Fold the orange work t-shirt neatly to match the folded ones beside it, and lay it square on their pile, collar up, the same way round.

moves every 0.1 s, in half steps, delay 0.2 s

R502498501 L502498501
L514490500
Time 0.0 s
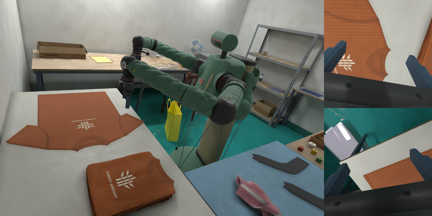C528 R472616605500600500529500404110e502579727 L476624475500600500530500405110e587584416

L533478497
L549466493
L558460491
L565456491
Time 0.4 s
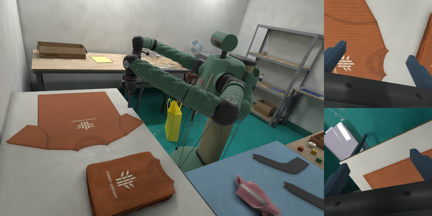C528 R472616605500600500529500404110e502579727 L479622475500600500530500405110e589584415

L572450491
L579446491e548484483
L582444490e554486482
L587440489e556488483
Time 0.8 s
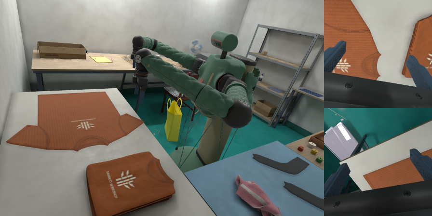C528 R472616605500600500529500404110e502579727 L494612473500600500530500405110e600582410

L587440489e557488484
L593436488
L590440488
L587442489
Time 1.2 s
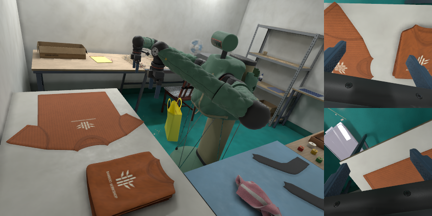C528 R472616605500600500529500404110e502579727 L513599470500600500530500405110e615578406

L585442490
R502498501 L584442491
L578446493
L571450493e540494497
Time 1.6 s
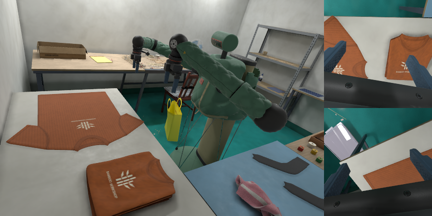C528 R472616605500600500529500404110e502579727 L530589468500600500530500404110e629577403

L566454492e536492499
L557460496e527498498
L547466497e524496499
L534476498e519492500
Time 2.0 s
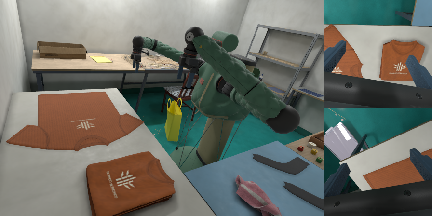C528 R472616605500600500529500404110e501579727 L546578465500600500530500405110e641576402

L516488501
hold
hold
hold
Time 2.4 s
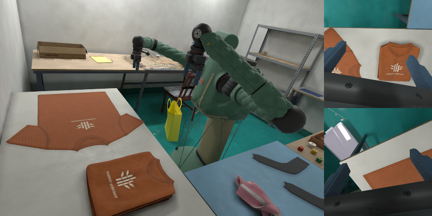C528 R472616605500600500529500404110e501579727 L553573464500600500530500405110e647575402

hold
hold
L504492505
L506492506
hold
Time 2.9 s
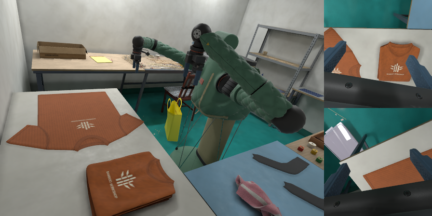C528 R472616605500600500529500404110e501579726 L553574464500600500530500405110e646575402

hold
hold
R501492503 L501492503
R502478504e494486494 L501478503e492478502
R503464502e494468494 L502462504e493462500
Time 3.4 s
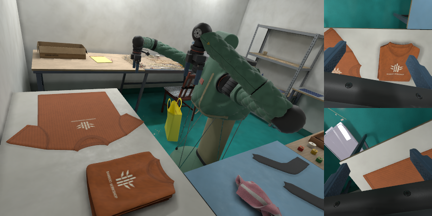C528 R472616605500600500529500404110e501579726 L554573465500600500530500405110e646575402

R503452502e495456492 L502450504e490454501
R502446504e495458492 L502446504e487456501
R501452503e495464492 L502452504e487460501
R501462503e494470491 L501460503e488464500
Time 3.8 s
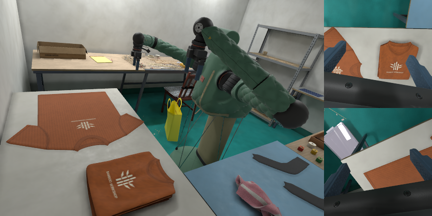C528 R472609605500600500529500404110e501572727 L553566465500600500530500405110e646568402

R501462503e494466494 L501460503e491462499
R501456503e494460494 L501456503e491458499
R503452502e495458492 L502452504e490456501
R503458502e495464492 L503458502e490460501
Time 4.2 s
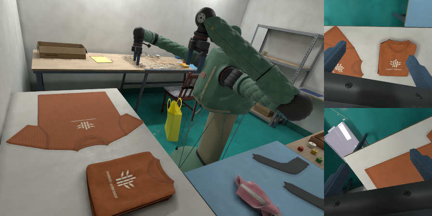C528 R472600605500600500529500404110e501564726 L553557465500600500530500405110e646559402

R502470504e494470494 L503468502e494466498
R501482503e494480494 L501480503e496474500
hold
hold
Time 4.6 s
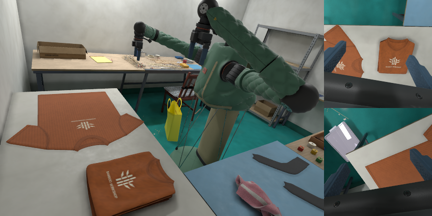C528 R472591605500600500529500404110e501555727 L553548465500600500530500405110e646551402

hold
hold
L504496505
B502500502
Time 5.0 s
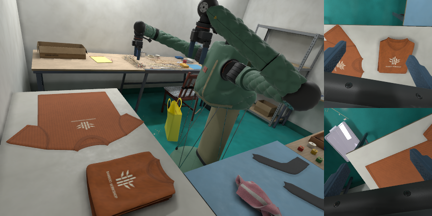C528 R472591605500600500529500404110e501554727 L553548465500600500530500405110e647549402

B505501505
B510501509
B515501514
B520502519
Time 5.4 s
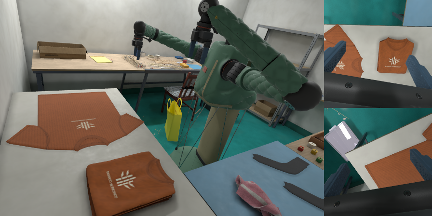C528 R472590604500600500530500405110e500554725 L554548464500600500530500405110e647549402

B523503522
B527504525
B530504528
B532504531
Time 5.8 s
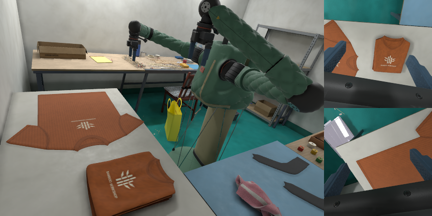C528 R463591591500600500535500406110e485554713 L553548456500600500535500407110e650549399

B534505533
B536505534
B537505535
B537505536
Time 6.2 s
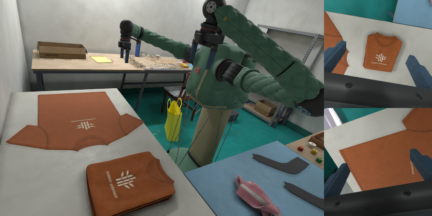C528 R454591571500600500543500410110e463554692 L554548443500600500543500410110e656549393

B536505534
B536505534
B533504532
B531504530
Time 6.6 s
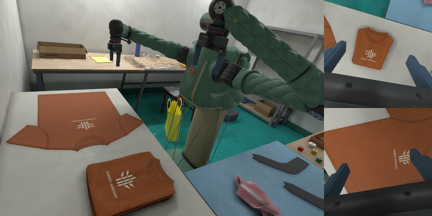C528 R442591539500600500553500415110e439554664 L557548425500600500553500415110e664549388

B527503526
B524503523
B520503519
B516502515
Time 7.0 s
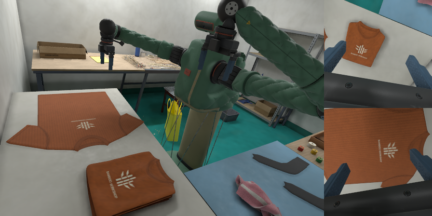C528 R436591515500600500561500420110e422554639 L561548411500600500561500421110e670549385

B511501511
B506501506
hold
hold
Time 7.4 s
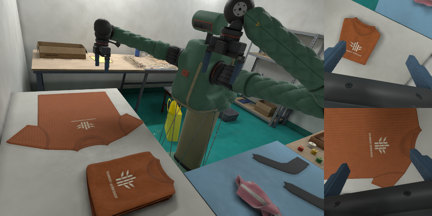C528 R434591502500600500564500423110e414554626 L563548404500600500565500424110e674549383

hold
hold
hold
R494508513500506500500 L489512510500506500500
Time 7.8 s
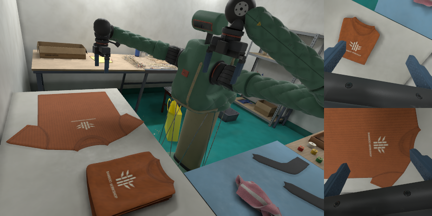C528 R434590501500600500565500424110e413554624 L564548404500600500565500424110e674549383

R493514526500512500497 L479524518500512500497
R489518536500514500500 L473528523500514500500
R486522536500514500500 L471532527500514500495
R486524536500516500500 L468536527500516500500
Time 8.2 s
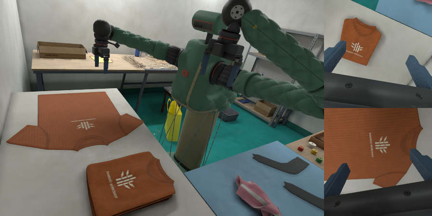C528 R433592503500600500561500421110e413555627 L561551405500600500561500421110e673550382

R487526539500518500496 L465540525500518500500
R485528543500520500500 L462544526500520500500
R484528544500520500497 L463546529500522500495
R483530549500522500500 L458550533499522502500e455504486
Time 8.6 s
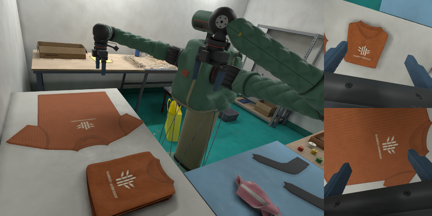C528 R430598511500600500551500414103e415559635 L554560410500600500551500414105e667551380

R482532550500524500500 L457552534499522502500e452502486
R481534552499526502500 L454552535500524500500e444506484
R480536554500526500494 L454556535500526500494e441508484
R479538555500526500500 L451560536500528500500
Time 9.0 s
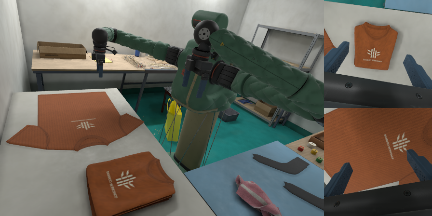C528 R426605521500600501536500407100e418563646 L545571417500600500537500407100e659551378

R479538555500526500500 L450560534502528501500
R481538556500526500500 L449562536502528501500
R481540556500528500494 L450562537499528502494
R479540560500530500500e527508548 L449566539499528502500
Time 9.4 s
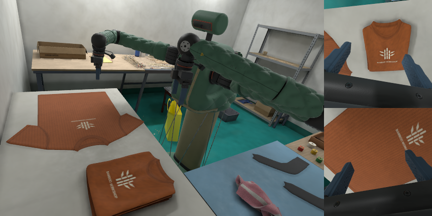C528 R421614533500600500517500401094e424567659 L534584424501600500516500401094e647553374

R479542560500530500497 L448566538500528500497e424522490
R479540560499528502500 L446566537500528500500e423520491
R479542560499528502497 L445566538501530503497e417526497
R479542560500530500500 L447570540502530501500e418532498
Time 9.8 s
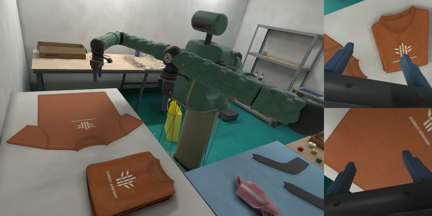C528 R416624545500600500495500400085e430569671 L522599432501600500495500400085e632558372

R479540560500530500497 L448568538500530500497
R479540560502530501500 L447566535499530502500
R479542560502530501496 L448568538501530503496
R481538556500528500500 L449564536502528501500
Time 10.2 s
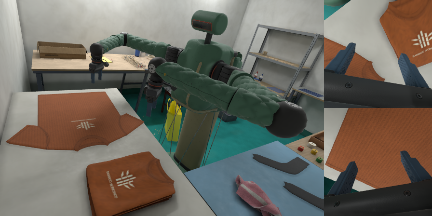C528 R411634559500600500473500404079e438572682 L510614441501600500473500404079e615563372

R481538556500528500500 L450564534500528500500
R479538555500528500500e508506510 L451562536499528502500e424532516
R482538555500526500495 L453560534499526502495e428528516
R483534553499526502500 L453558534502526501500
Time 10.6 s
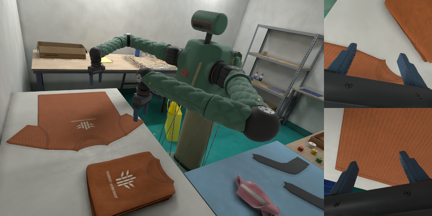C528 R406643572500600500452500412075e446573691 L497630449501600500452501412075e598572373

R483536553499526502497 L454556532502526501497
R482532548500524500500 L457554530499524502500
R484532547502524501500 L459554531499524502500
R486530545502522501500 L460550529500522500500
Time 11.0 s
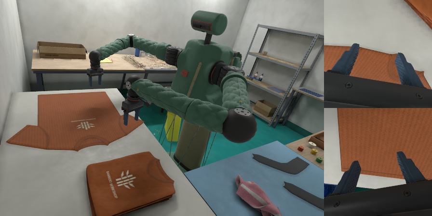C528 R401652583500600500435500424067e452574697 L486643456501600500435501424067e584578377

R484528544499520502496 L461548528500520500496
R487524539499520502500 L465542525501520503500e449522524
R488524537500520500500 L468542525501520503500
R489522533500516500500 L470536521499516502500
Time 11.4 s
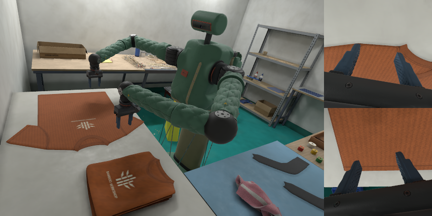C528 R397660593500600500424500436063e456574702 L477655463501600500423501436063e572585382

R490522534500516500497 L471536520500516500497
R491518530500514500500 L475532517500514500500
R492514523502512501500 L480526516500512500500
R496506514502508501500 L489514510
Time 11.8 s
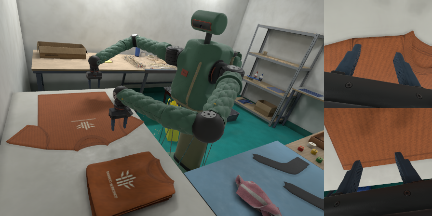C528 R394666602500600500415500447060e459574704 L469664468501600500415500447060e564589386

L498502503501502503500
R503496499
hold
hold
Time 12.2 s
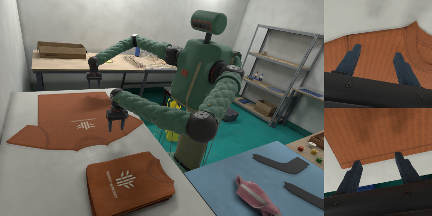C528 R392668605500600500412500452060e460574705 L466668470500600500412500452060e560591388

hold
R503496499 L502498497
R506494499 L503498495
hold
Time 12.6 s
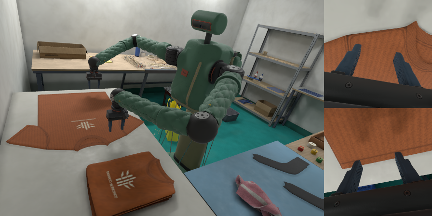C528 R392668605500600500412500452060e460574705 L466668470500600500412500452060e560591388

R503494499
hold
hold
R503498499
R503502499 L502504501
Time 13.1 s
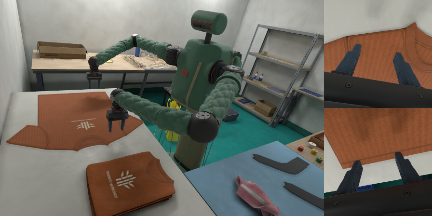C528 R393668605500600500412500452060e460574705 L466668469500600500412500452060e561591388

R501506498 L502508501
R501508498 L502508501
R500508500 L500508500
R502508501 L500510500
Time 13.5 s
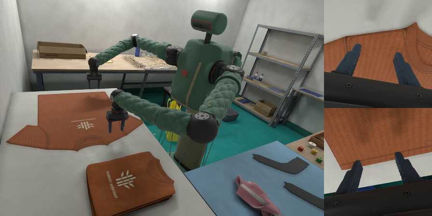C528 R392669604500600500412500452060e460574704 L466670469500600500412500452060e561592388

R503508499 L503508499
R503508499 L503508499
R500506500 L503508499
R500506500 L500508500
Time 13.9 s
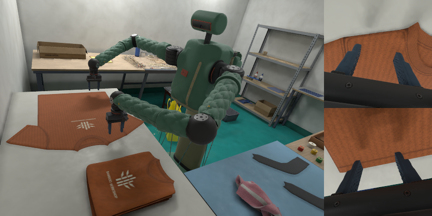C528 R392672604500600500412500452060e459574704 L466672469500600500412500452060e560593389

R501508498 L500508500
R501508498 L502508501500502500500
R503508499 L502508501
R503508499 L500508500500500500500e489502507
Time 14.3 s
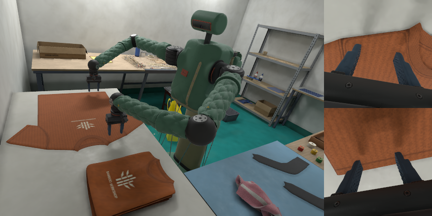C528 R392674604500600500412500452060e458574703 L466675470500600500412500452060e560595389

R503506499 L500506500
R503506499 L503506499
R503506499499500502500 L504506500
R501504498 L503506499
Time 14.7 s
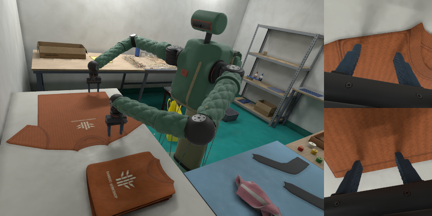C528 R392677604500600500412500452060e457574702 L465677470500600500412500452060e559595389

R503504499 L503506499
R503504499 L503506499
R502504501 L502506501
R502506501 L502508501
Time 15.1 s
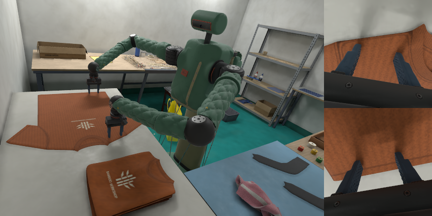C528 R392679604500600500412500452060e457574702 L465679470500600500412500452060e560596390

R503506499 L503508499
R503506499 L503506499
R503496499 L503498499
hold
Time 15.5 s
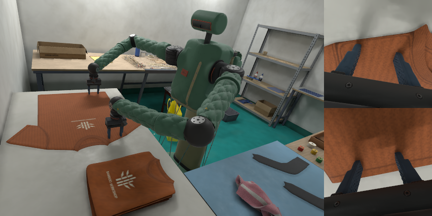C528 R392680604500600500412500452060e456574701 L465680470500600500412500452060e559597390

hold
hold
hold
hold
hold
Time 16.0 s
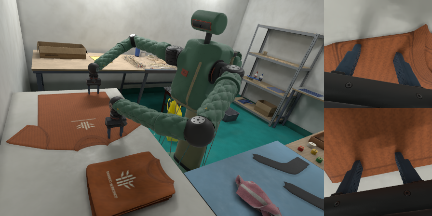C528 R392680604500600500412500452060e456574701 L465680470500600500412500452060e559597390

R501498498 L503500499
R501500498
L504502498
R502500501
R502502501 L503502499
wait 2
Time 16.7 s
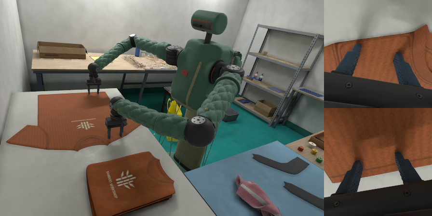C528 R392680604500600500412500452060e456574701 L465680470500600500412500452060e560597390

R503502499500500500492 L503502499500500500492
hold
R502502501500500500492 L503504499500500500492
hold
R503500499500500500494 L503502499498500499494
hold
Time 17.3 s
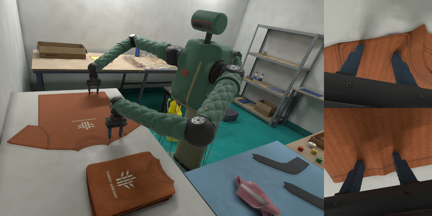C528 R392680604500600500412500452052e456575701 L465680470500600500412500452052e560598390

R502502501500500500494 L503502499500500500493
hold
R504502500500500500493 L503502499500500500494
hold
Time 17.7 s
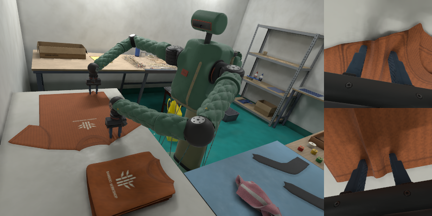C528 R391680604500600500412500452041e456575701 L465680470500600500412500452040e559597390

R503502502500500500495 L503502499500500500495
hold
R504500500500500500493 L504504500500500500493
hold
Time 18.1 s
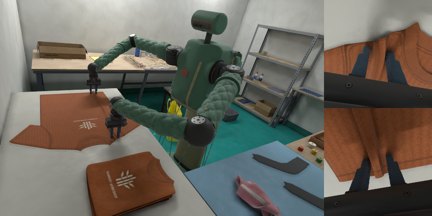C528 R391680604500600500412500452029e456575701 L465680470500600500412500452030e559597390

R502502501500500500494 L503502499501500498494
hold
R504502500500500500493 L503502499500500500493
hold
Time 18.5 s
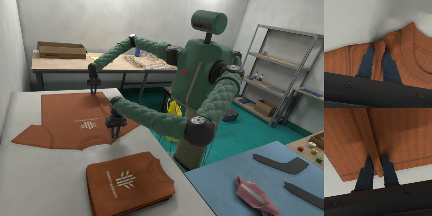C528 R391680604500600500412500452017e456575701 L465680470500600500412500452017e560598390

R503502502500500500495 L504502500500500500495
R503502502500500500495 L504504500500500500495
L503502499
hold
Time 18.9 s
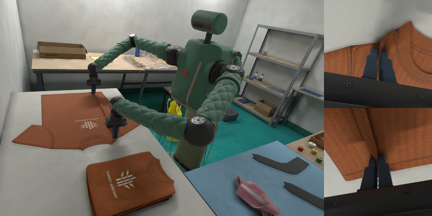C528 R391680604500600499412500452005e456574701 L465680470500600500412500453006e560598390

hold
L503504499498498499490
hold
L503502499500500500500
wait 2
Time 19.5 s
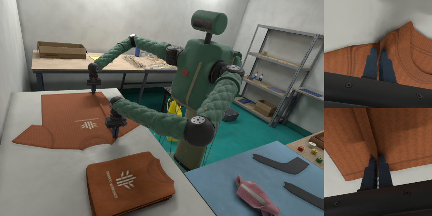C528 R391680604500600499412500452005e456574701 L465680470500600500412500452005e559598390

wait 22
L504504500
hold
L503502499
hold
hold
hold
hold
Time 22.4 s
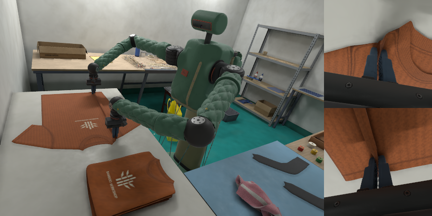C528 R391680604500600499412500452005e456574701 L465680470500600500412500452005e559598390

hold
L503504499
hold
hold
L503502499
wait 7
L503504499
hold
hold
hold
hold
R502490501502500501500 L501492498
R500478500 L499480497
R497470498 L498470496
R495464497 L496464495
R492460495 L493460493
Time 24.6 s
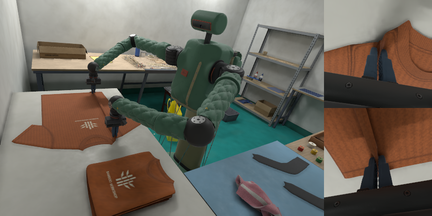C528 R391678604500600500412500452004e456574701 L465678469500600500412500452005e559597390

R490458494 L491460492
R486456491 L488456490
R483452489 L486454489
R480450490 L482450487e486472503
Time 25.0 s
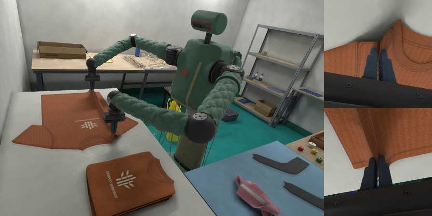C528 R389670603500600500412500452004e457574702 L463670468500600500412500452005e559593389

R480448490 L481450485
R478446486 L478446486
R476446485 L478446486
R472442485 L473442483
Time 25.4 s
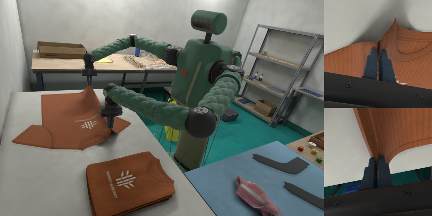C528 R384661601500600500412500452004e456573701 L458661465500600500412500452005e558587389

R472442485 L471444482
R471442482 L470444483
R470442481 L469442482e475472513
R469444482 L470444481e474474514
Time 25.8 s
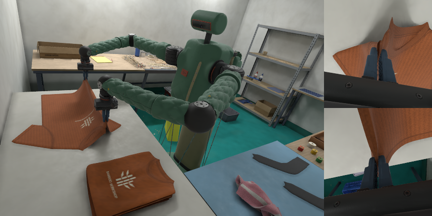C528 R377648597500600500412500452004e453573698 L451648461500600500412500452005e556582390

R469444482502500501500 L470444481e474474514
R470444481e466502464 L470446481
R470448481e465498466 L471450482
R470446481e467492462 L470446481
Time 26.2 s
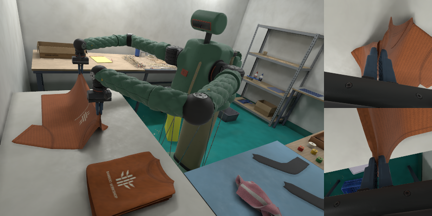C528 R370637593500600500412500452004e448573694 L444637457500600500412500452005e553574391

R472452485e469498464 L471456482
R473454483e467496462 L473454483
R472458485e469496464 L475456484
R476458485e471496463 L476460485
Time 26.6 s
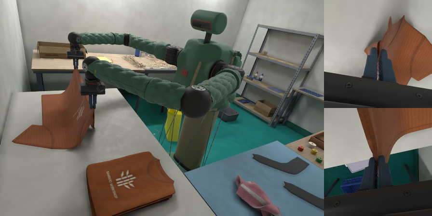C528 R363626589500600500412500452004e443572688 L437626453500600500412500452005e549569393

R478462486e473496464 L480466487
R481468488e475498465 L481468485
R485472490e477498469 L484472488
R493480493e483500478 L493482493
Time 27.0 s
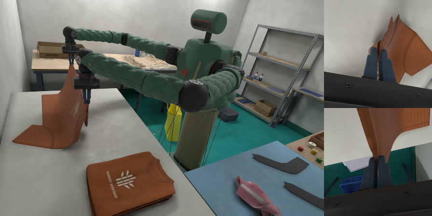C528 R356618586500600500412500452005e439570683 L431619450500600500412500452005e546564395

Re487498483
hold
hold
hold
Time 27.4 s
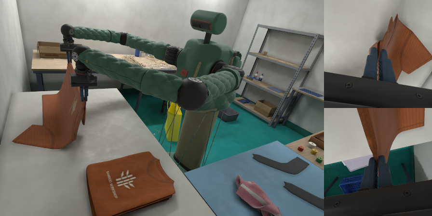C528 R355616584500600500412500452005e437570681 L429616449500600500412500452005e545563396

hold
hold
R503496502
hold
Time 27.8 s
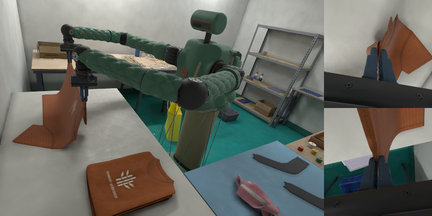C528 R355616584500600500412500452005e437570681 L429616449500600500412500452005e545563396

hold
hold
L503496499
hold
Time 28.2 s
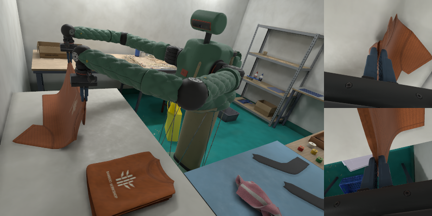C528 R355616585500600500412500452005e437570681 L429616449500600500412500452005e545563396

hold
hold
hold
hold
hold
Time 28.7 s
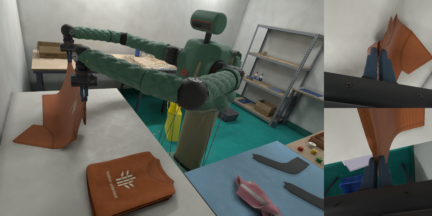C528 R355616585500600500412500452005e437570681 L429616449500600500412500452005e545563396

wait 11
R508506503 L508506503
R511516505498500499500 L511516505
R513520506 L515520507
R515520507 L516520508
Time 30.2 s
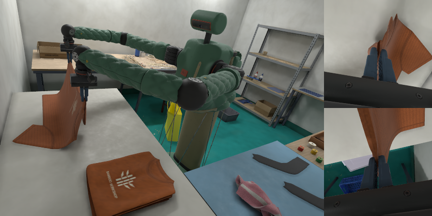C528 R355617585500600500412500452004e438570682 L429617449500600500412500452005e545563396

R519520507 L519522507
R522520509 L522522509
R526518512 L527520513499500502500
R530516517499500502500 L529518514
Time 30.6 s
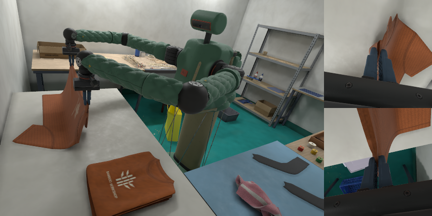C528 R358622586500600500412500452004e440571684 L432622451500600500412500452005e547567395

R534516517497500505500 L534516517498500503500
R538514519496500507500 L538516519497500505500
R539516520497500508500 L539516520496500507500
R539518520497500508500 L540518518497500508500
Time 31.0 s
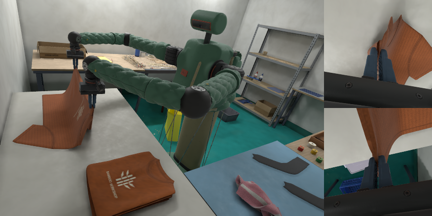C528 R364627589498600499412498452004e444572690 L438627454498600499412498452005e550569393

R541518521496500507500 L542520520497500508500e514512490
R541518521496500507500 L542522520495500508500e513508491
R543520522495500508500 L543522522495500508500e509510494
R544522523495500508500 L544522523495500508500
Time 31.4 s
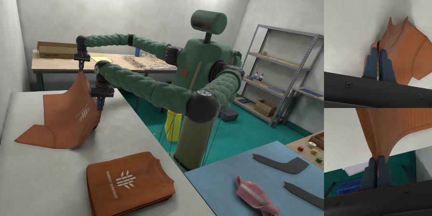C528 R372632594493600496413492452004e452572698 L446632459493600496413492452005e555571390

R544524523496500510500 L543522522496500510500
R543524522495500511500 L544526521495500511500
R543526522494500510500 L544528521494500510500
R541528521494500510500 L541528521495500508500
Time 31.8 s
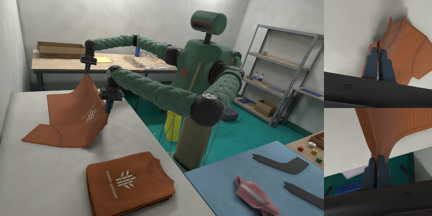C528 R381637599486599493413484453004e462572706 L455637464486599492413484453005e560573387

R541530521494500510500e536502525 L541530521494500510500e501516503
R541530521494500510500e536502525 L541532521494500510500
R540532523494500510500e535500522 L541532521495500511500
R541532521495500511500e534498521 L541532521495500511500
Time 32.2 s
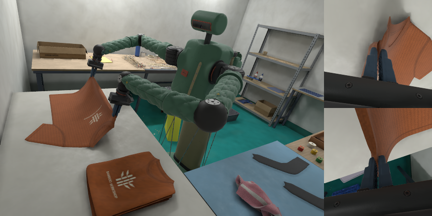C528 R390644603478597488415475453004e473572714 L464644468478597488415475453005e563576385

R540532518495500511500e531498518 L539532520494500510500
R538530519494500510500e533498519 L538532519494500510500
R535532520494500510500 L536534518495500511500
R534532517494500510500 L534534517495500511500
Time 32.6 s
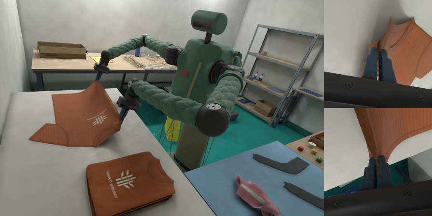C528 R398652608470594484417466455004e483571719 L472652473471594484417466455005e566581384

R533532516495500511500 L534534514494500510500
R533532516495500511500 L531532515494500510500
R530532517495500508500 L531532515494500510500
R528528515495500508500 L529530514494500510500
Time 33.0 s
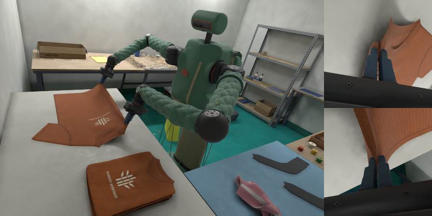C528 R405660612463591480420458456004e491570723 L479660477463591480420458456005e567587384

R526528514495500508500e519508507 L527528513495500508500
R526526514495500508500 L525526513496500510500
R523524512497500508500 L525526513497500508500
R523522512497500508500 L524524511496500507500
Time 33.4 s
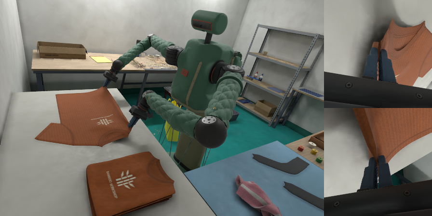C528 R410666615458588477423452458004e498570726 L484666479458588477423452458005e568594385

R522520509496500507500 L522522509496500507500
R521520508496500507500 L520520510496500507500
R518516509497500505500 L518516509497500505500e496516507
R515514510498500503500e508514503 L516516508497500505500e497514505
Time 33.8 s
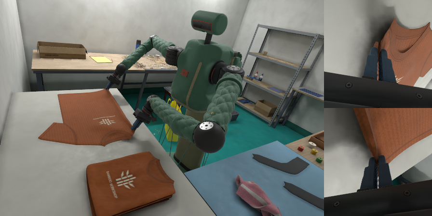C528 R416673618453584474426446460004e503571728 L490673482452584474426446460005e569600386

R508508505 L510508504e498510503
R504500500 L504502500e496504502
Le497500501
hold
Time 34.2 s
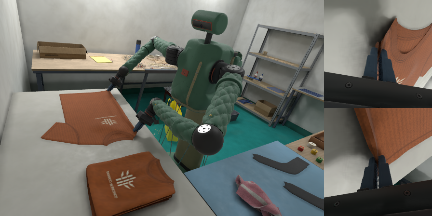C528 R418677619450582472428443461004e506574729 L492676484450582472428443461005e569604387

hold
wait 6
R503496499499500502514 L504496498502498501513
R503494499501500503527 L506494499502498501527
R504490500 L506492502500500500500
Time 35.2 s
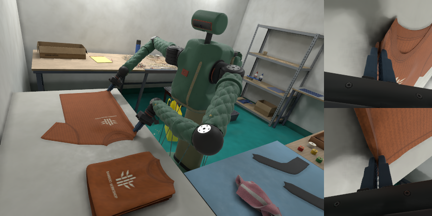C528 R418677619450582472428443460004e506573729 L492676484450582472428443461005e569604387

R506488502 L506490502
R508486505 L508488503
R512484507 L511484505
R520476510 L520476510
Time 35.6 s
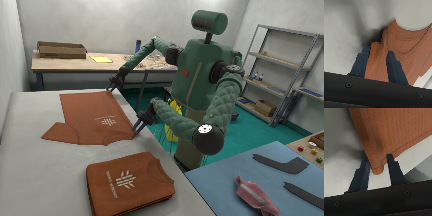C528 R419675619450582472428443460031e508573729 L493675484450582473428443460032e569603386

R527466513 L526466514
R531456515502500497500 L531456515502500497500e491476499
R527452513505500492500 L529454514505500492500
R517468506 L516472508504500493500
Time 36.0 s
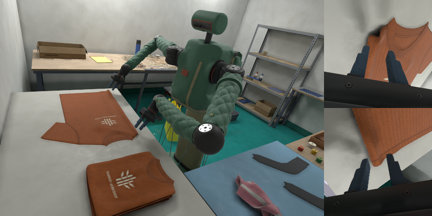C528 R423670622450582473428443460031e514570731 L497669487450582473428443460032e569602386

hold
hold
hold
R492484495502502494506 L492482495500500496506
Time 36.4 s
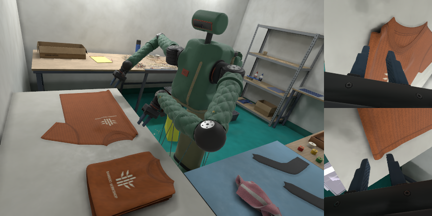C528 R426665623453584474426446459031e517565731 L500665488453585475426447459032e569598386

R479470489505502489512 L481468488504500490511
R470466483506500487500e446492487 L469466482506500487500
R466468479507500488509e440502483 L465470480507500488506
R459474474507500488500e427506477 L458474476507500488500
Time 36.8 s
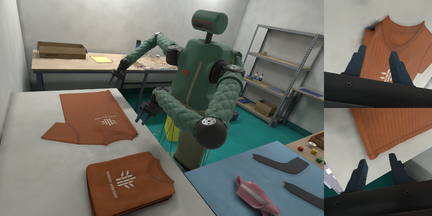C528 R423661622458587477423452458043e513563730 L497661486458587476423451458043e568595385

R454482468507500485506e414508471 L453484473509500486506
R446486466507500485500e407516464 L445486467509500486500
R438488463510500485505e401520461 L438488463510500485505
R435490461510500485500e396522451 L435492461508502484500
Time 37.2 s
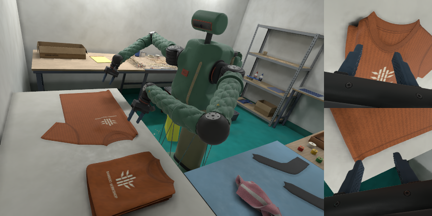C528 R412657616467593481418462456055e499563726 L486657481467593481419462455055e568589384

R431490459510500485500 L430492461508500484500
R430494458510500485500 L430494461510500485500
R431496459509500486500 L431496459509500486500e469494516
R431502459509500486500 L431502459509500486500e465498518
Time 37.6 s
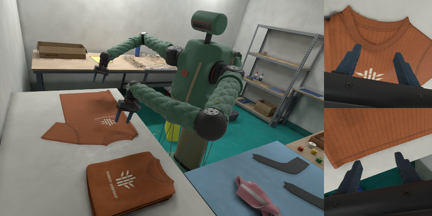C528 R397655607479597488415476454060e478568717 L471655472479597488415476453060e566585385

R435506461509500486500 L434508463509500486500e460506522
R436514459509500486500 L435516461509500486500
R438518463507500488500 L438520463507500488500
R445520467506500490500 L445520467504500490500
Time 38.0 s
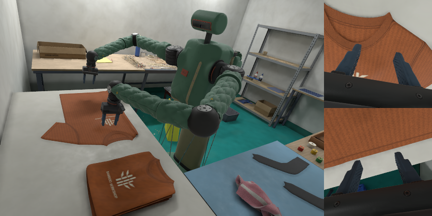C528 R381657598490599494413489453060e459572704 L455657463491599495413489452060e560584388

R451520469505500492500 L450520471503500492500
R459522474503500495500 L459522474503500495500
R465524478502500497500 L466526479502500497500
R471526482 L471528482501500498500e469516523
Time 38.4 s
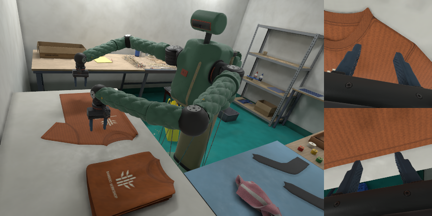C528 R370662591498600499412498452060e446576691 L444662457498600498412497452060e552588392

R479524484501500498500e466512457 L476524485
R489512491e475506468 L488512493500500500500
Re486502481
hold
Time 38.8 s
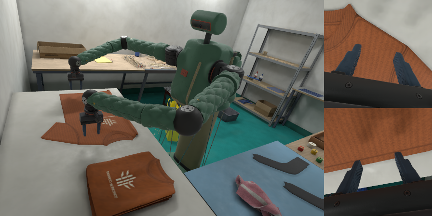C528 R363669587501600500412501452060e439578683 L436669452500600500412500452060e548590396

L503496499
R502496501
hold
R500498500
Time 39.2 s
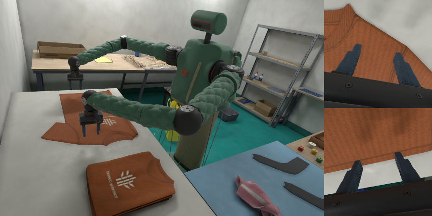C528 R363669587501600500412500452060e439578683 L436669452501600500412500452060e548591396

hold
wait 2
R503498499 L503498499
R503502499 L503504499
R504506500 L504508500
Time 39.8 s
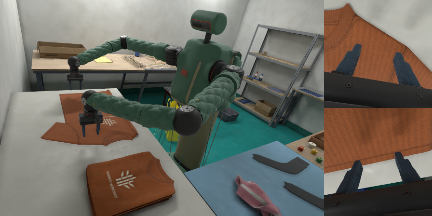C528 R362669587501600500412501452060e438578683 L436669452501600500412500452060e547591396

R504508500 L504508500
R504508500 L503508499
R504508500 L503508499
R504506500501500503500 L504510500
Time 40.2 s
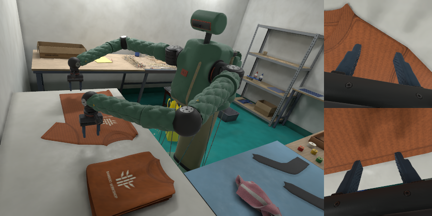C528 R362671587501600500412500452060e438579682 L436671452501600500412500452060e548592396

R503506499 L504508500
R503506499 L503508499
R503506499 L502508501
R503508499 L503510502
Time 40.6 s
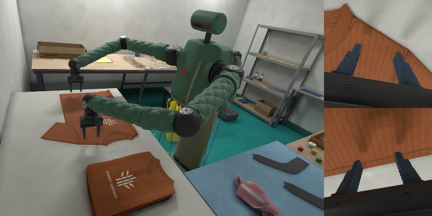C528 R363673587500600500412500452060e438579682 L436673452501600500412500452060e548593396

R506508499 L503508499501500503500
R506506499 L503508499
R504506500 L503508499
R503506499 L503508499
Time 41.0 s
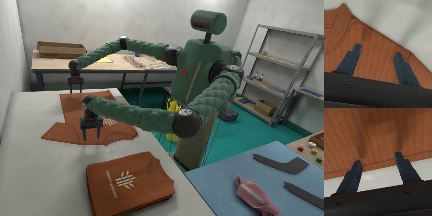C528 R363676587500600500412500452060e438580682 L436676452500600500412500452060e548595397

R503506499 L503506499
R503504499 L504504500
R503504499 L504504500
R503504499 L503504499
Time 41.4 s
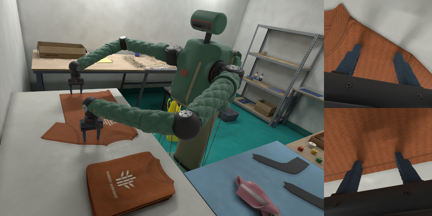C528 R363678587500600500412500452060e438580681 L436678452500600500412500452060e548596397

R503504499 L503506499
R503502499 L502506501
R502502501 L502504501
R503496499 L503496499
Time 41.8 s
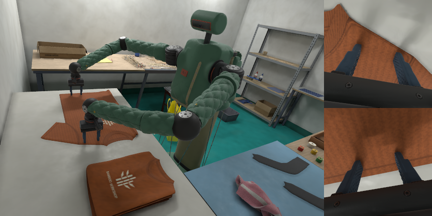C528 R363680587500600500412500452060e437581681 L436680452500600500412500452060e548597397

hold
L502498501
hold
hold
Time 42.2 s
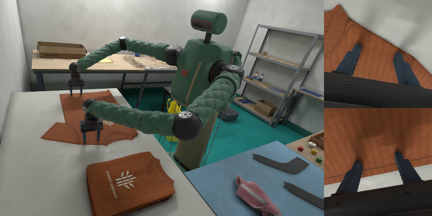C528 R363680587500600500412500452060e437581681 L436680452500600500412500452060e548597397

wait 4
R502498501 L503500499
R502500501
L503502499
R503500499
R503502499
R502502501500498500494 L503502499500500500494
hold
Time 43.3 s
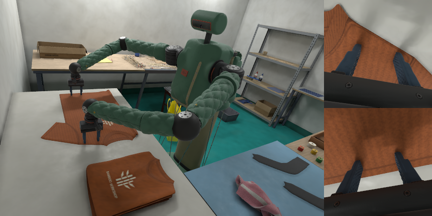C528 R363680587500600500412500452060e437581681 L436680452500600500412500452060e548598397

R503502499500500500492 L502504501
hold
R502502501500500500496 L503502499500500500494
hold
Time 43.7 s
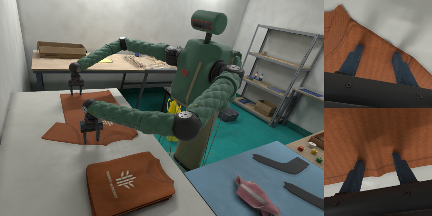C528 R363680587500600500412500452052e437581680 L436680452500600500412500452054e548598397

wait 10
L503504499
hold
L503502499
hold
hold
hold
hold
hold
hold
hold
hold
L503504499
hold
L503502499
hold
hold
hold
hold
hold
L503504499
hold
L503502499
hold
hold
hold
hold
L503504499
hold
L503502499
hold
hold
hold
hold
hold
L503504499
hold
L503502499
hold
R503502499502500501490 L503502499499500502490
R503502499502500501490 L503504499499500502490
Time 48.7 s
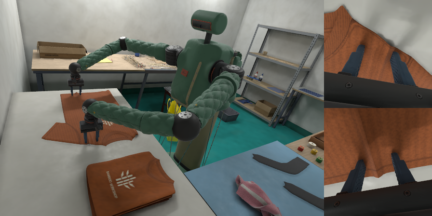C528 R363680587500600500412500452048e437581680 L436680452500600501412500452048e548598397

R502502501500500500490 L503504499500500500490
R502502501500500500490 L503502499500500500503
R503502502500500500497 L503502499500500500497
hold
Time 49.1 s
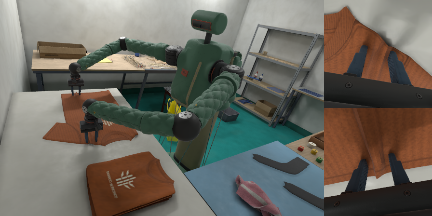C528 R363680587500600500412500452033e437581680 L436680452500600501412500452039e548598397

hold
R503502499500500500495 L503502499499500502490
hold
L503504499
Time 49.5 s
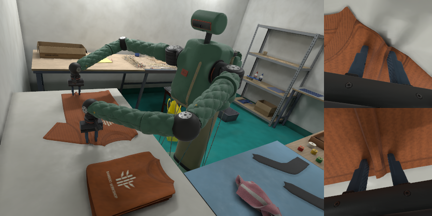C528 R363680587500600500413500452035e437581680 L436680452500600501412500452028e548598397

R503502502502500501495 L503504499500500500496
L503502499
R503502499500502500494 L503502499500500500494
hold
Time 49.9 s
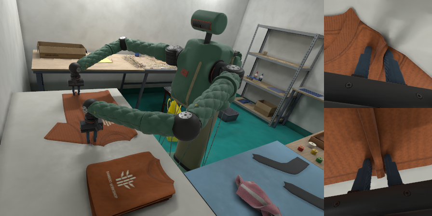C528 R363680587500600500413500451024e437581680 L436680452500600500412500452024e548598397

R503502502500500500497 L503504499500500500497
hold
R502502501500500500496 L503502499500500500496
hold
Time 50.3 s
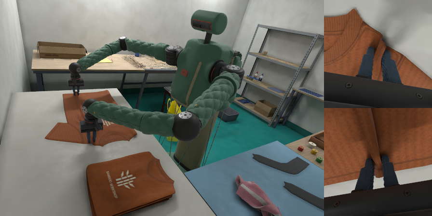C528 R363680587500600500412500452016e437581680 L436680452500600501412500452016e548598397

R503502499500500500494 L503502499499500502494
R504502500500500500494 L503502499499500502494
hold
R502502501 L503504499
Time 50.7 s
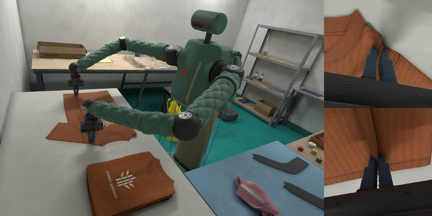C528 R363680586500600500412500452005e437581680 L436680452499600500412500452007e548598397

hold
L503502499
hold
hold
hold
hold
hold
L503504499
hold
L503502499
hold
hold
hold
hold
hold
L503504499
hold
L503502499
hold
hold
hold
hold
hold
hold
L503504499
hold
L503502499
hold
hold
hold
hold
hold
hold
L503504499
hold
L503502499
hold
hold
hold
hold
hold
L503504499
hold
L503502499
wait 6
R507488504502500501500 L508490503498500499500
R512474507 L512476503
R515462507 L516462505
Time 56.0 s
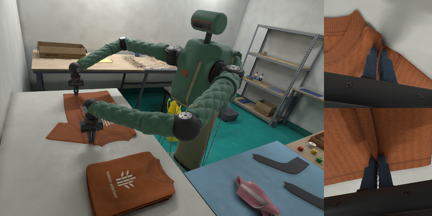C528 R363680586500600500412500452005e437581680 L436680452499600500412500452007e548598397

R516456508 L517456506
R519452512 L521454508
R520452510 L521452508
R521450511 L521448508e497476498
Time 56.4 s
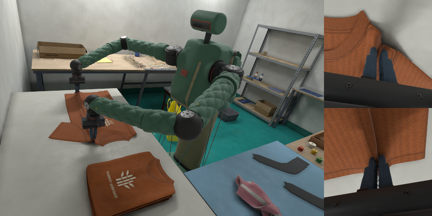C528 R365675588500600500412500452005e440579684 L438675453500600500412500452007e550595395

R523446512 L522448509
R526442514 L527444513
R530440517 L531442515
R531440518 L533440516
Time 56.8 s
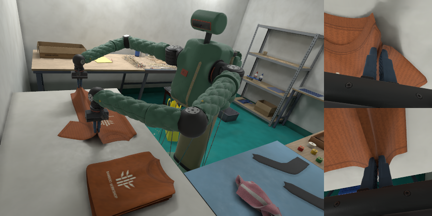C528 R370663590500600500412500452005e444576689 L443663456500600500412500452007e552589393

R533440519 L535440515
R538440519 L539440517e503470495
R541440521 L541440521
R543440522 L543442522
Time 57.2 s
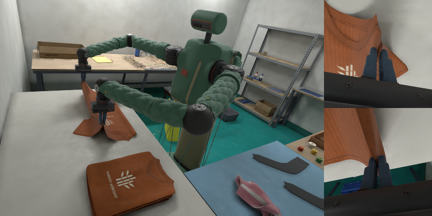C528 R376651594499600500412500452005e450573695 L450651459500600500412499452007e556584390

R544444523 L544444523
R546446524 L547448523
R548446526 L549448524
R549450527 L548452526
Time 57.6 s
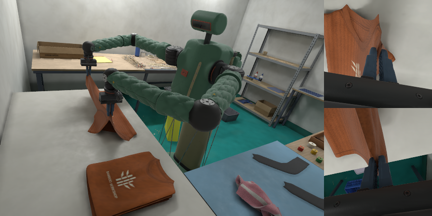C528 R385639599499600500412500452005e458571703 L459639464499600500412499452007e559577387

R549454527 L549452527e505476496
R549460527e528502523 L551460525
R549462527 L551464525
R549468527 L551472525
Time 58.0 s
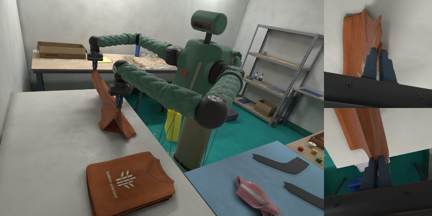C528 R395629605499600500412500452005e467569709 L469628470500600500412499452007e563572385

R547474523 L549474524
R547478523 L547476523
R544480523 L543480522
R543482522 L543484522
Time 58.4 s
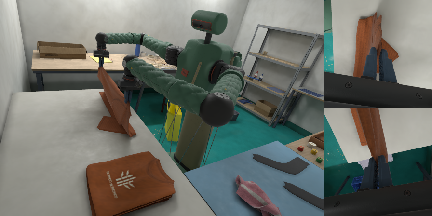C528 R404623610499600500412500452005e476569716 L478623475500600500412500452007e566569384

R539484520e523506512 L541486521
R535488520 L534488517
R530490517 L529492514
R518494509 L520494510
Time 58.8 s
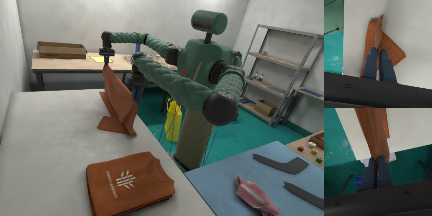C528 R414619615500600500412500452005e484569720 L488619480500600500412500452007e568567383

L508496503e492496505
R503496499 Le492496505
hold
hold
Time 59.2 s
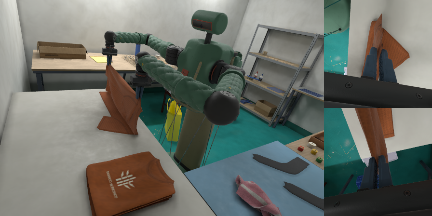C528 R418618617500600500412500452005e488569722 L492618482500600500412500452007e569566383

hold
L506496499
R506494499 L506496499
hold
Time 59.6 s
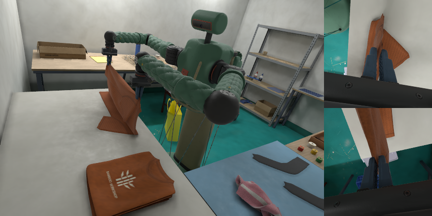C528 R418618617500600500412500452005e488569722 L492618482500600500412500452007e569566383

hold
hold
hold
hold
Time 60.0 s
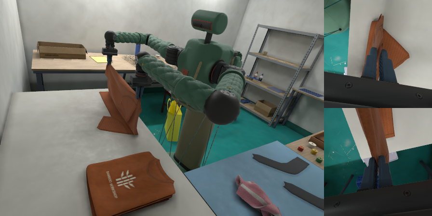C528 R418618617500600500412500452005e488569722 L492618482500600500412500452007e569566383

hold
hold
hold
hold
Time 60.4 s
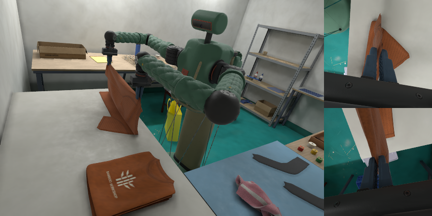C528 R418618617500600500412500452005e488569722 L492618482500600500412500452007e569566383

hold
hold
hold
hold
hold
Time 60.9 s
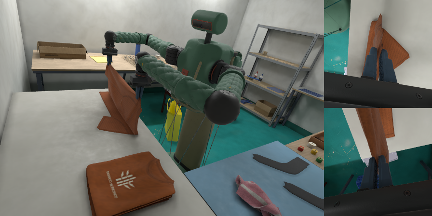C528 R418618617500600500412500452005e488569722 L492618482500600500412500452007e569566383

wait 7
R500506500 L503506499
R498516499 L500516500
R498522496 L498522499
R496522495500500500500 L498522496
R493520496 L494520494
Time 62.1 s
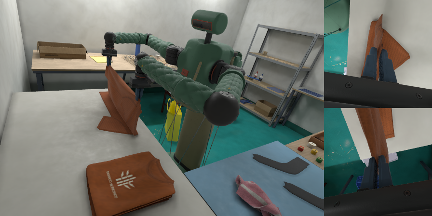C528 R418620617500600500412500452005e488568722 L492620482500600500412500452007e569567383

R492518495500500500500 L491520492501500498500
R486518491501500498500 L486520491502500497500
R481518488503500495500 L481518488503500495500
R475518484504500493500 L475518484503500495500
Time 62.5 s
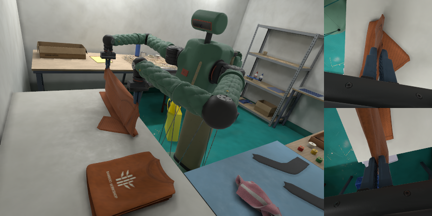C528 R415626616500600500412501452005e486568721 L489626481501600500412501452007e569570383

R471516482504500493500 L473518483504500493500
R471516482504500493500 L473520483504500490500
R472520485505500492500 L473520483504500490500
R472522485505500492500 L473522483504500493500e478516512
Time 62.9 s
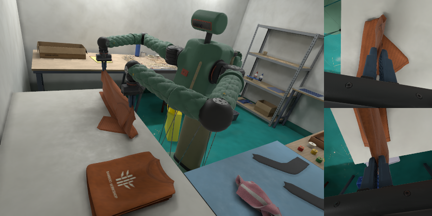C528 R409630612506600503412507452005e477568716 L483630477506600503413507452007e567574384

R471522482504500493500 L473524483504500493500e479512510
R471524482504500493500 L473526483504500493500
R473526483504500493500 L473526483504500493500
R471526482505500492500 L473526483505500492500
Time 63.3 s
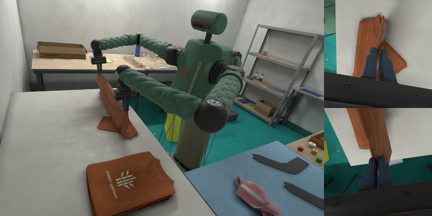C528 R402636608512599507413514452005e468569710 L477636474513599507413515452007e564577385

R471528482505500492500 L473530483505500492500
R470528483505500492500 L471530482504500490500
R470528483505500492500 L471528482504500490500
R471528482505500492500 L472528485505500492500
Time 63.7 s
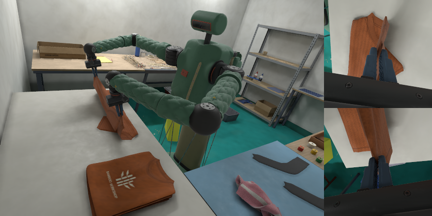C528 R395643604519598510414522453005e458572703 L470643470520597511414522453007e560582387

R471528482505500492500 L473532483505498492500
R473528483506500490500e449512449 L473530483506498490500
R473528483506500490500e447510445 L473528483506500490500
R473530483505500492500 L473530483504500490500
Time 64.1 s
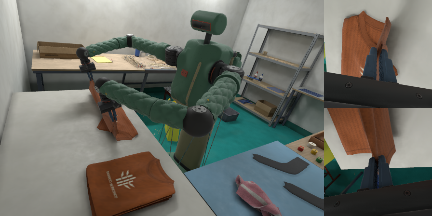C528 R388650601526595514416530454005e449575695 L463650466527595515417531454007e556587390

R472530485505500492500 L475532484504500490500
R474528486506500490500 L475528484505500492500
R476526485505498492500 L476528485505500492500
R478526486505498492500 L477528488505500492500
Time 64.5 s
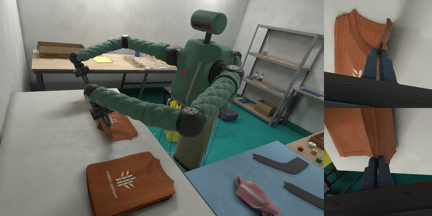C528 R381658597534592518419539456005e441577685 L456657463534592519420539455007e550591394

R478526486505500492500 L478526486505500492500e462516530
R478526486504500493500 L480526487505500492500e465514530
R480524487504500493500 L480526487503500492500e465522532
R481522488504500493500 L483524489502500494500
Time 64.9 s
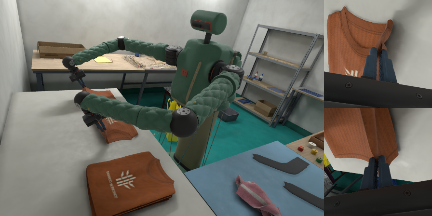C528 R376665594541589522422546457005e434580676 L450664460541588523423547457006e545595399

R481522488504500493500 L485522490504500493500
R483520489505500496500 L484522488504500493500
R485518490505500496500 L485520490503502495500
R486518491503500495500 L488518493503500495500
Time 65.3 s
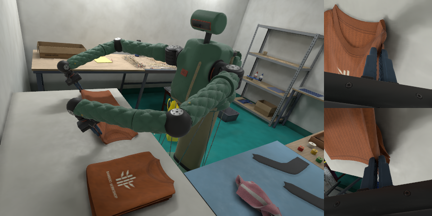C528 R371671591546585525425552459005e429583668 L446670457546585525426553459006e540599403

R488516493503500495500 L488518493503500495500
R490514494502498497500 L488516493500500496500
R492512495502498497500 L493512493499500497500
R495504497 L498506496501500498500
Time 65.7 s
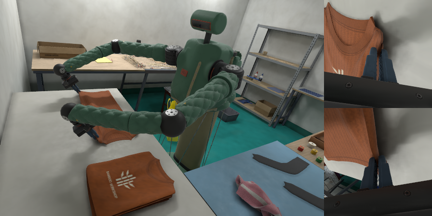C528 R367675589549583527427556460005e425586661 L442675455550582527428557460006e536602407

hold
hold
hold
hold
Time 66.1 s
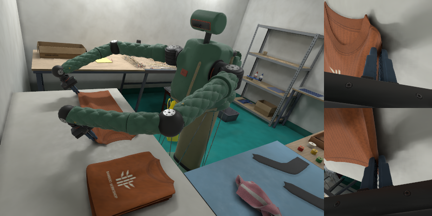C528 R366677589550582528428557460005e424587658 L441677454551582528429558460006e535603409

hold
R501498498 L500498500
R500498500 L500498500
hold
hold
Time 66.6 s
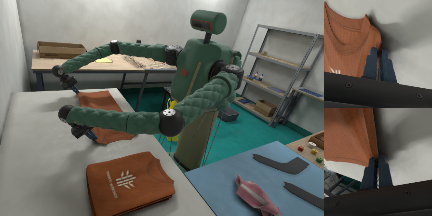C528 R366677589550582528428557460005e424587658 L441677454551582528429558460006e534603410

hold
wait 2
R503494499501502498513 L503494499500500500512
R504490498501502498527 L501490498502500501526
R501488498 L499488497
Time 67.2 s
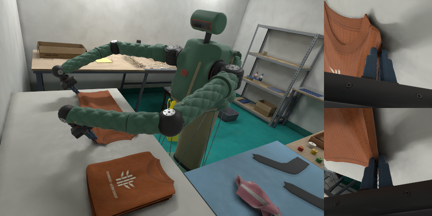C528 R366677589550582528428557460005e424587658 L441677454551582527429558460006e534603410

R498486496 L498488496
R494484494 L496488495
R493484493 L492484495
R485476490499500502500 L485476490499500502500e473484521
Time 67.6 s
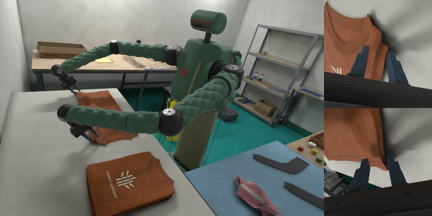C528 R365675588551582528428558461032e424587657 L440675454550582528428558461032e534603410

R478466486497500505500 L478466486497502505500e470478521
R478454486494500510500 L476456485494500510500e480476513
R480448487493500515500 L480448487493500515500
R488444493490500520500 L489444491490500520500
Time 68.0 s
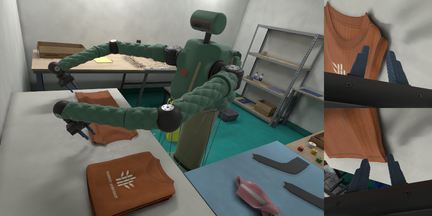C528 R361670586549583526427555460032e423586656 L436670451548583526427555460032e532599410

R498446496489500521500 L498450496489500521500
R500464500491500514500 L503466499493500515500
L503488499497500505500
R501500498500500500500
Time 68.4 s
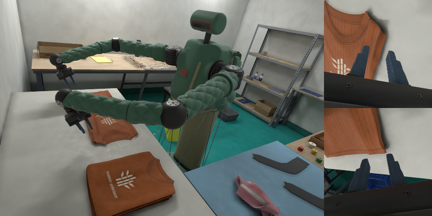C528 R358660584538590521421543457032e425582662 L433660450538590521421543457032e535591406

hold
hold
hold
R506492502 L506492502
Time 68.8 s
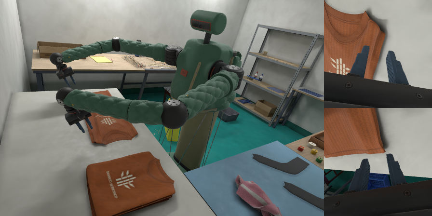C528 R358659584536591519420541456032e426581663 L433659450536591520420541456032e535591406

R506492502 L506492502
hold
L503498499
hold
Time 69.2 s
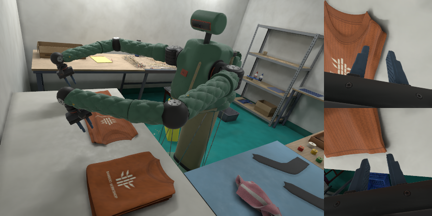C528 R358658584536591519420541456032e426581663 L433658450536591519420541456032e536590405

hold
R518492495501506503500 L499494509501506503500
R532490490502512504503 L496492521502512504503
R541490488501516506500 L493490529501516506500e468500527
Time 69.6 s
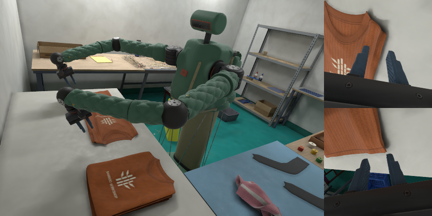C528 R358659584536591519420541456032e426581663 L433659450536591520420541456032e536590405

R544490487501518506505 L492490528501518506505e471496527
R546488484501520506500 L491488530501520506500
R550488482501522506503 L490490534501522506500
R554488482501524506500 L489490540503524507500
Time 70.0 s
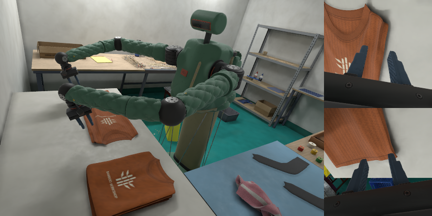C528 R367657581535592516413538468037e428580668 L431657456534593516413538468037e533589407

R557488481503526507500 L489490540502524508505
R561488479502528508500 L487490544502526508500
R564488477502528508505 L486488545502528508500e462496538
R564490477502528508500e506494509 L486490545502528508500e465496537
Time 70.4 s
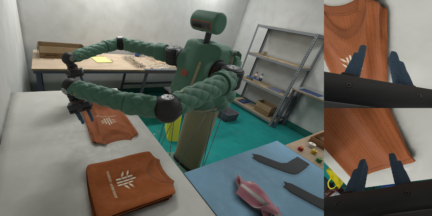C528 R378655577532594511407534485040e432579673 L428655464532594511407534485042e529588411

R567490476502530508503 L483492549504530509506e466504538
R567492476502530508500 L483494549504530509500e465504540
R572496477502532508503 L481496552504532509503e463504543
R572496477502532508500 L481496552502532511500
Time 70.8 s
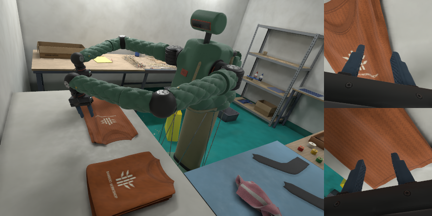C528 R392654572528596506404527507048e435577678 L424654475528596507404528506048e524587416

R574498476502532508503 L483500553502532511500
R573500475504532509500 L483500553504532509500
R573504475504532509503 L481502552504532509506
R573506475502532508500 L481506552502532511500e468504543
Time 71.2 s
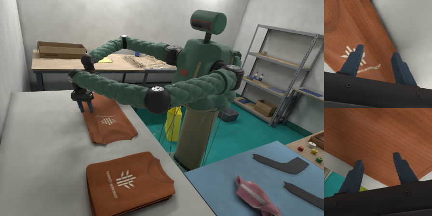C528 R407654567522598502407520530054e438577682 L419654486522597502407520530051e518587422

R569506477502532508503 L482508550502530511500
R569508477502532508500 L483508553502530508500
R569510477502530508503 L482508550502530508505
R566510478503528507500 L482510550504530509500
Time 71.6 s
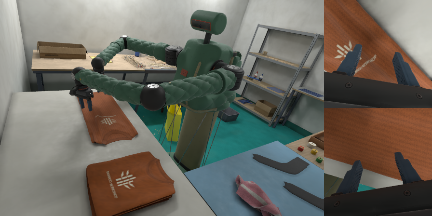C528 R422656562515599500416513552060e439578684 L415656498515599500416513552057e513587429

R563510479503528507500 L486512545504528509500
R559512481502528508500e485508479 L487512544502526508500
R557512481502526508504e483506475 L486510541502524508505
R554510482503524507500 L486510541502524508500
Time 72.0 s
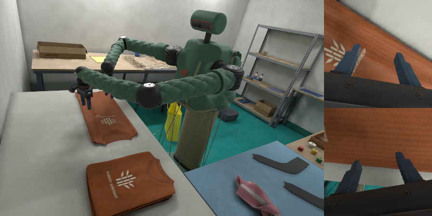C528 R436659557509600499429507570063e438579681 L411659508509600499429508570062e509589436

R550510484501522506500 L488510537502522508500
R546510487501520506500 L489510536503520507500
R542508486501518506503 L492508531501518506500
R539508487502516504500 L492508528501516506500e485508531
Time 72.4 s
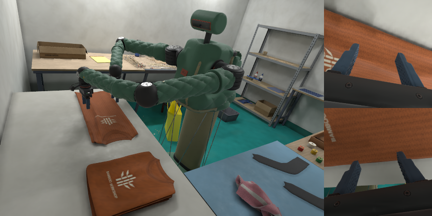C528 R447662553504600499442503582067e434581677 L407662517504600499442503581067e506591441

R534506491502514504500 L494506525501514506503
R520502494 L499502513501508503500
hold
R504498500500500500500 L503496499
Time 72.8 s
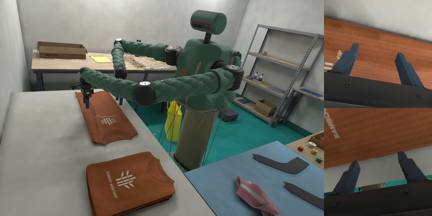C528 R454664551500600500452500588070e431584672 L405665523500600500451500587067e504591445

hold
hold
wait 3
R501498498 L500498500
R499500497
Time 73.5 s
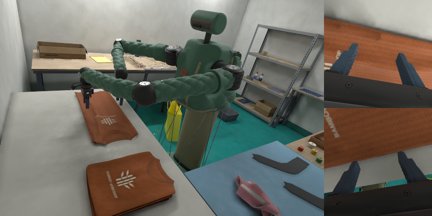C528 R455665551500600500452500588070e431584671 L405665523500600500452500587070e504592446

hold
L503496499
hold
L503496499
R503500499 L503500499
R503506499 L503506499
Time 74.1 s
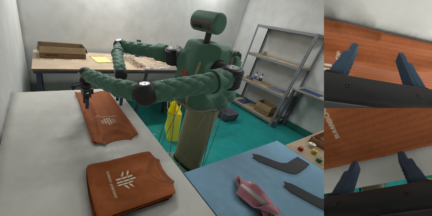C528 R454665551500600500452500588070e431584671 L404665523500600500452500587070e504592446

R503510499 L503508499
R500508500 L503508499
R500506500 L502508501
R503508499 L502508501
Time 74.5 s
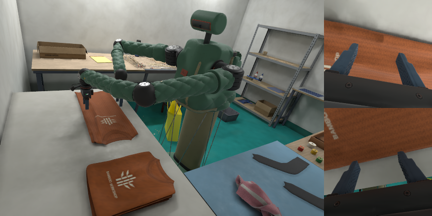C528 R454667551500600500452500588070e431585671 L404667523500600500452500587070e504593446

R503508499 L503506499500502500500
R503508499 L503508499
R503508499 L503508499
R503508499 L503508499
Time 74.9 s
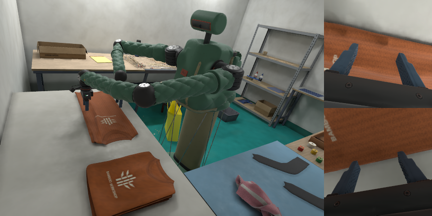C528 R454669551500600500452500588070e431586670 L404669523500600500452500588070e504594447

R503508499 L501506498
R501508498 L503506499
R500508500e497498493 L503508499
R502508501 L503510499
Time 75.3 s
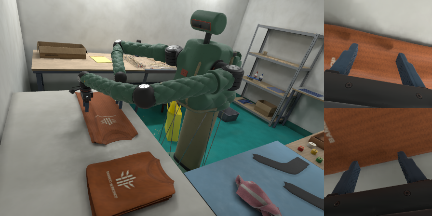C528 R454672551500600500452500588070e430587670 L404672523500600500452500588070e504596447

R503508499 L503508499
R503510499 L503508499
R501510498 L502508501
R500508500 L502508501
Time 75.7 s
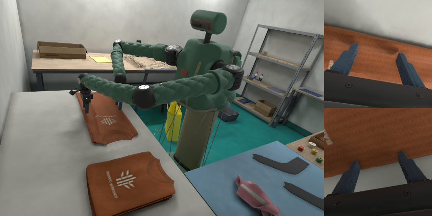C528 R454674550500600500452500588070e430587669 L404674523500600500452500588070e504597448

R502508501 L502506501
R503506499 L503506499
R503506499 L503504499
R503506499 L503504499
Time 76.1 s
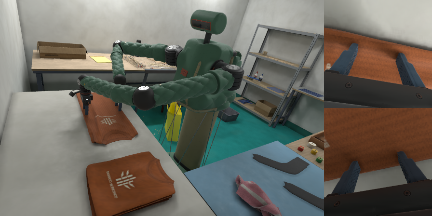C528 R453677550500600500452500588070e430588669 L404677523500600500452500588070e504598448

R503504499 L503504499
R503504499 L503504499
R504504500 L503504499
R504506500 L503504502
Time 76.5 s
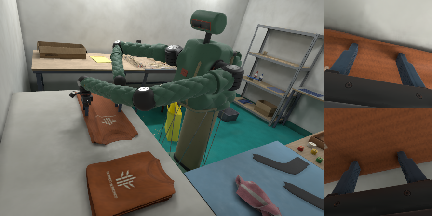C528 R453678550500600500452500588070e430588668 L404679523500600500452500588070e504599449

R503506499 L502504501
R501506498 L503506499
R503496499 L504496500
L503494499
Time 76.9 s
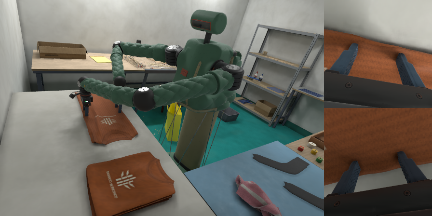C528 R453680550500600500452500588070e430589668 L404680523500600500452500588070e504600449

hold
hold
hold
hold
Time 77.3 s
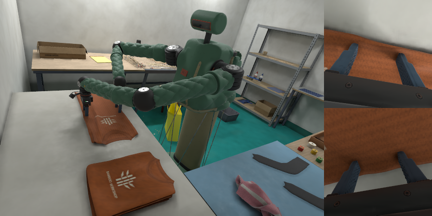C528 R453680550500600500452500588070e430589668 L404679523500600500452500588070e504600449

L503498499
R503500499 L503500499
R503502499 L503502499
hold
L503502499
R503502499
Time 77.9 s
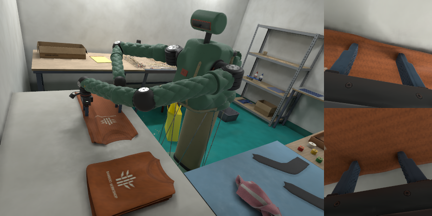C528 R454680550500600500452500588070e430589668 L404680523500600500452500588070e504601449

R503502499500500500491 L503502499500500500490
L503502499500500500490
L503502499500500500496
R502504501 L503504499
R502502501499500502495 L503504499500500500495
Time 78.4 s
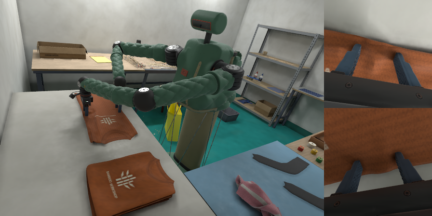C528 R454680550500600500452500588061e430589668 L404680523500600500452500588061e504601449

L503502499
hold
hold
R503502499500500500492 L503504499499500502493
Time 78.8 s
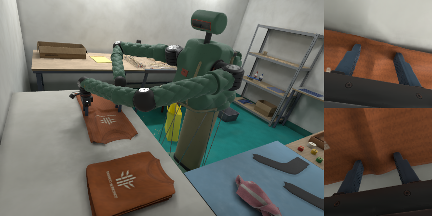C528 R453680550500600500452500588056e430589668 L404680523500600500452500588056e504601449

hold
L503502499
hold
R503504499502500501494 L503504499500500500493
hold
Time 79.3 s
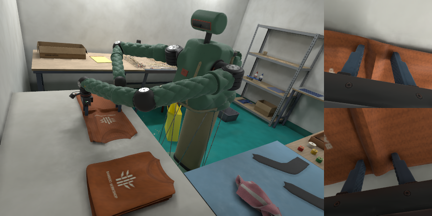C528 R454680550500600500452500588049e430589668 L404680523500600500452500588049e504601449

R502502501500500500493 L503502499500500500494
R502502501
R502502501500500500493 L503504499500500500492
hold
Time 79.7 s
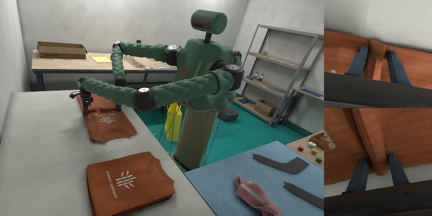C528 R453680550499600500452500588036e430589668 L404680523500600500452500588037e504601449

R503502499500500500493 L506504499500500500493
hold
R503504499500500500494 L503502499500500500493
hold
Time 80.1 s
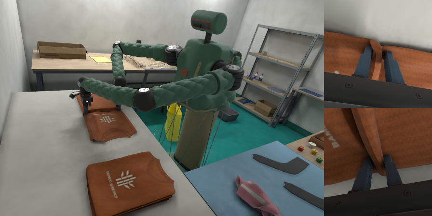C528 R453680550500600500452500588023e430589668 L404680523500600500452499588024e505601449

R503502502500500500492 L503504499500500500493
hold
R503502499500500500494 L503504499500500500494
R503502499503502499494 L503502499500500500494
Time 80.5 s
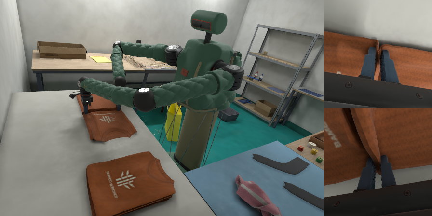C528 R453680550500600500452500588011e430589668 L404680523500600501453499588011e505601449

hold
R503502499500500500500 L503504499
hold
hold
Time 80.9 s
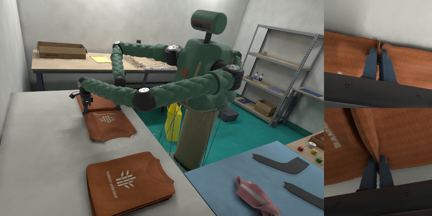C528 R453680550500600501452499588007e430589668 L404680523500600501453499588007e505601449

hold
R504490498 L504492498497498501500
R505478496 L502478497
R505468496 L503468495
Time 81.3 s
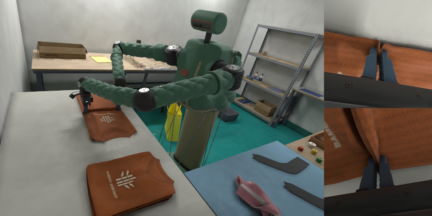C528 R453680550500600500452500588007e430589668 L404680523500600501452499588007e505601449

R506460494 L506460494
R509456494 L507456493
R508456491 L506454490
R506452490 L506450490
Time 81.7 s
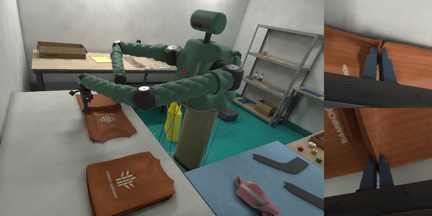C528 R454673549500600500452500588007e430588668 L404673522500600500452500588007e505598447

R507450488 L506450490e496476500
R510448488 L507446485
R511444483 L509442482
R512442481e488486485 L512442481
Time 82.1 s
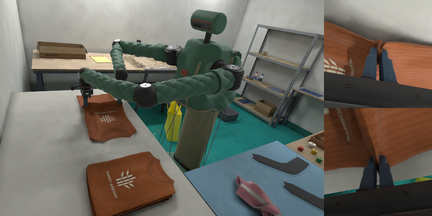C528 R455663547500600500452500588007e429586667 L405663519500600500452500588007e505593444

R515440481e487482480 L511440479
R513438480500500500500 L513438480
R514438478 L512436477
R515436476 L513434475
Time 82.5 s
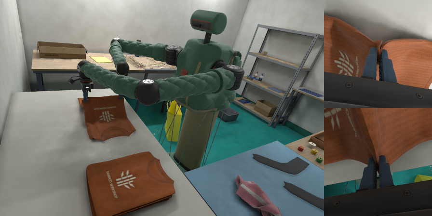C528 R457650543500600500452500588007e426582664 L407651515500600500452500588007e507586439

R515432472 L517434473e507470485
R517434470 L517432470e507466485
R518432469 L517430470e506466487
R519432470e481480459 L519432470
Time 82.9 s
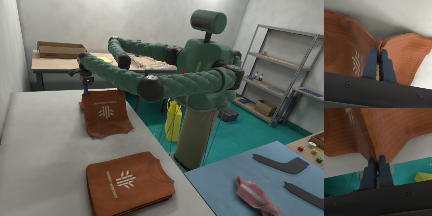C528 R460636537500600500452500588007e423579658 L409637509500600500452500588007e510579433

R518430469 L518432469
R519432467 L518430469
R520434468 L521434466
R520434465 L520432468
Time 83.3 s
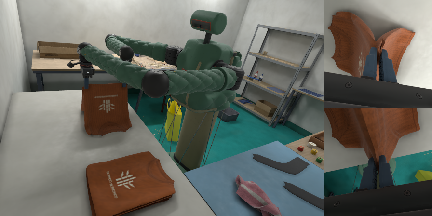C528 R463622531500600500452500588007e419574648 L413622503499600500452500588007e514570427

R520436465 L519434467
R520438468e488472452 L519438467
R521438466 L520436468
R520440468 L520440468
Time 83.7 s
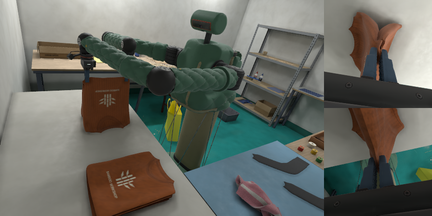C528 R467608523500600500452500588007e415569637 L416609495500600500452500588007e518564422

R520442468 L520442468e511472490
R518444469 L519444470
R518448471 L519448470
R517454473 L517454473
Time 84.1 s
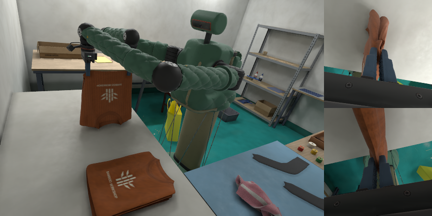C528 R470596516500600500452500588007e413561626 L420596488500600500452500588007e523557417

R517454473 L515452472
R516458475 L514456474
R516460475 L515460476
R517464477 L516464479
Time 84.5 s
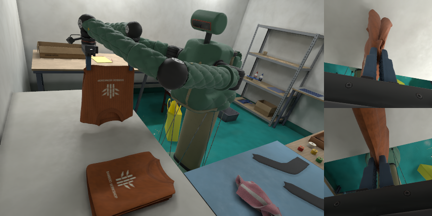C528 R473586510500600500452500588007e412556616 L423586482500600500452500588007e527552414

R513470482 L513468482
R509480489 L509478489
hold
hold
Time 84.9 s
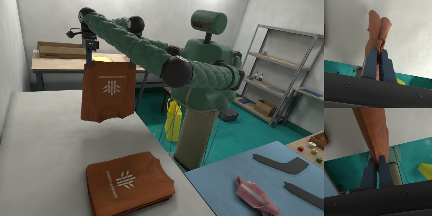C528 R476580506500600500452500588007e411551609 L425580478500600500452500588007e530549411

hold
hold
hold
hold
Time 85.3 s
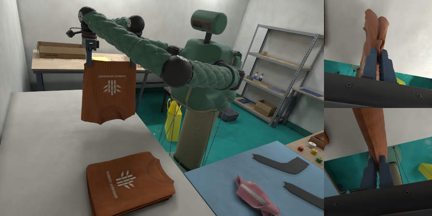C528 R476579506500600500452500588007e411551609 L425579478500600500452500588007e530549411

hold
hold
hold
hold
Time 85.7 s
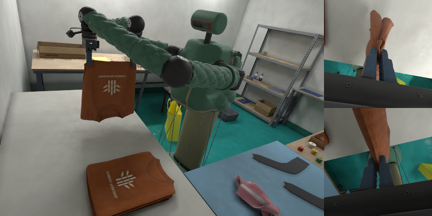C528 R476579505500600500452500588007e411551608 L425579477500600500452500588007e530549411

hold
hold
hold
hold
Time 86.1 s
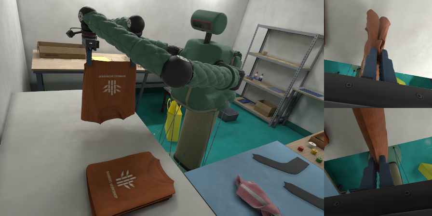C528 R476579505500600500452500588007e411551608 L425579478500600500452500588007e530549411

hold
hold
hold
hold
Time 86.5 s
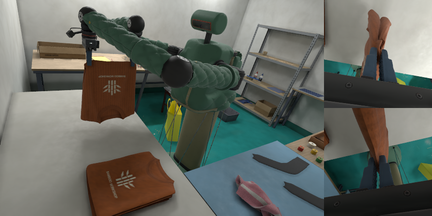C528 R476579505500600500452500588007e411551608 L425579478500600500452500588007e530549411

hold
hold
hold
hold
hold
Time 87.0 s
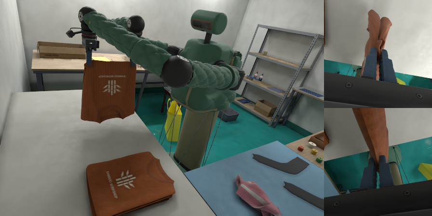C528 R476579505500600500452500588007e411551608 L425579478500600500452500588007e530549411

hold
R508492495500494500500 L512492489500496500500e501500498
R514488490500490500500 L522490476500492500500e512498489
R519490486502488501500 L529490469500488500500
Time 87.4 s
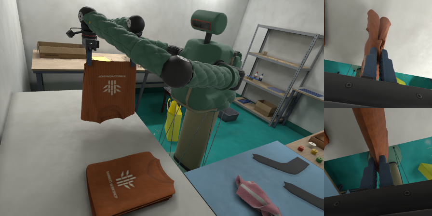C528 R476579505500600500452500587007e411551608 L425579477500600500451500587007e530549411

R520492487502488501500e498500480 L533494466500488500500
R520494487500488500500 L535492463500486500500
R520494487500486500500 L536494461500486500500
R523494486500484500500 L539494461500484500500
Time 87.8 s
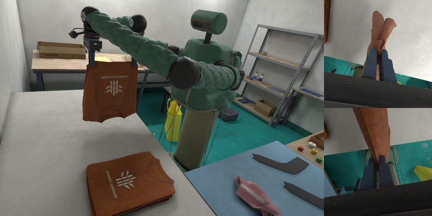C528 R479578503500600500444500583007e411550604 L431578470500600500444500583007e536548406

R524494484500484500500 L542494460501484498500e533504474
R523494482500482500500 L547492456501484498500
R526492481500482500500 L551492457500482500500
R527492479499482502500 L553492453500480500500
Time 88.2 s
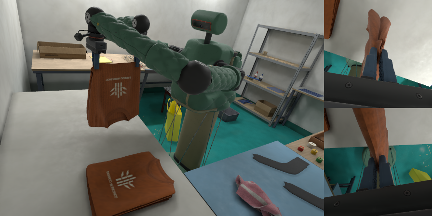C528 R483577499500600500434500576007e411549598 L439578462500600500435500576007e544548399

R527494479499480502500 L556492453500480500500e555486469
R527494479500480500500 L559494452500480500500e563466471
R530494479500478500500 L562492451498480499500e563478471
R531494477500478500500e504502460 L564494451500478500500e560500469
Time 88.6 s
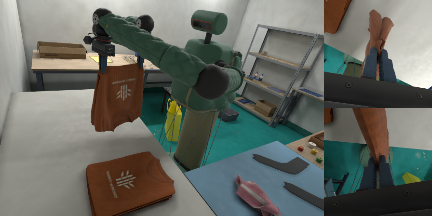C528 R488577495500600500424500565007e412548590 L451577451500600500424500565007e557547391

R530494474500478500500e507484467 L565494449500478500500e563508469
R530494472500476500500e509470470 L568494448500478500500e563510471
R530494472500476500500e508480465 L570494450500476500500e567512473
R532494473500476500500 L572494451500476500500e568510475
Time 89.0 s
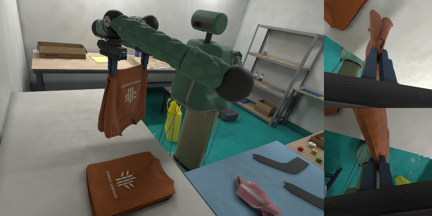C528 R494576489500600500415500552007e413546582 L464576440500600500415500552007e573543384

R532496473498476499500 L572496451501476498500e569510477
R528496470498476499500 L572496453501476498500
R528498470500476500500 L573496456498476499500
R528498470500476500500 L574496457498476499500
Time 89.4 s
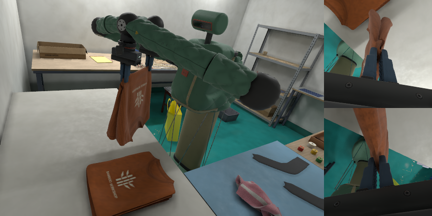C528 R500576483500600500406500535007e415542573 L480576429500600500407500536007e590544378

R528498470500476500500 L574496457500476500500e574508488
R529498469500476500500 L575496460500476500500
R528498468498476499500 L574496462500476500500
R528498468498476499500 L573498463500476500500
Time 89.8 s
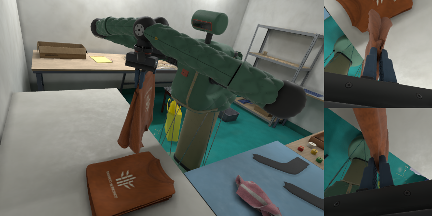C528 R506576475500600500402500518007e418543562 L496576418500600500402500518007e609546374

R525498468499478502500 L572498465499476497500
R526500467499478502500 L572498465499478497500e571510500
R528500468498478499500 L570500468500478500500
R526500469498478499500 L569498470500478500500
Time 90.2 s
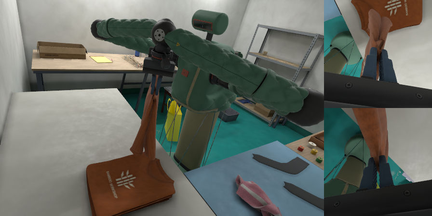C528 R512576467499600500400499501006e421544551 L512576410500600500400500501007e627549373

R525500468500478500500 L568498472500478500500
R525500468500478500500e521504456 L564500474500480500500
R523500467500480500500e520482468 L561500475498480499500
R523500467498480499500e523470472 L562498477498480499500
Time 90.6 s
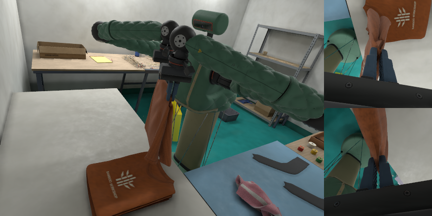C528 R518577459500600500401500484006e425545541 L527577402500600500401500484007e644551374

R523498472498482499500e521482471 L558498480500482500500
R523500472500482500500 L555500480500482500500
R520500472499484502500 L551500483501484498500
R520500472498484499500 L548500483501484498500
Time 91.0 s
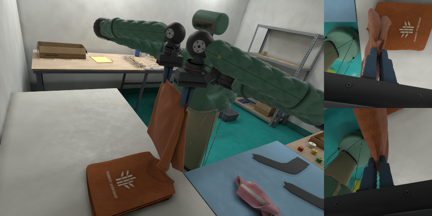C528 R523577452500600500405500470006e430539535 L540577397500600500404500471007e659554377

R519500474498486499500 L545498486498484499500
R519500477500486500500 L544498487498484499500
R517498480500486500500 L542498489500488500500
R516498482500488500500 L537498490500488500500
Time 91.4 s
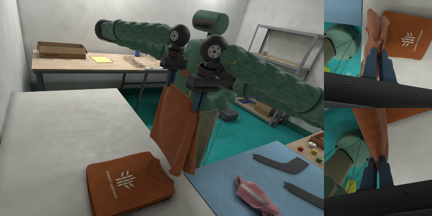C528 R528578445500600500409500459006e434540528 L551578392500600500409500459007e670557380

R515500484497490501500 L530498493500490500500
R508498491497494501500 L518498497500494500500
hold
R498496503
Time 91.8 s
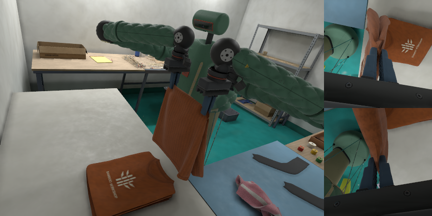C528 R531579440500600500412500452006e437541523 L558579390500600500412500452006e678559383

hold
hold
hold
L501496506
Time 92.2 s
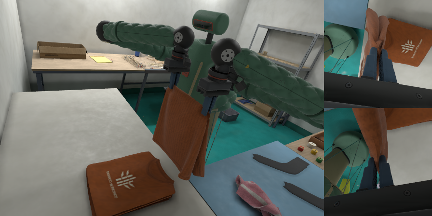C528 R530579440500600499412500452006e437541523 L558579390500600500412500452006e678560383

R501496506
hold
hold
R500498504
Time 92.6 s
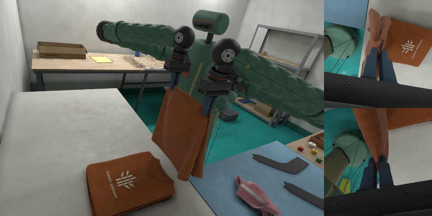C528 R531578440500600499412500452006e437541523 L559579390500600500412500452006e678560383

hold
hold
hold
hold
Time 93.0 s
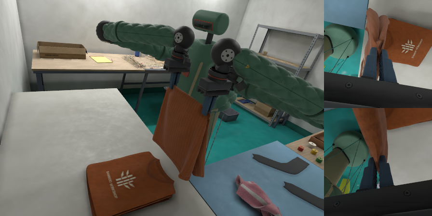C528 R531579440500600499412500452006e437541523 L558579390500600500412500452006e678560383

hold
hold
hold
hold
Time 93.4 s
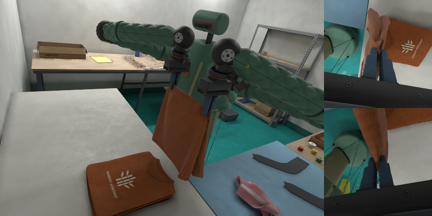C528 R531579440500600499412500452006e437541523 L558579390500600500412500452006e678560383

R507508507503500499500 L505506508
R514520511 L512516510
R516526512 L515522510
R514526511 L514524511
R510528511 L511528512498500499500e513502506
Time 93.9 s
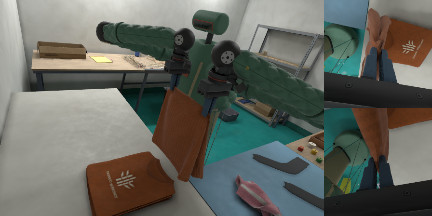C528 R532581441500600501412501452006e437542522 L560581391500600500412500452006e680561384

R508530510 L508530510e511504505
R505534508 L503534507
R502538504 L502538504
R499540502 L497538501
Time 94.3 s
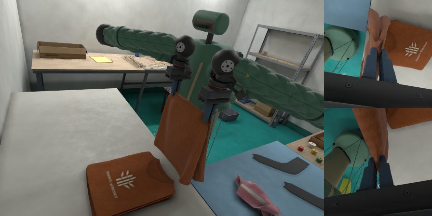C528 R534588443500600501412500452006e437546521 L562588392500600500412500452006e684562386

R496540500500502500500 L494540498
R486538496 L486536496500502500500
R477532492499500497500 L475532491501502498500
R466528486500500496500 L465526485502500497500
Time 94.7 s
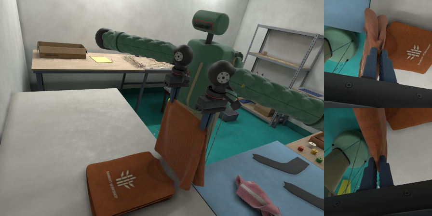C528 R534597442500600501412500453006e436551521 L561597392500600500412500452006e685564386

R458526480503500495500 L457526482503500495500
R456524479503500495500 L455524478503500495500
R456524479503500495500 L455524478500500496500
R458524480502500494500 L456522479500500496500e445496479
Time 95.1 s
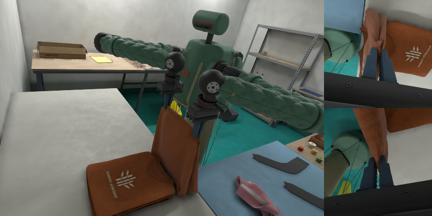C528 R529604440502600502412503453006e434557523 L556604389502600501412503453006e677565382

R456522479502500494500 L455520478503500495500
R455522478503500492500 L453520480504500493500
R453524477504500493500 L452524479503500492500
R451524476504500493500 L451524476503500492500
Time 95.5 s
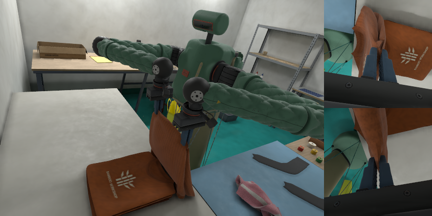C528 R519610434507600504412508453006e431563526 L545610383506600503412507453006e666564378

R451526476503500492500 L451526476503500492500
R452528479503500492500 L452528479504500490500
R453528480504500490500 L453528480504500490500e426502486
R455530478504500490500 L455530478505500492500
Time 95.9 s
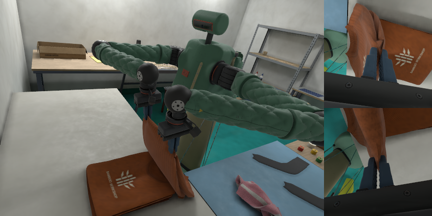C528 R507617428513599508413515454006e429569529 L533617377513599507412515454006e652565374

R453532477505500492500 L453530477504498493500
R456530479505500492500 L455532478503500492500
R456532479504500490500 L456532479504500490500
R456534479504500490500 L456532479505500489500
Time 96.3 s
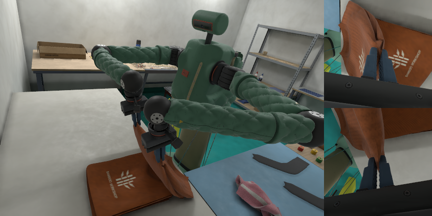C528 R496624422520597511414523455006e429576529 L523624371520597511414523455006e639566372

R458534480504500490500 L458532480504500490500
R460534482504500490500 L460532482504500490500e422516500
R461532483504500490500 L461534483504500490500e421516502
R461534483506500490500 L461534483504500490500e420518504
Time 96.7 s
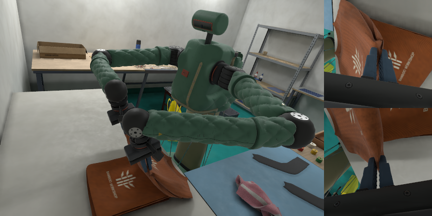C528 R486632417527595515416531456006e429582529 L513632366527595514416531456006e624569371

R463534484506500490500 L463534484504500490500
R466534483504500490500 L465532485504500490500
R466534483503500492500 L465532485504500490500
R466532486503500492500 L466532486505500492500
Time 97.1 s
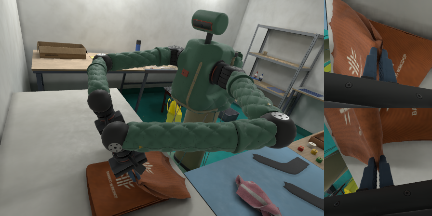C528 R478640413535592519418539458006e431588527 L505640361534592518418539457006e611572372

R468530487503500492500 L468530487504500493500
R471530486504500493500 L471528486503500492500
R473528487504500493500 L473528487503500492500
R473526487503500492500 L471526489502500494500
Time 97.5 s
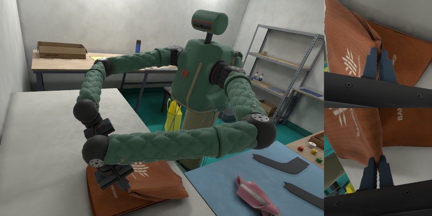C528 R470648409540589521421546459006e434593524 L497648358540589522421546459006e598576374

R474526488502500494500 L473524490502500494500e424520523
R478524491503500495500 L476524489502500494500
R477524492503500495500 L478522491502500494500
R479522492502500497500 L481522493503500495500
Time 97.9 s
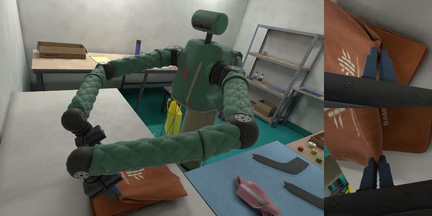C528 R465654406545586524424551460006e438596520 L491654355544587523423550460006e586579377

R481520493502500497500 L481520493502500497500
R483518494500500496500 L483518494500500496500
R487516494500500496500 L484516495
R492506497 L491506499
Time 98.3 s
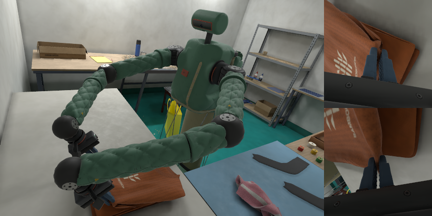C528 R459661403548584526426555461006e442599516 L486661352548584526426555461006e577583380

L499498502500500500500
R501496506
hold
hold
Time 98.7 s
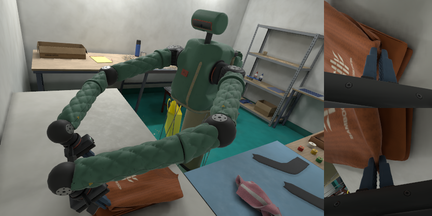C528 R457664401550583526427556462006e444600513 L484663351549583526427556461006e573585382

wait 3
R501496503
hold
R499498502 L499498502
R497502501 L498504499501502498500
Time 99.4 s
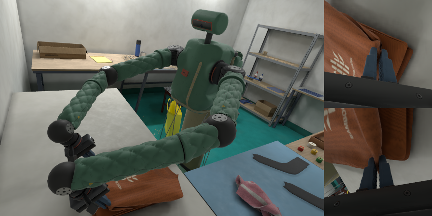C528 R457664402550583526427556462006e444600514 L484663351549583526427556461006e573585382

R494506501 L496508500
R494508501 L494508501
R497504501500500500513 L497502501500500500514
L500498500
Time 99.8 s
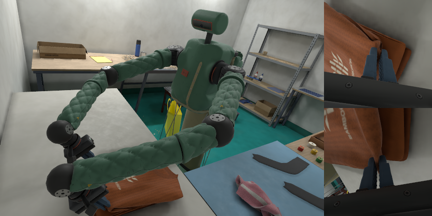C528 R456665401550583526427556462006e444601513 L483665350550583526427556462006e571586383

R499494502500500500528 L499494502499500502528
R496490502 L496490502
R494488498 L494488498
R489488498499500502500 L489488498499500502500
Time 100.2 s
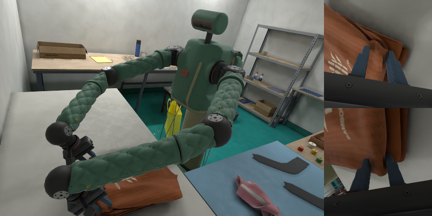C528 R456666401550583526427556462028e445601512 L482666350550583526426556462030e570586383

R484486495497500505500 L484484495497500505500
R478476491494500510500 L478474491495500508500
R474464488493500515500 L474464488493500512500
R471456489491500518500 L474456488491500518500e474486507
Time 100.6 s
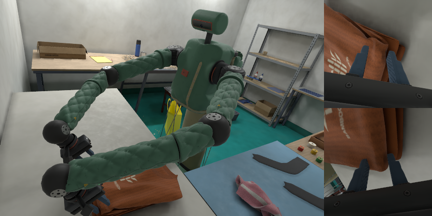C528 R453664400548584525426555461034e445599511 L480664348548584525425554461034e568586384

R476448489489500521500 L478448491489500521500e493478500
R484436495488500523500 L484436492488500523500e509478494
R493430500489498521511 L495430497489500521511e523474491
R497432512490498515500 L509432501491500518500
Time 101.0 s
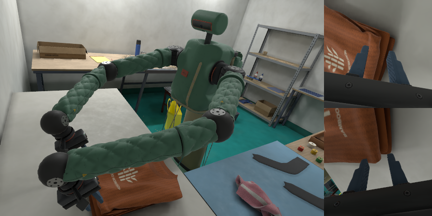C528 R447655396537591520419542458034e443591512 L474655345537591519419542458034e570579382

R502434523493500512522 L521434504493498512519
R502436534494500510500 L534434503494498510500
R504436543494500510510 L543436503495500511510
R507436549495500511500 L550436503495500511500e558482487
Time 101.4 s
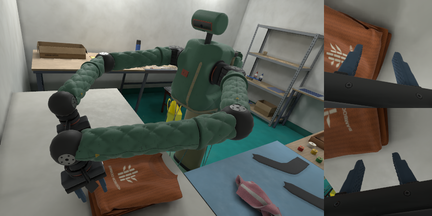C528 R446641398525596513415528455056e436581519 L475641344525596512415528455057e583572377

R508436555495500511510 L556436505495498511510e560478488
R509440558495498508500e475470539 L559438504495498508500
R509442560495498508509 L562440504495500508509
R508444562495500508500 L563444505496500510500
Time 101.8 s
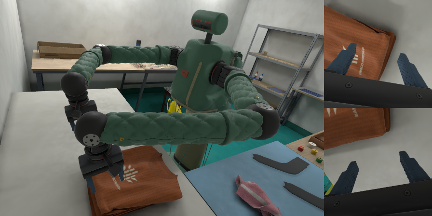C528 R448627408516598509413518454076e428573530 L486628345516598508413518454077e600565373

R510448563497500508508 L566448504496498510508
R509450560497500508500 L565450506496498507500
R510454559496500507507 L563452505496500507507
R509456558496500507500 L559456504497500508500
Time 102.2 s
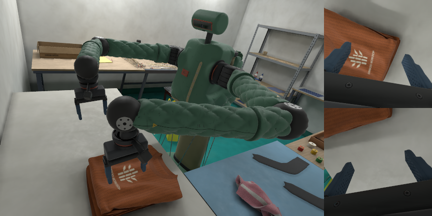C528 R449617419510599505413511453093e422565543 L498617345510599505412511453094e619561372

R508460555497498505506 L556460505498500506505
R507464552497498505500 L553464505497500505500
R507468549500500504504 L549466505497500505504
R508472543500500504500 L543470503498500503500e530494505
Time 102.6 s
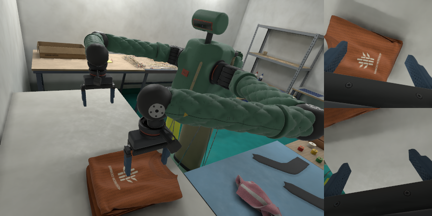C528 R452607433503600502412504452106e418560554 L513607345504600502412504452106e635560372

R506478532 L534478503499500502500
R501488517499500502500 L514488504
hold
hold
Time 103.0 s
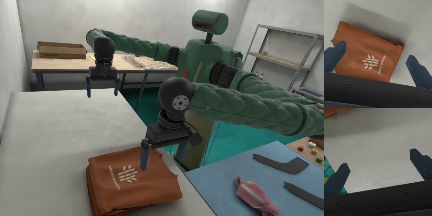C528 R453602441500600501412500452110e416557562 L522602346501600500412500452110e645559374

hold
hold
L504494505
R501496506
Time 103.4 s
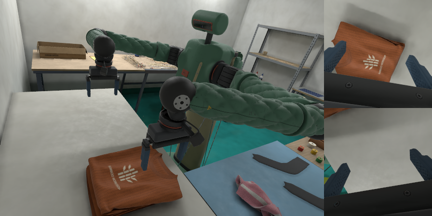C528 R453601441500600501412500452110e415557562 L522601345501600500412501452110e646559374

R501496506 L501494506
hold
hold
hold
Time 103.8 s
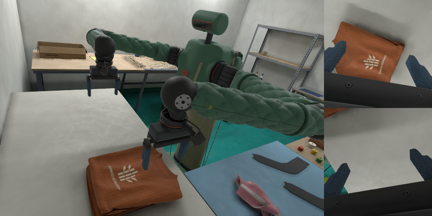C528 R453601442500600500412500452110e415557562 L523601346501600500412501452110e646559374

L508498510497500505497
L515500517494500510494
L522504521494500513500
L523508524494500513497
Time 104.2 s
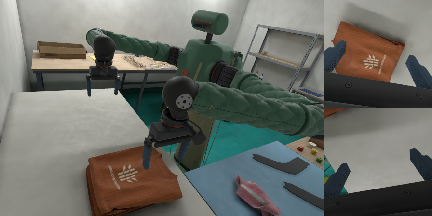C528 R453601442500600501412500452110e415557562 L524601347498600499412498452104e647559374

L523512527493500515500
L525516528490500515495
L528522530491500518500
L532526532490500520495
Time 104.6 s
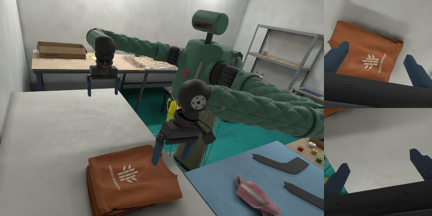C528 R453601442500600500412500452110e415557562 L529604351488599493413486453096e658562376

L535528534489500521500
L535532534489500521494
L535538534490500520500
L538544538489500521495
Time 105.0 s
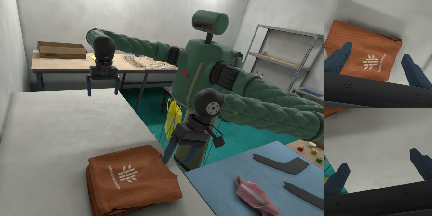C528 R453601442500600500412500452110e415557562 L536611358473595485416469455085e674567381

L538546538488500523500
L540550537488500523495
L539552539488500523500
L538552538488500523494
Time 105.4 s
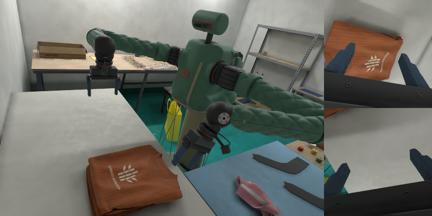C528 R453601442500600500412500452110e415557562 L544621365458588477423452458075e691571389

L538554538488500523500
L539556536489500521495
L539560536489500521500
L537558535489500521496
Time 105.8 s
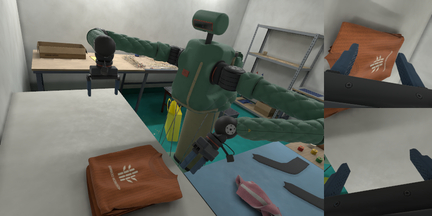C528 R453601442500600500412500452110e415557562 L551632372445578470432438462069e706573399

Re502506489 L535558534489500521500e531506529
L534554533490500520496e524510525
Re503496492 L531550529489500517500
L530550528490500515497
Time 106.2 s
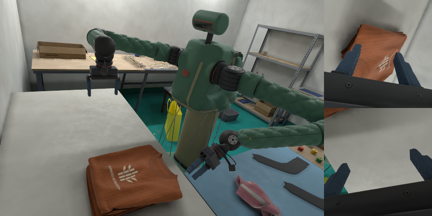C528 R453601442500600500412500452110e415557562 L560647380432564463444423469056e717573408

L527544529491502514500
L523542527491502514497
L520536520493500512500
L518530516494500510500
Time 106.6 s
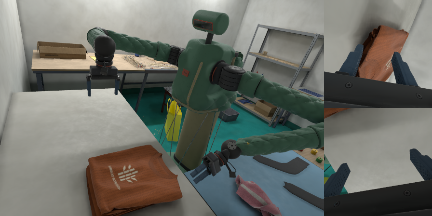C528 R453601442500600500412500452110e415556562 L567658386426553459454415474050e721575413

L511516512496500507500e490500489
hold
hold
hold
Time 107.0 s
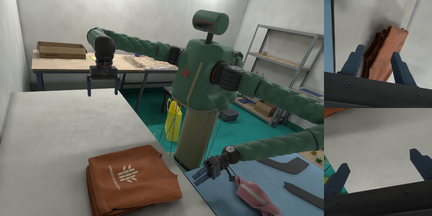C528 R453601442500600500412500452110e415556562 L570664389422547458459412477050e722576414

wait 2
L500498500
hold
L499498502
hold
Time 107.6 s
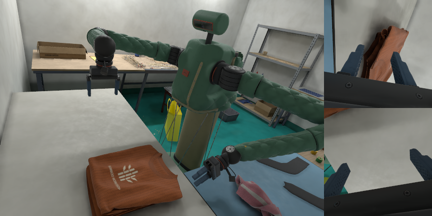C528 R453601442500600500412500452110e416556562 L570664388422547458459412477050e722576414

hold
hold
L498498503500500500494
L495500504501500498500
L492502505501500498486
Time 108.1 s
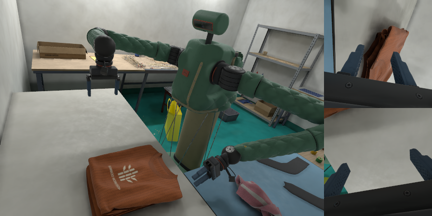C528 R453601442500600500412500452110e415556562 L569664388422547458459412477050e722576413

L492504505501500498500
L492504505
L492502505501500498500
L491502506502500497490
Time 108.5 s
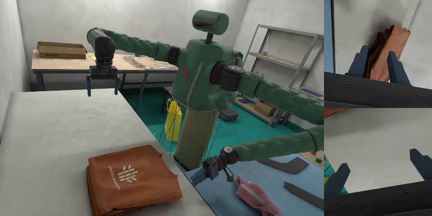C528 R453601442500600500412500452110e415556562 L568665389423548458458412477036e720576411

L491504506
L491504506499500497500
L492504505499500497500
L491504506502500497500
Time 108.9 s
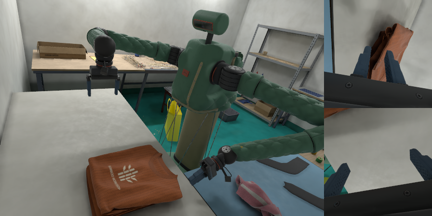C528 R453601442500600500412500452110e415556562 L566667389424550459457413476026e717576409

L491504506502500497491
L491502506
L492502505501500498500
L491504504
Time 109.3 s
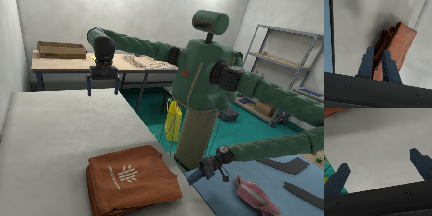C528 R453601442500600500412500452110e415556562 L564668390425552459455415475017e714576406

L490504505501500498492
L491502506499500497500
L492502505499500497500
L492502505501500498500
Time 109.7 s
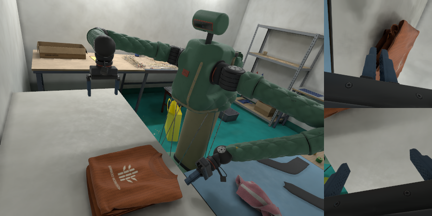C528 R453601442500600500412500452110e415556562 L562670391426553460453415474008e712577404

L491502506501500498500
L491504506502500497500
L490504505502500497503
L493502503501500498503
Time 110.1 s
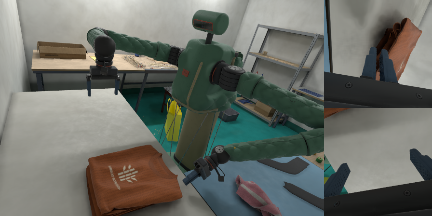C528 R453601442500600500412500452110e415556562 L560671391427555460452416474008e709577402

L498498503500500500496
hold
L501496503
hold
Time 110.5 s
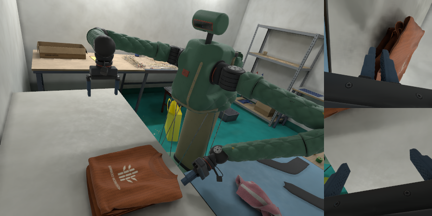C528 R453601442500600501412500452110e415556562 L559672392427556460451417473011e707578400

hold
hold
L497498501
L494498498
L492500497498500499500
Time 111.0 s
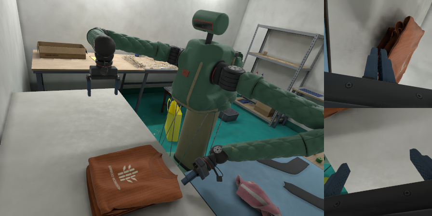C528 R453601442500600500412500452110e415556562 L559672392427556460451417473004e707578400

L492500497
L489500498
L490498496
L490498496
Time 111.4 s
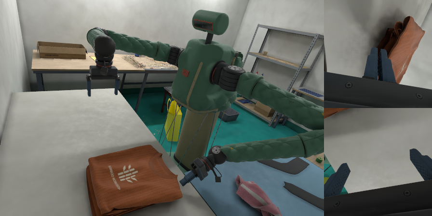C528 R453601442500600500412500452110e416556562 L557673391427556460451417473004e705578398

L492498497
L491498499
L489496498
L489496498
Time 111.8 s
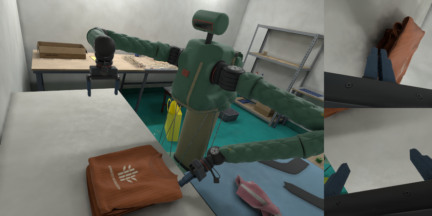C528 R453601442500600500412500452110e415556562 L555673389427556460451417473004e703578397

L490498496
L490498496
L490496496
L490494496
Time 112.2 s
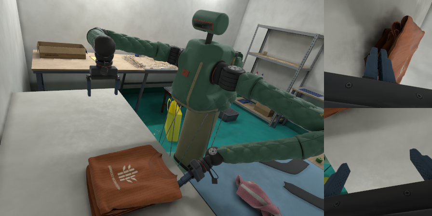C528 R453601442500600500412500452110e416556562 L552673388427556460451417473004e701579395

L490492496
L490492496
L491490499
L493488500
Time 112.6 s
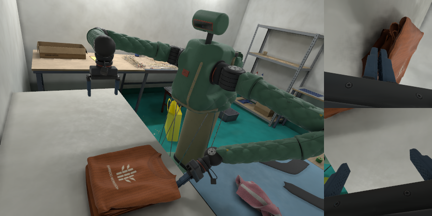C528 R453601442500600500412500452110e415556562 L550672387427556460451417473004e699579394

L494486498
L496486500
L497488501
L497488501
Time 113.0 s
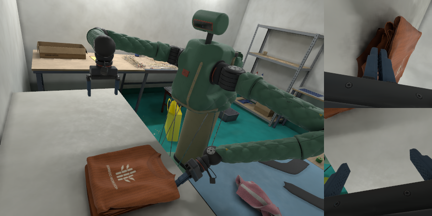C528 R453601442500600500412500452110e415556562 L549671386427556460451417473004e698579394

L497486501
L497486501
L496486500
L496486500
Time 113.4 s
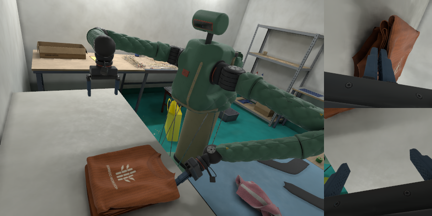C528 R453601442500600500412500452110e415556562 L548668386427556460451417473004e699578394

L497486501
L497486501
L497486501
L499488502
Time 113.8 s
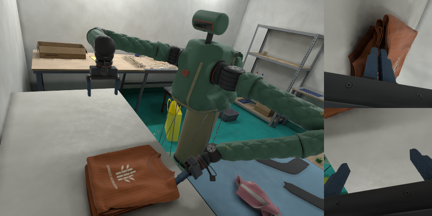C528 R453601442500600500412500452110e415556562 L547666385427556460451417473004e699578394

hold
hold
hold
hold
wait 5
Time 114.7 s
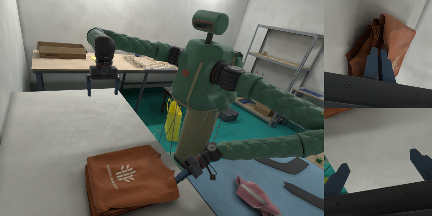C528 R453601442500600500412500452110e415556562 L547665385427556460451417473004e699578394

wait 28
L499494502499500502500
L498488503498500503500
L498486503497500505500
L499484502496500507500
L497484501494500510500
L494486498495500511500
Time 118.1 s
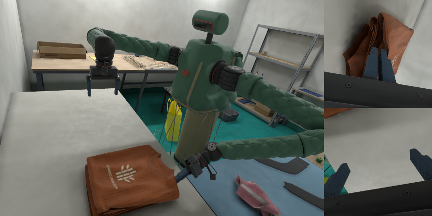C528 R453601442500600500412500452110e415556562 L547663385426554459453416474004e700578395

L492494497496500507500
L490498496497500505500
L489500498
L489500498498500503500
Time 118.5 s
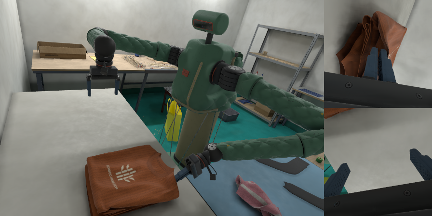C528 R453601442500600500412500452110e415556562 L546661385423548458458412477004e700578395

L490500496
L492500497499500502500
L492502497499500502500
L492502497e476500485
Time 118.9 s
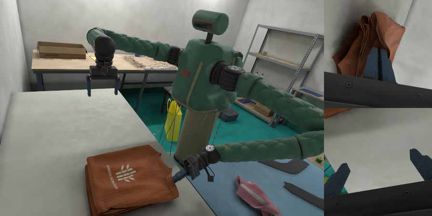C528 R453601442500600500412500452110e416556562 L543662383422545457460411478004e697579393

L492502497499500502500e476498485
L492500497
L491502499
L492502497
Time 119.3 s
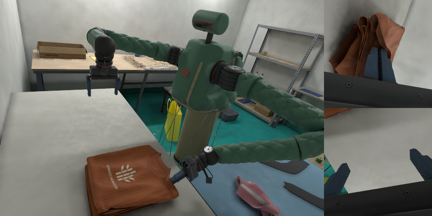C528 R453601442500600500412500452110e415556562 L542663382421544457461410479004e695578391

L492502497
L492502497500500500497
L491502499
L489502498
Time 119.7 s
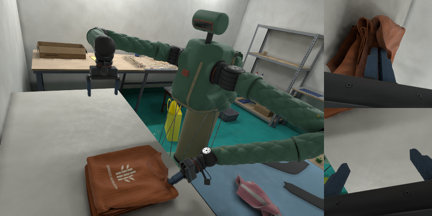C528 R453601442500600500412500452110e415556562 L539664381421544457461410479004e692579390

L490500496500500500506
L492500497
L492500497
L496500500
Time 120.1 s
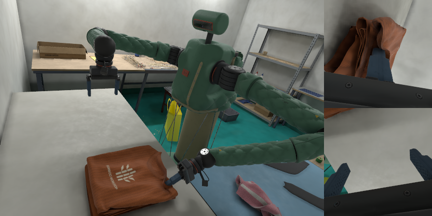C528 R453601442500600500412500452110e415556562 L537665380421544457461410479000e690579389

hold
hold
hold
hold
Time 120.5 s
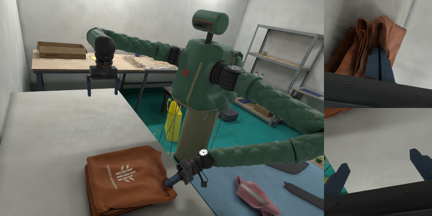C528 R453601442500600500412500452110e415556562 L536666379421544457462410479002e689580388

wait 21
L499498502
L499500502
L501504503497500501500
L501506503
L501496503500500500500
L499494502
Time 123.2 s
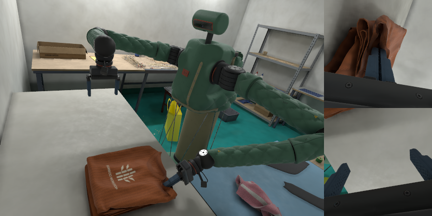C528 R453601442500600500412500452110e415556562 L536667379421543457462410479002e688580388

hold
hold
L501498503
hold
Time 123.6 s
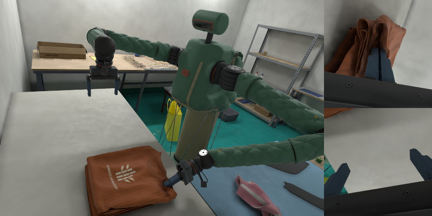C528 R453601442500600501412500452110e415556562 L536666379421543457462410479002e688580388

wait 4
L499498502501498498500
hold
L496498507
L494498510
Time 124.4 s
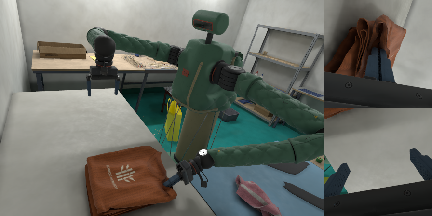C528 R453601442500600500412500452110e415556562 L536666379421544456462410479002e688580388

L493498512
L493496512
L493498512
L493498512
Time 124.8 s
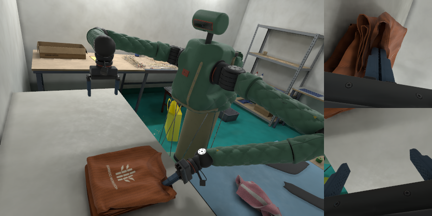C528 R453601442500600500412500452110e415556562 L535666381422544456462410479002e687580387

L493498512
L493498512
L493498512
L493498515
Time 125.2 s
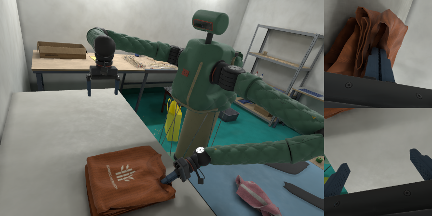C528 R453601442500600500412500452110e415556562 L534666383422544456462410479002e685581386

L493498515
L493498512
L493498512
L494498510
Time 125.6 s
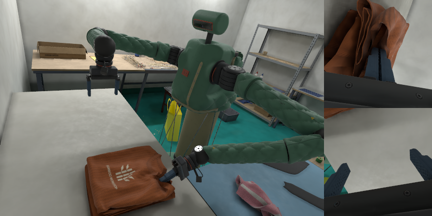C528 R453601442500600500412500452110e415556562 L532666385422544456461410479002e683581385

hold
hold
L500496504
hold
hold
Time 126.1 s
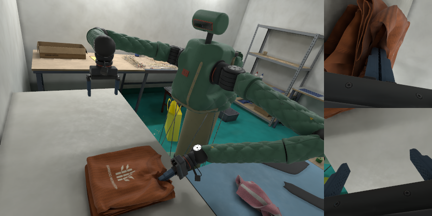C528 R453601442500600500412500452110e415556562 L531666386422544456461410479002e682581385

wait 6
L496498507500502500500
L493498512
L491498514
L490498512
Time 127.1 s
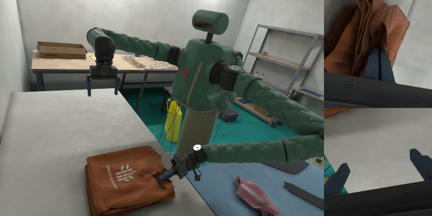C528 R453601442500600500412500452110e415556562 L530666387421544457461410479002e681582384

L490496512
L491496514
L493498512
L491498511
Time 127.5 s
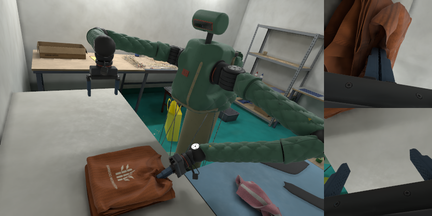C528 R453601442500600500412500452110e415556562 L529667389421544457461410479002e679582383

L490496512
L491498514
L491498514
L490498512
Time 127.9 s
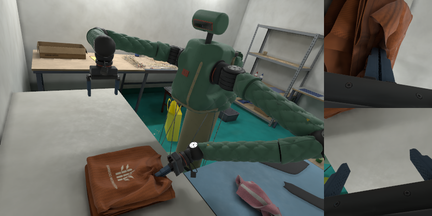C528 R453601442500600500412500452110e415556562 L527666391421544457461410479002e676583382

L490498512
L493498512
L491498514
L491498514
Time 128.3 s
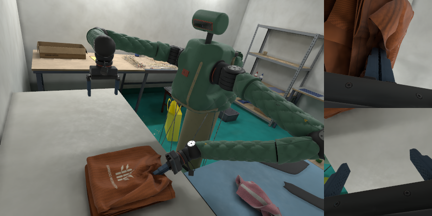C528 R453601442500600500412500452110e415556562 L525667393421544457461410479002e673584381

hold
hold
hold
hold
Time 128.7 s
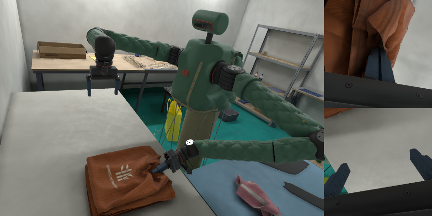C528 R453601442500600500412500452110e415556562 L523667395421544457461410479002e671584380

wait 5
L500488504
L501482503502502501500
L507480504
L513482506
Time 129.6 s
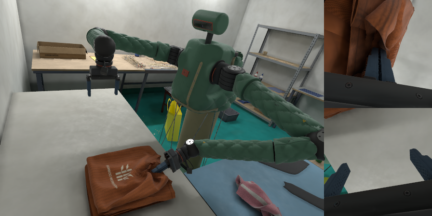C528 R453601442500600500412500452110e416556562 L523665395421544457461410479002e672584381

L522486502
L530490498
L538494496
L544496490
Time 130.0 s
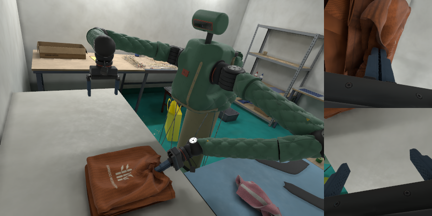C528 R453601442500600500412500452110e416556562 L527663395421544458462410478002e676583382

L545500486
L543504485
L535504482
L525502483
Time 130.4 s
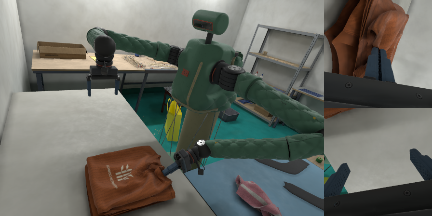C528 R453601442500600500412500452110e415556562 L536663392421544458462410478002e687581387

L514500490
hold
hold
L501496503
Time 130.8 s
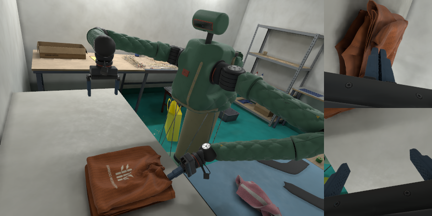C528 R453601442500600500412500452110e415556562 L540664389421544458462410479002e693580391

hold
L502496497
L503496492498498499500
L504496490
L503496492
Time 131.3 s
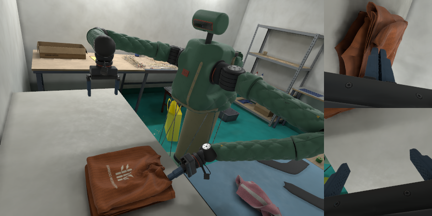C528 R453601442500600500412500452110e415556562 L541664388421544458462410479002e694580391

L504496490
L504496490
L504496490497498501500
L501498491
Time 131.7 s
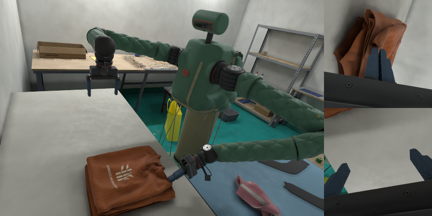C528 R453601442500600500412500452110e415556562 L541664386421544457461410479002e694580391

L500498493500500500500
L500498493
L501498491
L501500491
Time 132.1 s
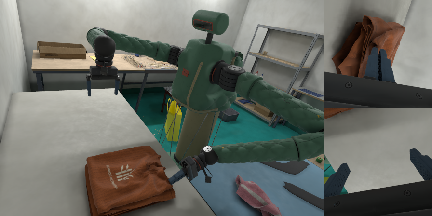C528 R453601442500600500412500452110e415556562 L542664384421544456462410479002e695580392

L500500493
L500500493
L497502493
L496504495
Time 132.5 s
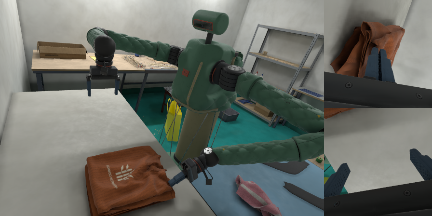C528 R453601442500600500412500452110e415556562 L542665381421544456462410479002e695580392

L496504495
L498506496
L500508500
L502506501
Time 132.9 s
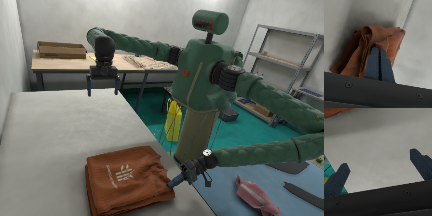C528 R453601442500600500412500452110e415556562 L541666380421544456462410479002e694580391

L499506502
L501496503
hold
hold
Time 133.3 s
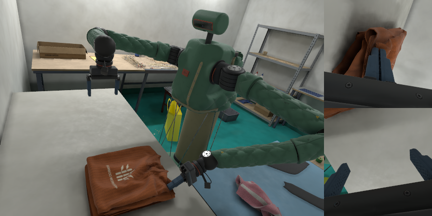C528 R453601442500600500412500452110e415556562 L541667379421543456462410479001e693581390

hold
L499496502
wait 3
L498498503500502500500
L496498507
L495496511
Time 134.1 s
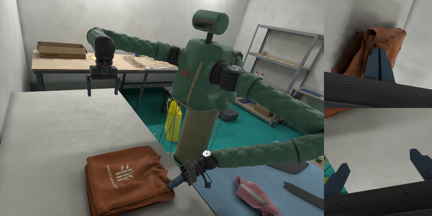C528 R453601442500600500412500452110e415556562 L541667379421544456462410479002e693581391

L493496515
L490498515
L491498514
L493498515
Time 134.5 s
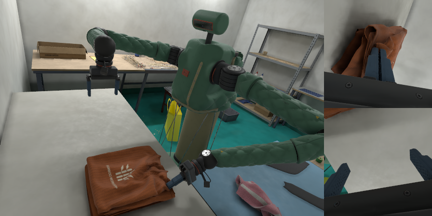C528 R453601442500600500412500452110e415556562 L540667381421544457461410479002e692581390

L493498515
L493496515
L493498515
L493498515
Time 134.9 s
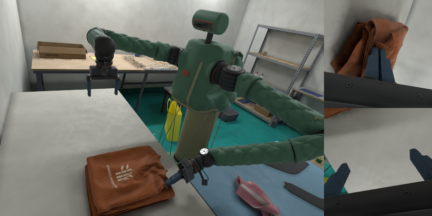C528 R453601442500600500412500452110e415556562 L538667383421544457462410479002e690582389

L491498514
L491498514
L494496513
L494498513
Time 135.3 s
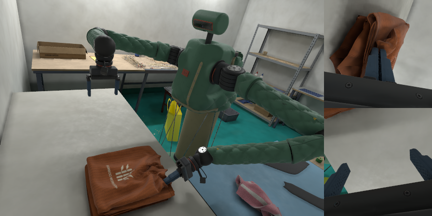C528 R453601442500600500412500452110e415556562 L536667386421544457461410479002e688582388

L493498515
L491498514
L493498512
L494498513
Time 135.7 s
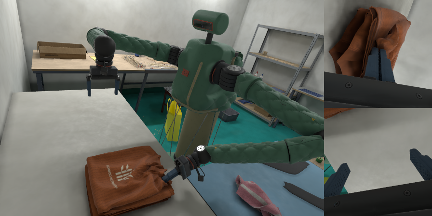C528 R453601442500600500412500452110e415556562 L535667388421544457461410479002e686583387

hold
L498496506
hold
hold
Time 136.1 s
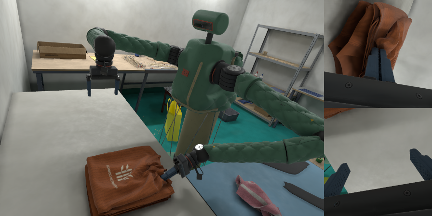C528 R453601442500600500412500452110e415556562 L534667390421544457462410479002e685584386

hold
L499490502
L501482503
L510476506501500498500
L521472508503500495508
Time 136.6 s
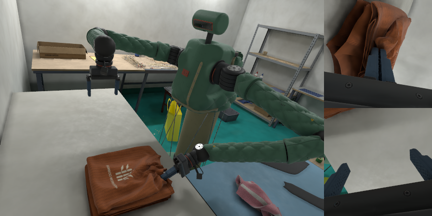C528 R453601442500600500412500452110e415556562 L533666390421544457461410479002e685583386

L534464510505500492500
L539458510506500487514
L526462500507498485500
L509468489510500485509
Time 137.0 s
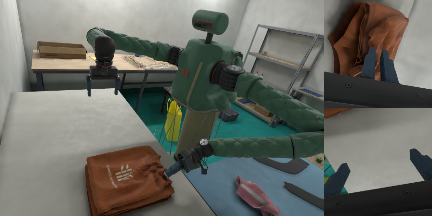C528 R453601442500600500412500452110e415556562 L539660391423549458457413476016e691580390

L498470480509500482500
L498466477509500482510
L499462476510500480500
L500456474511500479512
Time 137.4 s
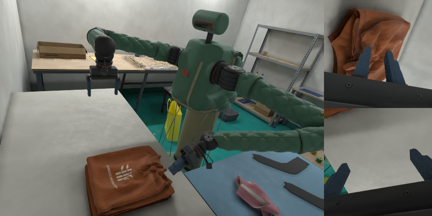C528 R453601442500600500412500452110e415556562 L541653388430561462447420471034e696577392

L500452474512500477500
L502450471514500474513
L500450469515500472500
L499448468515498472513
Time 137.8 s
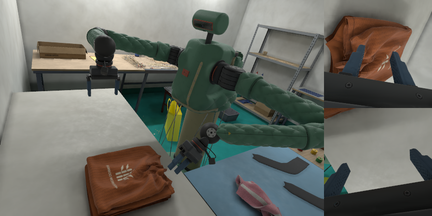C528 R453601442500600500412500452110e415556562 L541644382442574468435433464057e696574392

L499444468515498472500e454476476
L500444469515500472512e452472474
L502444471515500472500
L502448471514500474510
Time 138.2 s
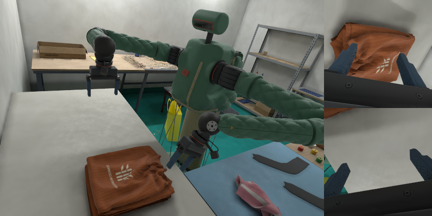C528 R453601442500600501412500452110e415556562 L541633374459588477423453457083e690570389

L501450472513500475500
L502452475512500477509
L502456478511500479500
L500458481509500482506
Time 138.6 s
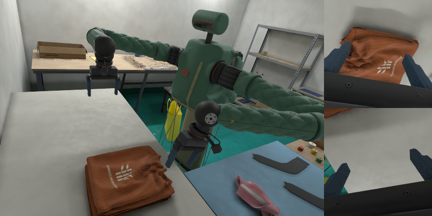C528 R453601442500600500412500452110e415556562 L541623367477597488415474454104e681565384

L502464482508500484500
L501470487507500485500
L502480494
L500490500e478490493
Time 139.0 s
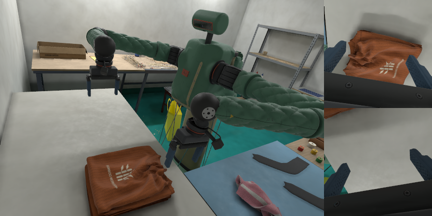C528 R453601442500600500412500452110e415556562 L541616363489599494413487453110e674561381

hold
hold
hold
hold
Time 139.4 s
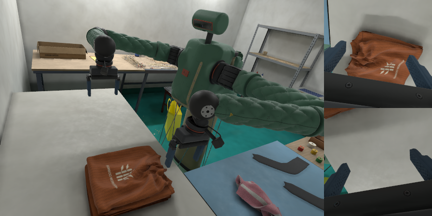C528 R453601442500600500412500452110e415556562 L541613362492600496412491452110e671559380

L506508513497500505497
L510518525495500508492
L515522533493498512500
L515524536492500516494
L516530538491500518500
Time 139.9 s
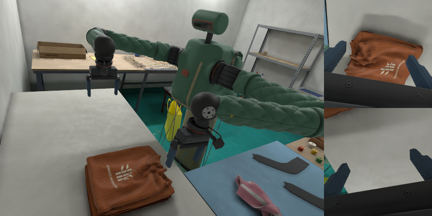C528 R453601442500600501412500452110e415556562 L542616364489599494413488453102e675561381

L515532540491500518494
L515536543490500520500
L516538546489500521492
L517542548486500522500
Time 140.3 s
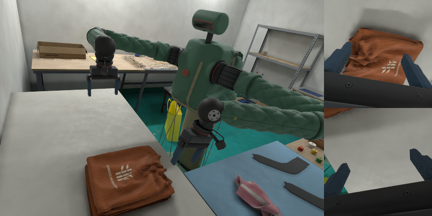C528 R453601442500600500412500452110e415556562 L546623372477596487416473454090e685566386

L515542547486500522493
L514544549488500523500
L511542547488500523493
L509542546487500525500
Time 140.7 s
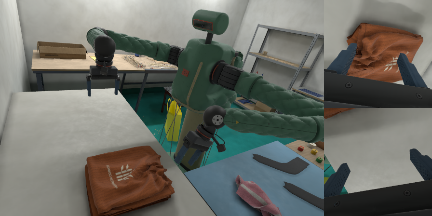C528 R453601442500600500412500452110e415556562 L549633381461590478422455457075e696571392

L509542546487500525492
L506542546487500525500
L504540545488500523494
L503538540488500523500
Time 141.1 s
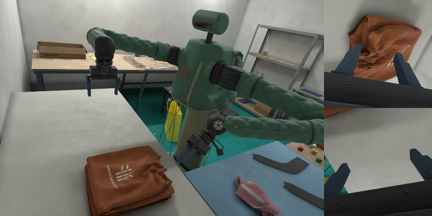C528 R453601442500600500412500452110e415556562 L551643391446578470431438462060e704574398

L500536538488500523494
L497534534487500520500
L496532533488502519495
L496528528489502517500
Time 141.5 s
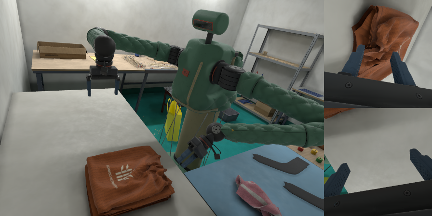C528 R453601442500600500412500452110e415556562 L552652400433565463444424468048e706576399

L495524523492500516497
L493522522493500515500
L493516519493500512500
L497508512
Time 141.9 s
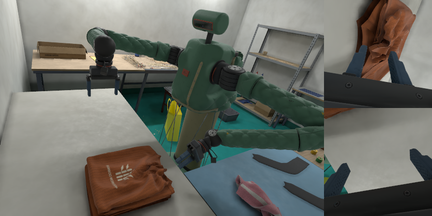C528 R453601442500600500412500452110e415556562 L551659405426553459454415474040e702578396

hold
hold
hold
L496498502499500502500
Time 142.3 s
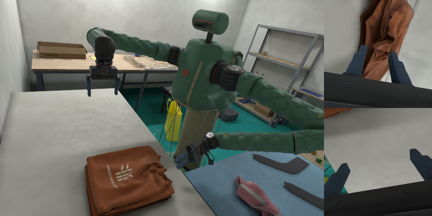C528 R453601442500600501412500452110e416556562 L550662408423547457459412477040e699580394

L492502502498500503500e475502484
L491504504
L491502504498500503500
L492504505498502503500
L492504505
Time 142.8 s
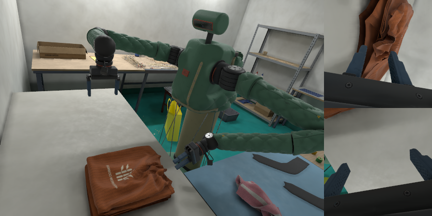C528 R453601442500600500412500452110e415556562 L548662408422546457460411478040e696580392

L491502504498500503500
L490502501
L490502501499500502500
L490502501498500503500
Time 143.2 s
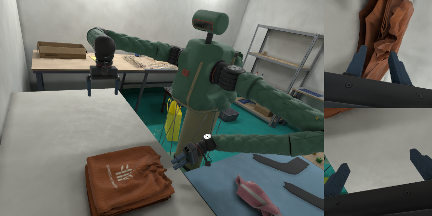C528 R453601442500600500412500452110e415556562 L546664408421543457462410479040e693581391

L492502502
L492502502498500503500
L490500501
L489500498
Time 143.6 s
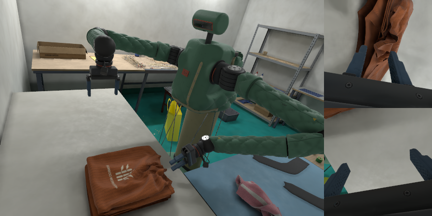C528 R453601442500600500412500452110e415556562 L544665408420541456464409480040e690582389

L489498498499500502500
L490498501
L490498501
L489498498
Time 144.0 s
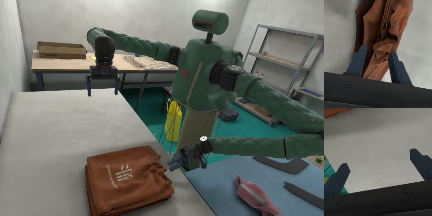C528 R453601442500600500412500452110e416556562 L542665407419540456465408481040e687583388

L490498496
L490498496
L490498496
L489496495
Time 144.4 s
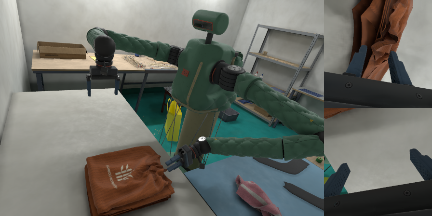C528 R453601442500600500412500452110e416556562 L540666406419539456466408481040e685583387

L501496503
L506498506
hold
hold
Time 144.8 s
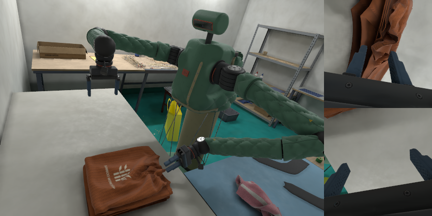C528 R453601442500600500412500452110e416556562 L538666406419540456466408481040e684583386

hold
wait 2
L501492503497500501500
L501488503
L497488501
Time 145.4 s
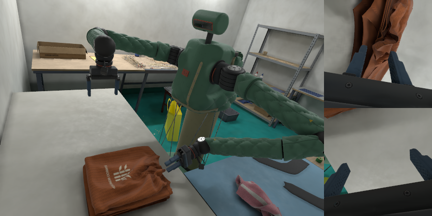C528 R453601442500600500412500452110e415556562 L539666406419539456466408481040e685583386

L494488498
L491492499
L489494498
L490496496
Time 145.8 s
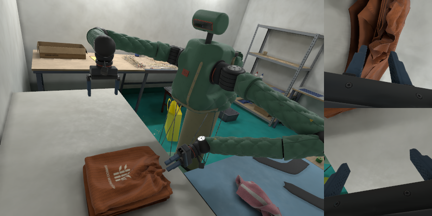C528 R453601442500600500412500452110e415556562 L538664405419539456466408482040e685583386

L490496496
L492496497
L492496497
L492496497
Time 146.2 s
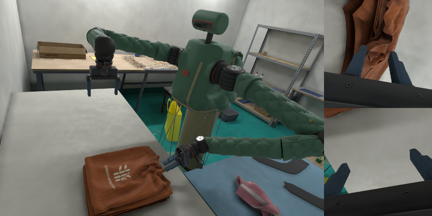C528 R453601442500600500412500452110e416556562 L536664404419539456466408482040e683583385

L493496500
hold
hold
hold
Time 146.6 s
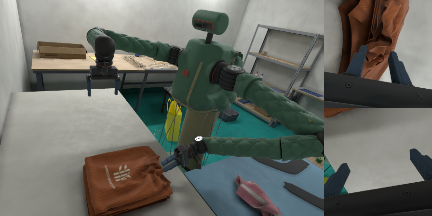C528 R453601442500600500412500452110e416556562 L534663403419539456466408482040e682583385

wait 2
L501500503500500500488
L502502504501500498476
L502502504
L505502503500500500475
L504502505
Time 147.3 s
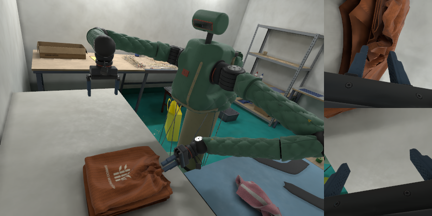C528 R453601442500600500412500452110e415556562 L534664403419539456465408481025e681584385

L502500504
hold
L501498503
hold
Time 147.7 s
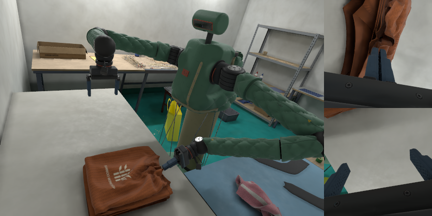C528 R453601442500600500412500452110e415556562 L535665404419539456466408481002e682584385

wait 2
L506492502
L510488499
L517486496
L522486495
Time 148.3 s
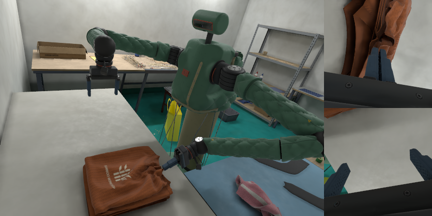C528 R453601442500600500412500452110e416556562 L535665404419539456465408481002e682584385

L526488493
L525490490
L523492491
L519494493
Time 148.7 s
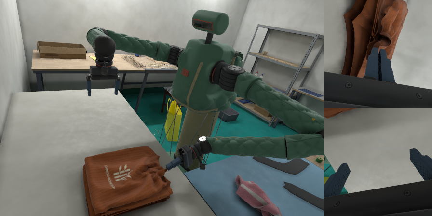C528 R453601442500600500412500452110e415556562 L540662402419539456465408481002e689582388

L509496496
L503496499
hold
hold
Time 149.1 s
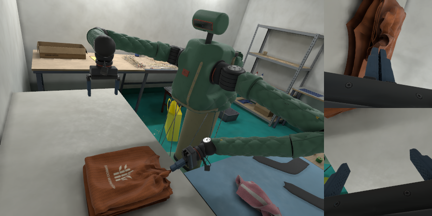C528 R453601442500600500412500452110e415556562 L543662400419539456466408481002e694581391

hold
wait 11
L509496496
L517496492
L523496491
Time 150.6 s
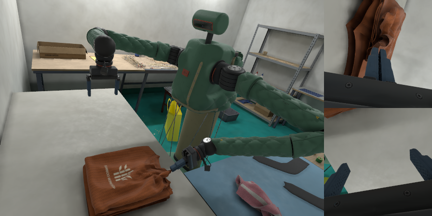C528 R453601442500600500412500452110e415556562 L544662400419539456465408481002e694581391

L521498490
L519502488
L516504489
L513504491
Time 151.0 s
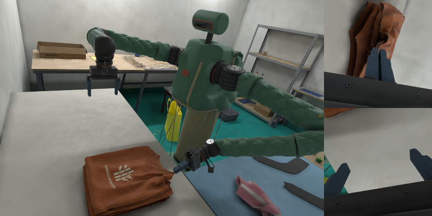C528 R453601442500600500412500452110e415556562 L548662397419539456466408481002e699579395

L509504494
L506502499
hold
hold
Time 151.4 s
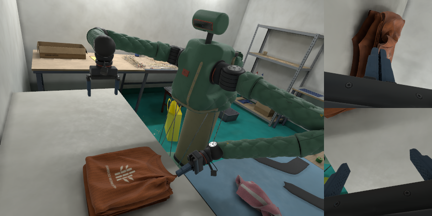C528 R453601442500600500412500452110e415556562 L550663395419539456466408481002e702579396

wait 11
L501496503499498502514
L501494503499498502526
L502492504
L505492503500500500503
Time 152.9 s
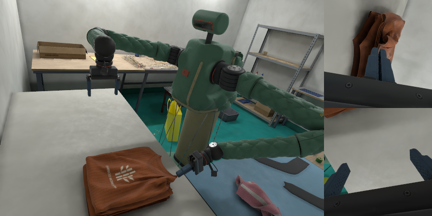C528 R453601442500600500412500452110e415556562 L551663395419539455466408481006e702579396

L512494507
L520494510500500500505
L530492509
L535490505
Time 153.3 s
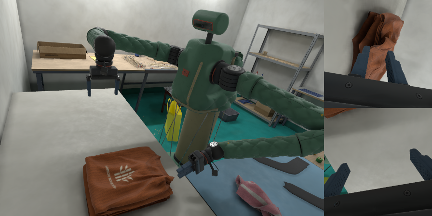C528 R453601442500600500412500452110e415556562 L552663395419539455466408481030e703578397

L533486497
L526484488
L515482484
L509484482
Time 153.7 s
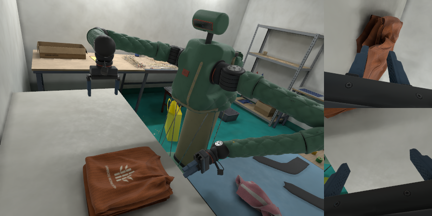C528 R453601442500600500412500452110e415556562 L559661395419539455466408481035e711576403

L505488489
hold
hold
hold
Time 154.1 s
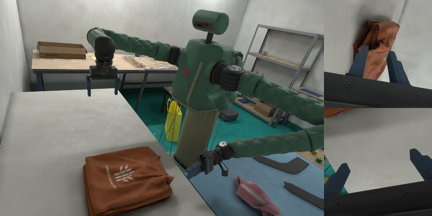C528 R453601442500600500412500452110e415556562 L561658392419539455466408481035e715575406

hold
hold
L500498504
hold
L499498502
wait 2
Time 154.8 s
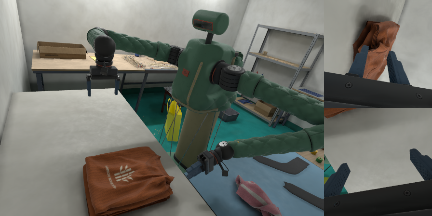C528 R453601442500600500412500452110e415556562 L561658392419539455466408481035e715575406

hold
L497500501
L493502500
L490502501498502499500
L491502499
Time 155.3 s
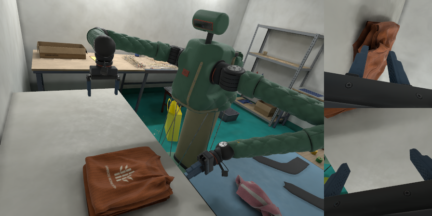C528 R453601442500600500412500452110e415556562 L561659392419539455466408481035e714575406

L493502500
L492502502
L490502501
L489502498
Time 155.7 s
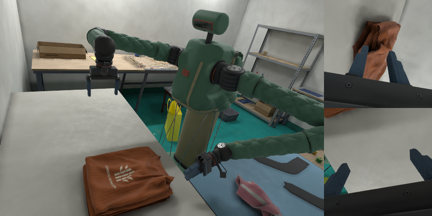C528 R453601442500600501412500452110e415556562 L559660391419539456466408482035e712576404

L492502497
L491500499
L491500499
L489500498
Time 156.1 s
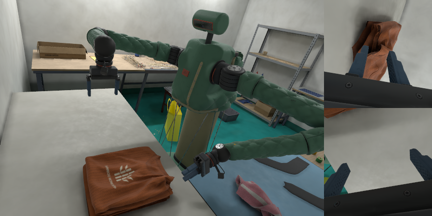C528 R453601442500600500412500452110e415556562 L557661390419539456466408482035e709576402

L489500498
L491500499
L491500499
hold
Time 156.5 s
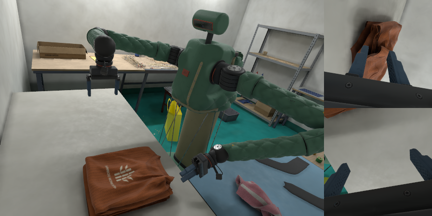C528 R453601442500600500412500452110e415556562 L554662389419539456466408482035e707577400

hold
hold
hold
L499498502
L496498500
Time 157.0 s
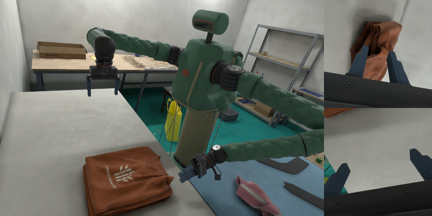C528 R453601442500600500412500452110e415556562 L553662389419539456466408482035e706578399

L493498500
L491498499503500499500
L489500498
L489500498
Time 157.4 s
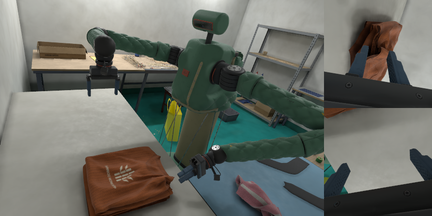C528 R453601442500600500412500452110e415556562 L552663389419539456466408481035e705578398

L491498499
L490498501
L488498500
L488498500
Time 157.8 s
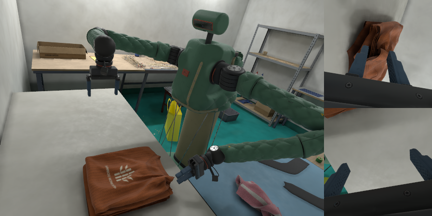C528 R453601442500600500412500452110e415556562 L550663388419540456465408481035e703578397

L490496501
L490496501
L491496499
L489496498e479500484
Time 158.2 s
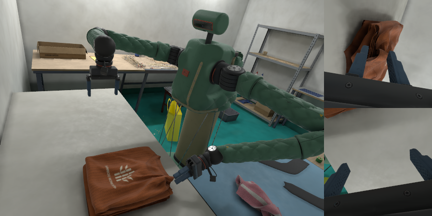C528 R453601442500600500412500452110e415556562 L547663387419540456465408481035e700579395

L489496498e475498484
L489496498e476500485
L491496499e481502488
L491494499
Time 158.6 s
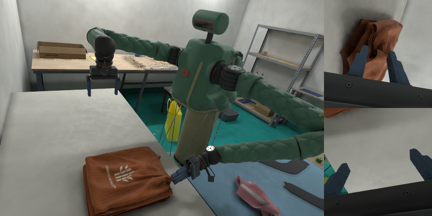C528 R453601442500600500412500452110e415556562 L545663386419540456466408481035e698579393

L491494499
L489494498
L489494498
L491494499
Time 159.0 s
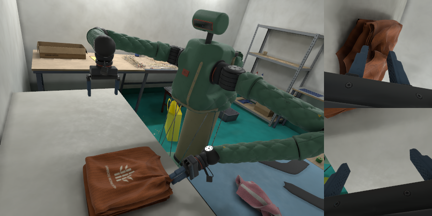C528 R453601442500600500412500452110e415556562 L543663386419540456466408481035e696579392

L492492497
L494492498
hold
hold
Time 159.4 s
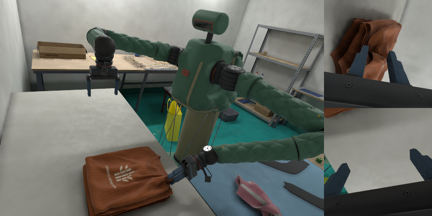C528 R453601442500600500412500452110e415556562 L541662384419540456465408481035e694579391

hold
L501496503500500500490
L501498503497500501500
hold
L499498502499500502490
hold
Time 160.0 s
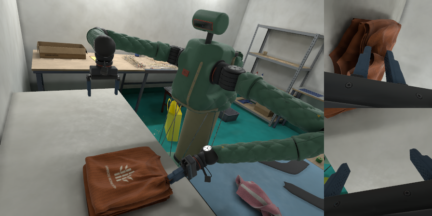C528 R453601442500600500412500452110e415556562 L540662384419539456466408481025e694579391

L501498503
hold
L501498503500500500493
L501498503500500500493
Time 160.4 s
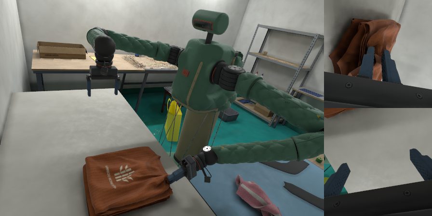C528 R453601442500600500412500452110e415556562 L540662384419538456466408482015e694579391

L501498503498500499495
hold
hold
hold
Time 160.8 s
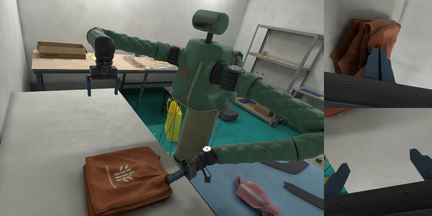C528 R453601442500600500412500452110e415556562 L540663384419538456466408482002e693579391

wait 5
L504494500503498499500
L509494496
L513496494
L516498494
L519500493
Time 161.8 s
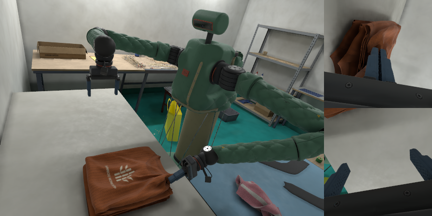C528 R453601442500600500412500452110e415556562 L541662384420539455466408480002e695579391

L520502491
L517504492
L512506496
L507502500
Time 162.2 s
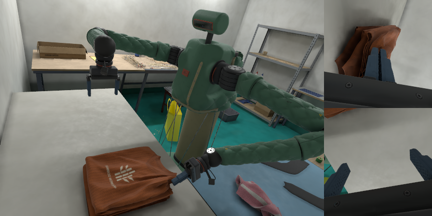C528 R453601442500600500412500452110e415556562 L545663382420539455466408480002e698579394

hold
hold
hold
hold
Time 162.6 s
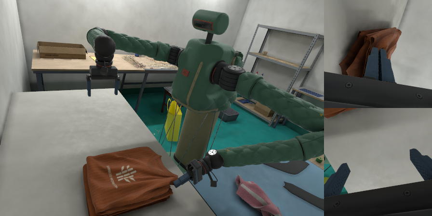C528 R453601442500600500412500452110e415556562 L547664381420539455466408480002e699578395

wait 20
L499496502498502499512
L501494503498502499524
L502492504
L507492504
L515492507
L524490511
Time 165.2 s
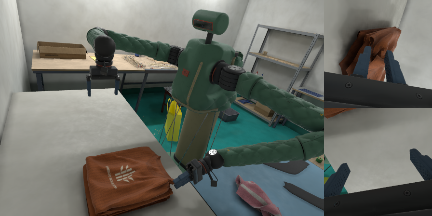C528 R453601442500600500412500452110e415556562 L547664381419539456465408481026e700578395

L534484514
L539480517
L529486511500500500503
hold
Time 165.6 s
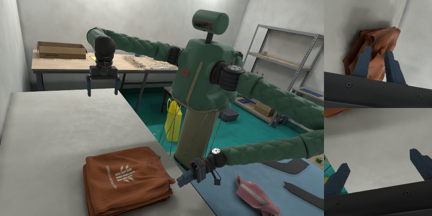C528 R453601442500600500412500452110e415556562 L552662382419539456465408481026e705577399

hold
hold
hold
hold
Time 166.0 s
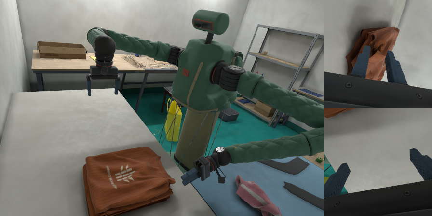C528 R453601442500600500412500452110e415556562 L555660384419539456465408481029e709576402

hold
hold
hold
L500488500503500495503
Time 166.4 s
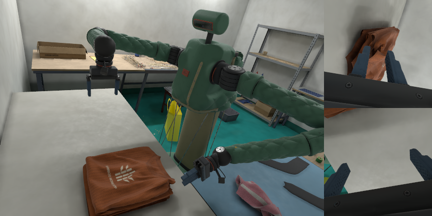C528 R453601442500600500412500452110e415556562 L555660383419539456465408481029e709576402

L504478498505500489508
L502470497507500485500
L502466494510500485507
L498462492509500482500
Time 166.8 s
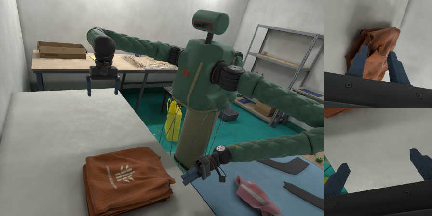C528 R453601442500600501412500452110e415556562 L555659383421544457462410479037e711576403

L498460489511500479508
L493460489512500477500
L491456487512500477508
L490454486515500476500
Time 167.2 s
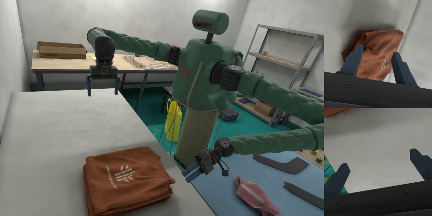C528 R453601442500600500412500452110e415556562 L555651381428557460450418473052e713574404

L489450484516500475509
L487448483515500472500
L487450483514500474509
L481446481514500474500
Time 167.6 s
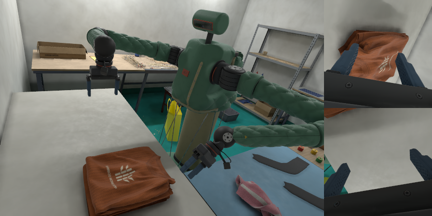C528 R453601442500600501412500452110e415556562 L553642377440573467436432465069e709573401

L481448481515500472508
L481448478514500474500
Re503508488 L481446478514500474508e426484456
L480448480514500474500
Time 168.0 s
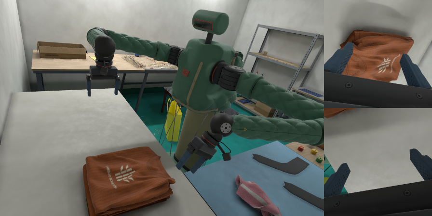C528 R453601442500600501412500452110e415556562 L549631372457587477424451459086e699572394

L478446479512500474507
L478454479509498478500
L480458480510498480505
L478460482510500480500
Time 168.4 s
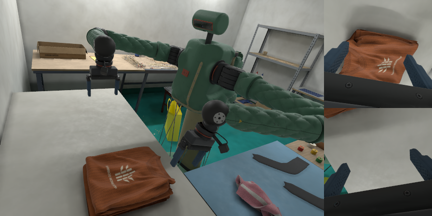C528 R453601442500600500412500452110e415556562 L545620367475596487416471455101e685569386

L477460483509500482504
L479466484507500485500
L482472487506500487500
L490482494504500493500
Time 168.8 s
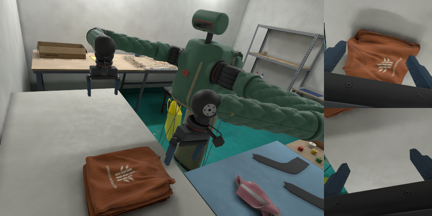C528 R453601442500600500412500452110e415556562 L540612362489599494413488453110e672565380

L497492501501500498500
hold
hold
L508508514
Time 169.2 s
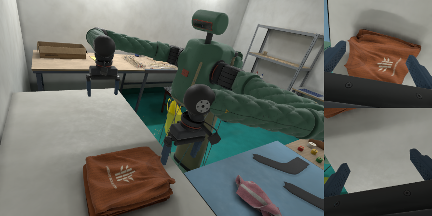C528 R453601442500600500412500452110e415556562 L537608359495600498412494452110e666564378

L513522527501500498500
L520530536500500496500e500506500
L522534540500500496500e506504502
L524536544502500497500
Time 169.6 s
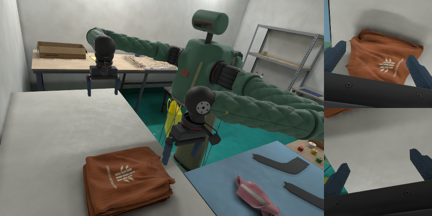C528 R453601442500600500412500452110e415556562 L539611362495600498412495452110e667565378

L524536544503498495500
L520532539
L517524530501500498500
L510512518
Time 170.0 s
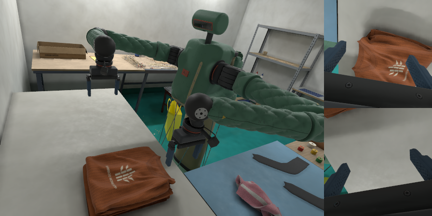C528 R453601442500600500412500452110e415556562 L544620371499600499412498452110e671566380

hold
L501496503
hold
hold
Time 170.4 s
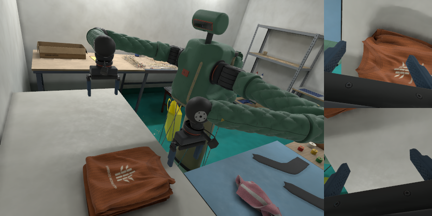C528 R453601442500600500412500452110e415556562 L546623374499600500412499452110e673567380

hold
L496510510501500498490
L492528516501500498475
L490540520
L489546521500500500462
L485552524
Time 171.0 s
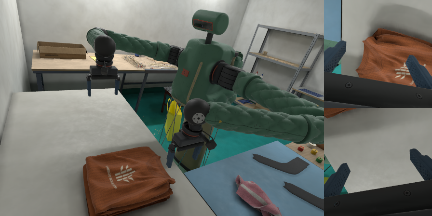C528 R453601442500600500412500452110e415556562 L545627376500600500412500452106e672568380

L484556525500500500482e468512487
L486556526e467512489
L486556526498502499486e467514489
L486554526e463516488
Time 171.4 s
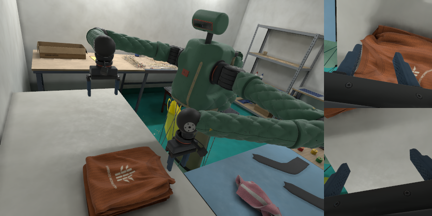C528 R453601442500600501412500452110e415556562 L542639380500600501412501452050e668571379

L485548524499500502490
L490540520
L492530516
L496516510
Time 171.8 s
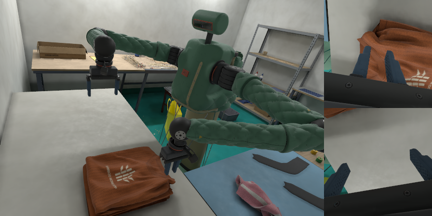C528 R453601442500600500412500452110e415556562 L539650384501600500412501452027e663573377

hold
hold
hold
hold
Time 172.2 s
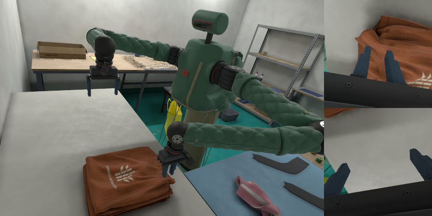C528 R453601442500600500412500452110e415556562 L538656387500600500412500452026e661575377

hold
L501502503
L499506502
L500508500
L502506501
L502506501
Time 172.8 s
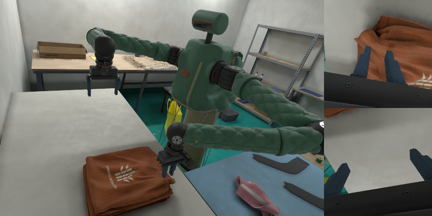C528 R453601442500600500412500452110e415556562 L538657386500600500412500452026e661575376

L503506499
L504508498
L504508498
L502506497
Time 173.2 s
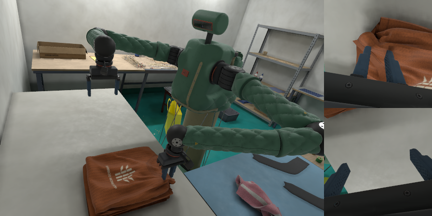C528 R453601442500600500412500452110e415556562 L538659386500600500412500452026e661576377

L502506497
L504506498
L505504496
L503504495
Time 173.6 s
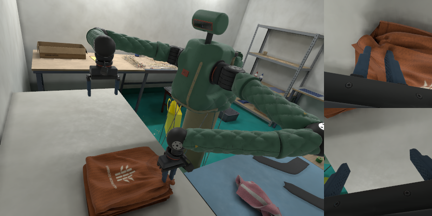C528 R453601442500600500412500452110e415556562 L539661385500600500412500452026e661577377

L503504495
L505504496
L504504498
L504506498
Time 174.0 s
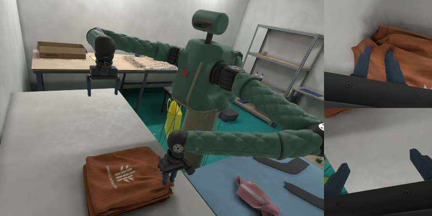C528 R453601442500600500412500452110e415556562 L540664383500600500412500452026e662577377

L505506496
L503506495
L502506497
L503506499
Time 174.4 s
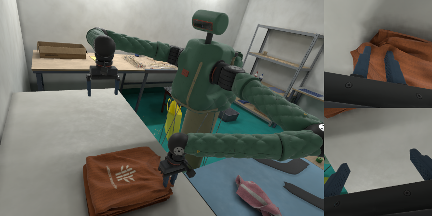C528 R453601442500600500412500452110e415556562 L540665382500600500412500452026e663578377

L503506499
L501508498
L500508500
L502508501
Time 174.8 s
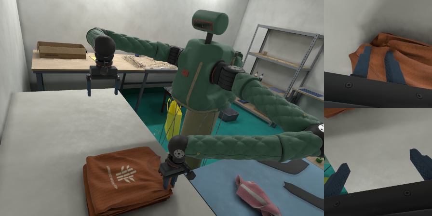C528 R453601442500600500412500452110e415556562 L541667381500600500412500452026e663578377

L502510501
L501496503
hold
hold
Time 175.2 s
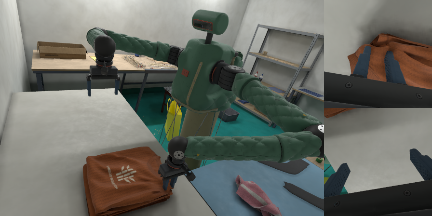C528 R453601442500600500412500452110e415556562 L541668381500600500412500452026e663579377

hold
hold
hold
L502486501
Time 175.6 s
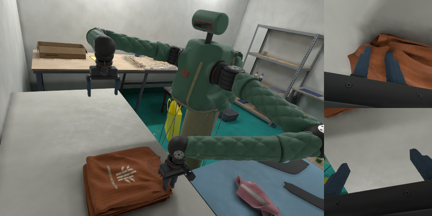C528 R453601442500600501412500452110e416556562 L541668381500600500412500452026e663579377

L500472500501498498504
L497450498
L489434495500500500514
L477436492
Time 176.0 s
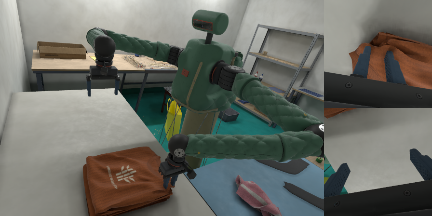C528 R453601442500600501412500452110e415556562 L541664380501600500413501451026e663578377

L463448488500500500505
L452466486e441492484
L450478485e441492484
L469490492
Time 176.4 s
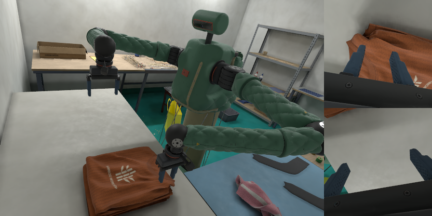C528 R453601442500600500412500452110e415556562 L534652378500600501413500452045e660576376

hold
L501494503
hold
hold
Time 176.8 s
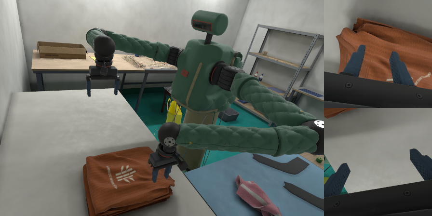C528 R453601442500600500412500452110e416556562 L529651376500600501413501451045e654574375

L496500500
L493504500
L491504499
L493504500
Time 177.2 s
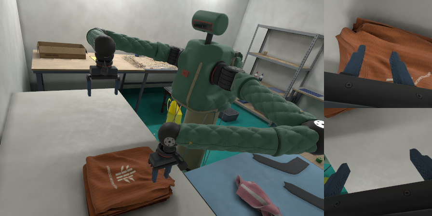C528 R453601442500600500412500452110e416556562 L529651376500600501413500452045e653574374

L494504498
L494504498
L491502499497502501500
L491502499
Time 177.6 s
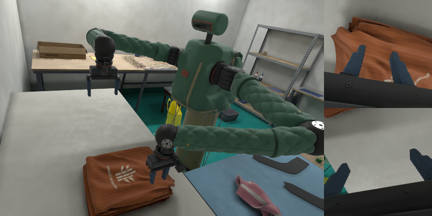C528 R453601442500600500412500452110e416556562 L527653375500600501413501452045e652575374

L493504500
L494506501
L494506501
L496506500
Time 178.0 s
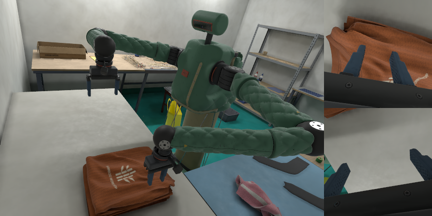C528 R453601442500600500412500452110e416556562 L525655374500600500412500452045e650576374

L497506498
L496504500
L496504500
L496506500
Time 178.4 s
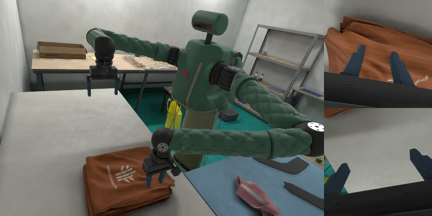C528 R453601442500600500412500452110e416556562 L524657373500600500412500452045e648576373

L496506500
L496506500
L498508499
L500508500
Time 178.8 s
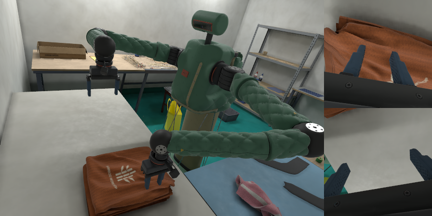C528 R453601442500600500412500452110e416556562 L523659373500600500412500452045e647577373

L500508500
L499508502
L501508503
L502506501
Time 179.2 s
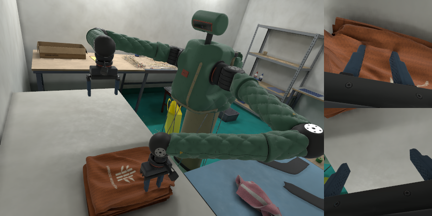C528 R453601442500600500412500452110e416556562 L522661372500600500412500452045e646578373

L500506500
L500508500
L501508503
L501508503
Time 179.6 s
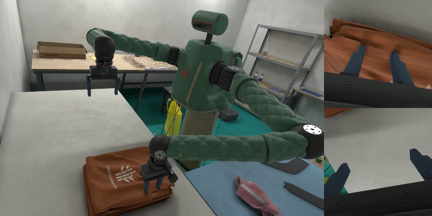C528 R453601442500600500412500452110e416556562 L522664372500600500412500452045e646579373

L501508503
L501508503
L501508503
L501508503
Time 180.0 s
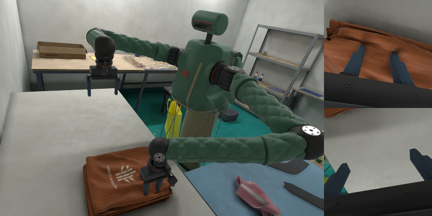C528 R453601442500600500412500452110e416556562 L522666372500600500412500452045e646580373

L501508503
L501508503e482504498
Le485500498
hold
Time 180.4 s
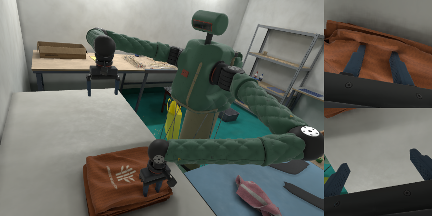C528 R453601442500600500412500452110e416556562 L522668372500600500412500452045e645581373

hold
L501498503
L501498503
hold
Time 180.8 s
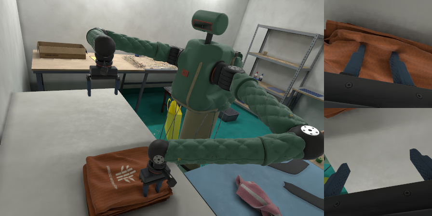C528 R453601442500600500412500452110e416556562 L522669372500600500412500452045e645580373

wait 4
L501486503
L501470506502498501493
L500448512
L496434521500500500490
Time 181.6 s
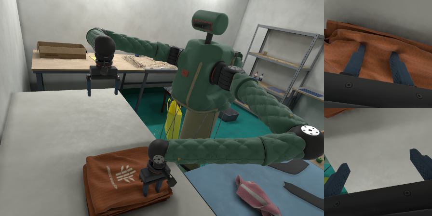C528 R453601442500600500412500452110e416556562 L522668372500600500412500452045e645580373

L486440541500500500492
L478460562500500500485e461490494
L469478575e455494493
L466490583e448502493
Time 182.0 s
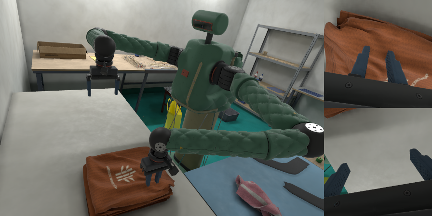C528 R453601442500600500412500452110e415556562 L522657375500600500412500452030e646577373

L469502580e442510494
L472510567
L481518552
L490522534
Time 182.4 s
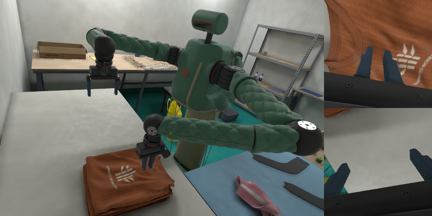C528 R453601442500600500412500452110e415556562 L514654393500600500413500452020e637576372

L495514518
L498504506
hold
hold
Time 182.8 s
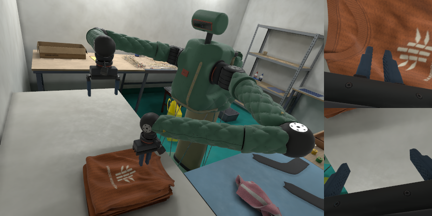C528 R453601442500600500412500452110e416556562 L511659400500600500412500452020e632578372

hold
L501500503
L501506503
L501508503498500499500
L501508503
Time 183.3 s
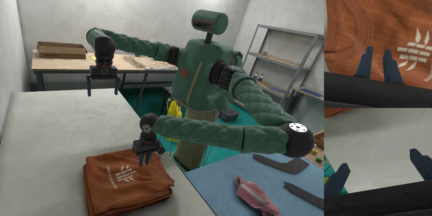C528 R453601442500600500412500452110e416556562 L511659400500600500412500452020e632579372

L501508503
L501508503
L501508503
L501508503
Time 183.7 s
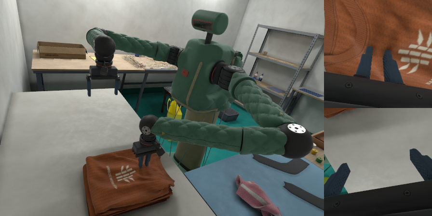C528 R453601442500600500412500452110e416556562 L511662400500600500412500452020e632580372

L501510503
L499508502
L499508502
L501508503
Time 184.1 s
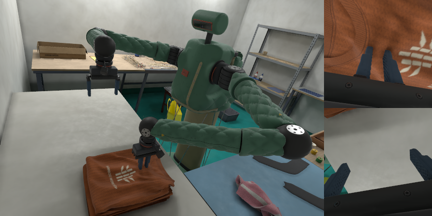C528 R453601442500600500412500452110e416556562 L511664400500600500412500452020e631581372

L501508503
L501508503
L501508503
L501508503
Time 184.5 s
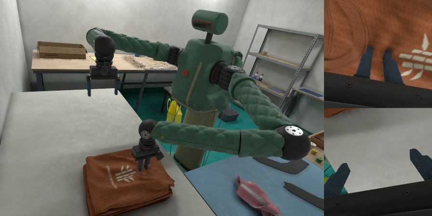C528 R453601442500600500412500452110e416556562 L511666400500600500412500452020e631582372

L501510503
L501508503e484500499
L501494503e488502500
Le493510500
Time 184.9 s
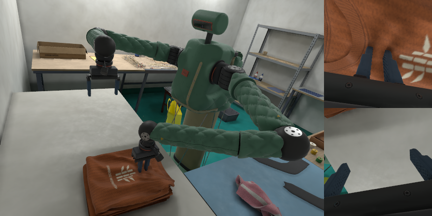C528 R453601442500600500412500452110e416556562 L511669400500600500412500452020e631583372

hold
hold
hold
hold
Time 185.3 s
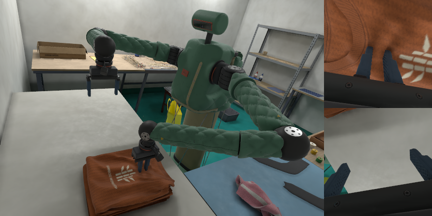C528 R453601442500600501412500452110e416556562 L511668400500600500412500452020e631583372

L500484504
L501468503500502500500
L501450498
L505436492500500500506
L507438485
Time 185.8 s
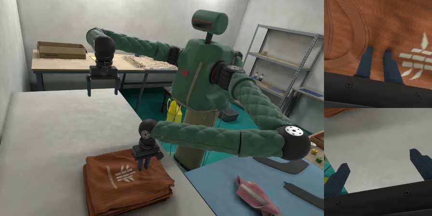C528 R453601442500600500412500452110e416556562 L511665400500600500412500452020e631582372

L507450478500500500509
L507452471
L506444464500500500511e507478500
L507438459e507476500
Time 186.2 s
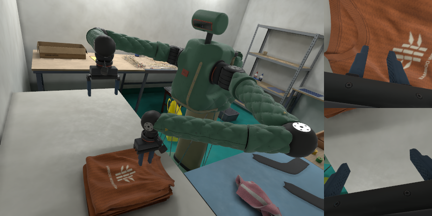C528 R453601442500600500412500452110e416556562 L512653397500600500412500452035e635578372

L508430458498500499512e506476499
L511426453e504480500
L510422450500500500513e509480501
L510420447e502478501
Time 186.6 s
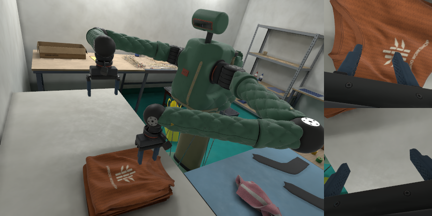C528 R453601442500600501412500452110e415556562 L514641387500600500412500452058e639572372

L510420447500500500513e497480501
L509418449e497478501
L510420450498500499511
L511426453
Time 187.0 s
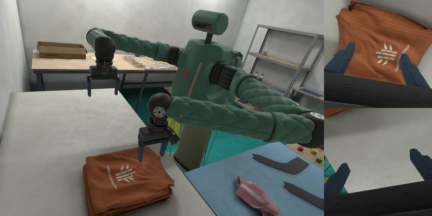C528 R453601442500600501412500452110e415556562 L516624375500600500412500452084e643567373

L510428454500500500508
L510434459
L507440462498500499507
L506448468
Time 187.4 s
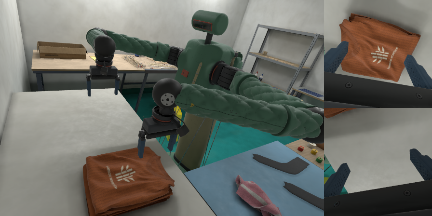C528 R453601442500600500412500452110e416556562 L518608364500600500412500452103e645562373

L505458477e482486498
L503474488
hold
hold
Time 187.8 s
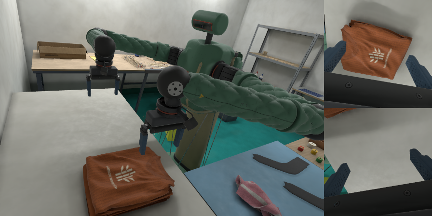C528 R453601442500600501412500452110e415556562 L520597356500600500412500452110e644559373

hold
R518504490
R536512478
R550518466
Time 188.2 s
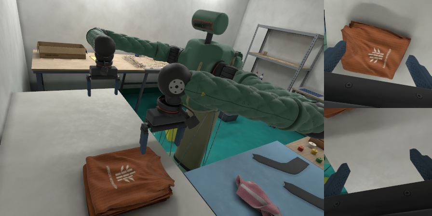C528 R453601442500600500412500452110e415556562 L520596356500600500412500452110e644558373

R557520458
R563524452
R566526452
R567524455
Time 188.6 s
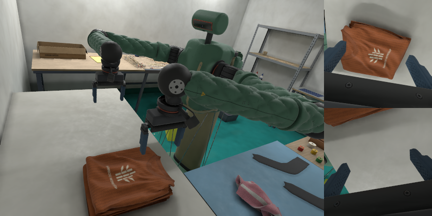C528 R463605434500600501412500452110e419558552 L520596356500600500412500452110e644558373

R560522458
R551518464
R542514472
R523506486
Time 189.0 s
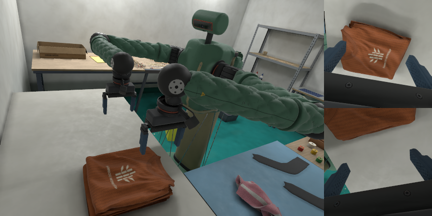C528 R475610425500600501412500452110e424560539 L520596356500600500412500452110e644558373

R508500498498500499500
hold
hold
hold
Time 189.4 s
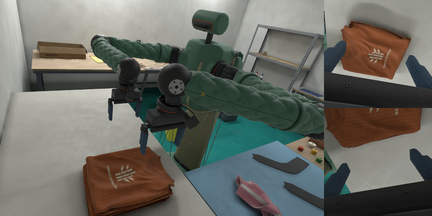C528 R482613419500600500412500452110e427562533 L520596356500600500412500452110e644558373

hold
R499498502
hold
hold
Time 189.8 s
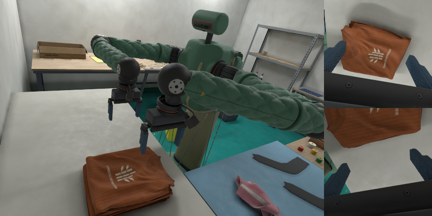C528 R482613419500600500412500452110e427562533 L520596356500600500412500452110e644558373

R501498503
hold
hold
R500516514
R502538527
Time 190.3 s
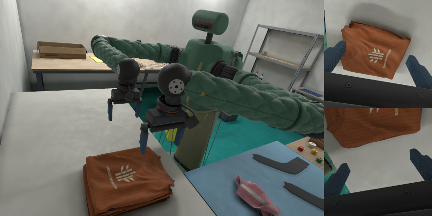C528 R482614419500600500412500452110e427562533 L520596356500600500412500452110e644558373

R502554534e490530515
R502562534
R505570534
R508576536
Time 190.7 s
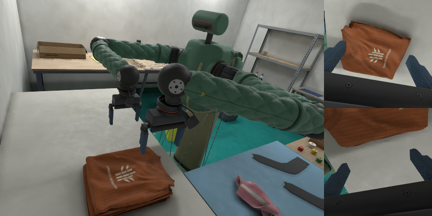C528 R482623424500600500412500452110e425565536 L520596356500600500412500452110e644558373

R511582535
R512586534
R513584532
R512582529
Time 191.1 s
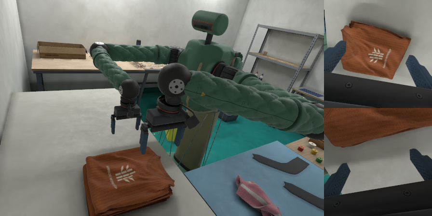C528 R484641431500600500412500452110e423574541 L520596356500600500412500452110e644559373

R514574523
R513566520
R513554513
R511546509
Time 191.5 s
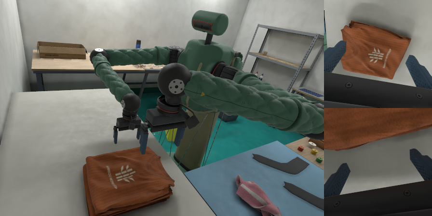C528 R487659436500600500412500452110e422584543 L520596356500600500412500452110e644559373

R508540505
R504532500
R503522495
R503516495
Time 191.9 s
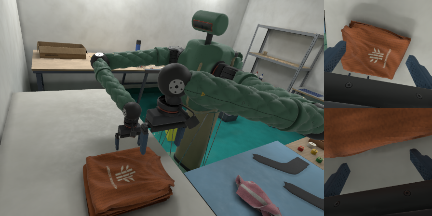C528 R489670437500600500412500452110e423591543 L520596356500600500412500452110e644559373

R503508499
hold
hold
R502496501
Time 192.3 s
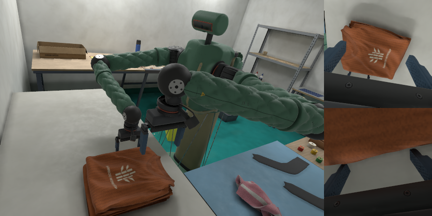C528 R489673436500600500412500452110e424594542 L520596356500600500412500452110e644559373

R503496495
R505496492
R505498492 L501496503
R507498493
R507496493e510502485
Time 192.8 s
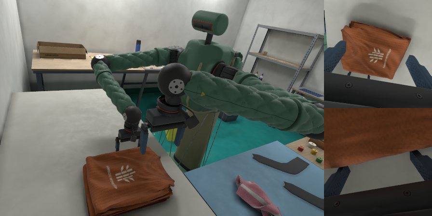C528 R490673435500600500412500452110e425594541 L520596356500600500412500452110e644559373

R506496494e510502485
R506496494e509500482
R506500494499502502500e510504480
R505496492e511508483
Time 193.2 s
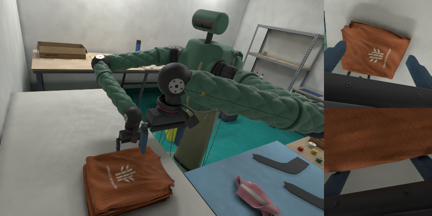C528 R491673433500600500412500452110e426593538 L520596356500600500412500452110e644558373

R505496492
R505498492
R506498494
R498496506
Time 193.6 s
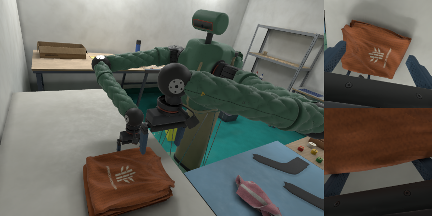C528 R492673431499600500412499453110e427593536 L520596356500600500412500452110e644558373

hold
R498498506
hold
hold
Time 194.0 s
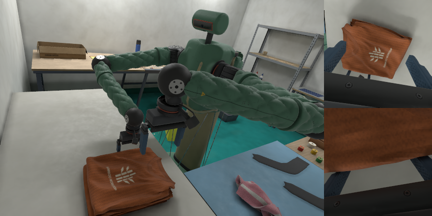C528 R492673431499600500412499453110e427593536 L520596356500600500412500452110e644558373

hold
R495496511499498497500
R489496521
R483496527
R479494525
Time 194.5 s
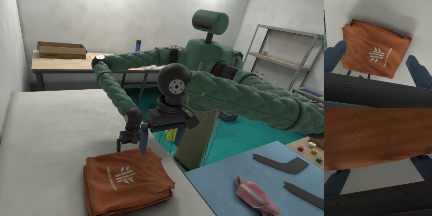C528 R492673432500600500412500452110e426593537 L520596356500600500412500452110e644558373

R479486515
R477482507
R485486505
hold
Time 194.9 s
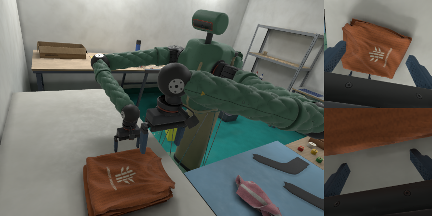C528 R487671436501600499412500452110e424592543 L520596356500600500412500452110e644558373

hold
hold
R495480511
R491460522
R488446530
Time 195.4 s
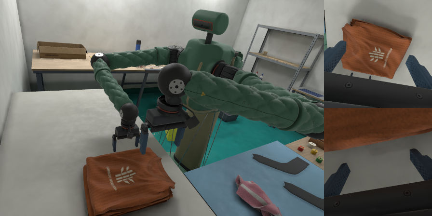C528 R486670436501600500412500452110e423592544 L520596356500600500412500452110e644558373

R487438535
R488432537
R484426540
R482420543502500501500
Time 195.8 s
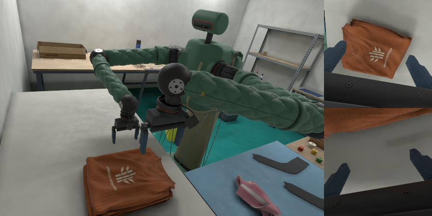C528 R483660442501600499412500452110e420586550 L520596356500600500412500452110e644558373

R482418548e486452534
R482414548 Le485502498
R483416546e487464539
R484416544e490470539
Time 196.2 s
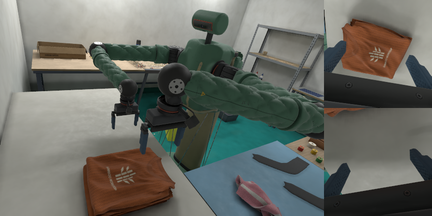C528 R480643451500600500412500452110e416576559 L520596356500600500412500452110e644559373

R484428544e492474535
R485428538
R487440535
R489446529
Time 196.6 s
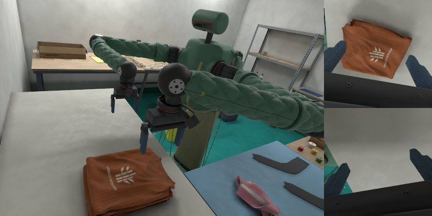C528 R476628459500600500412500452110e413566570 L520596356500600500412500452110e644557373

R490456527
R497474517
R498490506
hold
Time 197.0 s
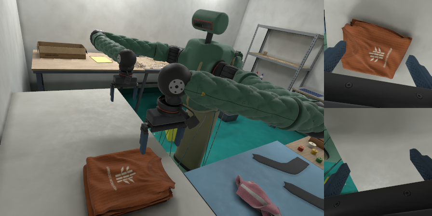C528 R473614466500600500412500452110e412561577 L520596356500600500412500452110e644558373

hold
hold
hold
hold
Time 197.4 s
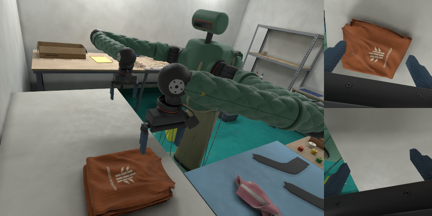C528 R473613467500600500412500452110e412561577 L520596356500600500412500452110e644558373

hold
hold
hold
hold
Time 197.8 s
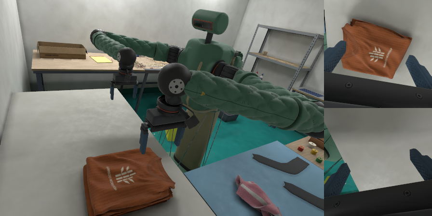C528 R473613467500600500412500452110e412561577 L520596356500600500412500452110e644558373

hold
hold
hold
hold
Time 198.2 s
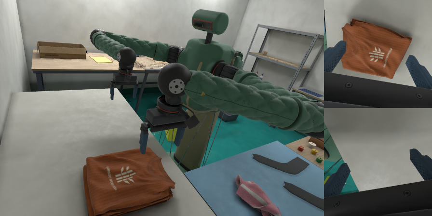C528 R473613467500600500412500452110e412561577 L520596356500600500412500452110e644558373

done
